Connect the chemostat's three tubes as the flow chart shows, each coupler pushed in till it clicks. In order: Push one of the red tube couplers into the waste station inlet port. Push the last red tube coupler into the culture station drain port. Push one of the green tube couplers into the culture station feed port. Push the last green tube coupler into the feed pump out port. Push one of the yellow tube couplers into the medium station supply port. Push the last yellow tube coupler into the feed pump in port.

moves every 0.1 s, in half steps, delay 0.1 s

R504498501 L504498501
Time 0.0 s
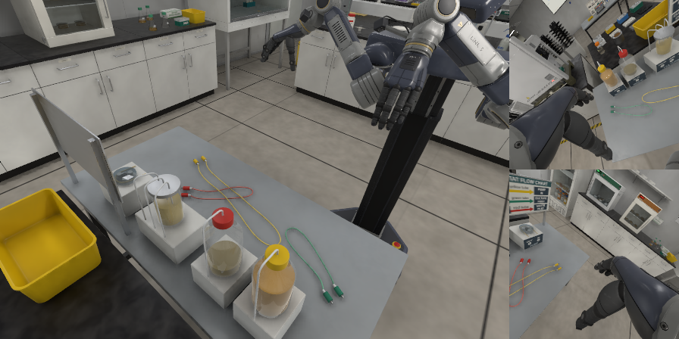C539 R524584505487599491413493548096t515488623i521606624m504606625r487607622l472604602e588580447 L583578407500600500555500583096t515512623i521394624m504394625r487393622l472396602e659568403

B503497499
B510491497
B520482494
B529474490
B537467488
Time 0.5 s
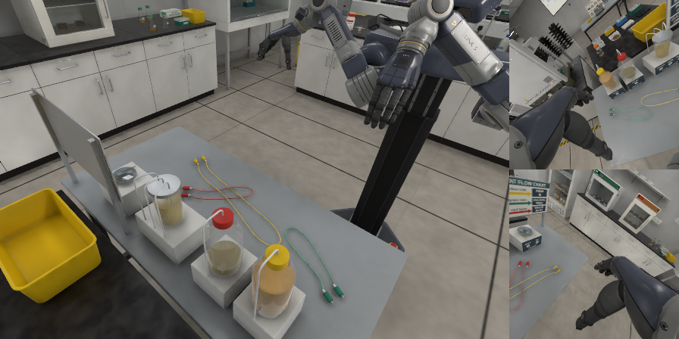C539 R512584505487599492414493550096t515488623i521606624m504606625r487607622l472604602e577580446 L569578405500600500557500582096t515512623i521394624m504394625r487393622l472396602e647568400

B542462486
L497500504 B545459485
B546458485
B544460486
B540464487
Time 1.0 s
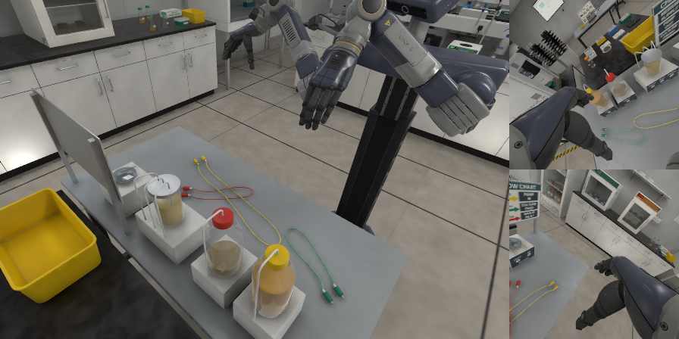C539 R482584506487599492416493554096t515488623i521606624m504606625r487607622l472604602e542580444 L534578404500600500561500579096t515512623i521394624m504394625r487393622l472396602e609568394

B534469488
B526476491
B517485495
B508494498
hold
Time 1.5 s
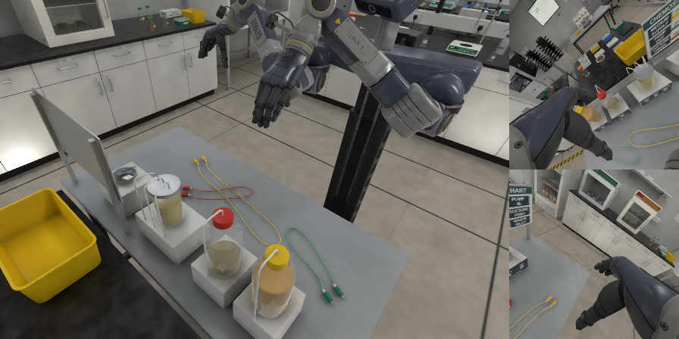C539 R465585507487599493418493557096t515488623i521606624m504606625r487607622l472604602e525579443 L514578404501600500564500577096t515512623i521394624m504394625r487393622l472396602e590568391

hold
hold
hold
hold
hold
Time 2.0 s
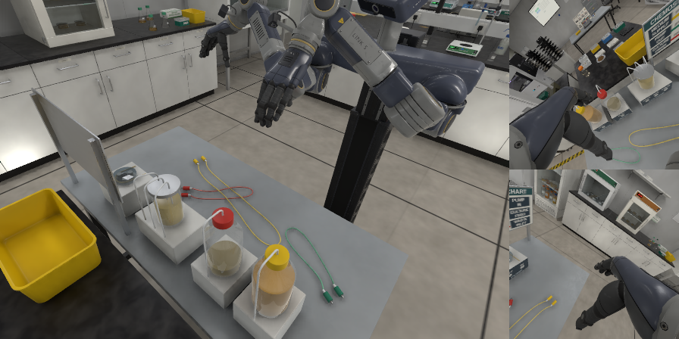C539 R466584507486599492418493557096t515488623i521606624m504606625r487607622l472604602e525580443 L515578404500600500563500577096t515512623i521394624m504394625r487393622l472396602e590568392

hold
hold
hold
Ri498500500m500488501r500494501l500499500
Ri496500500m500457488r500467498l502482507
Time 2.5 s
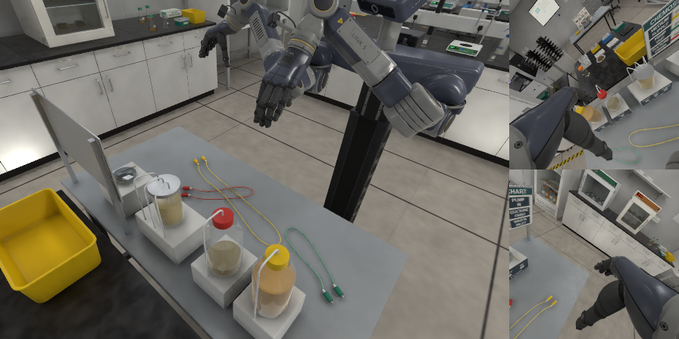C539 R467584507486599492418493557096t515488623i521606624m504603626r487605622l472604602e525580443 L515578404500600500563500577096t515512623i521394624m504394625r487393622l472396602e590568392

Ri495500500m502442464r502439474l505451500 L502500500
Rm502458455r502446453l507438474
Ri498500500m502482467r504472453l505458452
Rl503486463
Rm500498493r500499492l500502483
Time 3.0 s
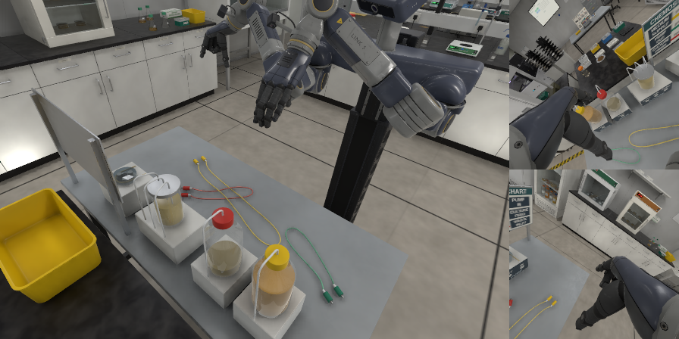C539 R467584507486599493418493557072t515488623i515605624m506544579r490540571l478538565e525580443 L515578404500600500563500577096t515512623i521394624m504394625r487393622l472396602e590568392

Rm500500495r500500498l500501496
R500504498500502500500t500507501i500493501m500500497r500501496l501500497
R500516492500504502500t500512501i500489501
R498534481497510504500t500513501i500487501
R496556469495516505500t500511497i500486491r500500499
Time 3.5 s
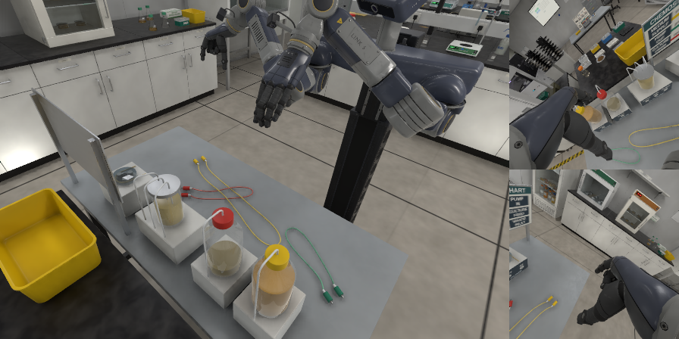C539 R466588505485599492420493560055t515499624i515594625m506543574r490540567l479539560e526585442 L515578404500600500563500577096t515512623i521394624m504394625r487393622l472396602e590568392

R493576456494520507500t500511491i500486486
R490592449494526509500t501513483i501489484e554612479
R489598445492528509500i501491491
R490600443492528509500t500511491i501490496
R490602443492530509500t501510497i501493499
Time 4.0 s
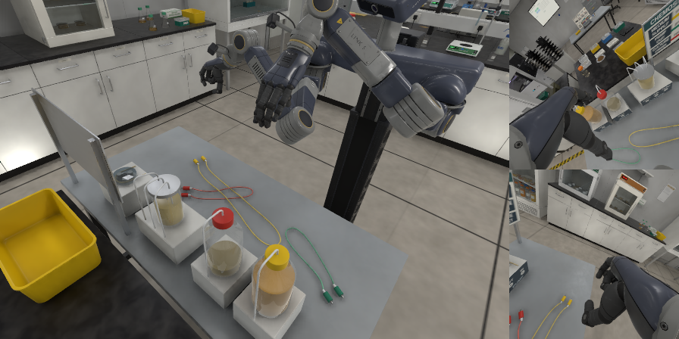C539 R462616489475596491439491579023t516519607i517571608m506543574r490540566l479539560e539614438 L515578403500600500563500577096t515512623i521394624m504394625r487393622l472396602e590568392

R490604443492530509500t501510499i501495500
R488602442492530511500t500501500i500497500e556584526
R488602442492530511500t500499500
R488602442490528508500t500499500
R488602442490528508500t500502500
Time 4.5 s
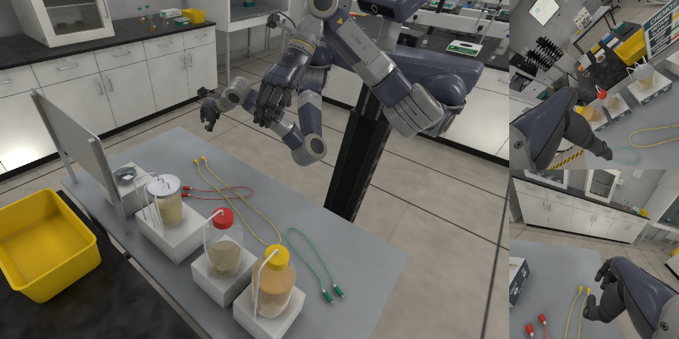C539 R458642475465593493461493592017t517524607i517568608m506543574r490540566l479539560e553637445 L515578403500600500563500577096t515512623i521394624m504394625r487393622l472396602e590568392

R488602442492530509500t500503499i501495499m500500499r500500499l500501499
R488602442492530511500t500502500i500499500m500501500r500500499e508524518
R487602444492528511500t500504499i500497499l500500499e498514510
R489600447492526509500t500501500i499502500m500500501r500500501l500500501e486510507
R488592459492524507500i500501500l500500501e478508508
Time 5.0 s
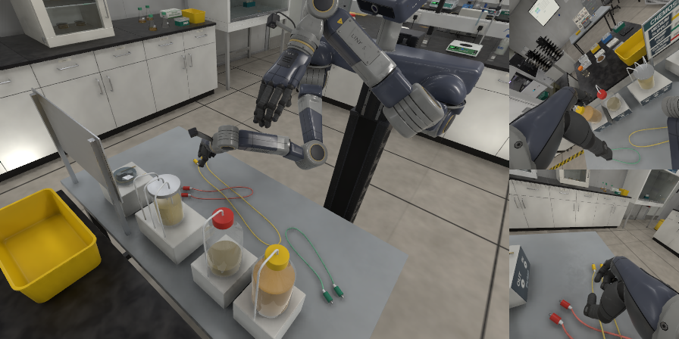C539 R453673458455589498490497599012t517528606i517566607m506544574r490540566l479539560e554644450 L515578403500600500563500577096t515512623i521394624m504394625r487393622l472396602e590569392

R489580473493518505500e476506507
R490566488495512505500e480506506
R492546500
R495528505
R499514504
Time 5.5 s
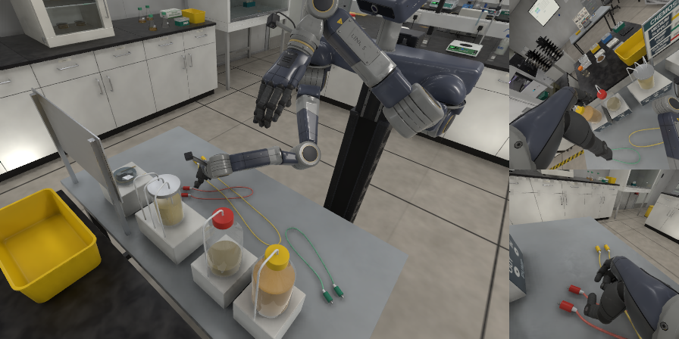C539 R450687456453588499498500600013t517527606i518567607m506543574r490540567l479539560e550646452 L515578404500600500563500577096t515512623i521394624m504394625r487393622l472396602e590568392

R502504502
hold
hold
R502498500500502500500
hold
R498500502500500500500
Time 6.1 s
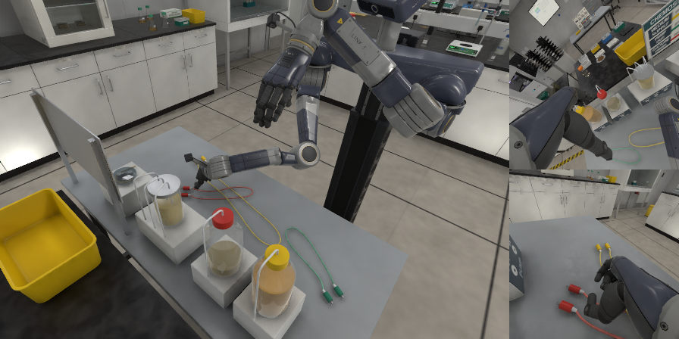C539 R450688456453588499498500600013t517527606i518567607m506543574r490540567l479539560e550647453 L515578404500600500563500577096t515512623i521394624m504394625r487393622l472396602e590568392

R491504502
R484508501
R475514501
R471520504
R470524506500502500500
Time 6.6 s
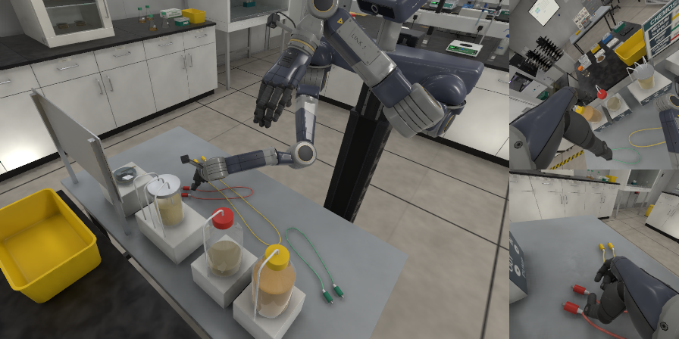C539 R446690456453588499498500600013t517527606i518567607m506543574r490540567l479539560e544646453 L515578403500600500563500577096t515512623i521394624m504394625r487393622l472396602e590568392

R473522511500506500500
R484518517500510500500
R494516519498514500500
R500514520498516500500
R501510516500514502500
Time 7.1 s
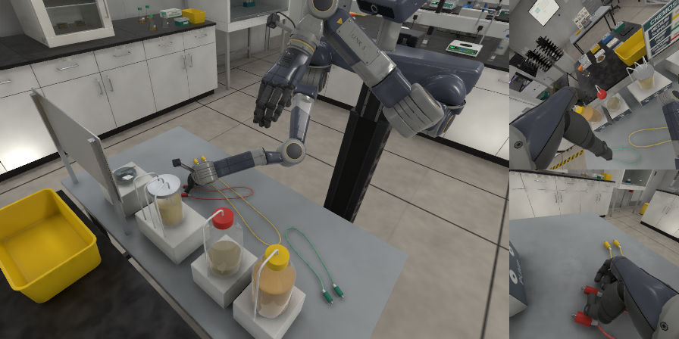C539 R440697460454588504509500600013t517527606i518567607m506543574r490540567l479539560e537645454 L515578404500600500563500577096t515512623i521394624m504394625r487393622l472396602e590568392

R501508513500512502500
R502506509500508500500
R503504505
R502504502
hold
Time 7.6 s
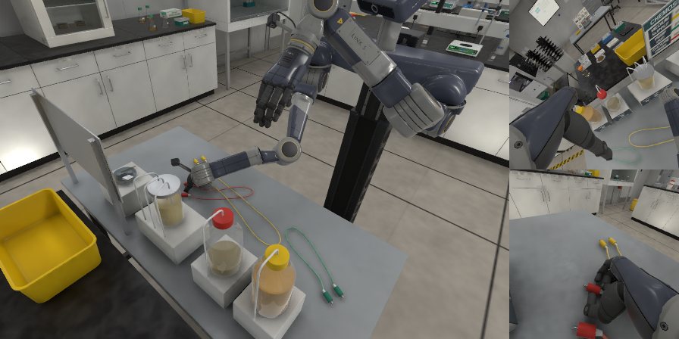C539 R440698462453588507515500599013t518527606i518566607m506543574r490540567l479539560e534644455 L515578403500600500563500577096t515512623i521394624m504394625r487393622l472396602e590568392

hold
hold
R504500499t500505501i500496501
R505498497500498500500
R505500497500496500500i501495500
R504502499i501495500
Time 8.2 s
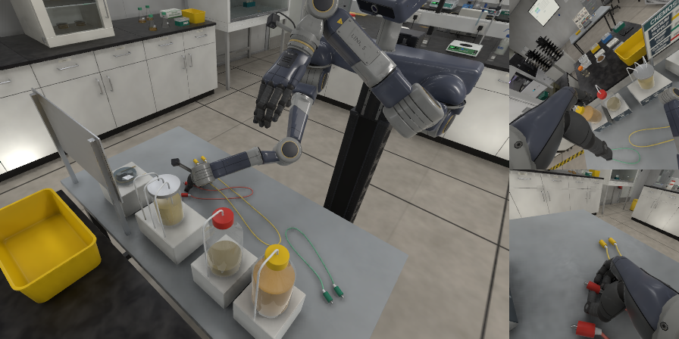C539 R440698462453588506513500599007t518531607i518563608m506543574r490540567l479539560e535644454 L515578404500600500563500577096t515512623i521394624m504394625r487393622l472396602e590568392

Rt499502500i500495500
Rt499497500i500497500
Rt500505497i501494497m500500499r500500498l500500499
Rt501513493i503488492m500500497r500500497l501500497
R502502500t502519490i504484489m500500497r500500497
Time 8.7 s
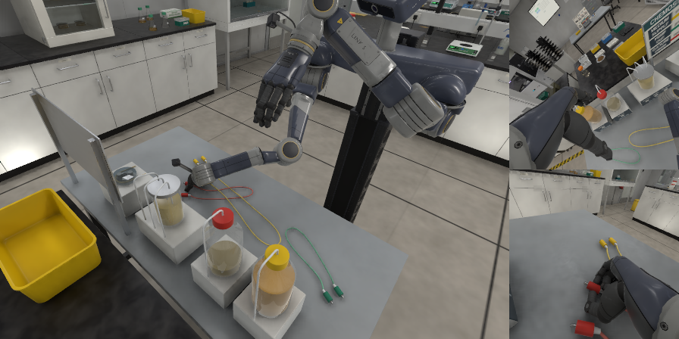C539 R441698462453588506513500599003t518533606i519558607m506543573r490540565l479539559e535645455 L515578404500600500563500577096t515512623i521394624m504394625r487393622l472396602e590568392

Ri502485490m500500497r500500497l501500497
R502494502t501516492i502484492m500500497r500500497
R504486501t502518491i504483491m500500497r500500497l500500498
R504474499t501514493i502486492m500500497r500500497l500500498
R507464495500498500500t501509496i502490495m500500497l500501498e507486487
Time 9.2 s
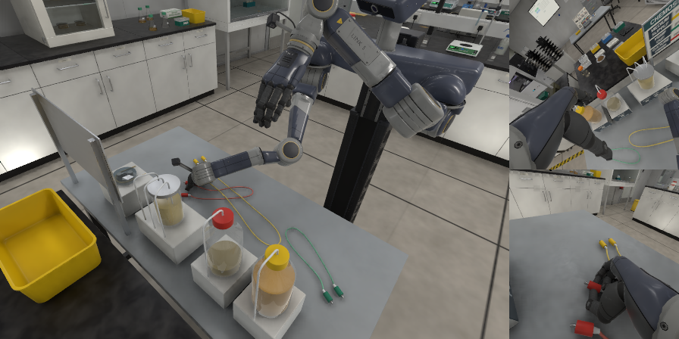C539 R441696461453588506513500599002t518534606i519558608m506543568r490540560l479540555e536644454 L515578404500600500563500577096t515512623i521394624m504394625r487393622l472396602e590568392

R515454487500494500500t501507497i501491496m500500497r500501497l500501498
R528452475500490500500m500500497l500501498
R543456460502484498500m500500497r500501498l500501498
R556464446502478498500
R569476437500474498500i502491495m500501499r500501499l500501499e571508494
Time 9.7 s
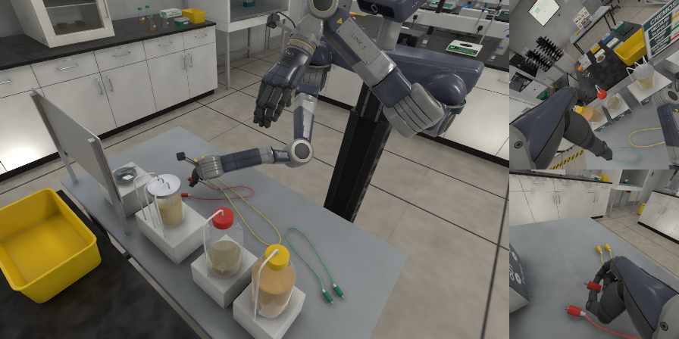C539 R449684452454589501500499600003t517533606i518559608m506544563r490541557l478541552e547644451 L515578404500600500563500577096t515512623i521394624m504394625r487393622l472396602e590568392

R574484430500470498500e574508499
R579492425500468498500t502509495i502490494r499501499e570510509
R582498423500468498500t502508496i502491495r499501499e565510514
R582500421502468498500e558508514
R582500421502468498500i501491495e552506513
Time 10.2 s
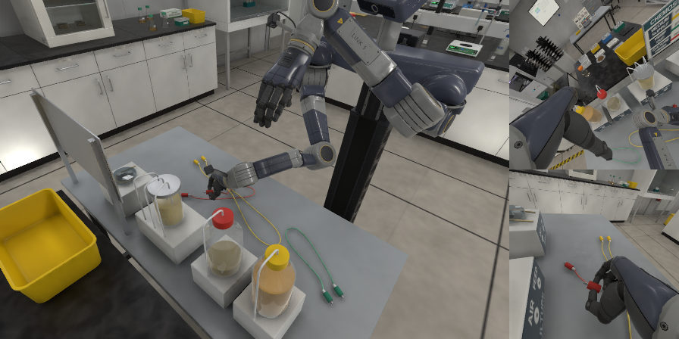C539 R471683431457589488471499596003t518533606i520559608m506544563r490542556l478542551e567647453 L515578404500600500563500577096t515512623i521394624m504394625r487393622l472396602e590568392

R582500421501466496500e548502514
R582500423501466496500e542500513
R580500423500468498500e537496510
R580500421500468498500e533494507
R580498421501466496500e528492504
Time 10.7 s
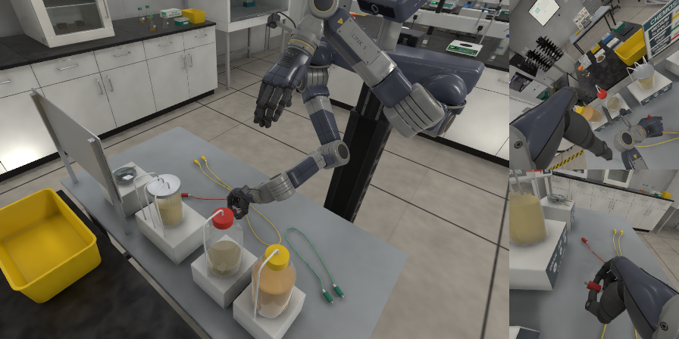C539 R493683408464590477443498582003t518533606i518558608m506544563r490542556l478542551e579647457 L515578403500600500563500577096t515512623i521394624m504394625r487393622l472396602e590568392

R580500423501468496500e524490501
R566502428498472498500e515488495
R549506435498476498500e504486491
R527512449500482498500
R508516463500488498500
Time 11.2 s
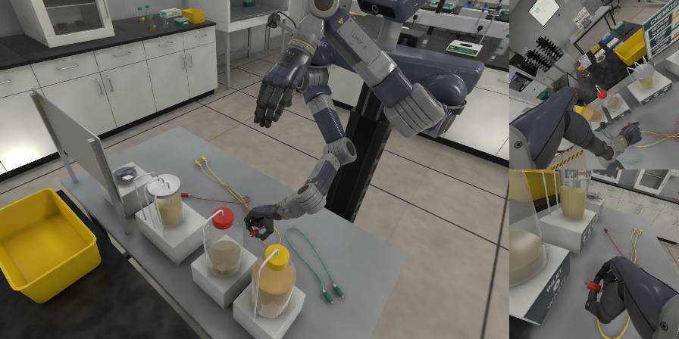C539 R509685389473591470425499566003t518533606i518558608m506544563r490542556l478542551e582644456 L516578403500600500563500577096t515512623i521394624m504394625r487393622l472396602e590568392

R494516480
R488514491498498500500
R490510498
hold
R500500502
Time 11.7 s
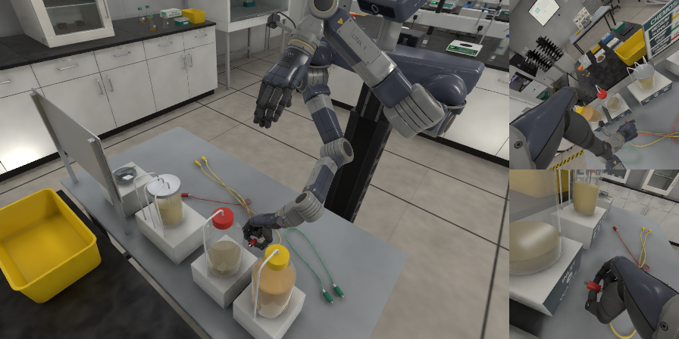C539 R507688386474591469423500564003t518533606i518558608m506544563r490542556l478542551e579643454 L516578403500600500563500577096t515512623i521394624m504394625r487393622l472396602e590568392

hold
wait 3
R501498504
hold
R501498504
hold
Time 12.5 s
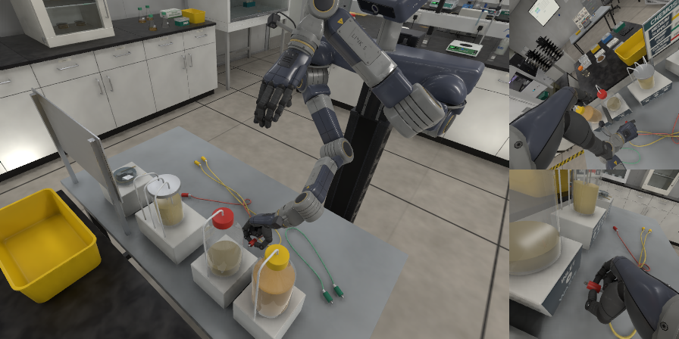C539 R507688386474591469423500564003t519533606i518558608m506544563r490542556l478542551e579644454 L516578403500600500563500577096t515512623i521394624m504394625r487393622l472396602e590568392

hold
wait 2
R498498498
R495498495500498500500
R490498490500496500500
R487500485500494500500
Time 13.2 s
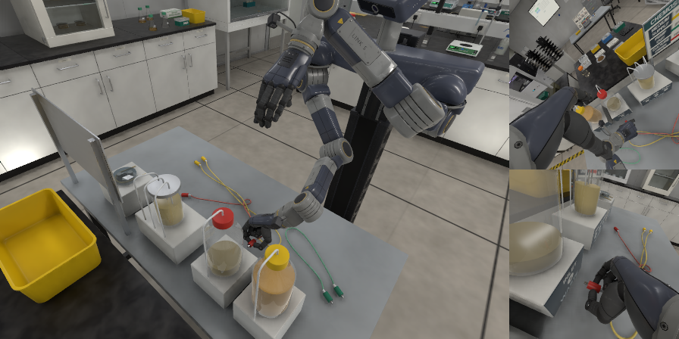C539 R506688385475591468422500562003t519533606i518558608m506544563r490542556l478542551e578643453 L516578403500600500563500577096t515512623i521394624m504394625r487393622l472396602e590568392

R483500482
R485500483500496500500
R487498485
R490498488
R494498491
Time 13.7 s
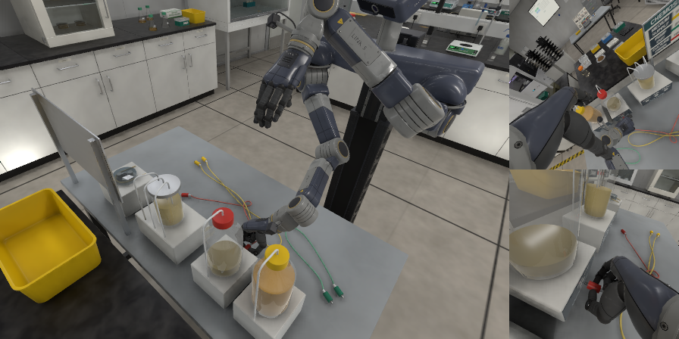C539 R502689380476592468420500560003t519533606i518558608m506544563r490542556l478542551e573641450 L515578403500600500563500577096t515512623i521394624m504394625r487393622l472396602e590568392

R495498493
R495496493i502491494m500501500r500501500
R494496491t501510496i502489494
R494498489t502512495i503488493
R494498489t502514494i503486492
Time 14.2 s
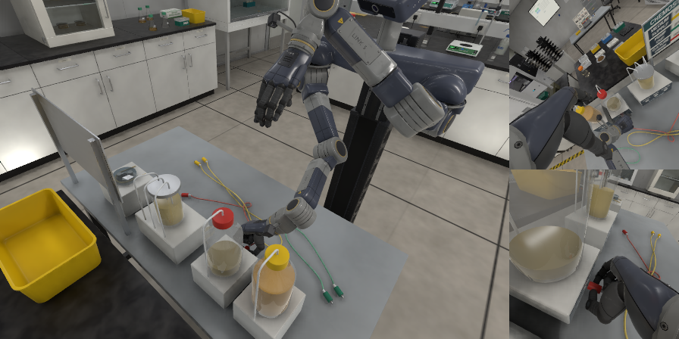C539 R501689379476592468420500560003t517534606i518558607m506545563r490543556l478542551e571639448 L516578404500600500563500577096t515512623i521394624m504394625r487393622l472396602e590568392

R494496489t503515492i504484490
Rt503517491i504483489
R497496493
hold
R500496498
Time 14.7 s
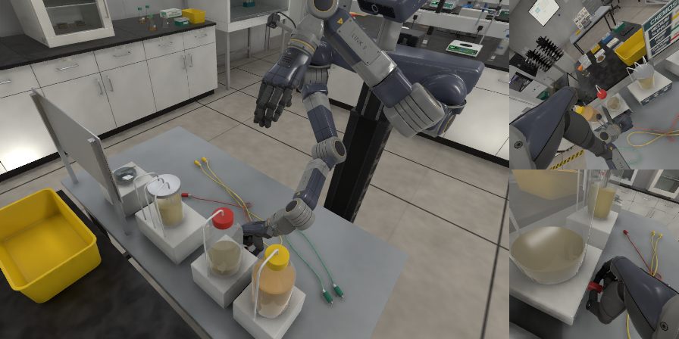C539 R500689378476592468420500560003t517534606i518558607m506545563r490543556l478542551e570639448 L516578404500600500563500577096t515512623i521394624m504394625r487393622l472396602e590568392

R502496502
R503496505
R505496505
hold
hold
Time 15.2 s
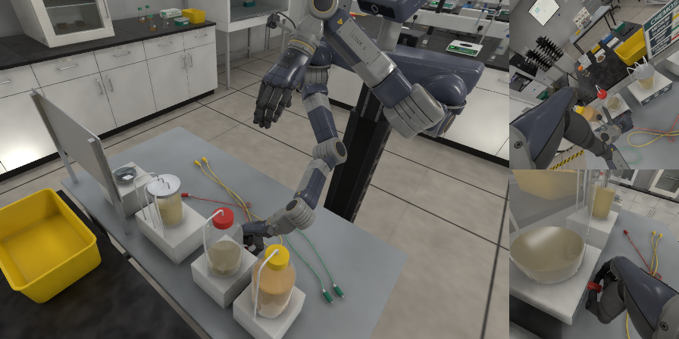C539 R500689378476591468420500560003t518534606i518558607m506545563r490543556l478542551e571640449 L515578403500600500563500577096t515512623i521394624m504394625r487393622l472396602e590568392

hold
R502498502t501511495i502489494
Rt500502499i500498499
Rt500499500i500501500
R502498502t500498500i500502500
R503494505t500496499i500502499
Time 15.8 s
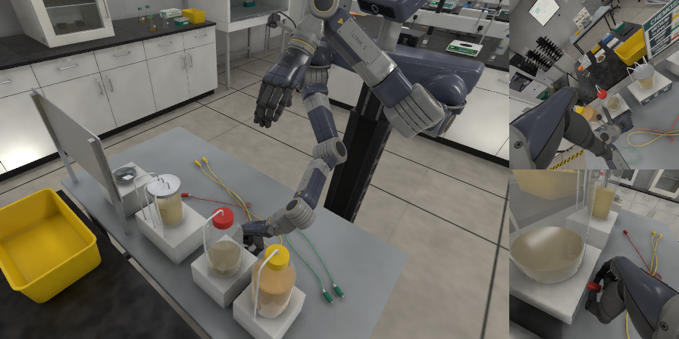C539 R500689378476591468420500560005t518533607i518560608m506545563r490543556l478542551e571639448 L516578403500600500563500577096t515512623i521394624m504394625r487393622l472396602e590568392

R506488509t499494500i499506500m500499502r500499501l500499501
R508480518t499495500i499507500m500499505r500500503l500500503e521500506
R508474528500504500500t499498500i499505500m500500506r500499504l500499504
R495472542500510502500i500501500m500500506r500499503l501497504
R480476555500516502500m500500505r500497504l501498504
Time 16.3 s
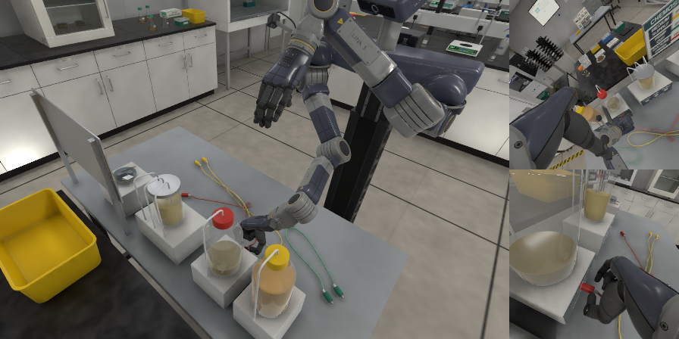C539 R502684383475591468421500562015t517526606i517567607m506545568r490542560l478541555e576641451 L516578403500600500563500577096t515512623i521394624m504394625r487393622l472396602e590568392

R458482571500526502500m500499504r500498504l501499504
R438490583500534502500m500499503l501500502
R426496591497538504500r500500502l500500502e475506495
R421498594497540504500r500500502l500500501e469502491
R421496594499542504500e459500489
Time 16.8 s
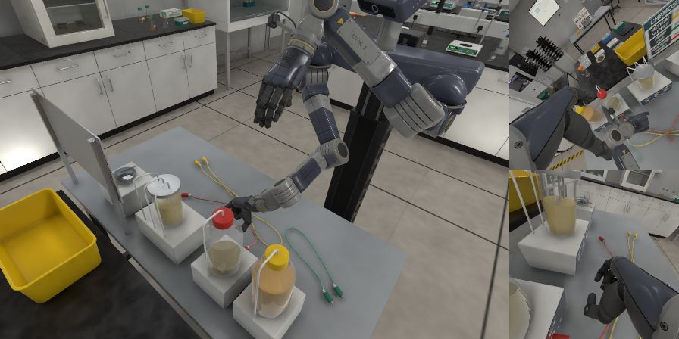C539 R486681404465590475442500581013t517527606i517567607m506543574r490540565l478539559e573643452 L515578403500600500563500577096t515512623i521394624m504394625r487393622l472396602e590568392

R421496594499542504500e450498487
R419498593499542504500e444496486
R419498593499542504500e438492485
R424500590500540502500e435490488
R429504585500536502500e432490492
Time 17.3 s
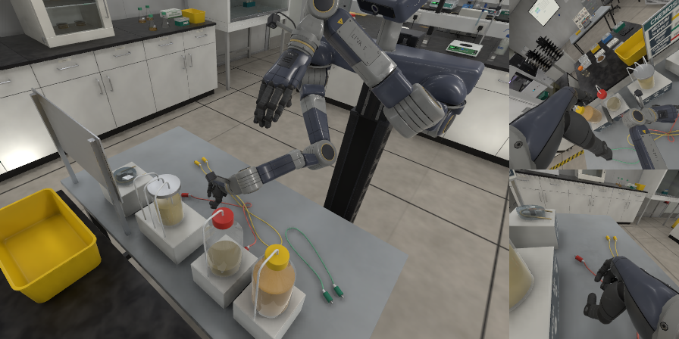C539 R464680430455589491478499598013t517527606i517567607m506543574r490540566l478539559e558642449 L515578403500600500563500577096t515512623i521394624m504394625r487393622l472396602e590568392

R440514573499528504500e439494497
R453520558499520504500
R471524539500512502500
R487524524500506500500
R496516511
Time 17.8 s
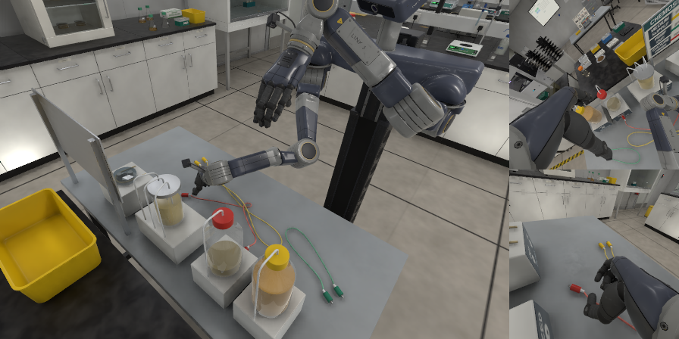C539 R450686446453588500498500600013t517527606i517567607m506543574r490540566l478539559e547642450 L515578404500600500563500577096t515512623i521394624m504394625r487393622l472396602e590568392

R499508506
hold
hold
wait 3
R504498499
hold
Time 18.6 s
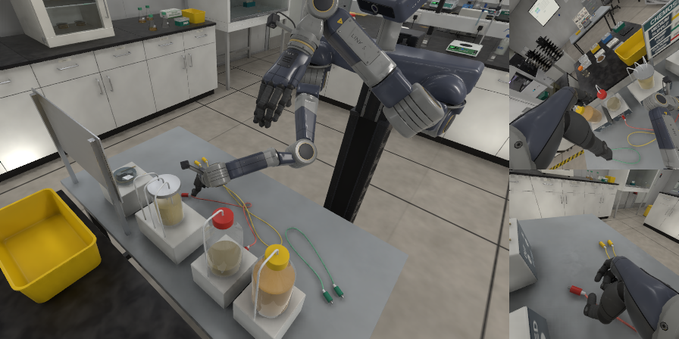C539 R450688447453588500499499600013t517527606i517567607m506543574r490540566l478539559e547643450 L515578404500600500563500577096t515512623i521394624m504394625r487393622l472396602e590568392

hold
hold
R496502501
R490506500
R482512500
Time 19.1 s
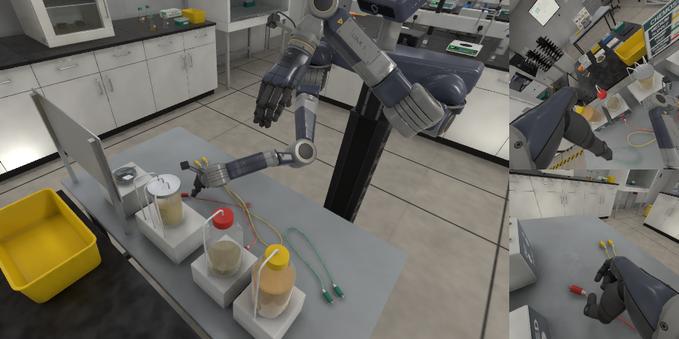C539 R449688446453588500499499600013t517527606i517567607m506543574r490540566l478539559e545643450 L515578404500600500563500577096t515512623i521394624m504394625r487393622l472396602e590568392

R476516499498502502500
R474522499
R476526499
R484526501
R490522500
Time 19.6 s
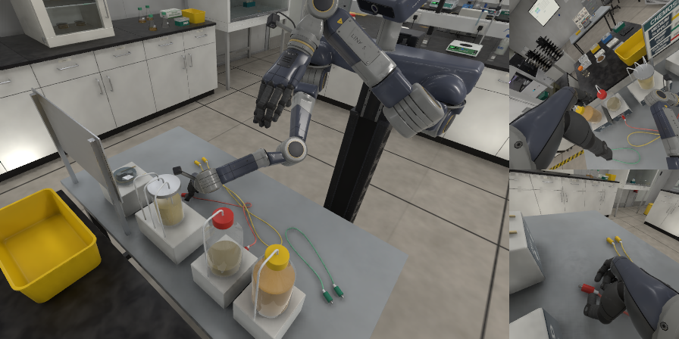C539 R442695446453588500500500600013t517527606i517567607m506543574r490540566l478539559e537642452 L515578404500600500563500577096t515512623i521394624m504394625r487393622l472396602e590568392

R496516501
R500512502
R502506502
R502502500
hold
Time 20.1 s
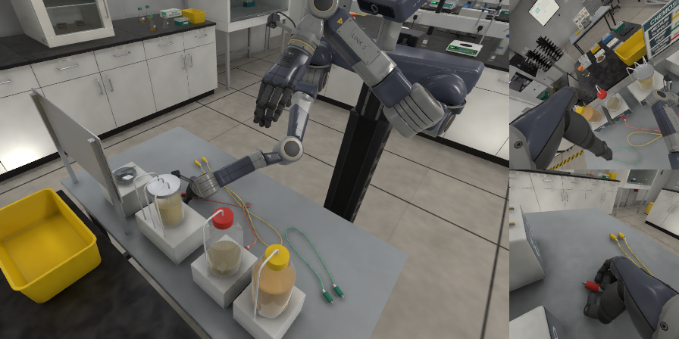C539 R441698446452588500500500600013t517527606i517567607m506543574r490540566l478539559e535642453 L515578404500600500563500577096t515512623i521394624m504394625r487393622l472396602e590568392

R502502500t500500501
hold
Rm500501501
hold
hold
hold
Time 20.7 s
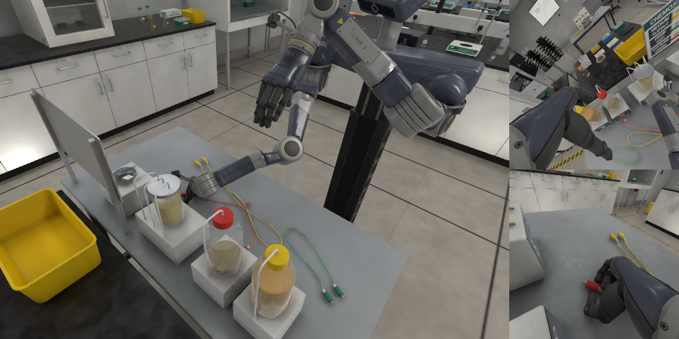C539 R441698446452588499499500600013t517527606i517567607m506544574r490540566l478539559e535642452 L515578403500600500563500577096t515512623i521394624m504394625r487393622l472396602e590568392

Ri499500501
Rt500504501i500495501
Rt500505500
R502502500i501495500
Ri501495500
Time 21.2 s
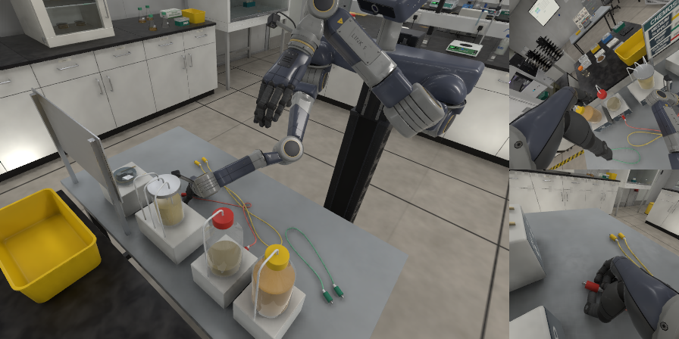C539 R441698446452588500500500600007t518531606i518563608m506544574r490540566l478539559e535642453 L515578404500600500563500577096t515512623i521394624m504394625r487393622l472396602e590568392

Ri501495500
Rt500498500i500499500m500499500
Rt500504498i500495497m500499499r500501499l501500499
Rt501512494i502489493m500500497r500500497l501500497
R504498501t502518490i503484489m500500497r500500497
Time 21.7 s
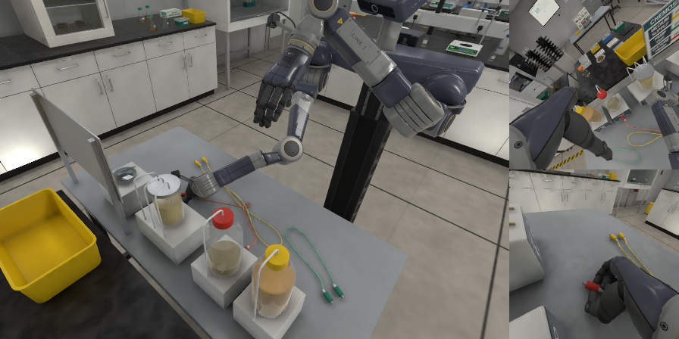C539 R441698446452588500499500600004t518532606i518559607m506543574r490540565l479539559e535642453 L515578404500600500563500577096t515512623i521394624m504394625r487393622l472396602e590568392

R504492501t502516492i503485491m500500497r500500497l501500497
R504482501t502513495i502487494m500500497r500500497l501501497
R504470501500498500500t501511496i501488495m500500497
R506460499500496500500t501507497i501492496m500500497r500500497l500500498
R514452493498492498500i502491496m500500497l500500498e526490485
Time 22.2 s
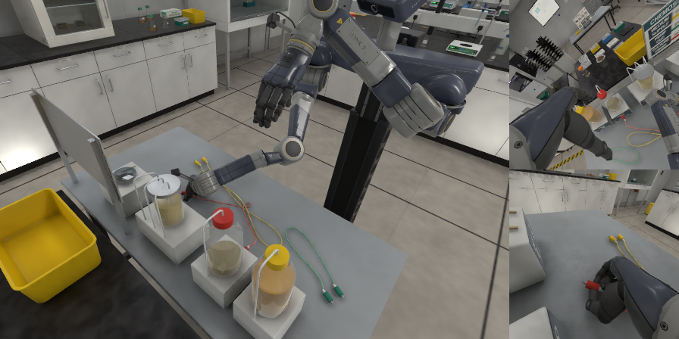C539 R442693446453588499498500600002t518534606i518559608m506544568r490540560l479540554e538641451 L515578404500600500563500577096t515512623i521394624m504394625r487393622l472396602e590568392

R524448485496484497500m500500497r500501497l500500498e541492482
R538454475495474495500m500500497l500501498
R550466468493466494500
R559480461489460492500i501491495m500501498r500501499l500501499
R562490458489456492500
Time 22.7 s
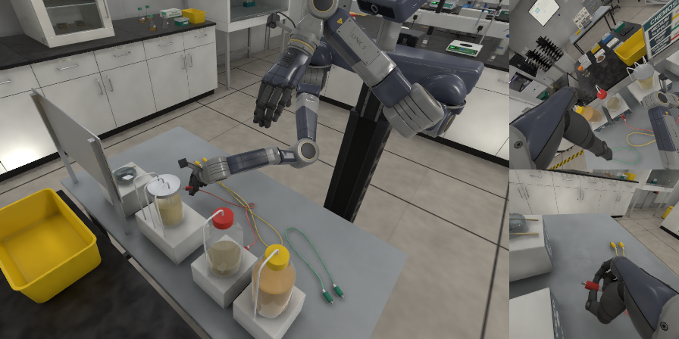C539 R453683437461590481472508596003t518534606i519559608m506544564r490541557l478541551e554643449 L515578404500600500563500577096t515512623i521394624m504394625r487393622l472396602e590568392

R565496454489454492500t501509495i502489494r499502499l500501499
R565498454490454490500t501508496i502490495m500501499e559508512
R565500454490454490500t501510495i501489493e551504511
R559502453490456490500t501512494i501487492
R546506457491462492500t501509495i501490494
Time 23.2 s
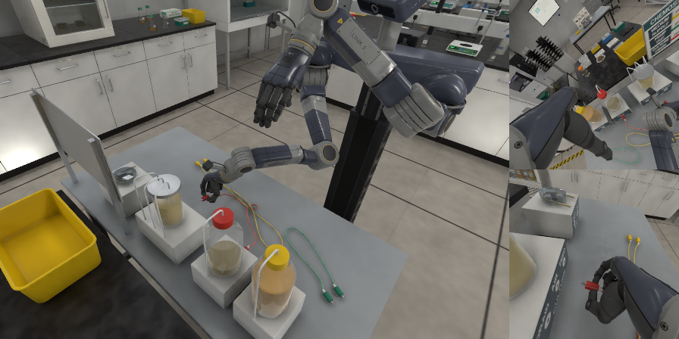C539 R469682425479590461439519577003t518534606i518558608m506546563r490543556l478542551e569646453 L515578403500600500563500577096t515512623i521394624m504394625r487393622l472396602e590568392

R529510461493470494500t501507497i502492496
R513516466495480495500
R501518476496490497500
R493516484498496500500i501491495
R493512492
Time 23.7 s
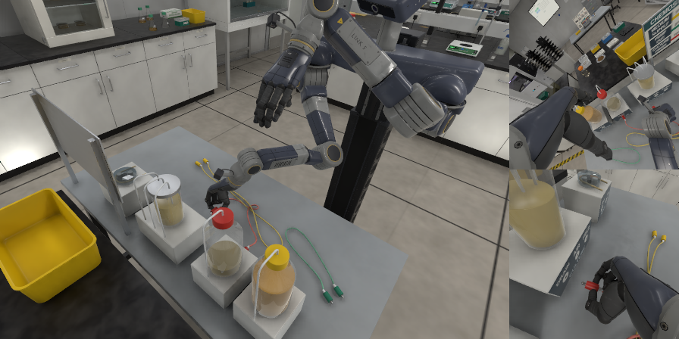C539 R474686415492588454425525562004t518534606i519559608m506546563r490543556l478542551e570647454 L515578403500600500563500577096t515512623i521394624m504394625r487393622l472396602e590568392

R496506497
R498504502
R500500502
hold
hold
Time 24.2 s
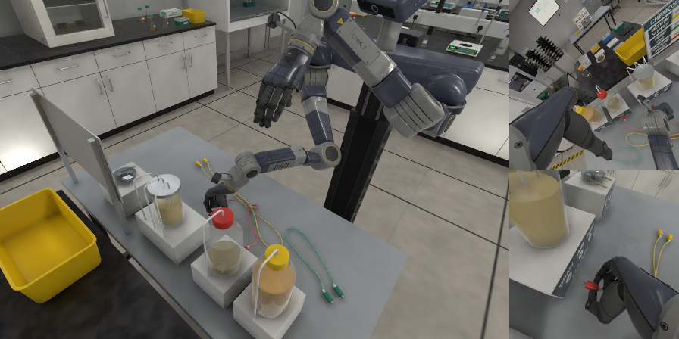C539 R473688414492588454425525561004t518533606i518558608m506546563r490543556l478542551e569647454 L515578403500600500563500577096t515512623i521394624m504394625r487393622l472396602e590568392

R498500498
R495500495
R492500490
R489498485500502500500
R487498485
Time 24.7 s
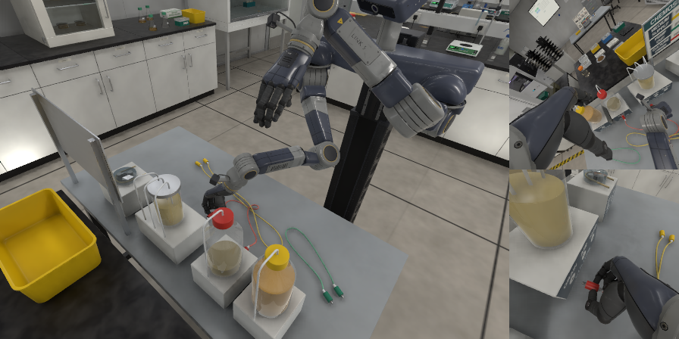C539 R471688412492588454426525562004t518533606i518558608m506546563r490543556l478542551e566646453 L515578403500600500563500577096t515512623i521394624m504394625r487393622l472396602e590568392

R487500485
R489500485
R492498488
R495498493
R496496491
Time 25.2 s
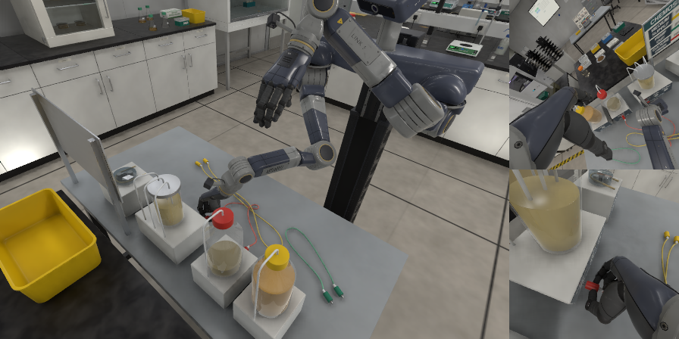C539 R468689408492588454426525562004t518533606i518559608m506546563r490543556l478542551e563644451 L515578404500600500563500577096t515512623i521394624m504394625r487393622l472396602e590568392

R496496489t501510495i502489494
R496498489t501511494i502488493
R495498487t502513493i503486492
R495498487t502515492i503484490
R497496487t504516491i504483489
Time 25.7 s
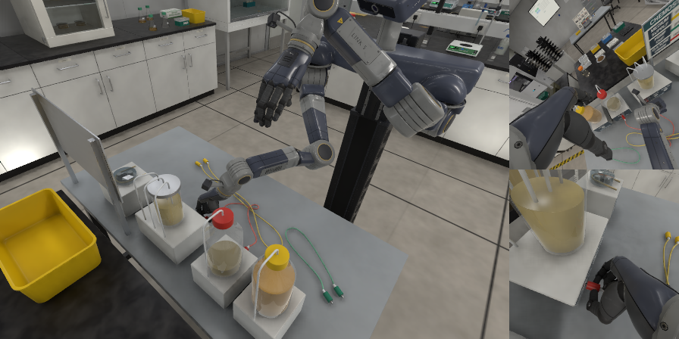C539 R467689407491589454426525563003t516534605i518559607m506546563r490543556l478542551e561643450 L516578404500600500563500577096t515512623i521394624m504394625r487393622l472396602e590568392

Rt504517491i504482489
R498496489i503482489
R500496492
R501496496
R502496500
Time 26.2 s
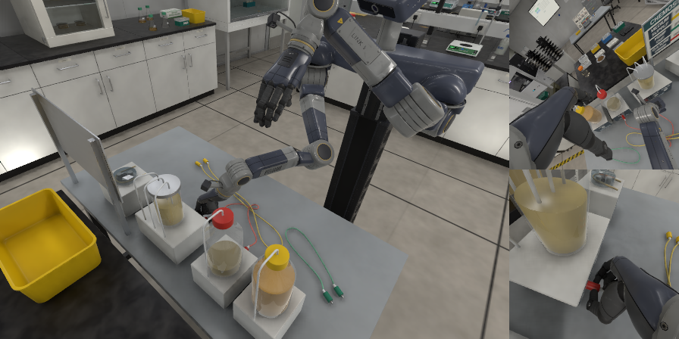C539 R466689407491588454426525563003t517534605i519558607m506546563r490543556l478542551e561643450 L515578404500600500563500577096t515512623i521394624m504394625r487393622l472396602e590568392

R504496503
R503496505
R503496505
hold
hold
R504498501t501509496i501490495
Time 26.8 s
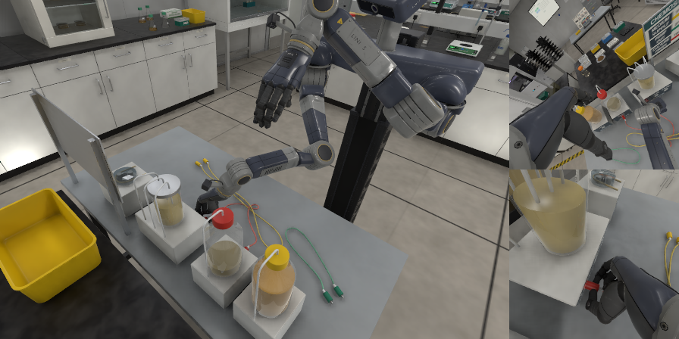C539 R467689407492588454426525562003t518534606i519558608m506546563r490543556l478542551e562644450 L515578403500600500563500577096t515512623i521394624m504394625r487393622l472396602e590568392

Rt499500500i500499500
R502498500t500498500i501501500
R502498500t500497500i500502500
R503494505t500496499i500503499e501492494
R506488509t499494500i499507499m500499503r500499502l500499501
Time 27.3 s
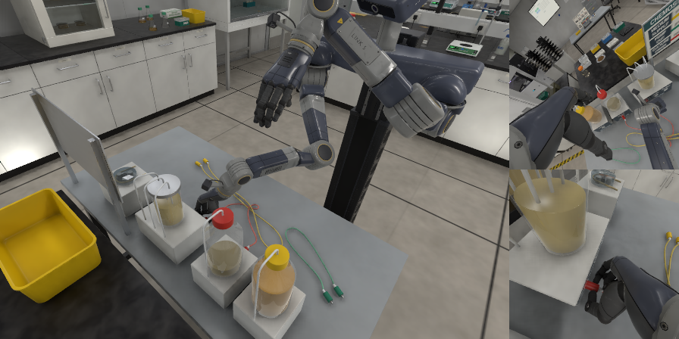C539 R467688407492588454426525562008t518530606i518561608m506546563r490543556l478542551e562643450 L515578404500600500563500577096t515512623i521394624m504394625r487393622l472396602e590568392

R511480515t499496500m500498507r501497503l501497503
R517476518500498500500m500498507r500498506l501498505
R530474511500492502500m500499507r500499504
R549476498499484504500m500500505r500500503l500500502
R570482478499474506500r500500502l500500503
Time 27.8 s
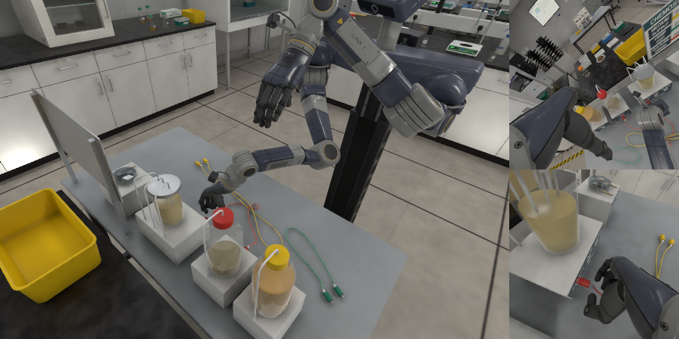C539 R474682409493588453422524557014t517526606i518567607m506543572r490540562l479539556e569645452 L515578404500600500563500577096t515512623i521394624m504394625r487393622l472396602e590568392

R586490461499466506500r500500502
R597494447498462508500m500500501r500500502l500500503e554518536
R602498442498460510500r500500502e551516537
R605498440498458510500r500500502
R603498440498458510500l501500501
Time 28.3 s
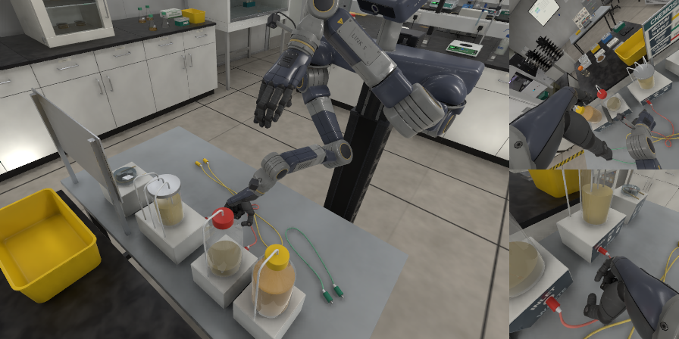C539 R500681395503587451405518526014t517526606i518567607m506543574r490540565l478539559e583650463 L516578403500600500563500577096t515512623i521394624m504394625r487393622l472396602e590568392

R603498440498458510500
R605498440498460508500
R605498438498460508500e521504519
R603498438498458510500e518500514
R603496438496458509500e512498509
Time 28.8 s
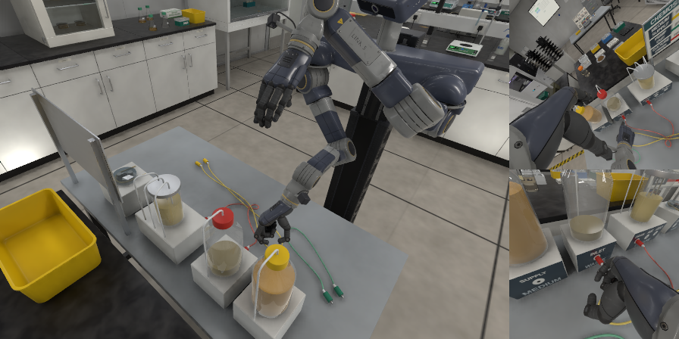C539 R529681378514588454401509487014t517526606i518567607m506543574r490540566l479539560e590653470 L516578403500600500563500577096t515512623i521394624m504394625r487393622l472396602e590568392

R603498440496458507500e509496504
R598502443498460508500
R589506445498464508500
R567514453498472508500
R545520462497480505500
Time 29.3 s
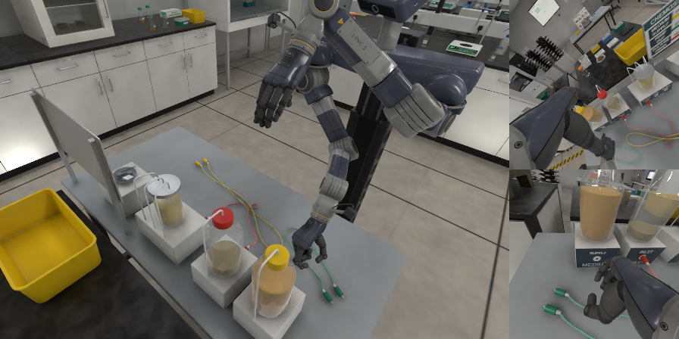C539 R554682362522588459411501454014t517526606i518567607m506543574r490540566l479539560e591651470 L516578403500600500563500577096t515512623i521394624m504394625r487393622l472396602e590568392

R524524474498488502500
R507522485
R499516494
R498508498
hold
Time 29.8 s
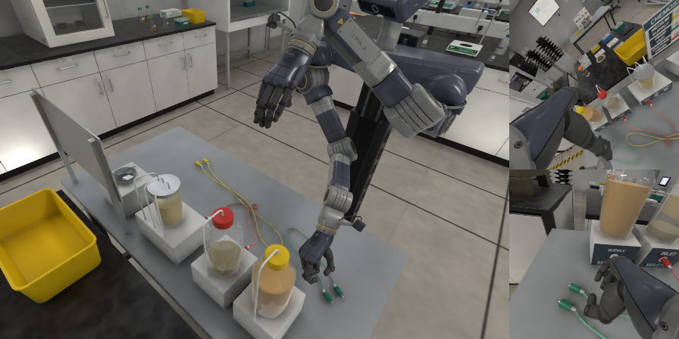C539 R556688357524588460414500449014t517526606i518567607m506543574r490540566l479539560e589651468 L516578403500600500563500577096t515512623i521394624m504394625r487393622l472396602e590568392

hold
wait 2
R499500504500498500500
R497500504
hold
hold
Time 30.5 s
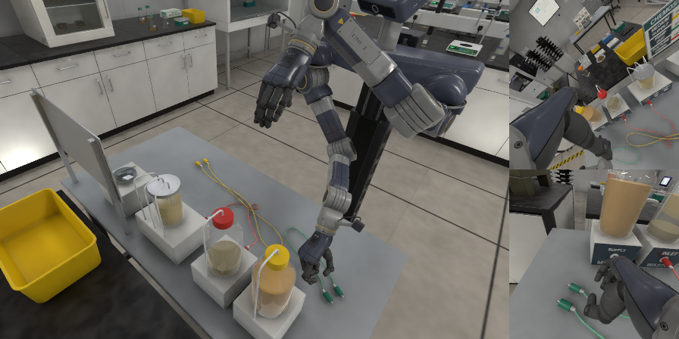C539 R556688358524588460414500449014t517526606i518567607m506543574r490540566l479539560e589651468 L516578403500600500563500577096t515512623i521394624m504394625r487393622l472396602e590568392

hold
R505502497500502500500
R508506491500504500500
R512510482500506500500
R516518475500508500500
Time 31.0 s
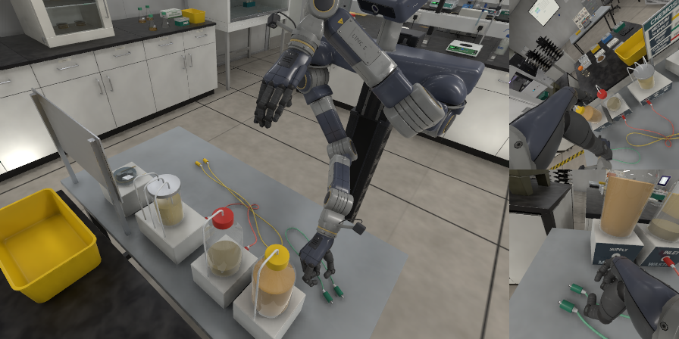C539 R557689355523588459413500451014t517526606i518567607m506543574r490540566l479539560e588650466 L516578403500600500563500577096t515512623i521394624m504394625r487393622l472396602e590568392

R514522470498510500500
R508522471498510502500
R499520477500512500500
R491516484500516500500
R486514489500518500500
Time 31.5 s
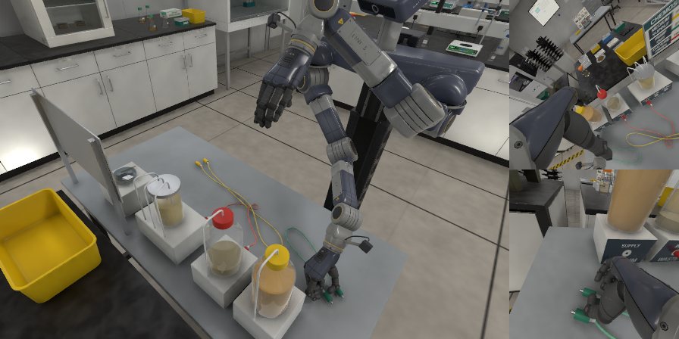C539 R558695348518588457408500461014t517526606i518567607m506543574r490540566l479539560e585646459 L516578403500600500563500577096t515512623i521394624m504394625r487393622l472396602e590568392

R485512493500516500500
R486508497500512500500
R492506498500510500500
R496506501
R500504502
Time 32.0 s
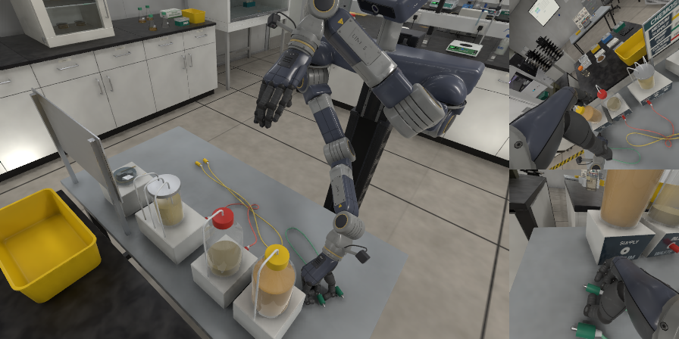C539 R555698346514588455404500471014t517526606i518567607m506543574r490540566l479539560e582643455 L516578403500600500563500577096t515512623i521394624m504394625r487393622l472396602e590568392

Rt500501501
hold
hold
R501500506500498500500t500504500i500496500
R502498509500496502500
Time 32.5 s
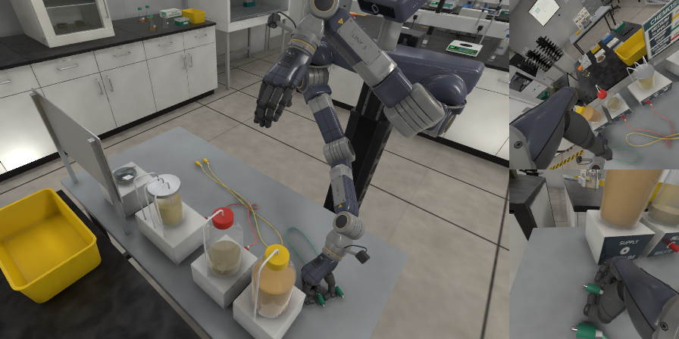C539 R555698346514588455404500471012t518528606i518567607m506543574r490540566l479539560e582644456 L516578403500600500563500577096t515512623i521394624m504394625r487393622l472396602e590568392

R505500507500496502500t500504500i500496500
R503502505i501496500
Ri501496500
Rt499502500i500496500
Rt499498500i499500500
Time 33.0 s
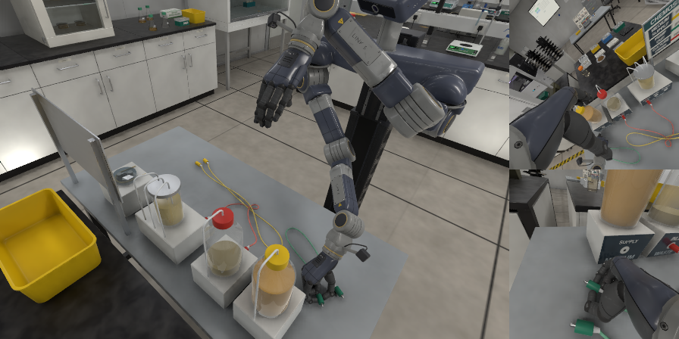C539 R556698347514588455405500469005t518532606i518561608m506543574r490540566l479539560e582645457 L516578403500600500563500577096t515512623i521394624m504394625r487393622l472396602e590568392

Rt500506497i501494497m500500498r500500499l500500498
Rt501513493i503487492m500500497r500500497
Rt502518491i504484490m500500497l501500497
R500494502t501514493i502486492m500500497r500500497
R499486504t501512496i502488495m500500497r500500497l501500497
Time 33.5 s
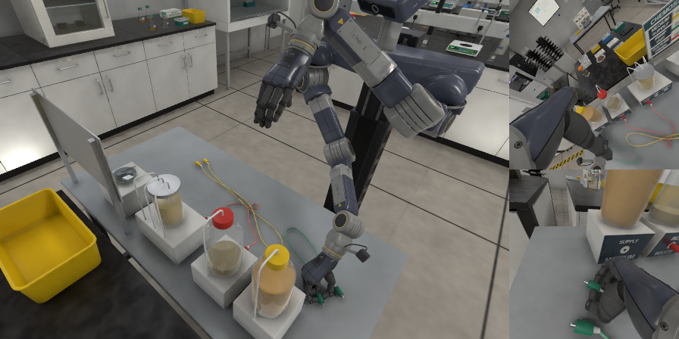C539 R556698347514588455405500469002t518535605i519559607m506543570r490540562l479539557e582645457 L516578403500600500563500577096t515512623i521394624m504394625r487393622l472396602e590568392

R499472506t501510496i502489495m500500497r500500497e514494501
R496462509498502498500t501506497i500492496m500500497r500500497l500500498e520492504
R487456522499504496500t501506497m500500497r500501497l500500498
R474454537501508496500m500500497l500500498
R458460554499514494500m500500497r500501498l500501498
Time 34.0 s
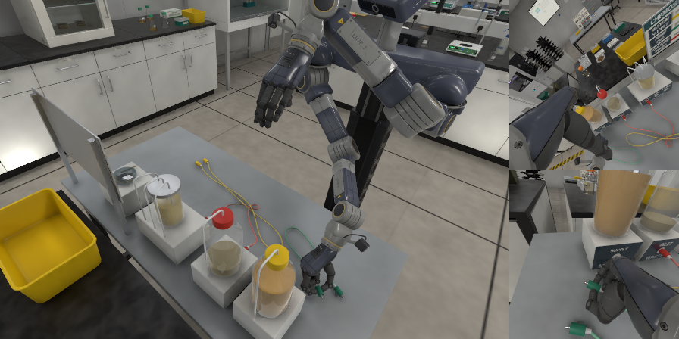C539 R552688352515588455404502473002t518534605i518559608m506544566r490540558l479539553e588645460 L516578403500600500563500577096t515512623i521394624m504394625r487393622l472396602e590568392

R447466567500516490500t501509496i502490494m500501498
R433476574501518488500t501511495i502488493r499501499l500501499
R422482578499522487500t502513494i503486492m500501499l500501499e506514520
R414492580499524487500t502515493i503485491r500501499
R410496579501524488500t503516491i504483489r500501499l500501499
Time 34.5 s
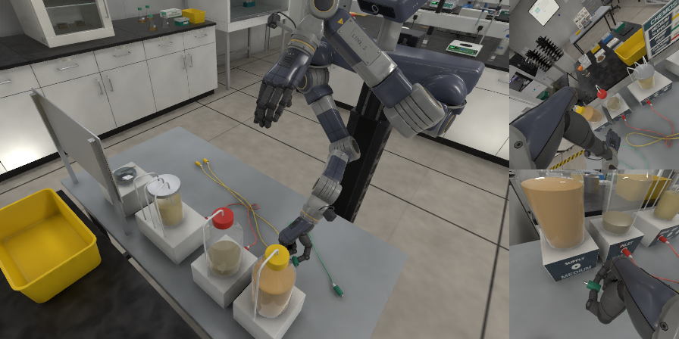C539 R534683371515586451401512491002t518534605i518559607m506545563r490542557l478541551e590650467 L516578403500600500563500577096t515512623i521394624m504394625r487393622l472396602e590568392

R407498581501524486500t502516492i503484490r500501499
R405500580499526485500t502511495i502488493m500501499r500501499l500501499e483504492
R405500580499526485500t501506498i501492496r500501499
R408498579501524486500
R407498581501524486500t501507497
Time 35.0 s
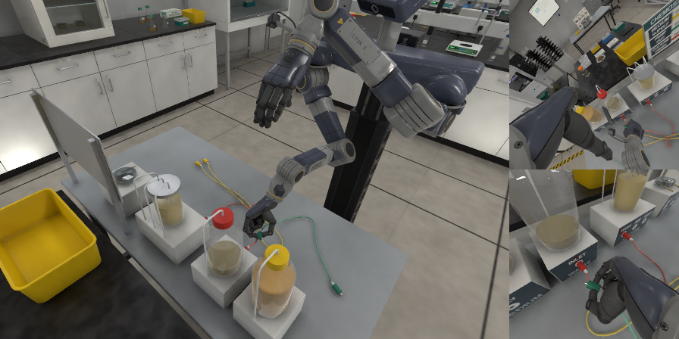C539 R508682393515583447404526514004t518534606i518559608m506546562r490543555l478542550e585652466 L515578403500600500563500577096t515512623i521394624m504394625r487393622l472396602e590568392

R407498581499524485500
R407500581499526487500e456488464
R408500579501526488500
R408498579501524486500
R407498581499524485500
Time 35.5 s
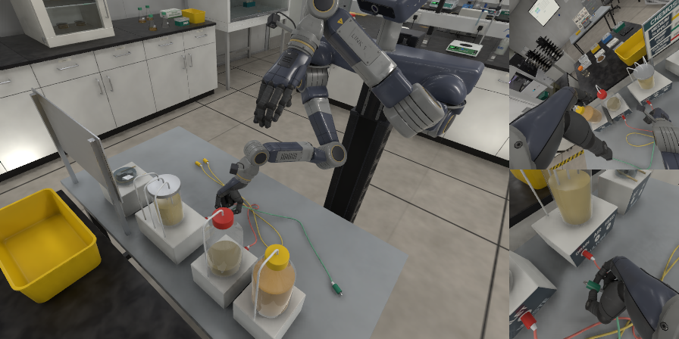C539 R479682416513581443416540537004t518534606i518559608m506546562r490543555l478542550e572649457 L515578403500600500563500577096t515512623i521394624m504394625r487393622l472396602e590568392

R407500581499526487500
R408500577501524488500
R414502568501522488500e414472474
R423506553500520490500e418472481
R438512532499514494500t501508496i502491495m500499501
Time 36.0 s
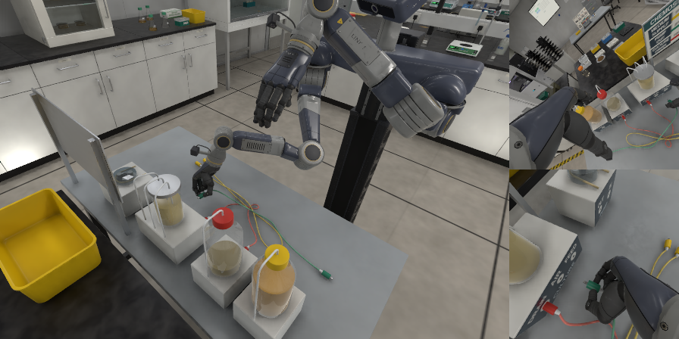C539 R458683433511579440429548552004t518534606i518559608m506546562r490543555l478542550e549643450 L515578404500600500563500577096t515512623i521394624m504394625r487393622l472396602e590568392

R454516513499510496500t501507497
R474516499500506498500i502492496
R488514491
R495510493i501492495
R501506496
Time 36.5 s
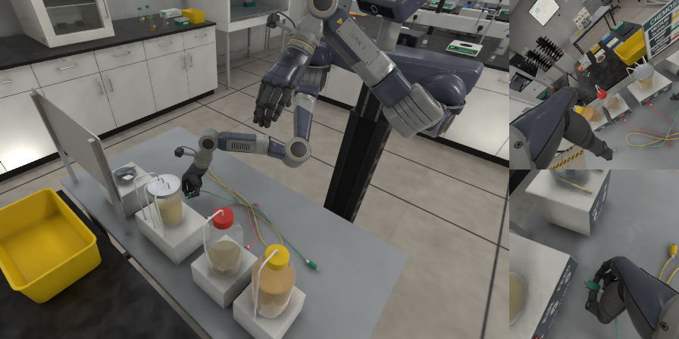C539 R450688433510579440433550555003t518534606i519559608m506545563r490543555l478542550e542642450 L515578404500600500563500577096t515512623i521394624m504394625r487393622l472396602e590568392

hold
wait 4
R504498501
hold
R504498501
hold
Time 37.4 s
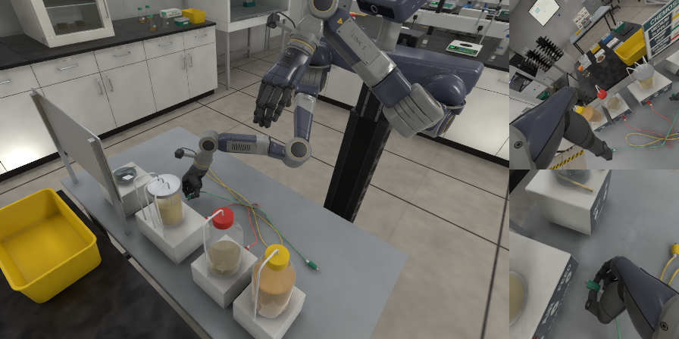C539 R450688433509579440433550555003t518534606i518559607m506545563r490543555l478542550e542642450 L515578404500600500563500577096t515512623i521394624m504394625r487393622l472396602e590568392

hold
R499498496498498500500
R496498491498496502500
R490498488497494504500
R489500483497494504500
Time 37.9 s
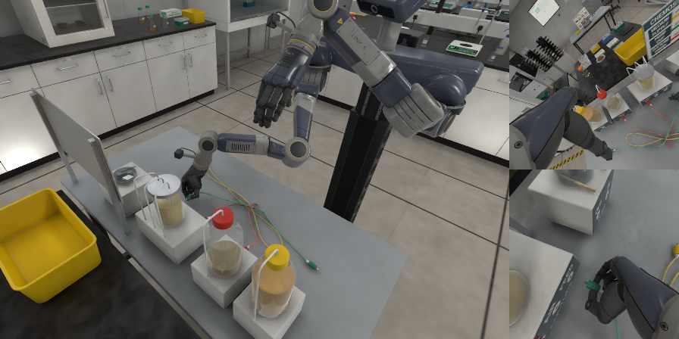C539 R449688431510578439431550552003t518534606i518559607m506545563r490543555l478542550e541642450 L515578404500600500563500577096t515512623i521394624m504394625r487393622l472396602e590568392

R488498481498494502500
R488498481498494502500
R489498485
R492498488
R496498489
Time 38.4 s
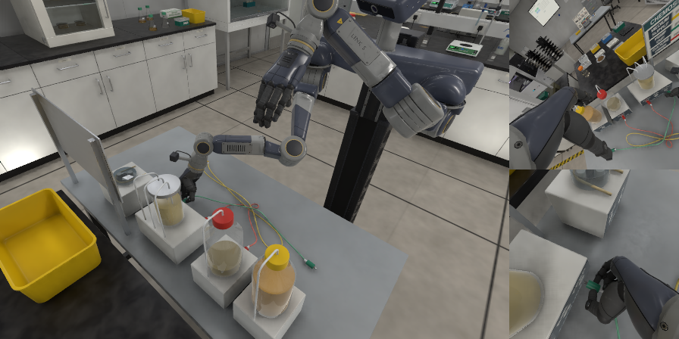C539 R446688427512578438429550549003t518534606i518559607m506545563r490543555l478542550e538640450 L515578404500600500563500577096t515512623i521394624m504394625r487393622l472396602e590568392

R496498491
R496496489t501508496i502491495
R495494487t501510495i502489494
R495496487t502512494i503487493
R495496485t502514493i503486492
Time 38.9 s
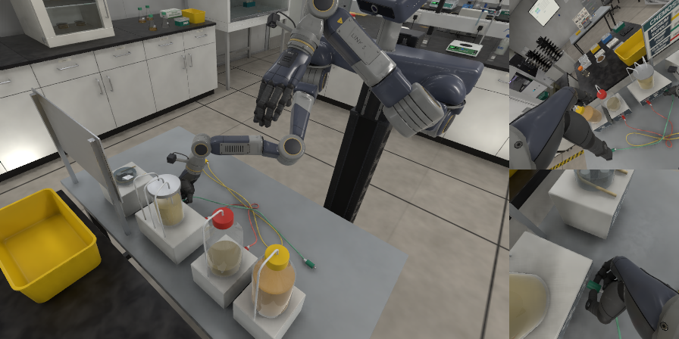C539 R444688425512578438429550549003t517534605i518559607m506545563r490543555l478542550e536639450 L515578404500600500563500577096t515512623i521394624m504394625r487393622l472396602e590568392

Rt503515493i502484490
R497492483t504516492i500482487
Ri504482489
hold
R503496496
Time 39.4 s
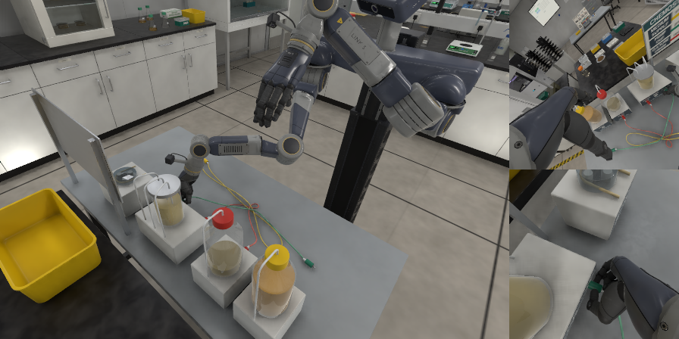C539 R443688424512578438429550549002t516535604i518559607m506545563r490543555l478542550e536639450 L515578404500600500563500577096t515512623i521394624m504394625r487393622l472396602e590569392

R505496503
R507496506
R507496506
Rt503515493i503484490
R505498505t503516492i504483488
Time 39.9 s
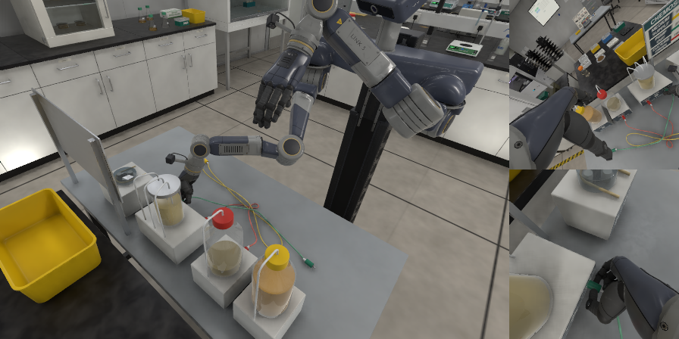C539 R444688424512577438429550549002t518535605i519559607m506545563r490543555l478542550e536639450 L515578403500600500563500577096t515512623i521394624m504394625r487393622l472396602e590568392

Ri504482488
hold
hold
R504498503t501511495i502488493
R504498501t500503499i500497499
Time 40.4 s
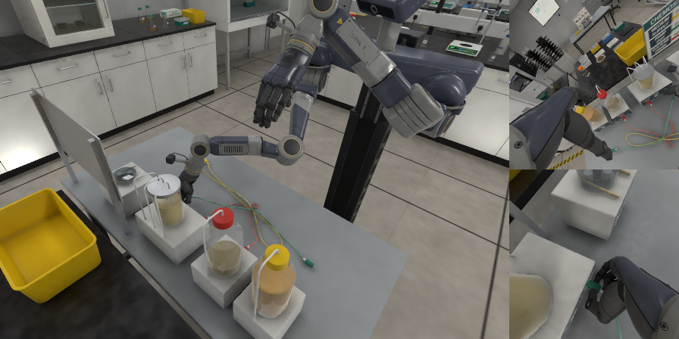C539 R444688424512577438428550549003t519534605i518559607m506545563r490543555l478542550e536639450 L515578403500600500563500577096t515512623i521394624m504394625r487393622l472396602e590568392

Rt500499500i500501500
Rt500498500i500502500
R503494507t500496500i500502499
R504488511t500494500i500505499m500500501r500499501l500499501
R506480518t499494501i499505500m500499505r500497503l500498504
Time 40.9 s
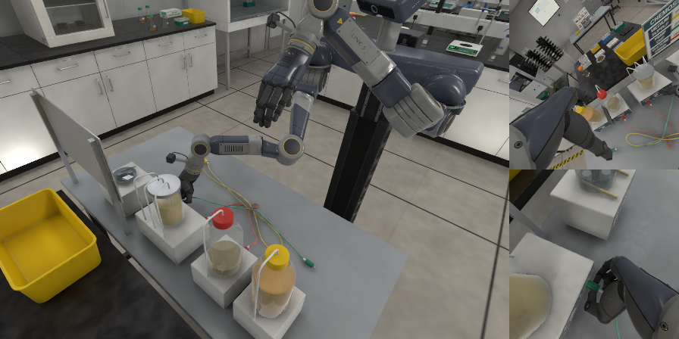C539 R444687426512578438429550549009t519530606i518563607m506545563r490543555l478542550e536639450 L515578404500600500563500577096t515512623i521394624m504394625r487393622l472396602e590568392

R512474523500496502500t499497500m500498507r500498506l501498506e507494495
R529474516499490504500t499500500m500499507l501499503
R550476504498482508500m500500506r500500503l500500502
R575484483498472512500r500501504l500500502
R595490465497464514500
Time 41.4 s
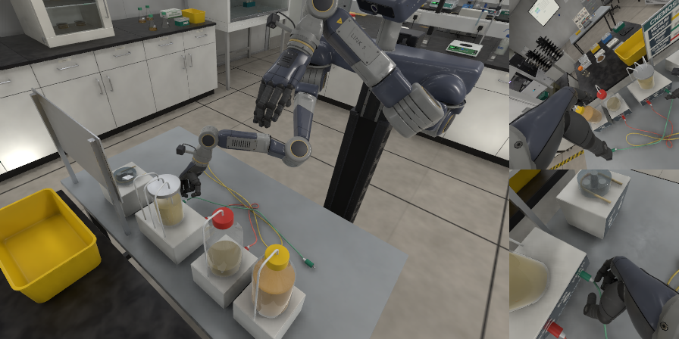C539 R455682427515578439420546538013t518527606i517567608m506543573r490541562l478540556e546642450 L515578404500600500563500577096t515512623i521394624m504394625r487393622l472396602e590568392

R608494453499458516500m500500501r500500502
R615496449498454518500t500500501r500500502l500500502e591538535
R617498447496454520500r500499501e587536543
R615498447496454520500r500499501
R615498447496454518500l501499501
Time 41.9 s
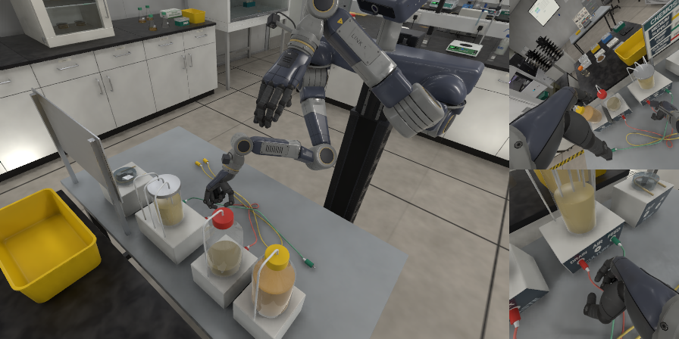C539 R489681412526581447404529496013t518527607i517567608m506543574r490540566l478540559e571654461 L515578403500600500563500577096t515512623i521394624m504394625r487393622l472396602e590568392

R616496445496454518500
R616498445496454518500
R618498445496454518500e536520554
R618496445496454518500e529514549
R618496445496454518500e518512543
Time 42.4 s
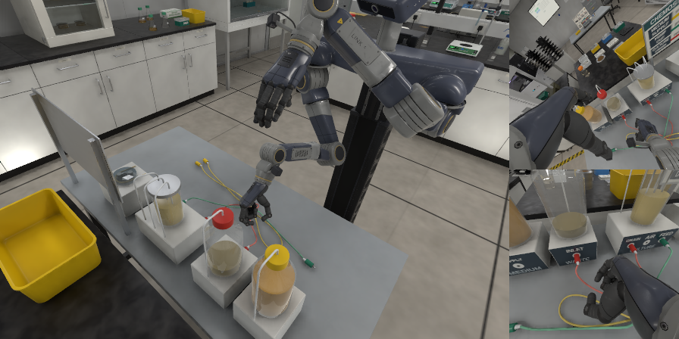C539 R518680398532584457410513458013t518527607i517567608m506543574r490540566l479539560e583661478 L515578403500600500563500577096t515512623i521394624m504394625r487393622l472396602e590568392

R614502446497456516500e511510533
R605506449499460516500e508506520
R583512454497466514500e504502511
R561520462498474510500
R534526474499486506500
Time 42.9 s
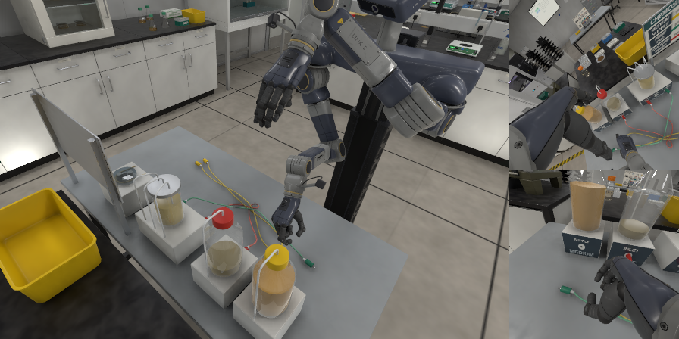C539 R543683385534588467429501430013t518527607i517567608m506543574r490540566l479539560e585662484 L516578403500600500563500577096t515512623i521394624m504394625r487393622l472396602e590568392

R514526482498494502500
R504518491
R500508498500500500500
R500502502
hold
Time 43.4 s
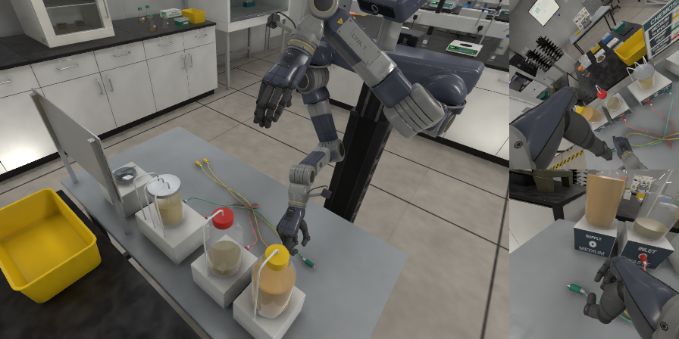C539 R544688382534588467431500428013t518527607i517567608m506543574r490540566l479539560e584662484 L515578403500600500563500577096t515512623i521394624m504394625r487393622l472396602e590568392

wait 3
R500500502
hold
hold
R500498502
hold
hold
R505502497
R510506492
R517512485
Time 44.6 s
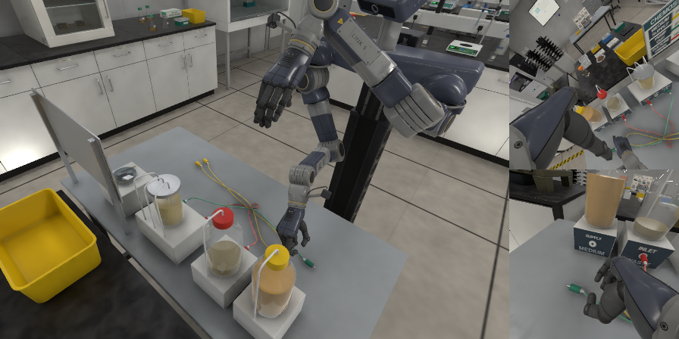C539 R545689381534588467431500428013t518527607i517567608m506543574r490540566l479539560e584662483 L515578403500600500563500577096t515512623i521394624m504394625r487393622l472396602e590568392

R523516480
R525522479
R522526482
R517526487
R510522492
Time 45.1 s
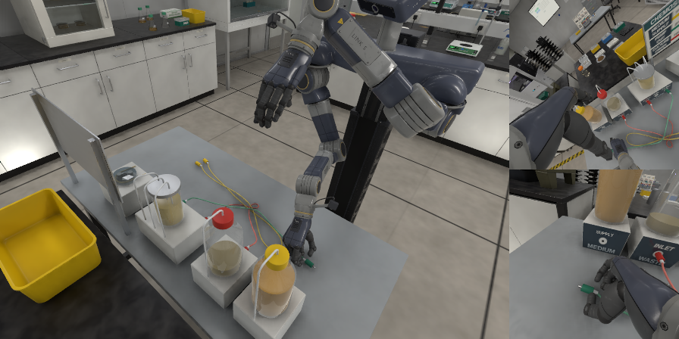C539 R551696376534588468431500428013t518527607i517567608m506543574r490540566l479539560e585661482 L516578403500600500563500577096t515512623i521394624m504394625r487393622l472396602e590568392

R505518497
R502514498
R502508500
R502504502
hold
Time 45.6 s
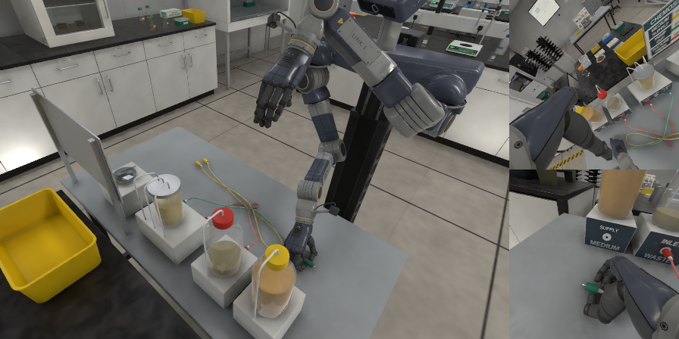C539 R551698375534588467431500428013t518527607i517567608m506543574r490540566l479539560e585661482 L516578404500600500563500577096t515512623i521394624m504394625r487393622l472396602e590568392

Rt499499500
hold
hold
Rt500504500i501495500
R502502502
Ri501495500
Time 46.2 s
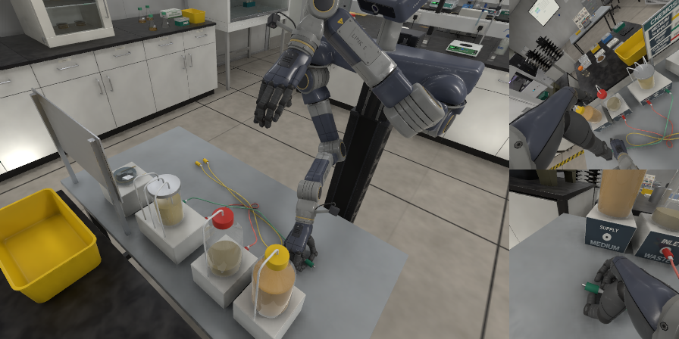C539 R551698375534588467430500428010t518529606i518564608m506543574r490540566l479539560e585661482 L516578403500600500563500577096t515512623i521394624m504394625r487393622l472396602e590568392

Rt499503500i500495500
Rt499501500i500495500
Rt499497500i500495500
Rt500502498i501497498
Rt501511495i502491494m500500498r500501498l500500498
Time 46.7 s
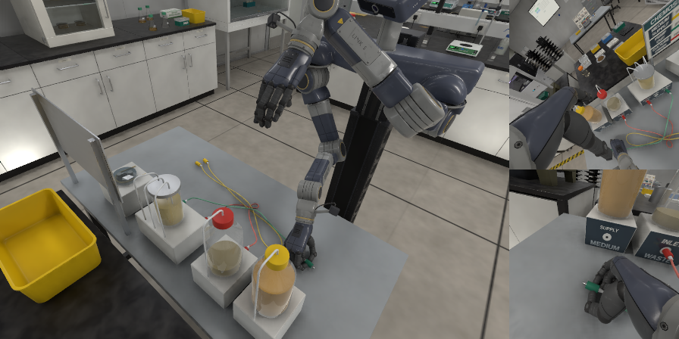C539 R551698375534588467430500428006t518529606i518558608m506543574r490540566l479539560e585661482 L516578403500600500563500577096t515512623i521394624m504394625r487393622l472396602e590568392

R502496502t502519492i503486491m500500497r500500497
R502486502m500500497r500500497l501500497
R499474504t501513494i502488494m500500497r500500497l501501497
R494464507t501508497i502491496m500500497r500500497
R483458515500506500500t501507497i502491496m500500497r500500497l500500498e510492492
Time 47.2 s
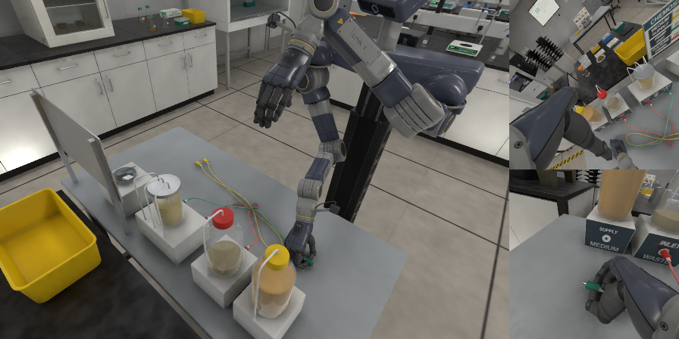C539 R551695376534588467430500428002t518534605i518558607m507543570r490540562l479540556e585661482 L516578403500600500563500577096t515512623i521394624m504394625r487393622l472396602e590568392

R466456524500512500500m500500497r500500497l500500498e509494494
R452460535500516500500m500500497l500500498e504498499
R435468546502522500500m500500497r500501497l500501498
R425474554502526500500
R418482558502528500500m500501498l500501499
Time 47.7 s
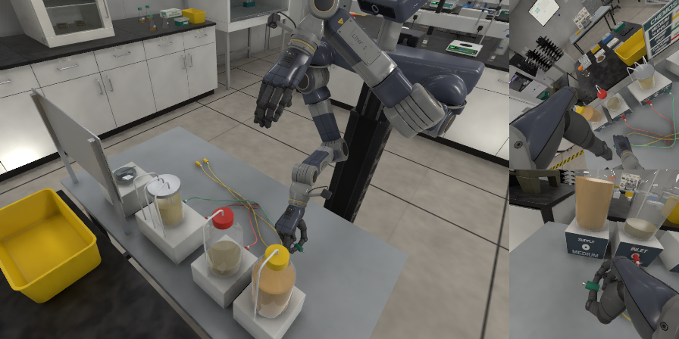C539 R538685384528589463420500439003t518533606i519558608m507543565r491541557l479540552e586661483 L516578403500600500563500577096t515512623i521394624m504394625r487393622l472396602e590568392

R413490563502530500500r499501499l500501499
R408496567502530500500e489506502
R406498568502532500500m500501499r499502499l500501499e489502496
R406498568502532500500e486502491
R406500568502532500500e485500485
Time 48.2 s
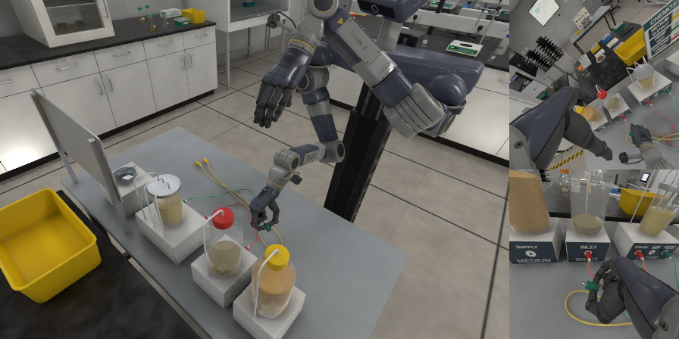C539 R513683402517589458406501465003t518533606i519558608m507545563r490543556l478542551e583663483 L515578403500600500563500577096t515512623i521394624m504394625r487393622l472396602e590568392

R406500566502532500500
R406498566502532500500
R406500566502534500500
R406500566502534500500
R406500566502532500500t501509495i501489493
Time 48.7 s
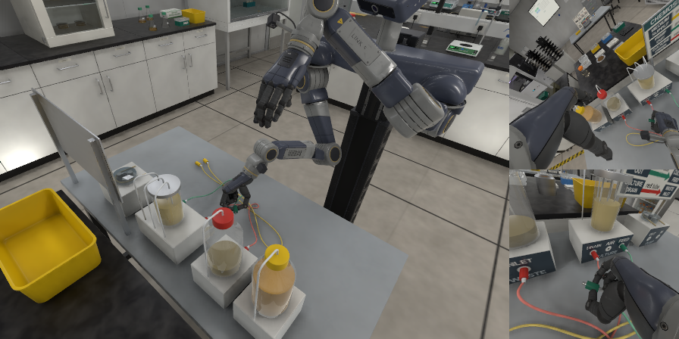C539 R486683420504590456400502495003t518533606i519558608m507545563r490543556l478542551e576662476 L515578403500600500563500577096t515512623i521394624m504394625r487393622l472396602e590568392

R406500566502532502500t502511494i502487492e463484453
R406500566502532502500t502513493i503486491
R408498567502534500500t502515492i504484490
R408498567502534500500t502517491i504483489
R406498566502532502500t502518490i504482488
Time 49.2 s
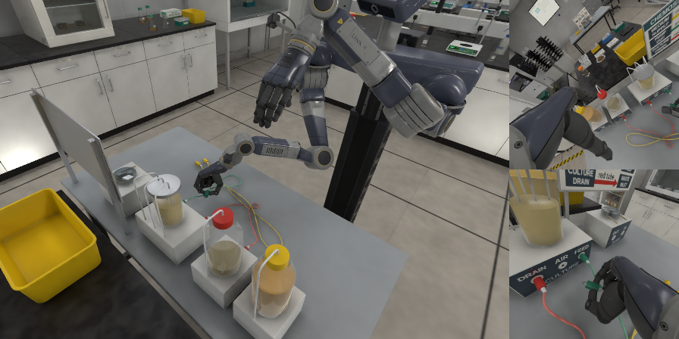C539 R459683438491591459403502525003t519534606i518558607m507545563r490543556l478542551e563657463 L515578403500600500563500577096t515512623i521394624m504394625r487393622l472396602e590568392

R406500566502532502500
R407498564502534500500e425466466
R407498562502532500500e420462471
R413502553502528502500e422466482
R420506542502526502500
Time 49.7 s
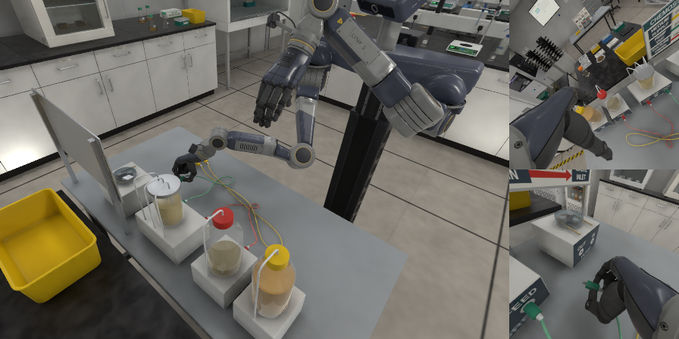C539 R433684456480591464415502553003t519534605i518558607m507545563r490543556l478542551e542648456 L515578404500600500563500577096t515512623i521394624m504394625r487393622l472396602e590568392

R433510525502520502500
R451514510502512502500
R470514498
R483512494t502515492i504483489
R493510494t501514493i503485491
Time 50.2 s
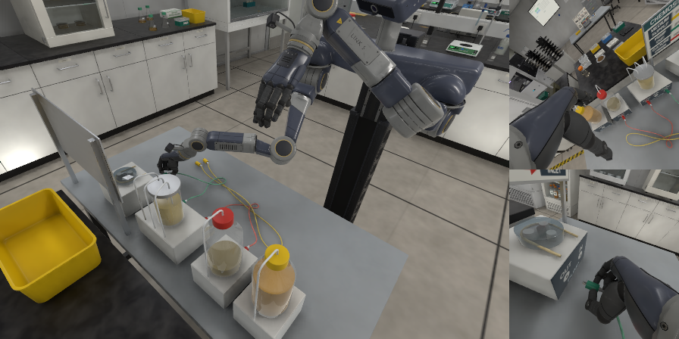C539 R418687460475591468422500563003t519534605i518558607m507545563r490543556l478542551e530644457 L515578404500600500563500577096t515512623i521394624m504394625r487393622l472396602e590568392

R498504498t500509496i502489494m500500499r500501499l500500499
R502500500t500506497i502491495
hold
Rl501500501
hold
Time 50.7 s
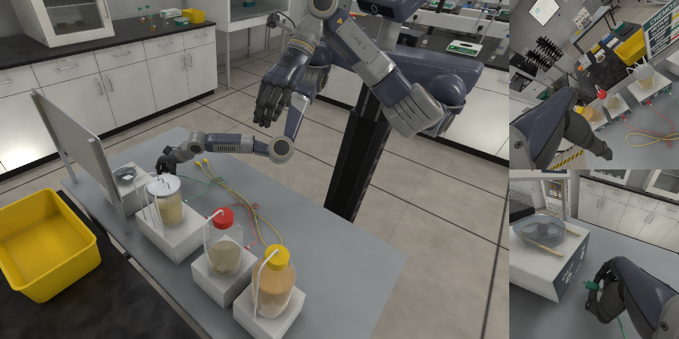C539 R417689460474591468422500563003t518534606i519558608m507545562r490544555l478542550e530645457 L515578404500600500563500577096t515512623i521394624m504394625r487393622l472396602e590568392

hold
R502498500
R500498498
R497498495
R494496489
R491496484500498500500
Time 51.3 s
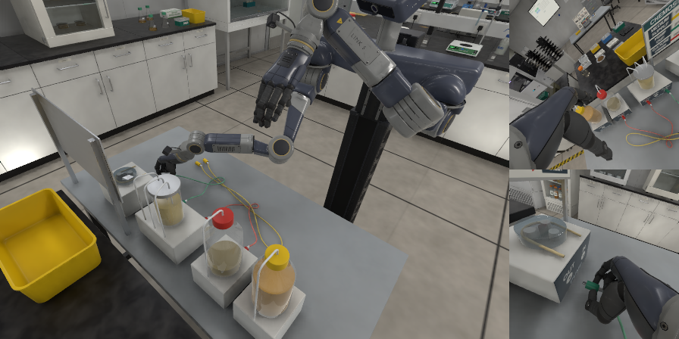C539 R416689459474591468422500563003t518534606i519558608m507545562r490544555l478542551e529644457 L515578404500600500563500577096t515512623i521394624m504394625r487393622l472396602e590568392

R490496481
R490498481
R489498483
R492496488
R496496489
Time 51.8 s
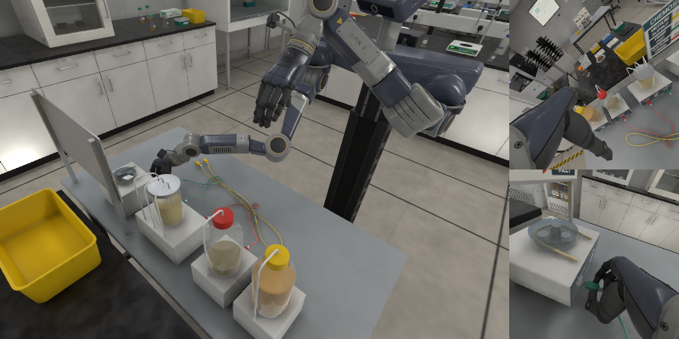C539 R412689454475591468422500562003t518534606i519558608m507545562r490544555l478542551e525642457 L515578404500600500563500577096t515512623i521394624m504394625r487393622l472396602e590568392

R496498489
R497498487t501508497i501489494m500500501r500499500
R497496485t502510496i502488493
R495496485t502512495i503486492
R495498483t503514493i504485490
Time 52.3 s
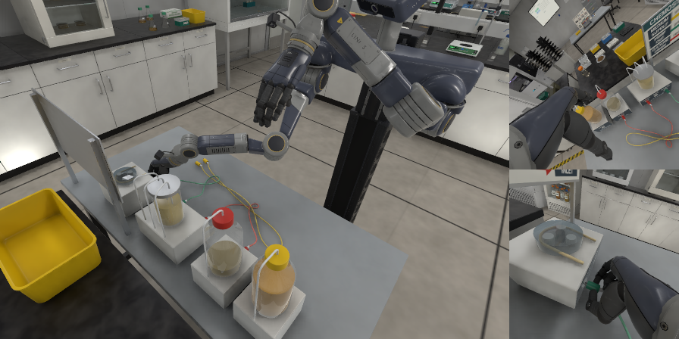C539 R411689453475591468422500563003t517534606i518558607m507545563r490543556l478542551e524641458 L515578404500600500564500577096t515512623i521394624m504394625r487393622l472396602e590568392

R495498483t503516492i503483489
Rt504517491i504482488
R499496487
R499496485
R500496490
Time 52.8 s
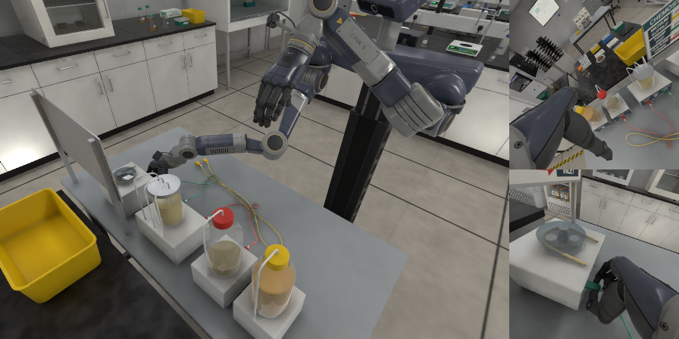C539 R410689452475591468422500563003t517534605i518558607m507545563r490543556l478542551e523641458 L515578404500600500563500577096t515512623i521394624m504394625r487393622l472396602e590568392

R503496496
R504496501
R505496503500498500500
R505496505
hold
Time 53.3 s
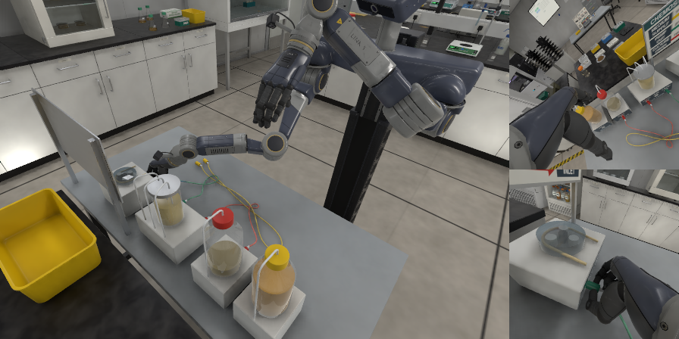C539 R411689452475591468422500562003t518534606i518558607m507545563r490543556l478542551e524641457 L515578403500600500563500577096t515512623i521394624m504394625r487393622l472396602e590568392

Rt503515492i504483490
Rt502512494i503486492
Rt502515493i503484491
R504498501t501508497i502492496
R502498500t500500499i500499500
R502498498t500499500i499501500
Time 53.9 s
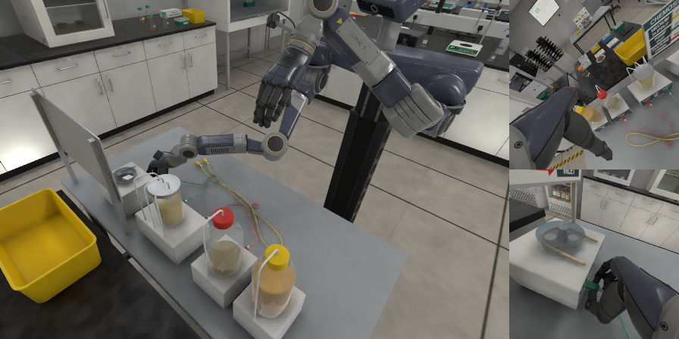C539 R411689452475591468422500562004t519533606i519559608m507545563r490543556l478542551e524641458 L515578404500600500563500577096t515512623i521394624m504394625r487393622l472396602e590568392

Rt500497500i499502499
R504498501t500496500i500503499
R505492505t499494500i499507500m500499503r500499502l500499501
R508484510t499496500i499506500m500499506r500498506l501497503e504494493
R514478513t499499500m500500506r500498506l500499504e508494489
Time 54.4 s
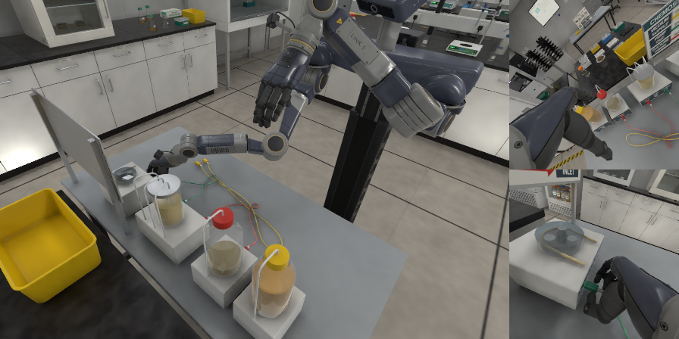C539 R411687453475591468422500562014t518527606i517566608m507544566r490542558l478541552e525641457 L515578404500600500563500577096t515512623i521394624m504394625r487393622l472396602e590568392

R522472521i500501500m500500506r500497504l500499503
R527466534m500499505r500499505l500501504
R537464547m500499504r500501503
R547464557r500501503l500500502
R551466560l500500501
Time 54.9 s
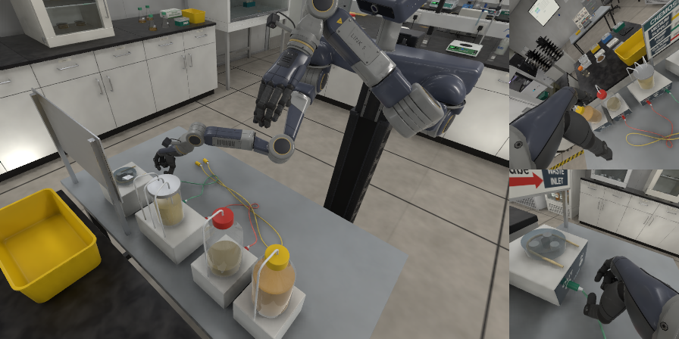C539 R420679464475591468422500562013t518527606i517567608m507543573r490540565l478541558e531643455 L515578404500600500563500577096t515512623i521394624m504394625r487393622l472396602e590568392

R549472559m500500501e525510499
R541478549l501499501
R529484535
R516490520
Rl500499501
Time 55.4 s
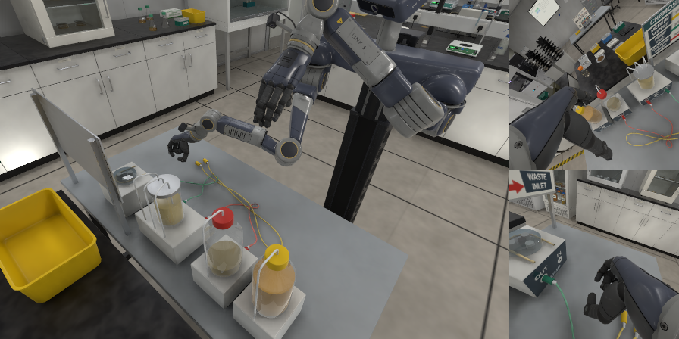C539 R429674475475591468422500562013t518527606i517567608m507543574r490540566l479539559e536646455 L515578404500600500563500577096t515512623i521394624m504394625r487393622l472396602e590568392

R504498503
hold
hold
R502498500
hold
hold
R504498499
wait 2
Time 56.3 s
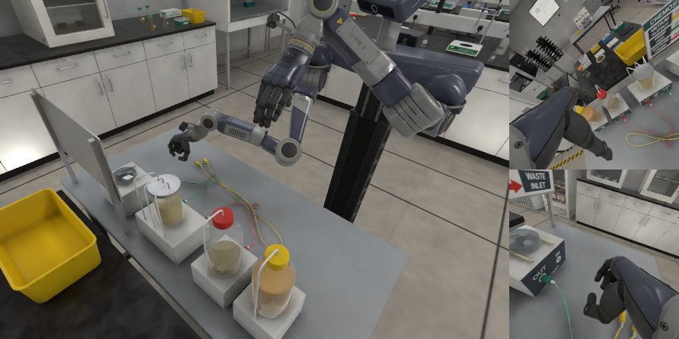C539 R429674475475591468422500562013t518527606i517567608m507543574r490540566l478539560e537646455 L515578404500600500563500577096t515512623i521394624m504394625r487393622l472396602e590568392

hold
B502504500
B507515500
R502496498 B512526501
B513529501
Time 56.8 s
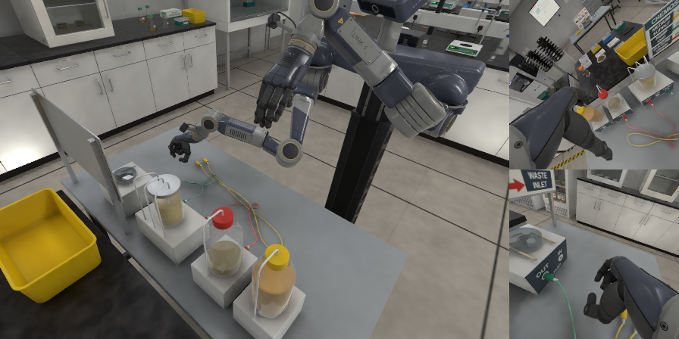C539 R431674470475591467422501562013t518527606i517567608m507543574r490540566l478539560e539646449 L517578399501600499563500577096t515512623i521394624m504394625r487393622l472396602e593568385

B510522501
hold
hold
hold
hold
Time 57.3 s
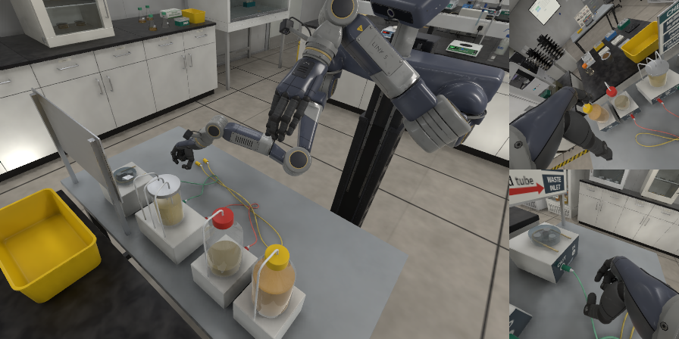C539 R434674464475591468422501562013t518527606i517567608m507543574r490540566l478539560e542646444 L521578393500600500563500577096t515512623i521394624m504394625r487393622l472396602e596568380

hold
hold
R505496495
hold
hold
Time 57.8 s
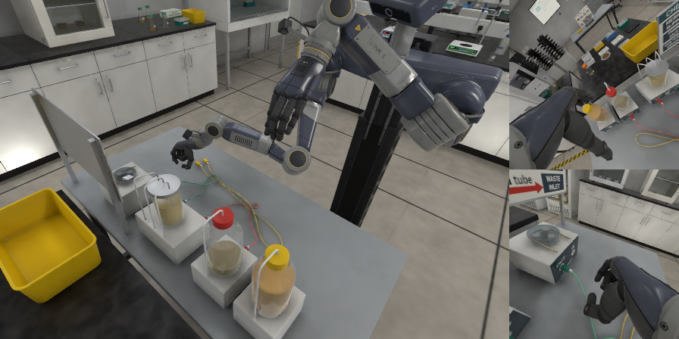C539 R434674463475591468421500562013t518527606i517567608m507543574r490540566l478539560e542646444 L521578392500600500563500577096t515512623i521394624m504394625r487393622l472396602e596568380

hold
R505498503500506500500
R509500504500514502500
R512500509500522502500
R517502516500532502500
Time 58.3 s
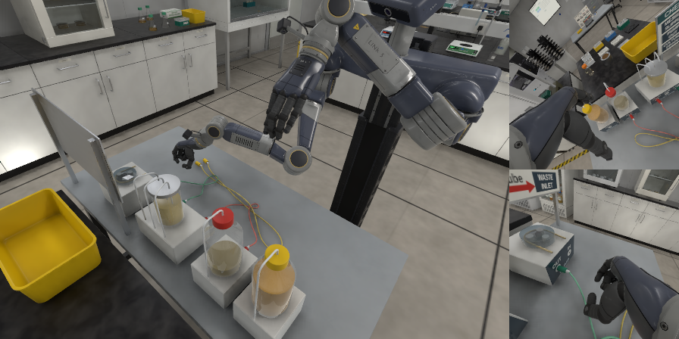C539 R436674465471591470428500569013t518527606i517567608m507543574r490540566l478539560e544646443 L521578392500600500563500577096t515512623i521394624m504394625r487393622l472396602e596568380

R521504519500542502500
R522506521502548502500
R522506523502550502500
R524506523500550502500
R524506521500550502500
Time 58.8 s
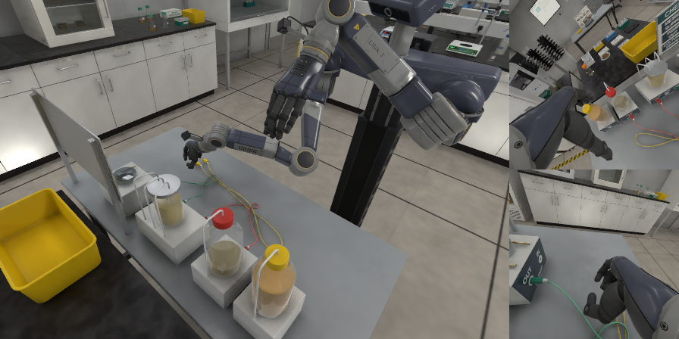C539 R441676471460590486464499593013t518527606i517567608m507543574r490540566l478539560e548645441 L521578392500600500563500577096t515512623i521394624m504394625r487393622l472396602e596568380

R522506523500550502500
R522506523500550502500e483486492
R522506523500550502500
R520504521500550502500
R520504523499550504500
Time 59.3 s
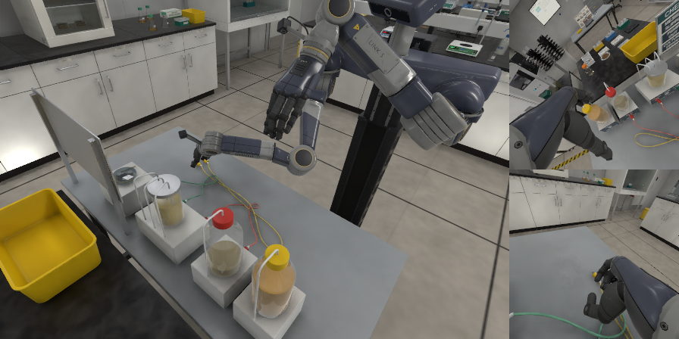C539 R446678478456589506511499599013t518527606i517567608m507543574r490540566l478539560e544642440 L521578392500600500563500577096t515512623i521394624m504394625r487393622l472396602e596568380

R520506523499550504500
R522508523500548502500
R520510523500546502500e461478500
R518514522500544502500
R516520522500534500500
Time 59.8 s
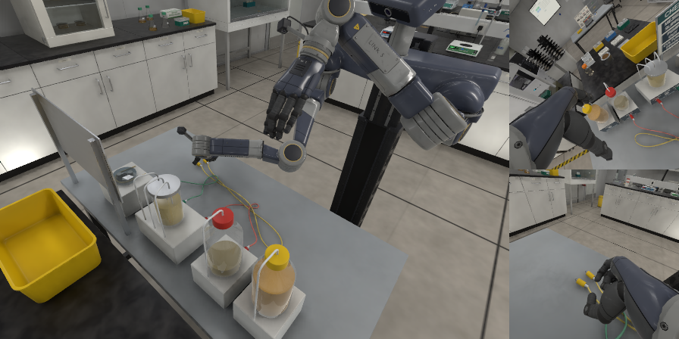C539 R451681484460588525553500585013t518527606i517567608m507543574r490540566l478539560e535638440 L521578392500600500563500577096t515512623i521394624m504394625r487393622l472396602e596568380

R513526523500524500500
R510528519498514502500
R505524513
R504516509500502500500
R503508505
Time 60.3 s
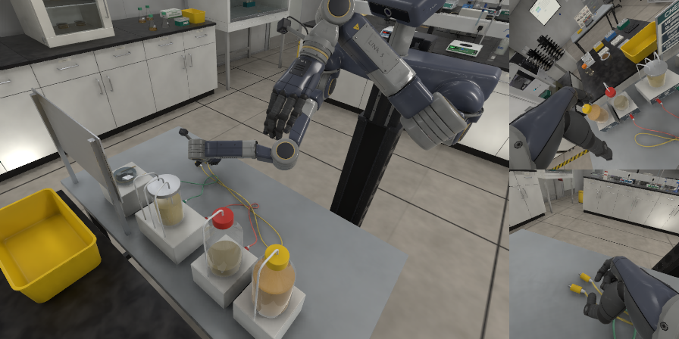C539 R453687489463588529563500578013t518527606i517567608m507543574r490540566l478539560e532639443 L521578392500600500563500577096t515512623i521394624m504394625r487393622l472396602e596568380

hold
hold
R504498501
hold
R502498500
R497502504
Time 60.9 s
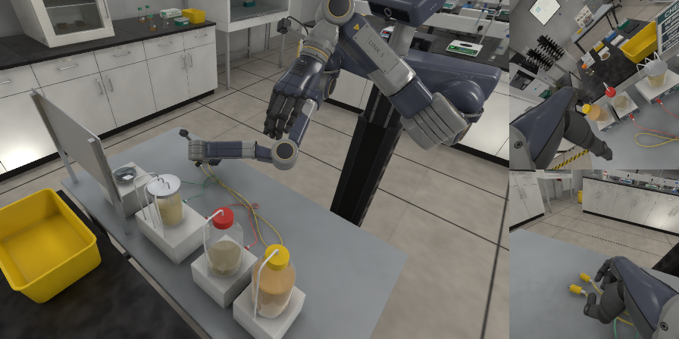C539 R453688489463588529563500578013t518527606i517567608m507543574r490540566l478539560e532639443 L521578392500600500563500577096t515512623i521394624m504394625r487393622l472396602e596568380

R492506509
R485514515
R477518520500498500500
R474522517500496500500
R473522511500492500500
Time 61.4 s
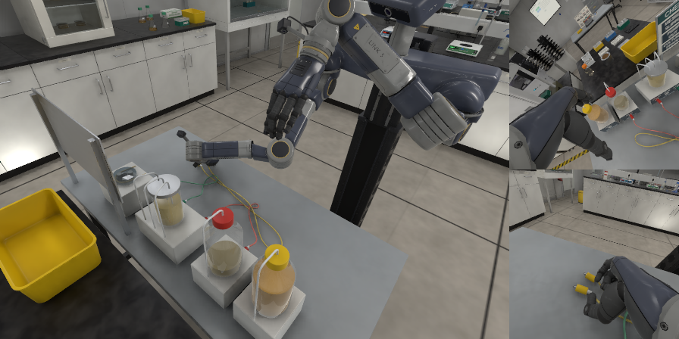C539 R447692493463588529562500578013t518527606i517567608m507543574r490540566l478539560e526640447 L521578392500600500563500577096t515512623i521394624m504394625r487393622l472396602e596568380

R478518499500488500500
R484514490500484502500
R486512487500480502500e509504498
R489508485500480500500
R492506488500484500500
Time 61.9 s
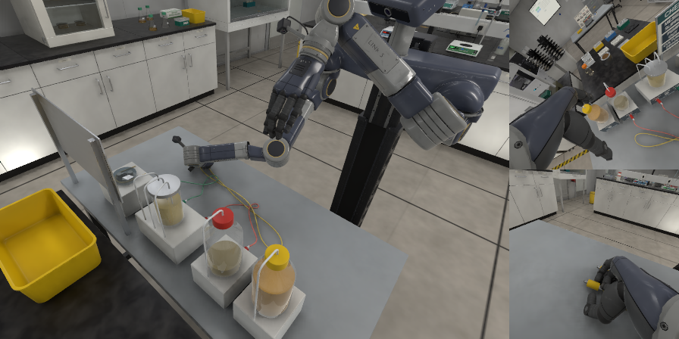C539 R442697490459588523549500587013t518527606i517567608m507543574r490540566l478539560e526641448 L521578392500600500563500577096t515512623i521394624m504394625r487393622l472396602e596568380

R497508493500490500500
R501506496
R500504498500498502500
hold
Rt499499501
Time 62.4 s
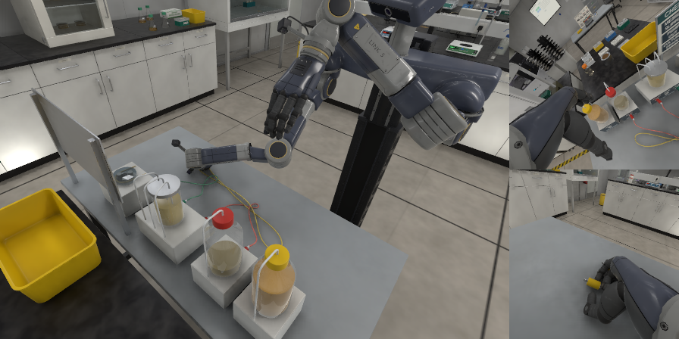C539 R441698489458588521545500589012t518528606i517567607m507543574r490540566l478539560e528642449 L521578392500600500563500577096t515512623i521394624m504394625r487393622l472396602e596568380

hold
Rt499498501m499500501
hold
R504502503t500504501i501495501
R507500508500496500500i500495500
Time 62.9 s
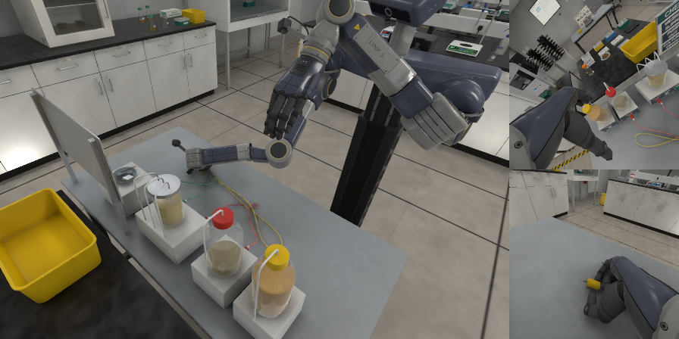C539 R441698489457588521544500590010t518529607i518565608m506543575r490540566l478539560e528642448 L521578392500600500563500577096t515512623i521394624m504394625r487393622l472396602e596568380

R508498510t500504500i500495500
R506502509500498498500i500495500m501500500
Rt500502500i501495500
R504504503t500501500i501495500
Rt500504498i501494497m500500499r500500499l500501499
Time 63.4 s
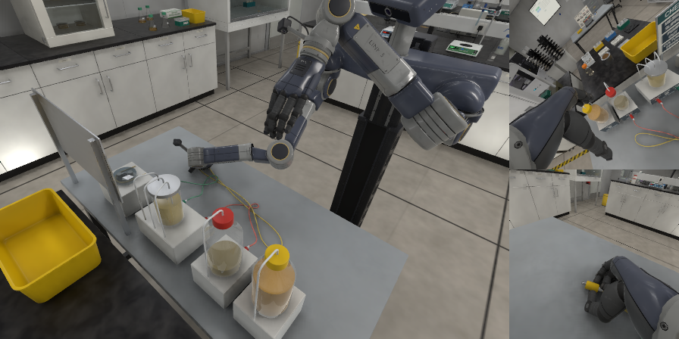C539 R442698491458588520543500590005t518532607i518559608m507543574r490540566l478539560e529643448 L521578392500600500563500577096t515512623i521394624m504394625r487393622l472396602e596568380

Rt500513494i502487493m500500497r500500497l501501498
Rt502520489i504482488l501501497
R504502503500500500500t502520489m500500497r500500497
R504500503i504483489m500500497r500500497l500500498
R504494501m500500497r500500497l500500498
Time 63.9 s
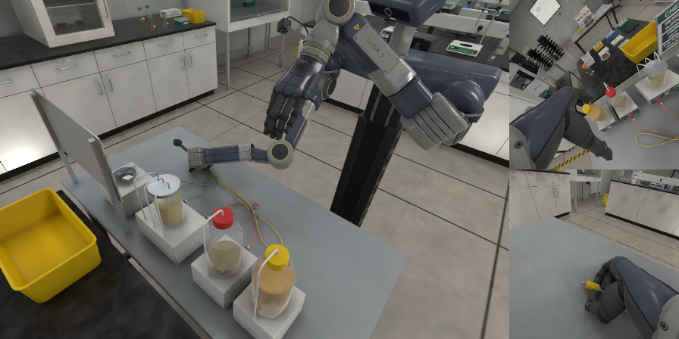C539 R442698491458588520542500591002t519534605i519557607m507543570r490540562l479540556e529643448 L521578392500600500563500577096t515512623i521394624m504394625r487393622l472396602e596568380

R504488501m500500497r500500497l500500498
R502476500t501516492i503485492m500500497r500500497l501501498
R502470500t500511495i502489495m500500497l500501498
R502468500t500508496i502491496m500500497r500501497l500501498
R502472500m500500497l500501498
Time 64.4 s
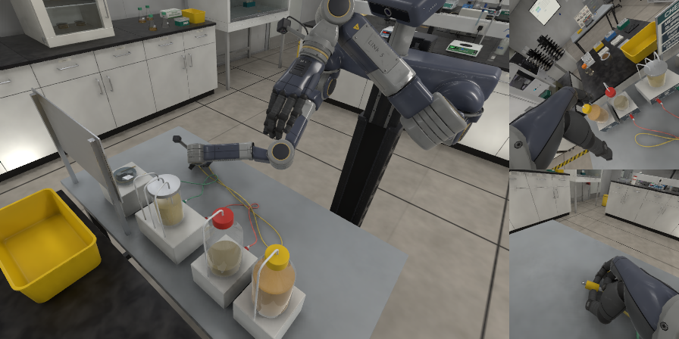C539 R442693491458588520543500590002t518534606i518558608m507543565r490540558l478541553e530642447 L521578392500600500563500577096t515512623i521394624m504394625r487393622l472396602e596568380

R502480500m500501498
R502486500r500501499l500501499
hold
hold
Rm500501499r499502500
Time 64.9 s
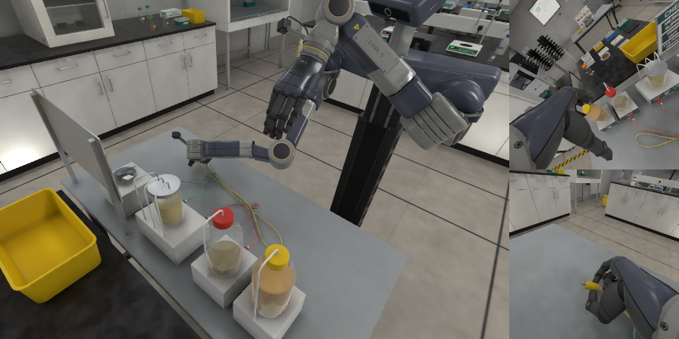C539 R442690491458588520543500590003t518534606i519558608m507545562r490543556l478542551e530641446 L521578392500600500563500577096t515512623i521394624m504394625r487393622l472396602e596568380

hold
R504498501
R510494502500498500500
R520490504498496500500e519500490
R535482507498492500500e536504483
R551472511498488500500
R566466508498484500500
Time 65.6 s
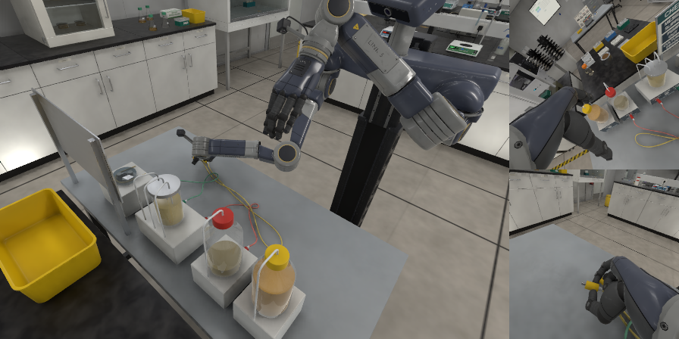C539 R450685492457589516536501593003t518534606i519558608m507545562r490543556l478542551e538643443 L521578392500600500563500577096t515512623i521394624m504394625r487393622l472396602e596568380

R576464498496482497500t502509496i501489494
R578472480496480497500t502511494i502487492e588512488
R575480456496478497500t502513493i502486491e591508493
R571490435496476497500t501516491i503485490e592506499
R569498416495476497500t502517490i504483489e591502503
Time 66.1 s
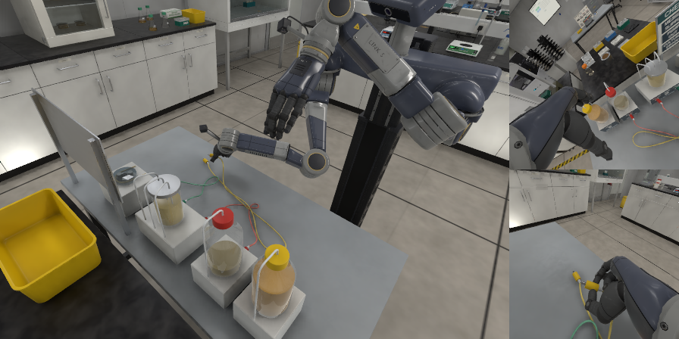C539 R468680483456590504517504598003t518534606i520558608m507545562r490543556l478542551e563647441 L521578392500600500563500577096t515512623i521394624m504394625r487393622l472396602e596568380

R567500406495476497500t502519489i502481487e586500508
R565500403495474495500i503482488e581496513
R563502405495474495500e574494516
R563502405495476497500e568492518
R563502403495476497500t502516491i503484490r500500499e561490519
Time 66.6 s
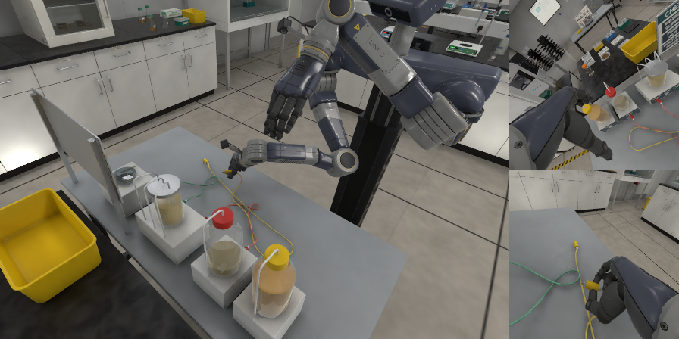C539 R486680456459591490494508599003t518534606i519558607m507545562r490543556l478542551e585646445 L521578392500600500563500577096t515512623i521394624m504394625r487393622l472396602e596568380

R563502403495474497500t502512494i503487493l500500499e554488517
R563502405495474497500t501508497i501491496m500500499e548488516
R563502405495474497500e540488515
R563502403495474497500i502491495e534486511
R563502405495474497500m500500501e529486508
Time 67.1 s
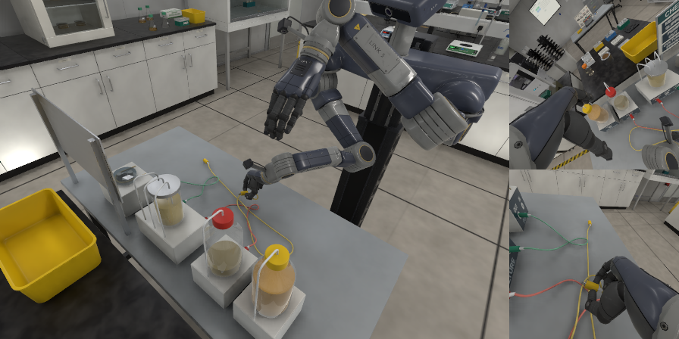C539 R503681429466591477470513595004t519533607i518558608m507545561r490543555l478542550e598643450 L521578392500600500563500577096t515512623i521394624m504394625r487393622l472396602e596568380

R563500405495474497500e523486505
R563500405495474497500e518484502
R563502405495474497500e515484497
R563502405495474497500e509484494
R561500406495474497500e504484491
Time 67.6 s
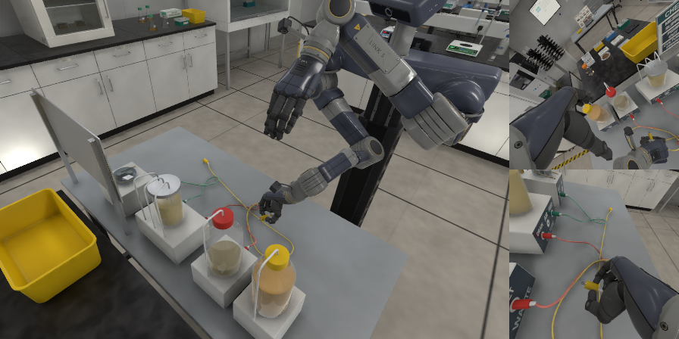C539 R520682402475591466449518584004t519533607i519558608m507545563r490543555l478542550e604639451 L521578392500600500563500577096t515512623i521394624m504394625r487393622l472396602e596568380

R561500405493474496500t501510494i502490494l501500501e501482486
R561502405493474496500e498482481
R561502405495474497500t501509495i502491495e494480478
R554504409495476497500t501511495i502489494e487480475
R544508415495478497500t501513494i502487493e481480472
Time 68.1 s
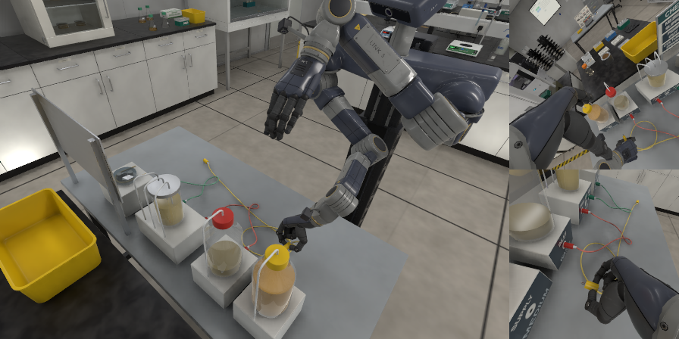C539 R537683375487589457431523568003t519533606i520558608m507545563r490543556l478542551e603634446 L521578392500600500563500577096t515512623i521394624m504394625r487393622l472396602e596568380

R527512430496484497500t501515492i501486491
R511516447496488497500t502517491i503484490
R497518467t502519489i504483489
R491516484i503482488
R491512494t502517490i504484490
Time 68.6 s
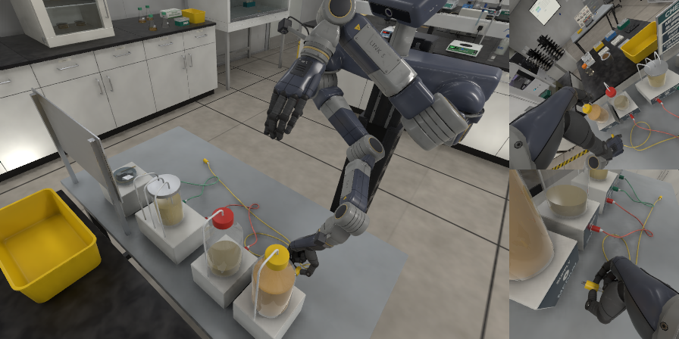C539 R540687361493589454425526562003t519534606i518558607m507545563r490543556l478542551e596631440 L521578392500600500563500577096t515512623i521394624m504394625r487393622l472396602e596568380

R496508499t501513493i502488493m500500499l500500499
Rt501508496i502492496
hold
Ri502491495
Rm500500501l500500501
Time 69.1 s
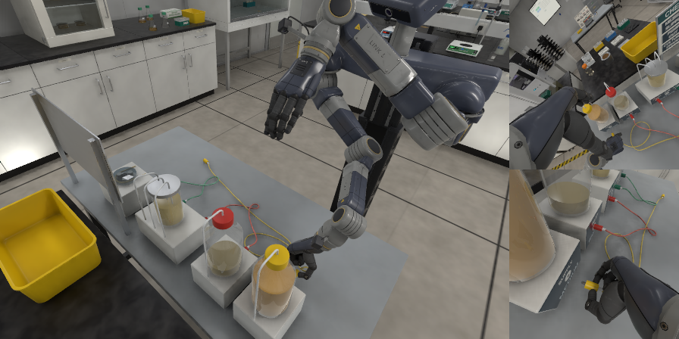C539 R539689361493588454425526561003t519533606i519558608m507545562r490543555l478542550e595632440 L521578392500600500563500577096t515512623i521394624m504394625r487393622l472396602e596568380

hold
R498498500
R495498497
R491498492
R488500487500502500500
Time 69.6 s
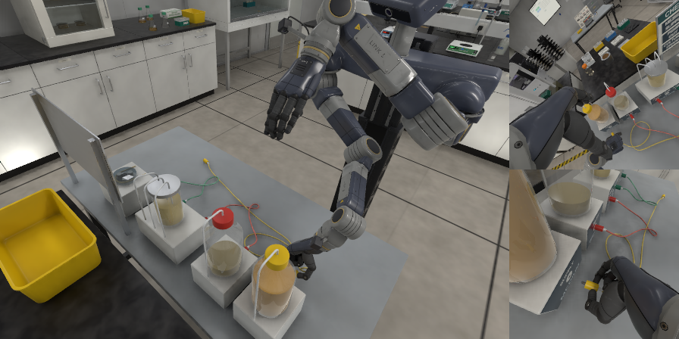C539 R538689359493589454426526562003t519533606i519558608m507545563r490543555l477542551e594631438 L521578392500600500563500577096t515512623i521394624m504394625r487393622l472396602e596568380

R485498485
R485498485500502500500
R486498487
R488498489
R491498492
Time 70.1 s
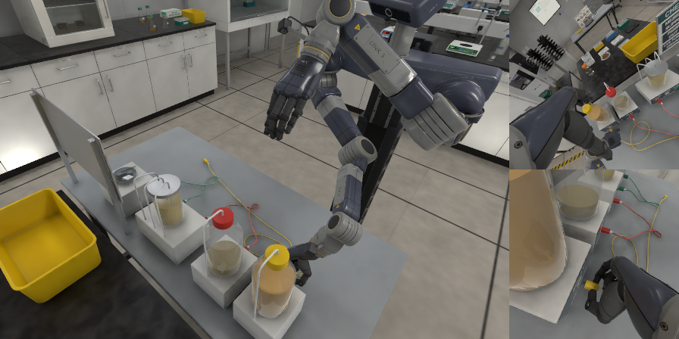C539 R534689355492589454426525563003t519533606i519558608m507545563r490543555l477542551e587629434 L521578392500600500563500577096t515512623i521394624m504394625r487393622l472396602e596568380

R493498492
R493496492
R491496492t501511495i502489494
R492498490t501513494i502487493
R492498490t502514492i502485491
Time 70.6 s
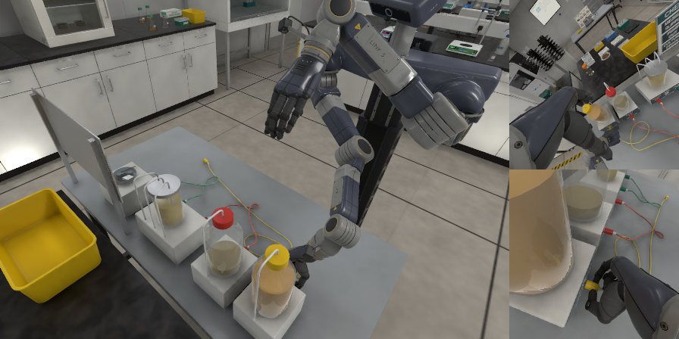C539 R533689354492589455427525563003t517534606i521558608m507545563r490543555l477542551e584628433 L521578392500600500563500577096t515512623i521394624m504394625r487393622l472396602e596568380

R492496490t503516492i501483490
Rt505517491i502482488
R493496492t505518491
Ri504481488
R496496497
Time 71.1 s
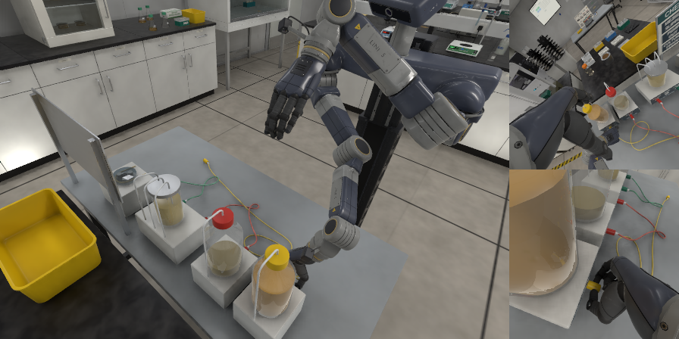C539 R532689352492589455427526563002t517534605i518558607m507545563r490543555l477542551e583628432 L521578392500600500563500577096t515512623i521394624m504394625r487393622l472396602e596568380

R501496504
R503498507
R505498507
R505498507t504514493i503485492l501500500
R505498507t503509496i502489495m500500499r500501499l501500499
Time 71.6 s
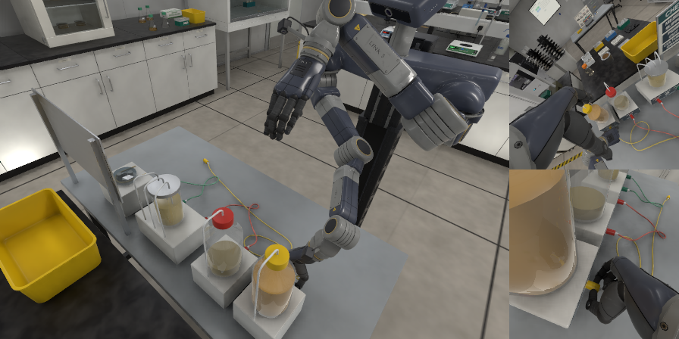C539 R533689353492588454426526563003t519534606i518558608m507545563r490543555l478542551e584628433 L521578392500600500563500577096t515512623i521394624m504394625r487393622l472396602e596568380

Rt502510495i502489494
Rt502512494i503487492
Rt502514493i503486491r500500501l500500501
Rt501507497i502493496r500500501
R502498502t500499500i500500501r500500499l501500500
Rt500498500i499502500r500500499l500500499
Rt500497500i499502500
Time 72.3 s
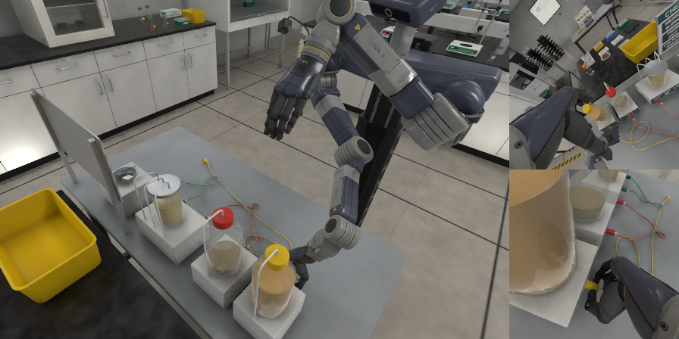C539 R533688353492589454426526563006t519532607i518560609m507545562r490544555l478542550e584628433 L521578392500600500563500577096t515512623i521394624m504394625r487393622l472396602e596568380

R503496505t500496501i499503499
R504492509t499493501i499507499m500499504r500498502l500500501
R505484517t499497499m500499506r500498506l501498505
R504476528500502500500t499499499m500499506r500498504l502496505e530496511
R499474543502508500500i500501500m500500506r500499506l501499504
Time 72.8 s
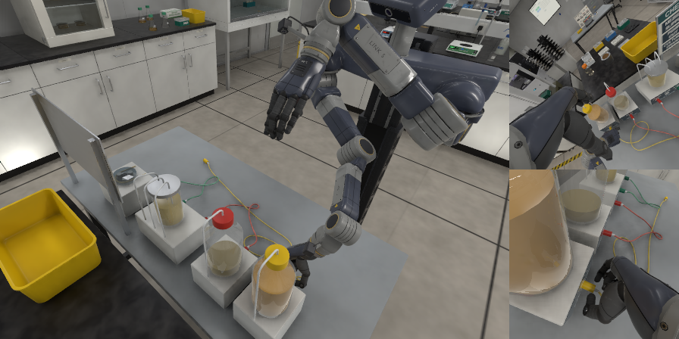C539 R534685356492589454427526563014t518526606i517567608m507544567r490541559l478540554e589628435 L521578392500600500563500577096t515512623i521394624m504394625r487393622l472396602e596568380

R490474559502514500500t499501500m500500506r500499505l501498503
R471480578504524501500l500500502
R456488591506532501500m499500503l500500502
R446494601507538504500r500500502l500500502e506514511
R441498606507542504500m500500501e499510506
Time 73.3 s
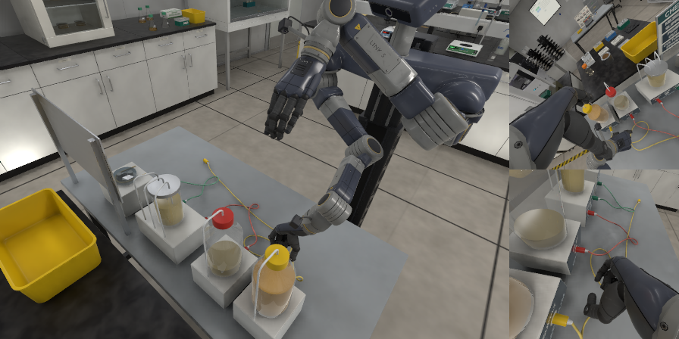C539 R525681378480590461444522580014t517527606i517567608m506544574r490540565l479539558e596632440 L521578392500600500563500577096t515512623i521394624m504394625r487393622l472396602e596568380

R438498608508542502500l500500502e491510502
R436498609508542502500e482512496
R436498609508544502500e477512493
R437498607508544502500e470510489
R437498607507542504500e464510488
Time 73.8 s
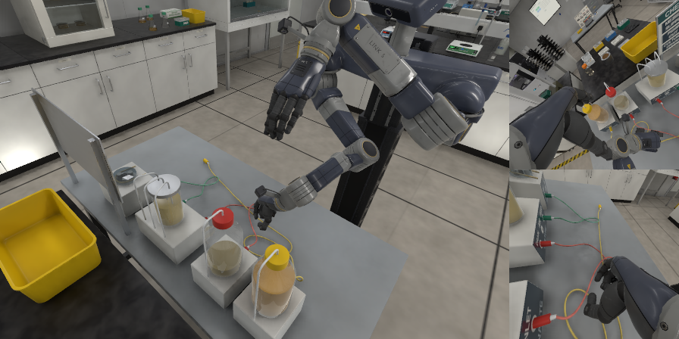C539 R507681408467592478480516597013t517527606i517567608m506544574r490540566l478539560e592635440 L521578392500600500563500577096t515512623i521394624m504394625r487393622l472396602e596568380

R435498607507542504500e458508487
R437498607508542502500e448506483
R437498607508542502500e441506481
R437498607508542502500e432504482
R437498607508542502500e424502482
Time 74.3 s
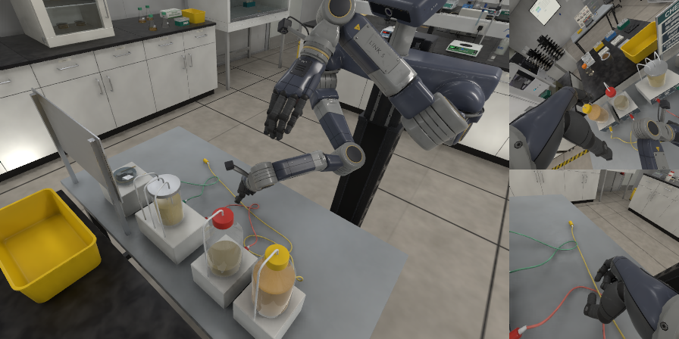C539 R489681438461592499519509598013t517527606i517567608m506544574r490540566l478539560e578637436 L521578392500600500563500577096t515512623i521394624m504394625r487393622l472396602e596568380

R435498605507542504500e415502486
R435498605507542504500e408500491
R435498607507542504500e399496495
R435498607508542502500e391492504
R437500603508540502500e389492513
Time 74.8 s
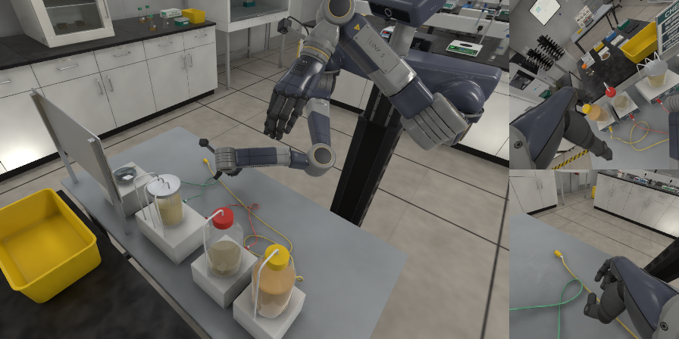C539 R469680471464590524559502581013t517527606i517567608m506544574r490540566l478539560e552636434 L521578392500600500563500577096t515512623i521394624m504394625r487393622l472396602e596568380

R442504602507538504500e391492524
R450510590505534503500e406494531
R464518574505526503500e426498533
R481524553504516503500
R495526532502508502500
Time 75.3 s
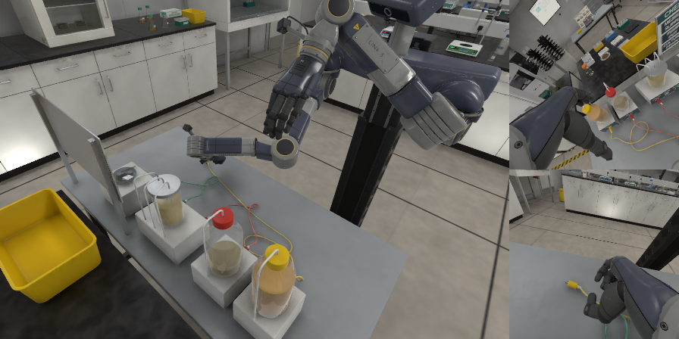C539 R459685490470588536577500564013t517527606i517567608m506544574r490540566l478539560e530635442 L521578392500600500563500577096t515512623i521394624m504394625r487393622l472396602e596568380

R503520515
R505510507
R504504503
hold
hold
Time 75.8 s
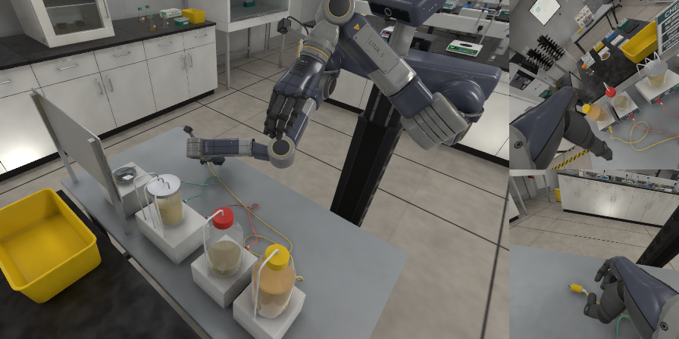C539 R459688493470588536577500563013t517527606i517567608m506544574r490540566l478539560e529637443 L521578392500600500563500577096t515512623i521394624m504394625r487393622l472396602e596568380

hold
hold
hold
R504496499
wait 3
R499502506
R496506511
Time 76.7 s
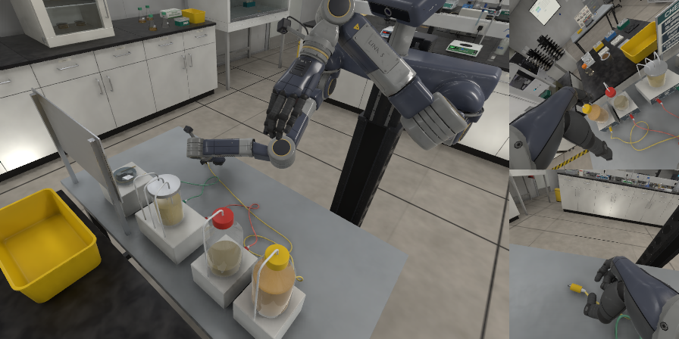C539 R459688492470588536577500563013t517527606i517567608m506544574r490540566l478539560e529637443 L521578392500600500563500577096t515512623i521394624m504394625r487393622l472396602e596568380

R490512516500498500500
R485516521
R484522525500498500500
R487526524500498500500
R490526516
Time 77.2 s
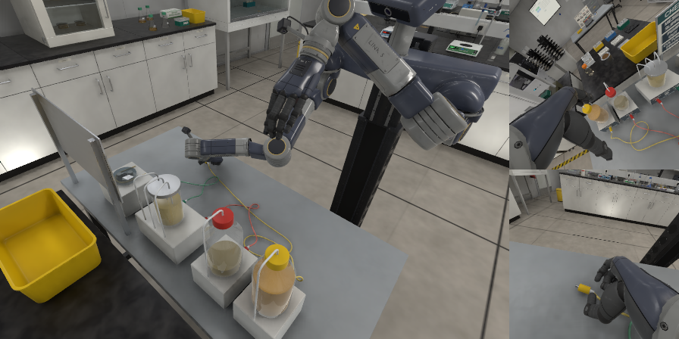C539 R455693498470588536577500564013t517527606i517567608m506544574r490540566l478539560e525639448 L521578392500600500563500577096t515512623i521394624m504394625r487393622l472396602e596568380

R496522509
R499516506
R501510504
R502506500
R502504500
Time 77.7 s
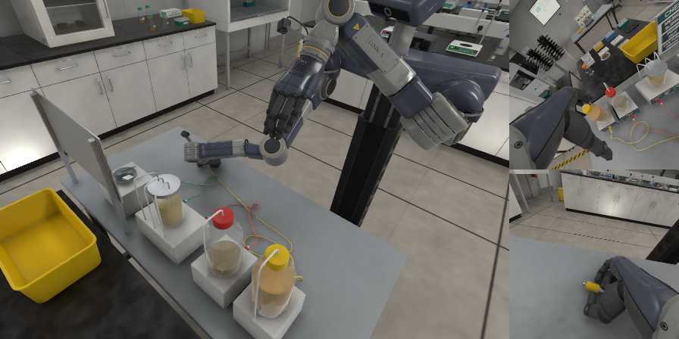C539 R453698500470588536576500565013t517527606i517567608m506544574r490540566l478539560e523640450 L521578392500600500563500577096t515512623i521394624m504394625r487393622l472396602e596568380

hold
hold
Rt500503500i500496500
R504502501t500504500i500495500
hold
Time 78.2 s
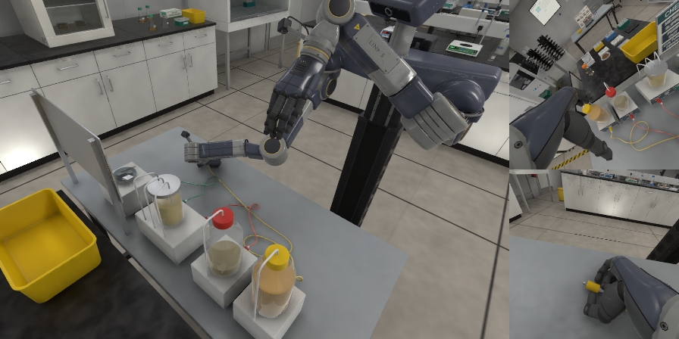C539 R453698500469588536576500565011t518529606i517565607m506544574r490540566l478539560e523640450 L521578392500600500563500577096t515512623i521394624m504394625r487393622l472396602e596568380

Ri501496500
R502502500t499502501i500496501
Ri500496501
Rt500499500
R504502501t500505497i501494497m500500499r500500499l501500499
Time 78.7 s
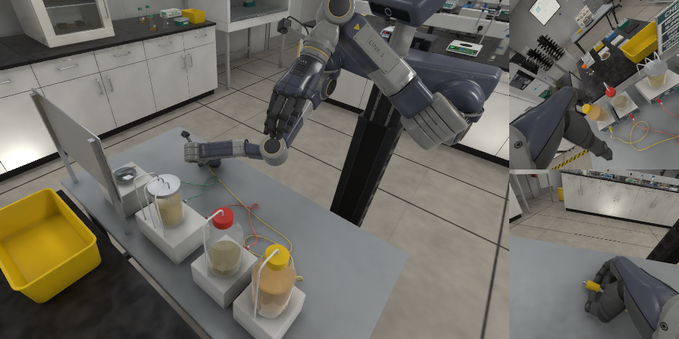C539 R453698500469588536576500565005t518532607i518560608m506544574r490540566l478539560e523640450 L521578392500600500563500577096t515512623i521394624m504394625r487393622l472396602e596568380

R502496500t501513493i502488492m500500497r500500497l501500497e499494496
R502488500t502519490i504484489e498490491
R500474498500498500500t502515492i503486491m500500497r500500497l501500497
R498460498500494500500t501512495i502488494m500500497r500500497l501501497
R491450494500486500500t501507498i502492497m500500497
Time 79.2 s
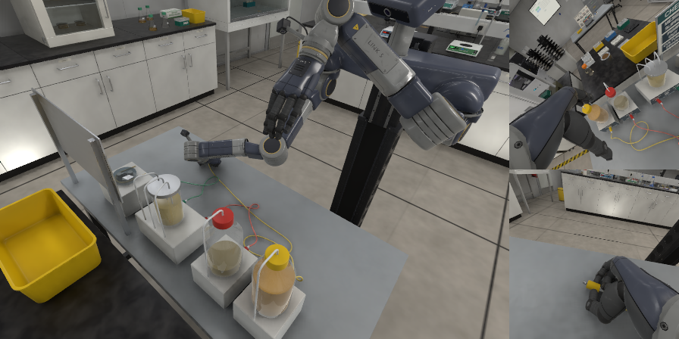C539 R453694500469588535575500566002t518534605i518559607m507544570r490540562l479539556e524638447 L521578392500600500563500577096t515512623i521394624m504394625r487393622l472396602e596568380

R484448488500476500500m500500497r500500497l500500498
R473456482500464498500m500500497l500500498
R464466478500454498500m500500497r500501497l500500498e519496486
R460478477500450498500
R458488477500448498500t501509496i500490495m500500497l500501499
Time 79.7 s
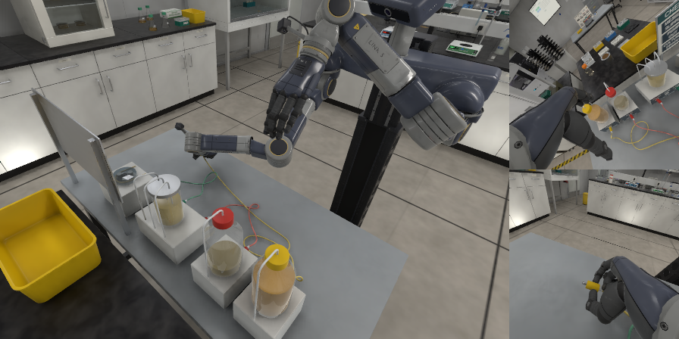C539 R445683495461589524551499586003t518534606i520559608m507544566r491541558l479540553e529637444 L521578392500600500563500577096t515512623i521394624m504394625r487393622l472396602e596568380

R458494477500446498500t501508496i500491495m500501498r499501499l500501499
R456496474500446500500m500501498r499501499
R456498476500446500500t501510495i502490494l500501499e509504498
R456498476500446498500t502512494i503488493r500501499e503498496
R456498476500446498500t502513493i503486492
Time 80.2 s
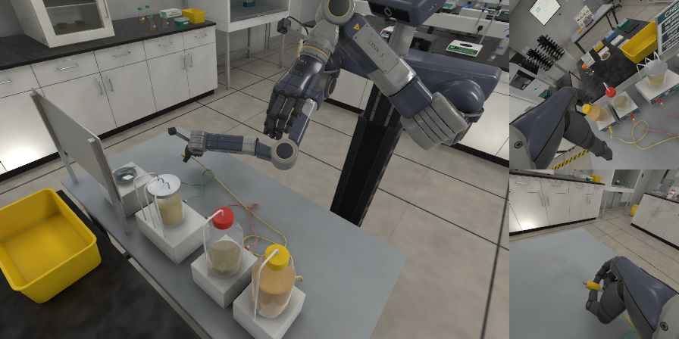C539 R432683487456590503503498600003t518534606i518559607m507545563r490542557l478541551e532639443 L521578392500600500563500577096t515512623i521394624m504394625r487393622l472396602e596568380

R456498476500448498500t502515492i502484491r500501499
R456498476498448498500t503517491i502483489
R454498476498446498500
R454498476498446500500t503518490i504483489
R456500476500446500500e465482511
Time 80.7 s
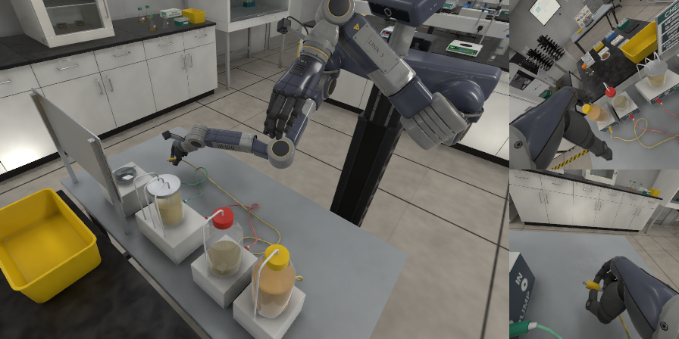C539 R419683480463591482454499589002t518534605i518558607m507545563r490543556l478542551e526637445 L521578392500600500563500577096t515512623i521394624m504394625r487393622l472396602e596568380

R454502474500452500500
R454504474498458500500
R460512477498470498500
R465514480500480500500
R475516484500490500500
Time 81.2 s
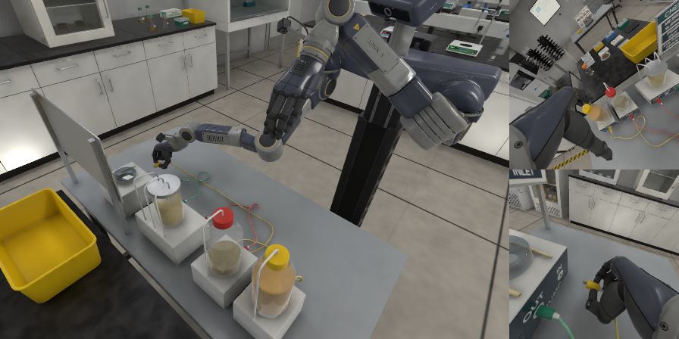C539 R407685473474592470425500566002t518534605i518558607m507545563r490543556l478542551e516634451 L521578392500600500563500577096t515512623i521394624m504394625r487393622l472396602e596568380

R486514491
R493508496t502516492i504484490
Rt501511495i502488493m500500499r500501499
R502500500t501507498i502492496l500501499
Rt501507497
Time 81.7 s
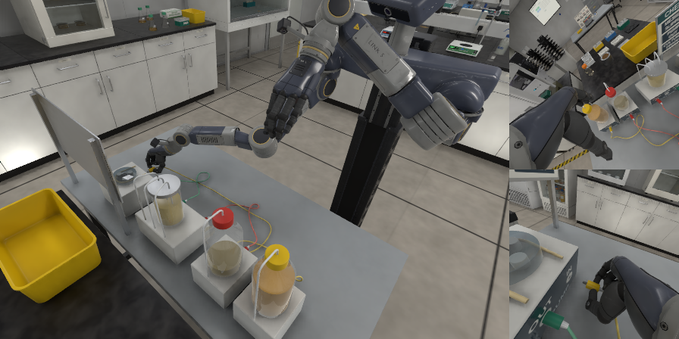C539 R403688471474592469423500564003t518534606i518558607m507545562r490543555l478542551e514634453 L521578392500600500563500577096t515512623i521394624m504394625r487393622l472396602e596568380

hold
Rm500500501l500499501
hold
hold
R502498498500498500500
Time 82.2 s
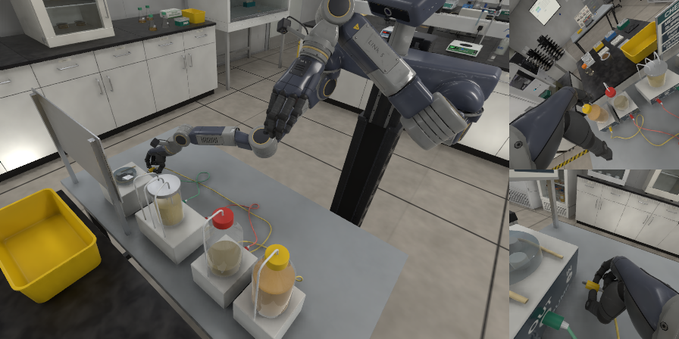C539 R403688471474592469423500564003t518534606i519559608m507545563r490544555l478542551e514634453 L521578392500600500563500577096t515512623i521394624m504394625r487393622l472396602e596568380

R499498496
R492496490500498502500
R489496483500496502500
R487498483
R487498483500496500500
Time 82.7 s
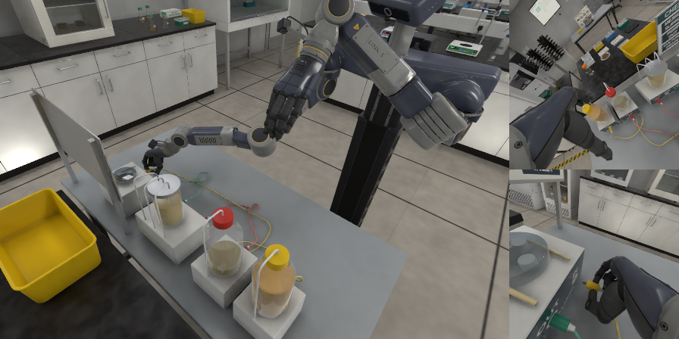C539 R401689467475591468421500562003t518534606i519559608m507545563r490544555l478542551e512633455 L521578392500600500563500577096t515512623i521394624m504394625r487393622l472396602e596568380

R489496483
R493496486
R496496489
R499496487
R499496485t501510495i501490494r500500501
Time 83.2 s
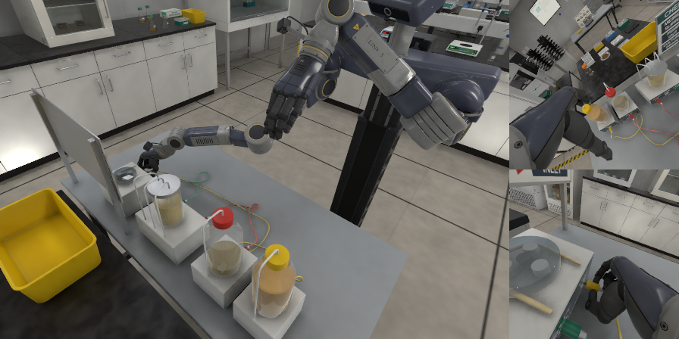C539 R398689465475592468421500561003t518534606i519559608m507545563r490544555l478542551e510632457 L521578392500600500563500577096t515512623i521394624m504394625r487393622l472396602e596568380

R497496483t502512495i502488493
R495496483t502514493i502486491
R496496481t503515492i502484490
R496494479t504516491i500482488
R498494479t505517491
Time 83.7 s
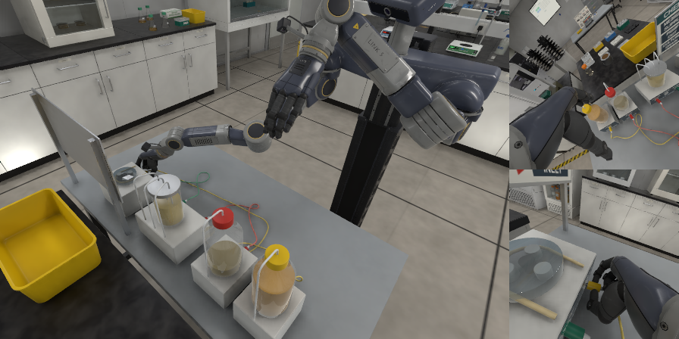C539 R397689464475592468421500561002t516535605i519559607m507545563r490543556l478542551e509632458 L521578393500600500563500577096t515512623i521394624m504394625r487393622l472396602e596568380

hold
hold
R500498490
R505496497
R508496502
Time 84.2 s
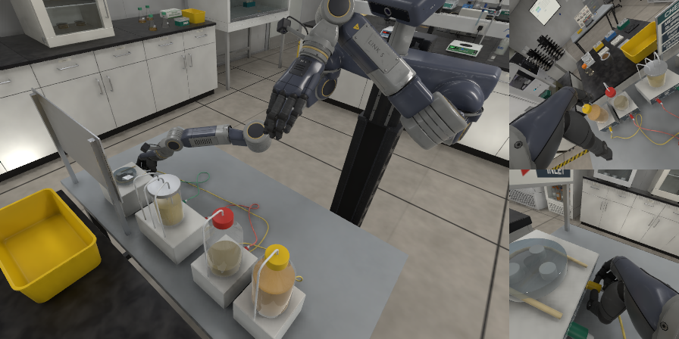C539 R397689463475591468421500561002t517535605i518559607m507545563r490543556l478542551e509632457 L521578392500600500563500577096t515512623i521394624m504394625r487393622l472396602e596568380

R507496506
hold
Rt503515493i503484491
R505496503t503511496i502488494m500500499r500500499l501501499
Rt502507498i501492496
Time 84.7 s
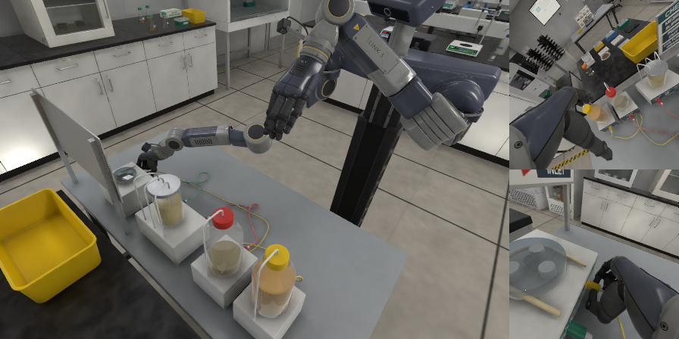C539 R397689463475591468420500560003t519534606i518559608m507545562r490543555l478542550e509632457 L521578392500600500563500577096t515512623i521394624m504394625r487393622l472396602e596568380

Rt502509496i502491495
Rt502509496
R504498501t501503498i501496498
R502498498t500499500i499500500
Rt499498500i499502500
R504496501t500497500i500503499
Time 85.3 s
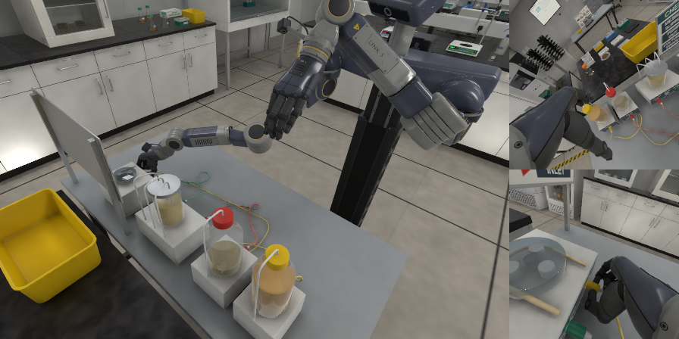C539 R397689463475591468420500561005t519533606i518560608m507545562r490543555l478542550e509632457 L521578392500600500563500577096t515512623i521394624m504394625r487393622l472396602e596568380

R505492503t500496501i500504499
R509488506t499494501i499506500m500499505r500500503l500498503e502492490
R512480513t499497500m500500507r500498504l501497504
R516470520m500501507r500497507l500498504
R524462530m500500506r500499503l501498504
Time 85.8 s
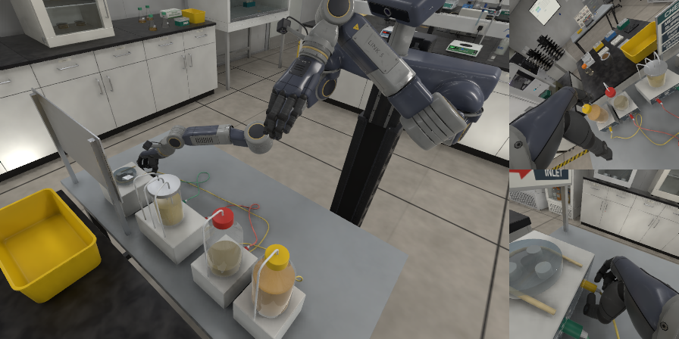C539 R399686465475591468420500561014t518526607i517567608m507544567r490542559l479540553e511630454 L521578392500600500563500577096t515512623i521394624m504394625r487393622l472396602e596568380

R529454535m500499505r500498504l500499505
R536450542m500499504r500499503
R541446547r500499503
R544444552r500500502l501501501
R544444554r500500502e505486485
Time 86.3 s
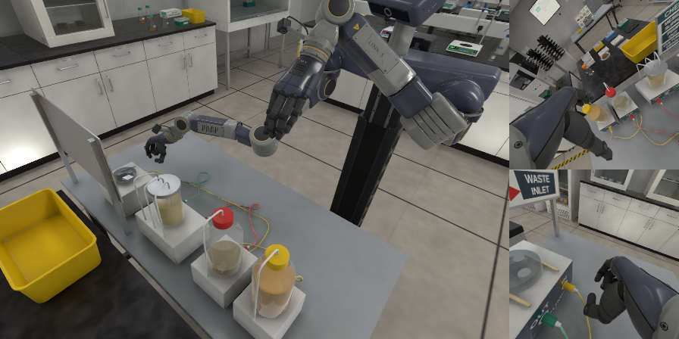C539 R407673476475591468421500561014t518527606i517567608m507544574r490540564l478539559e515629449 L521578392500600500563500577096t515512623i521394624m504394625r487393622l472396602e596568380

R541448547e501482488
R536456540
R526468530
R518478520
R510486510
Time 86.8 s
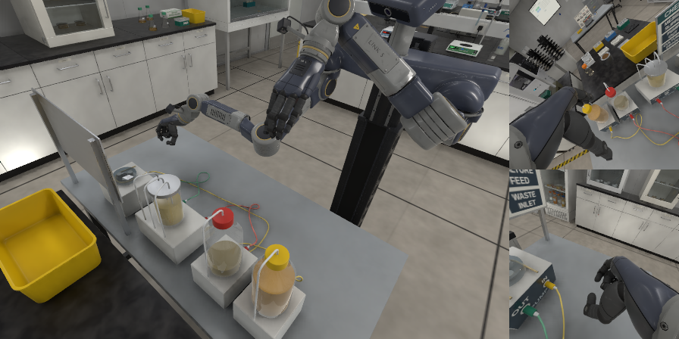C539 R416662487475591468420500561014t518527606i517567608m507544574r490540566l479539559e515626447 L521578392500600500563500577096t515512623i521394624m504394625r487393622l472396602e596568380

R505494503
hold
hold
hold
hold
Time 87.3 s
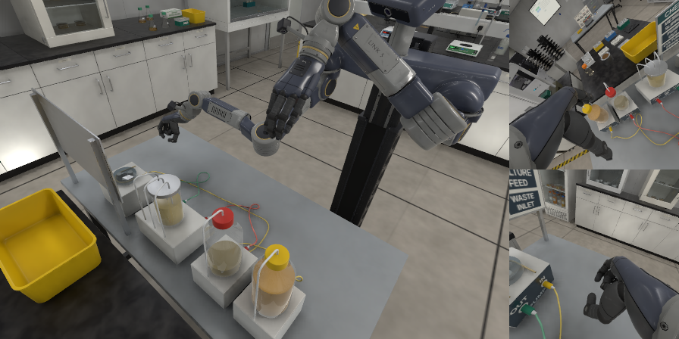C539 R417661488475591468420500561014t518527606i517567608m507544574r490540566l479539559e515626447 L521578392500600500563500577096t515512623i521394624m504394625r487393622l472396602e596568380

R502498500
hold
hold
hold
hold
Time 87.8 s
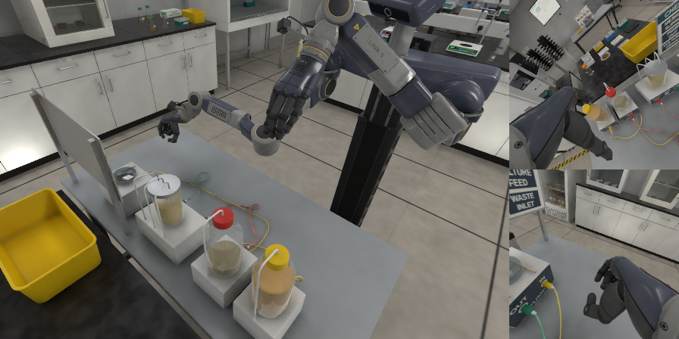C539 R417661488475591468420500561014t518527606i517567608m507544574r490540566l479539559e515626447 L521578392500600500563500577096t515512623i521394624m504394625r487393622l472396602e596568380

done
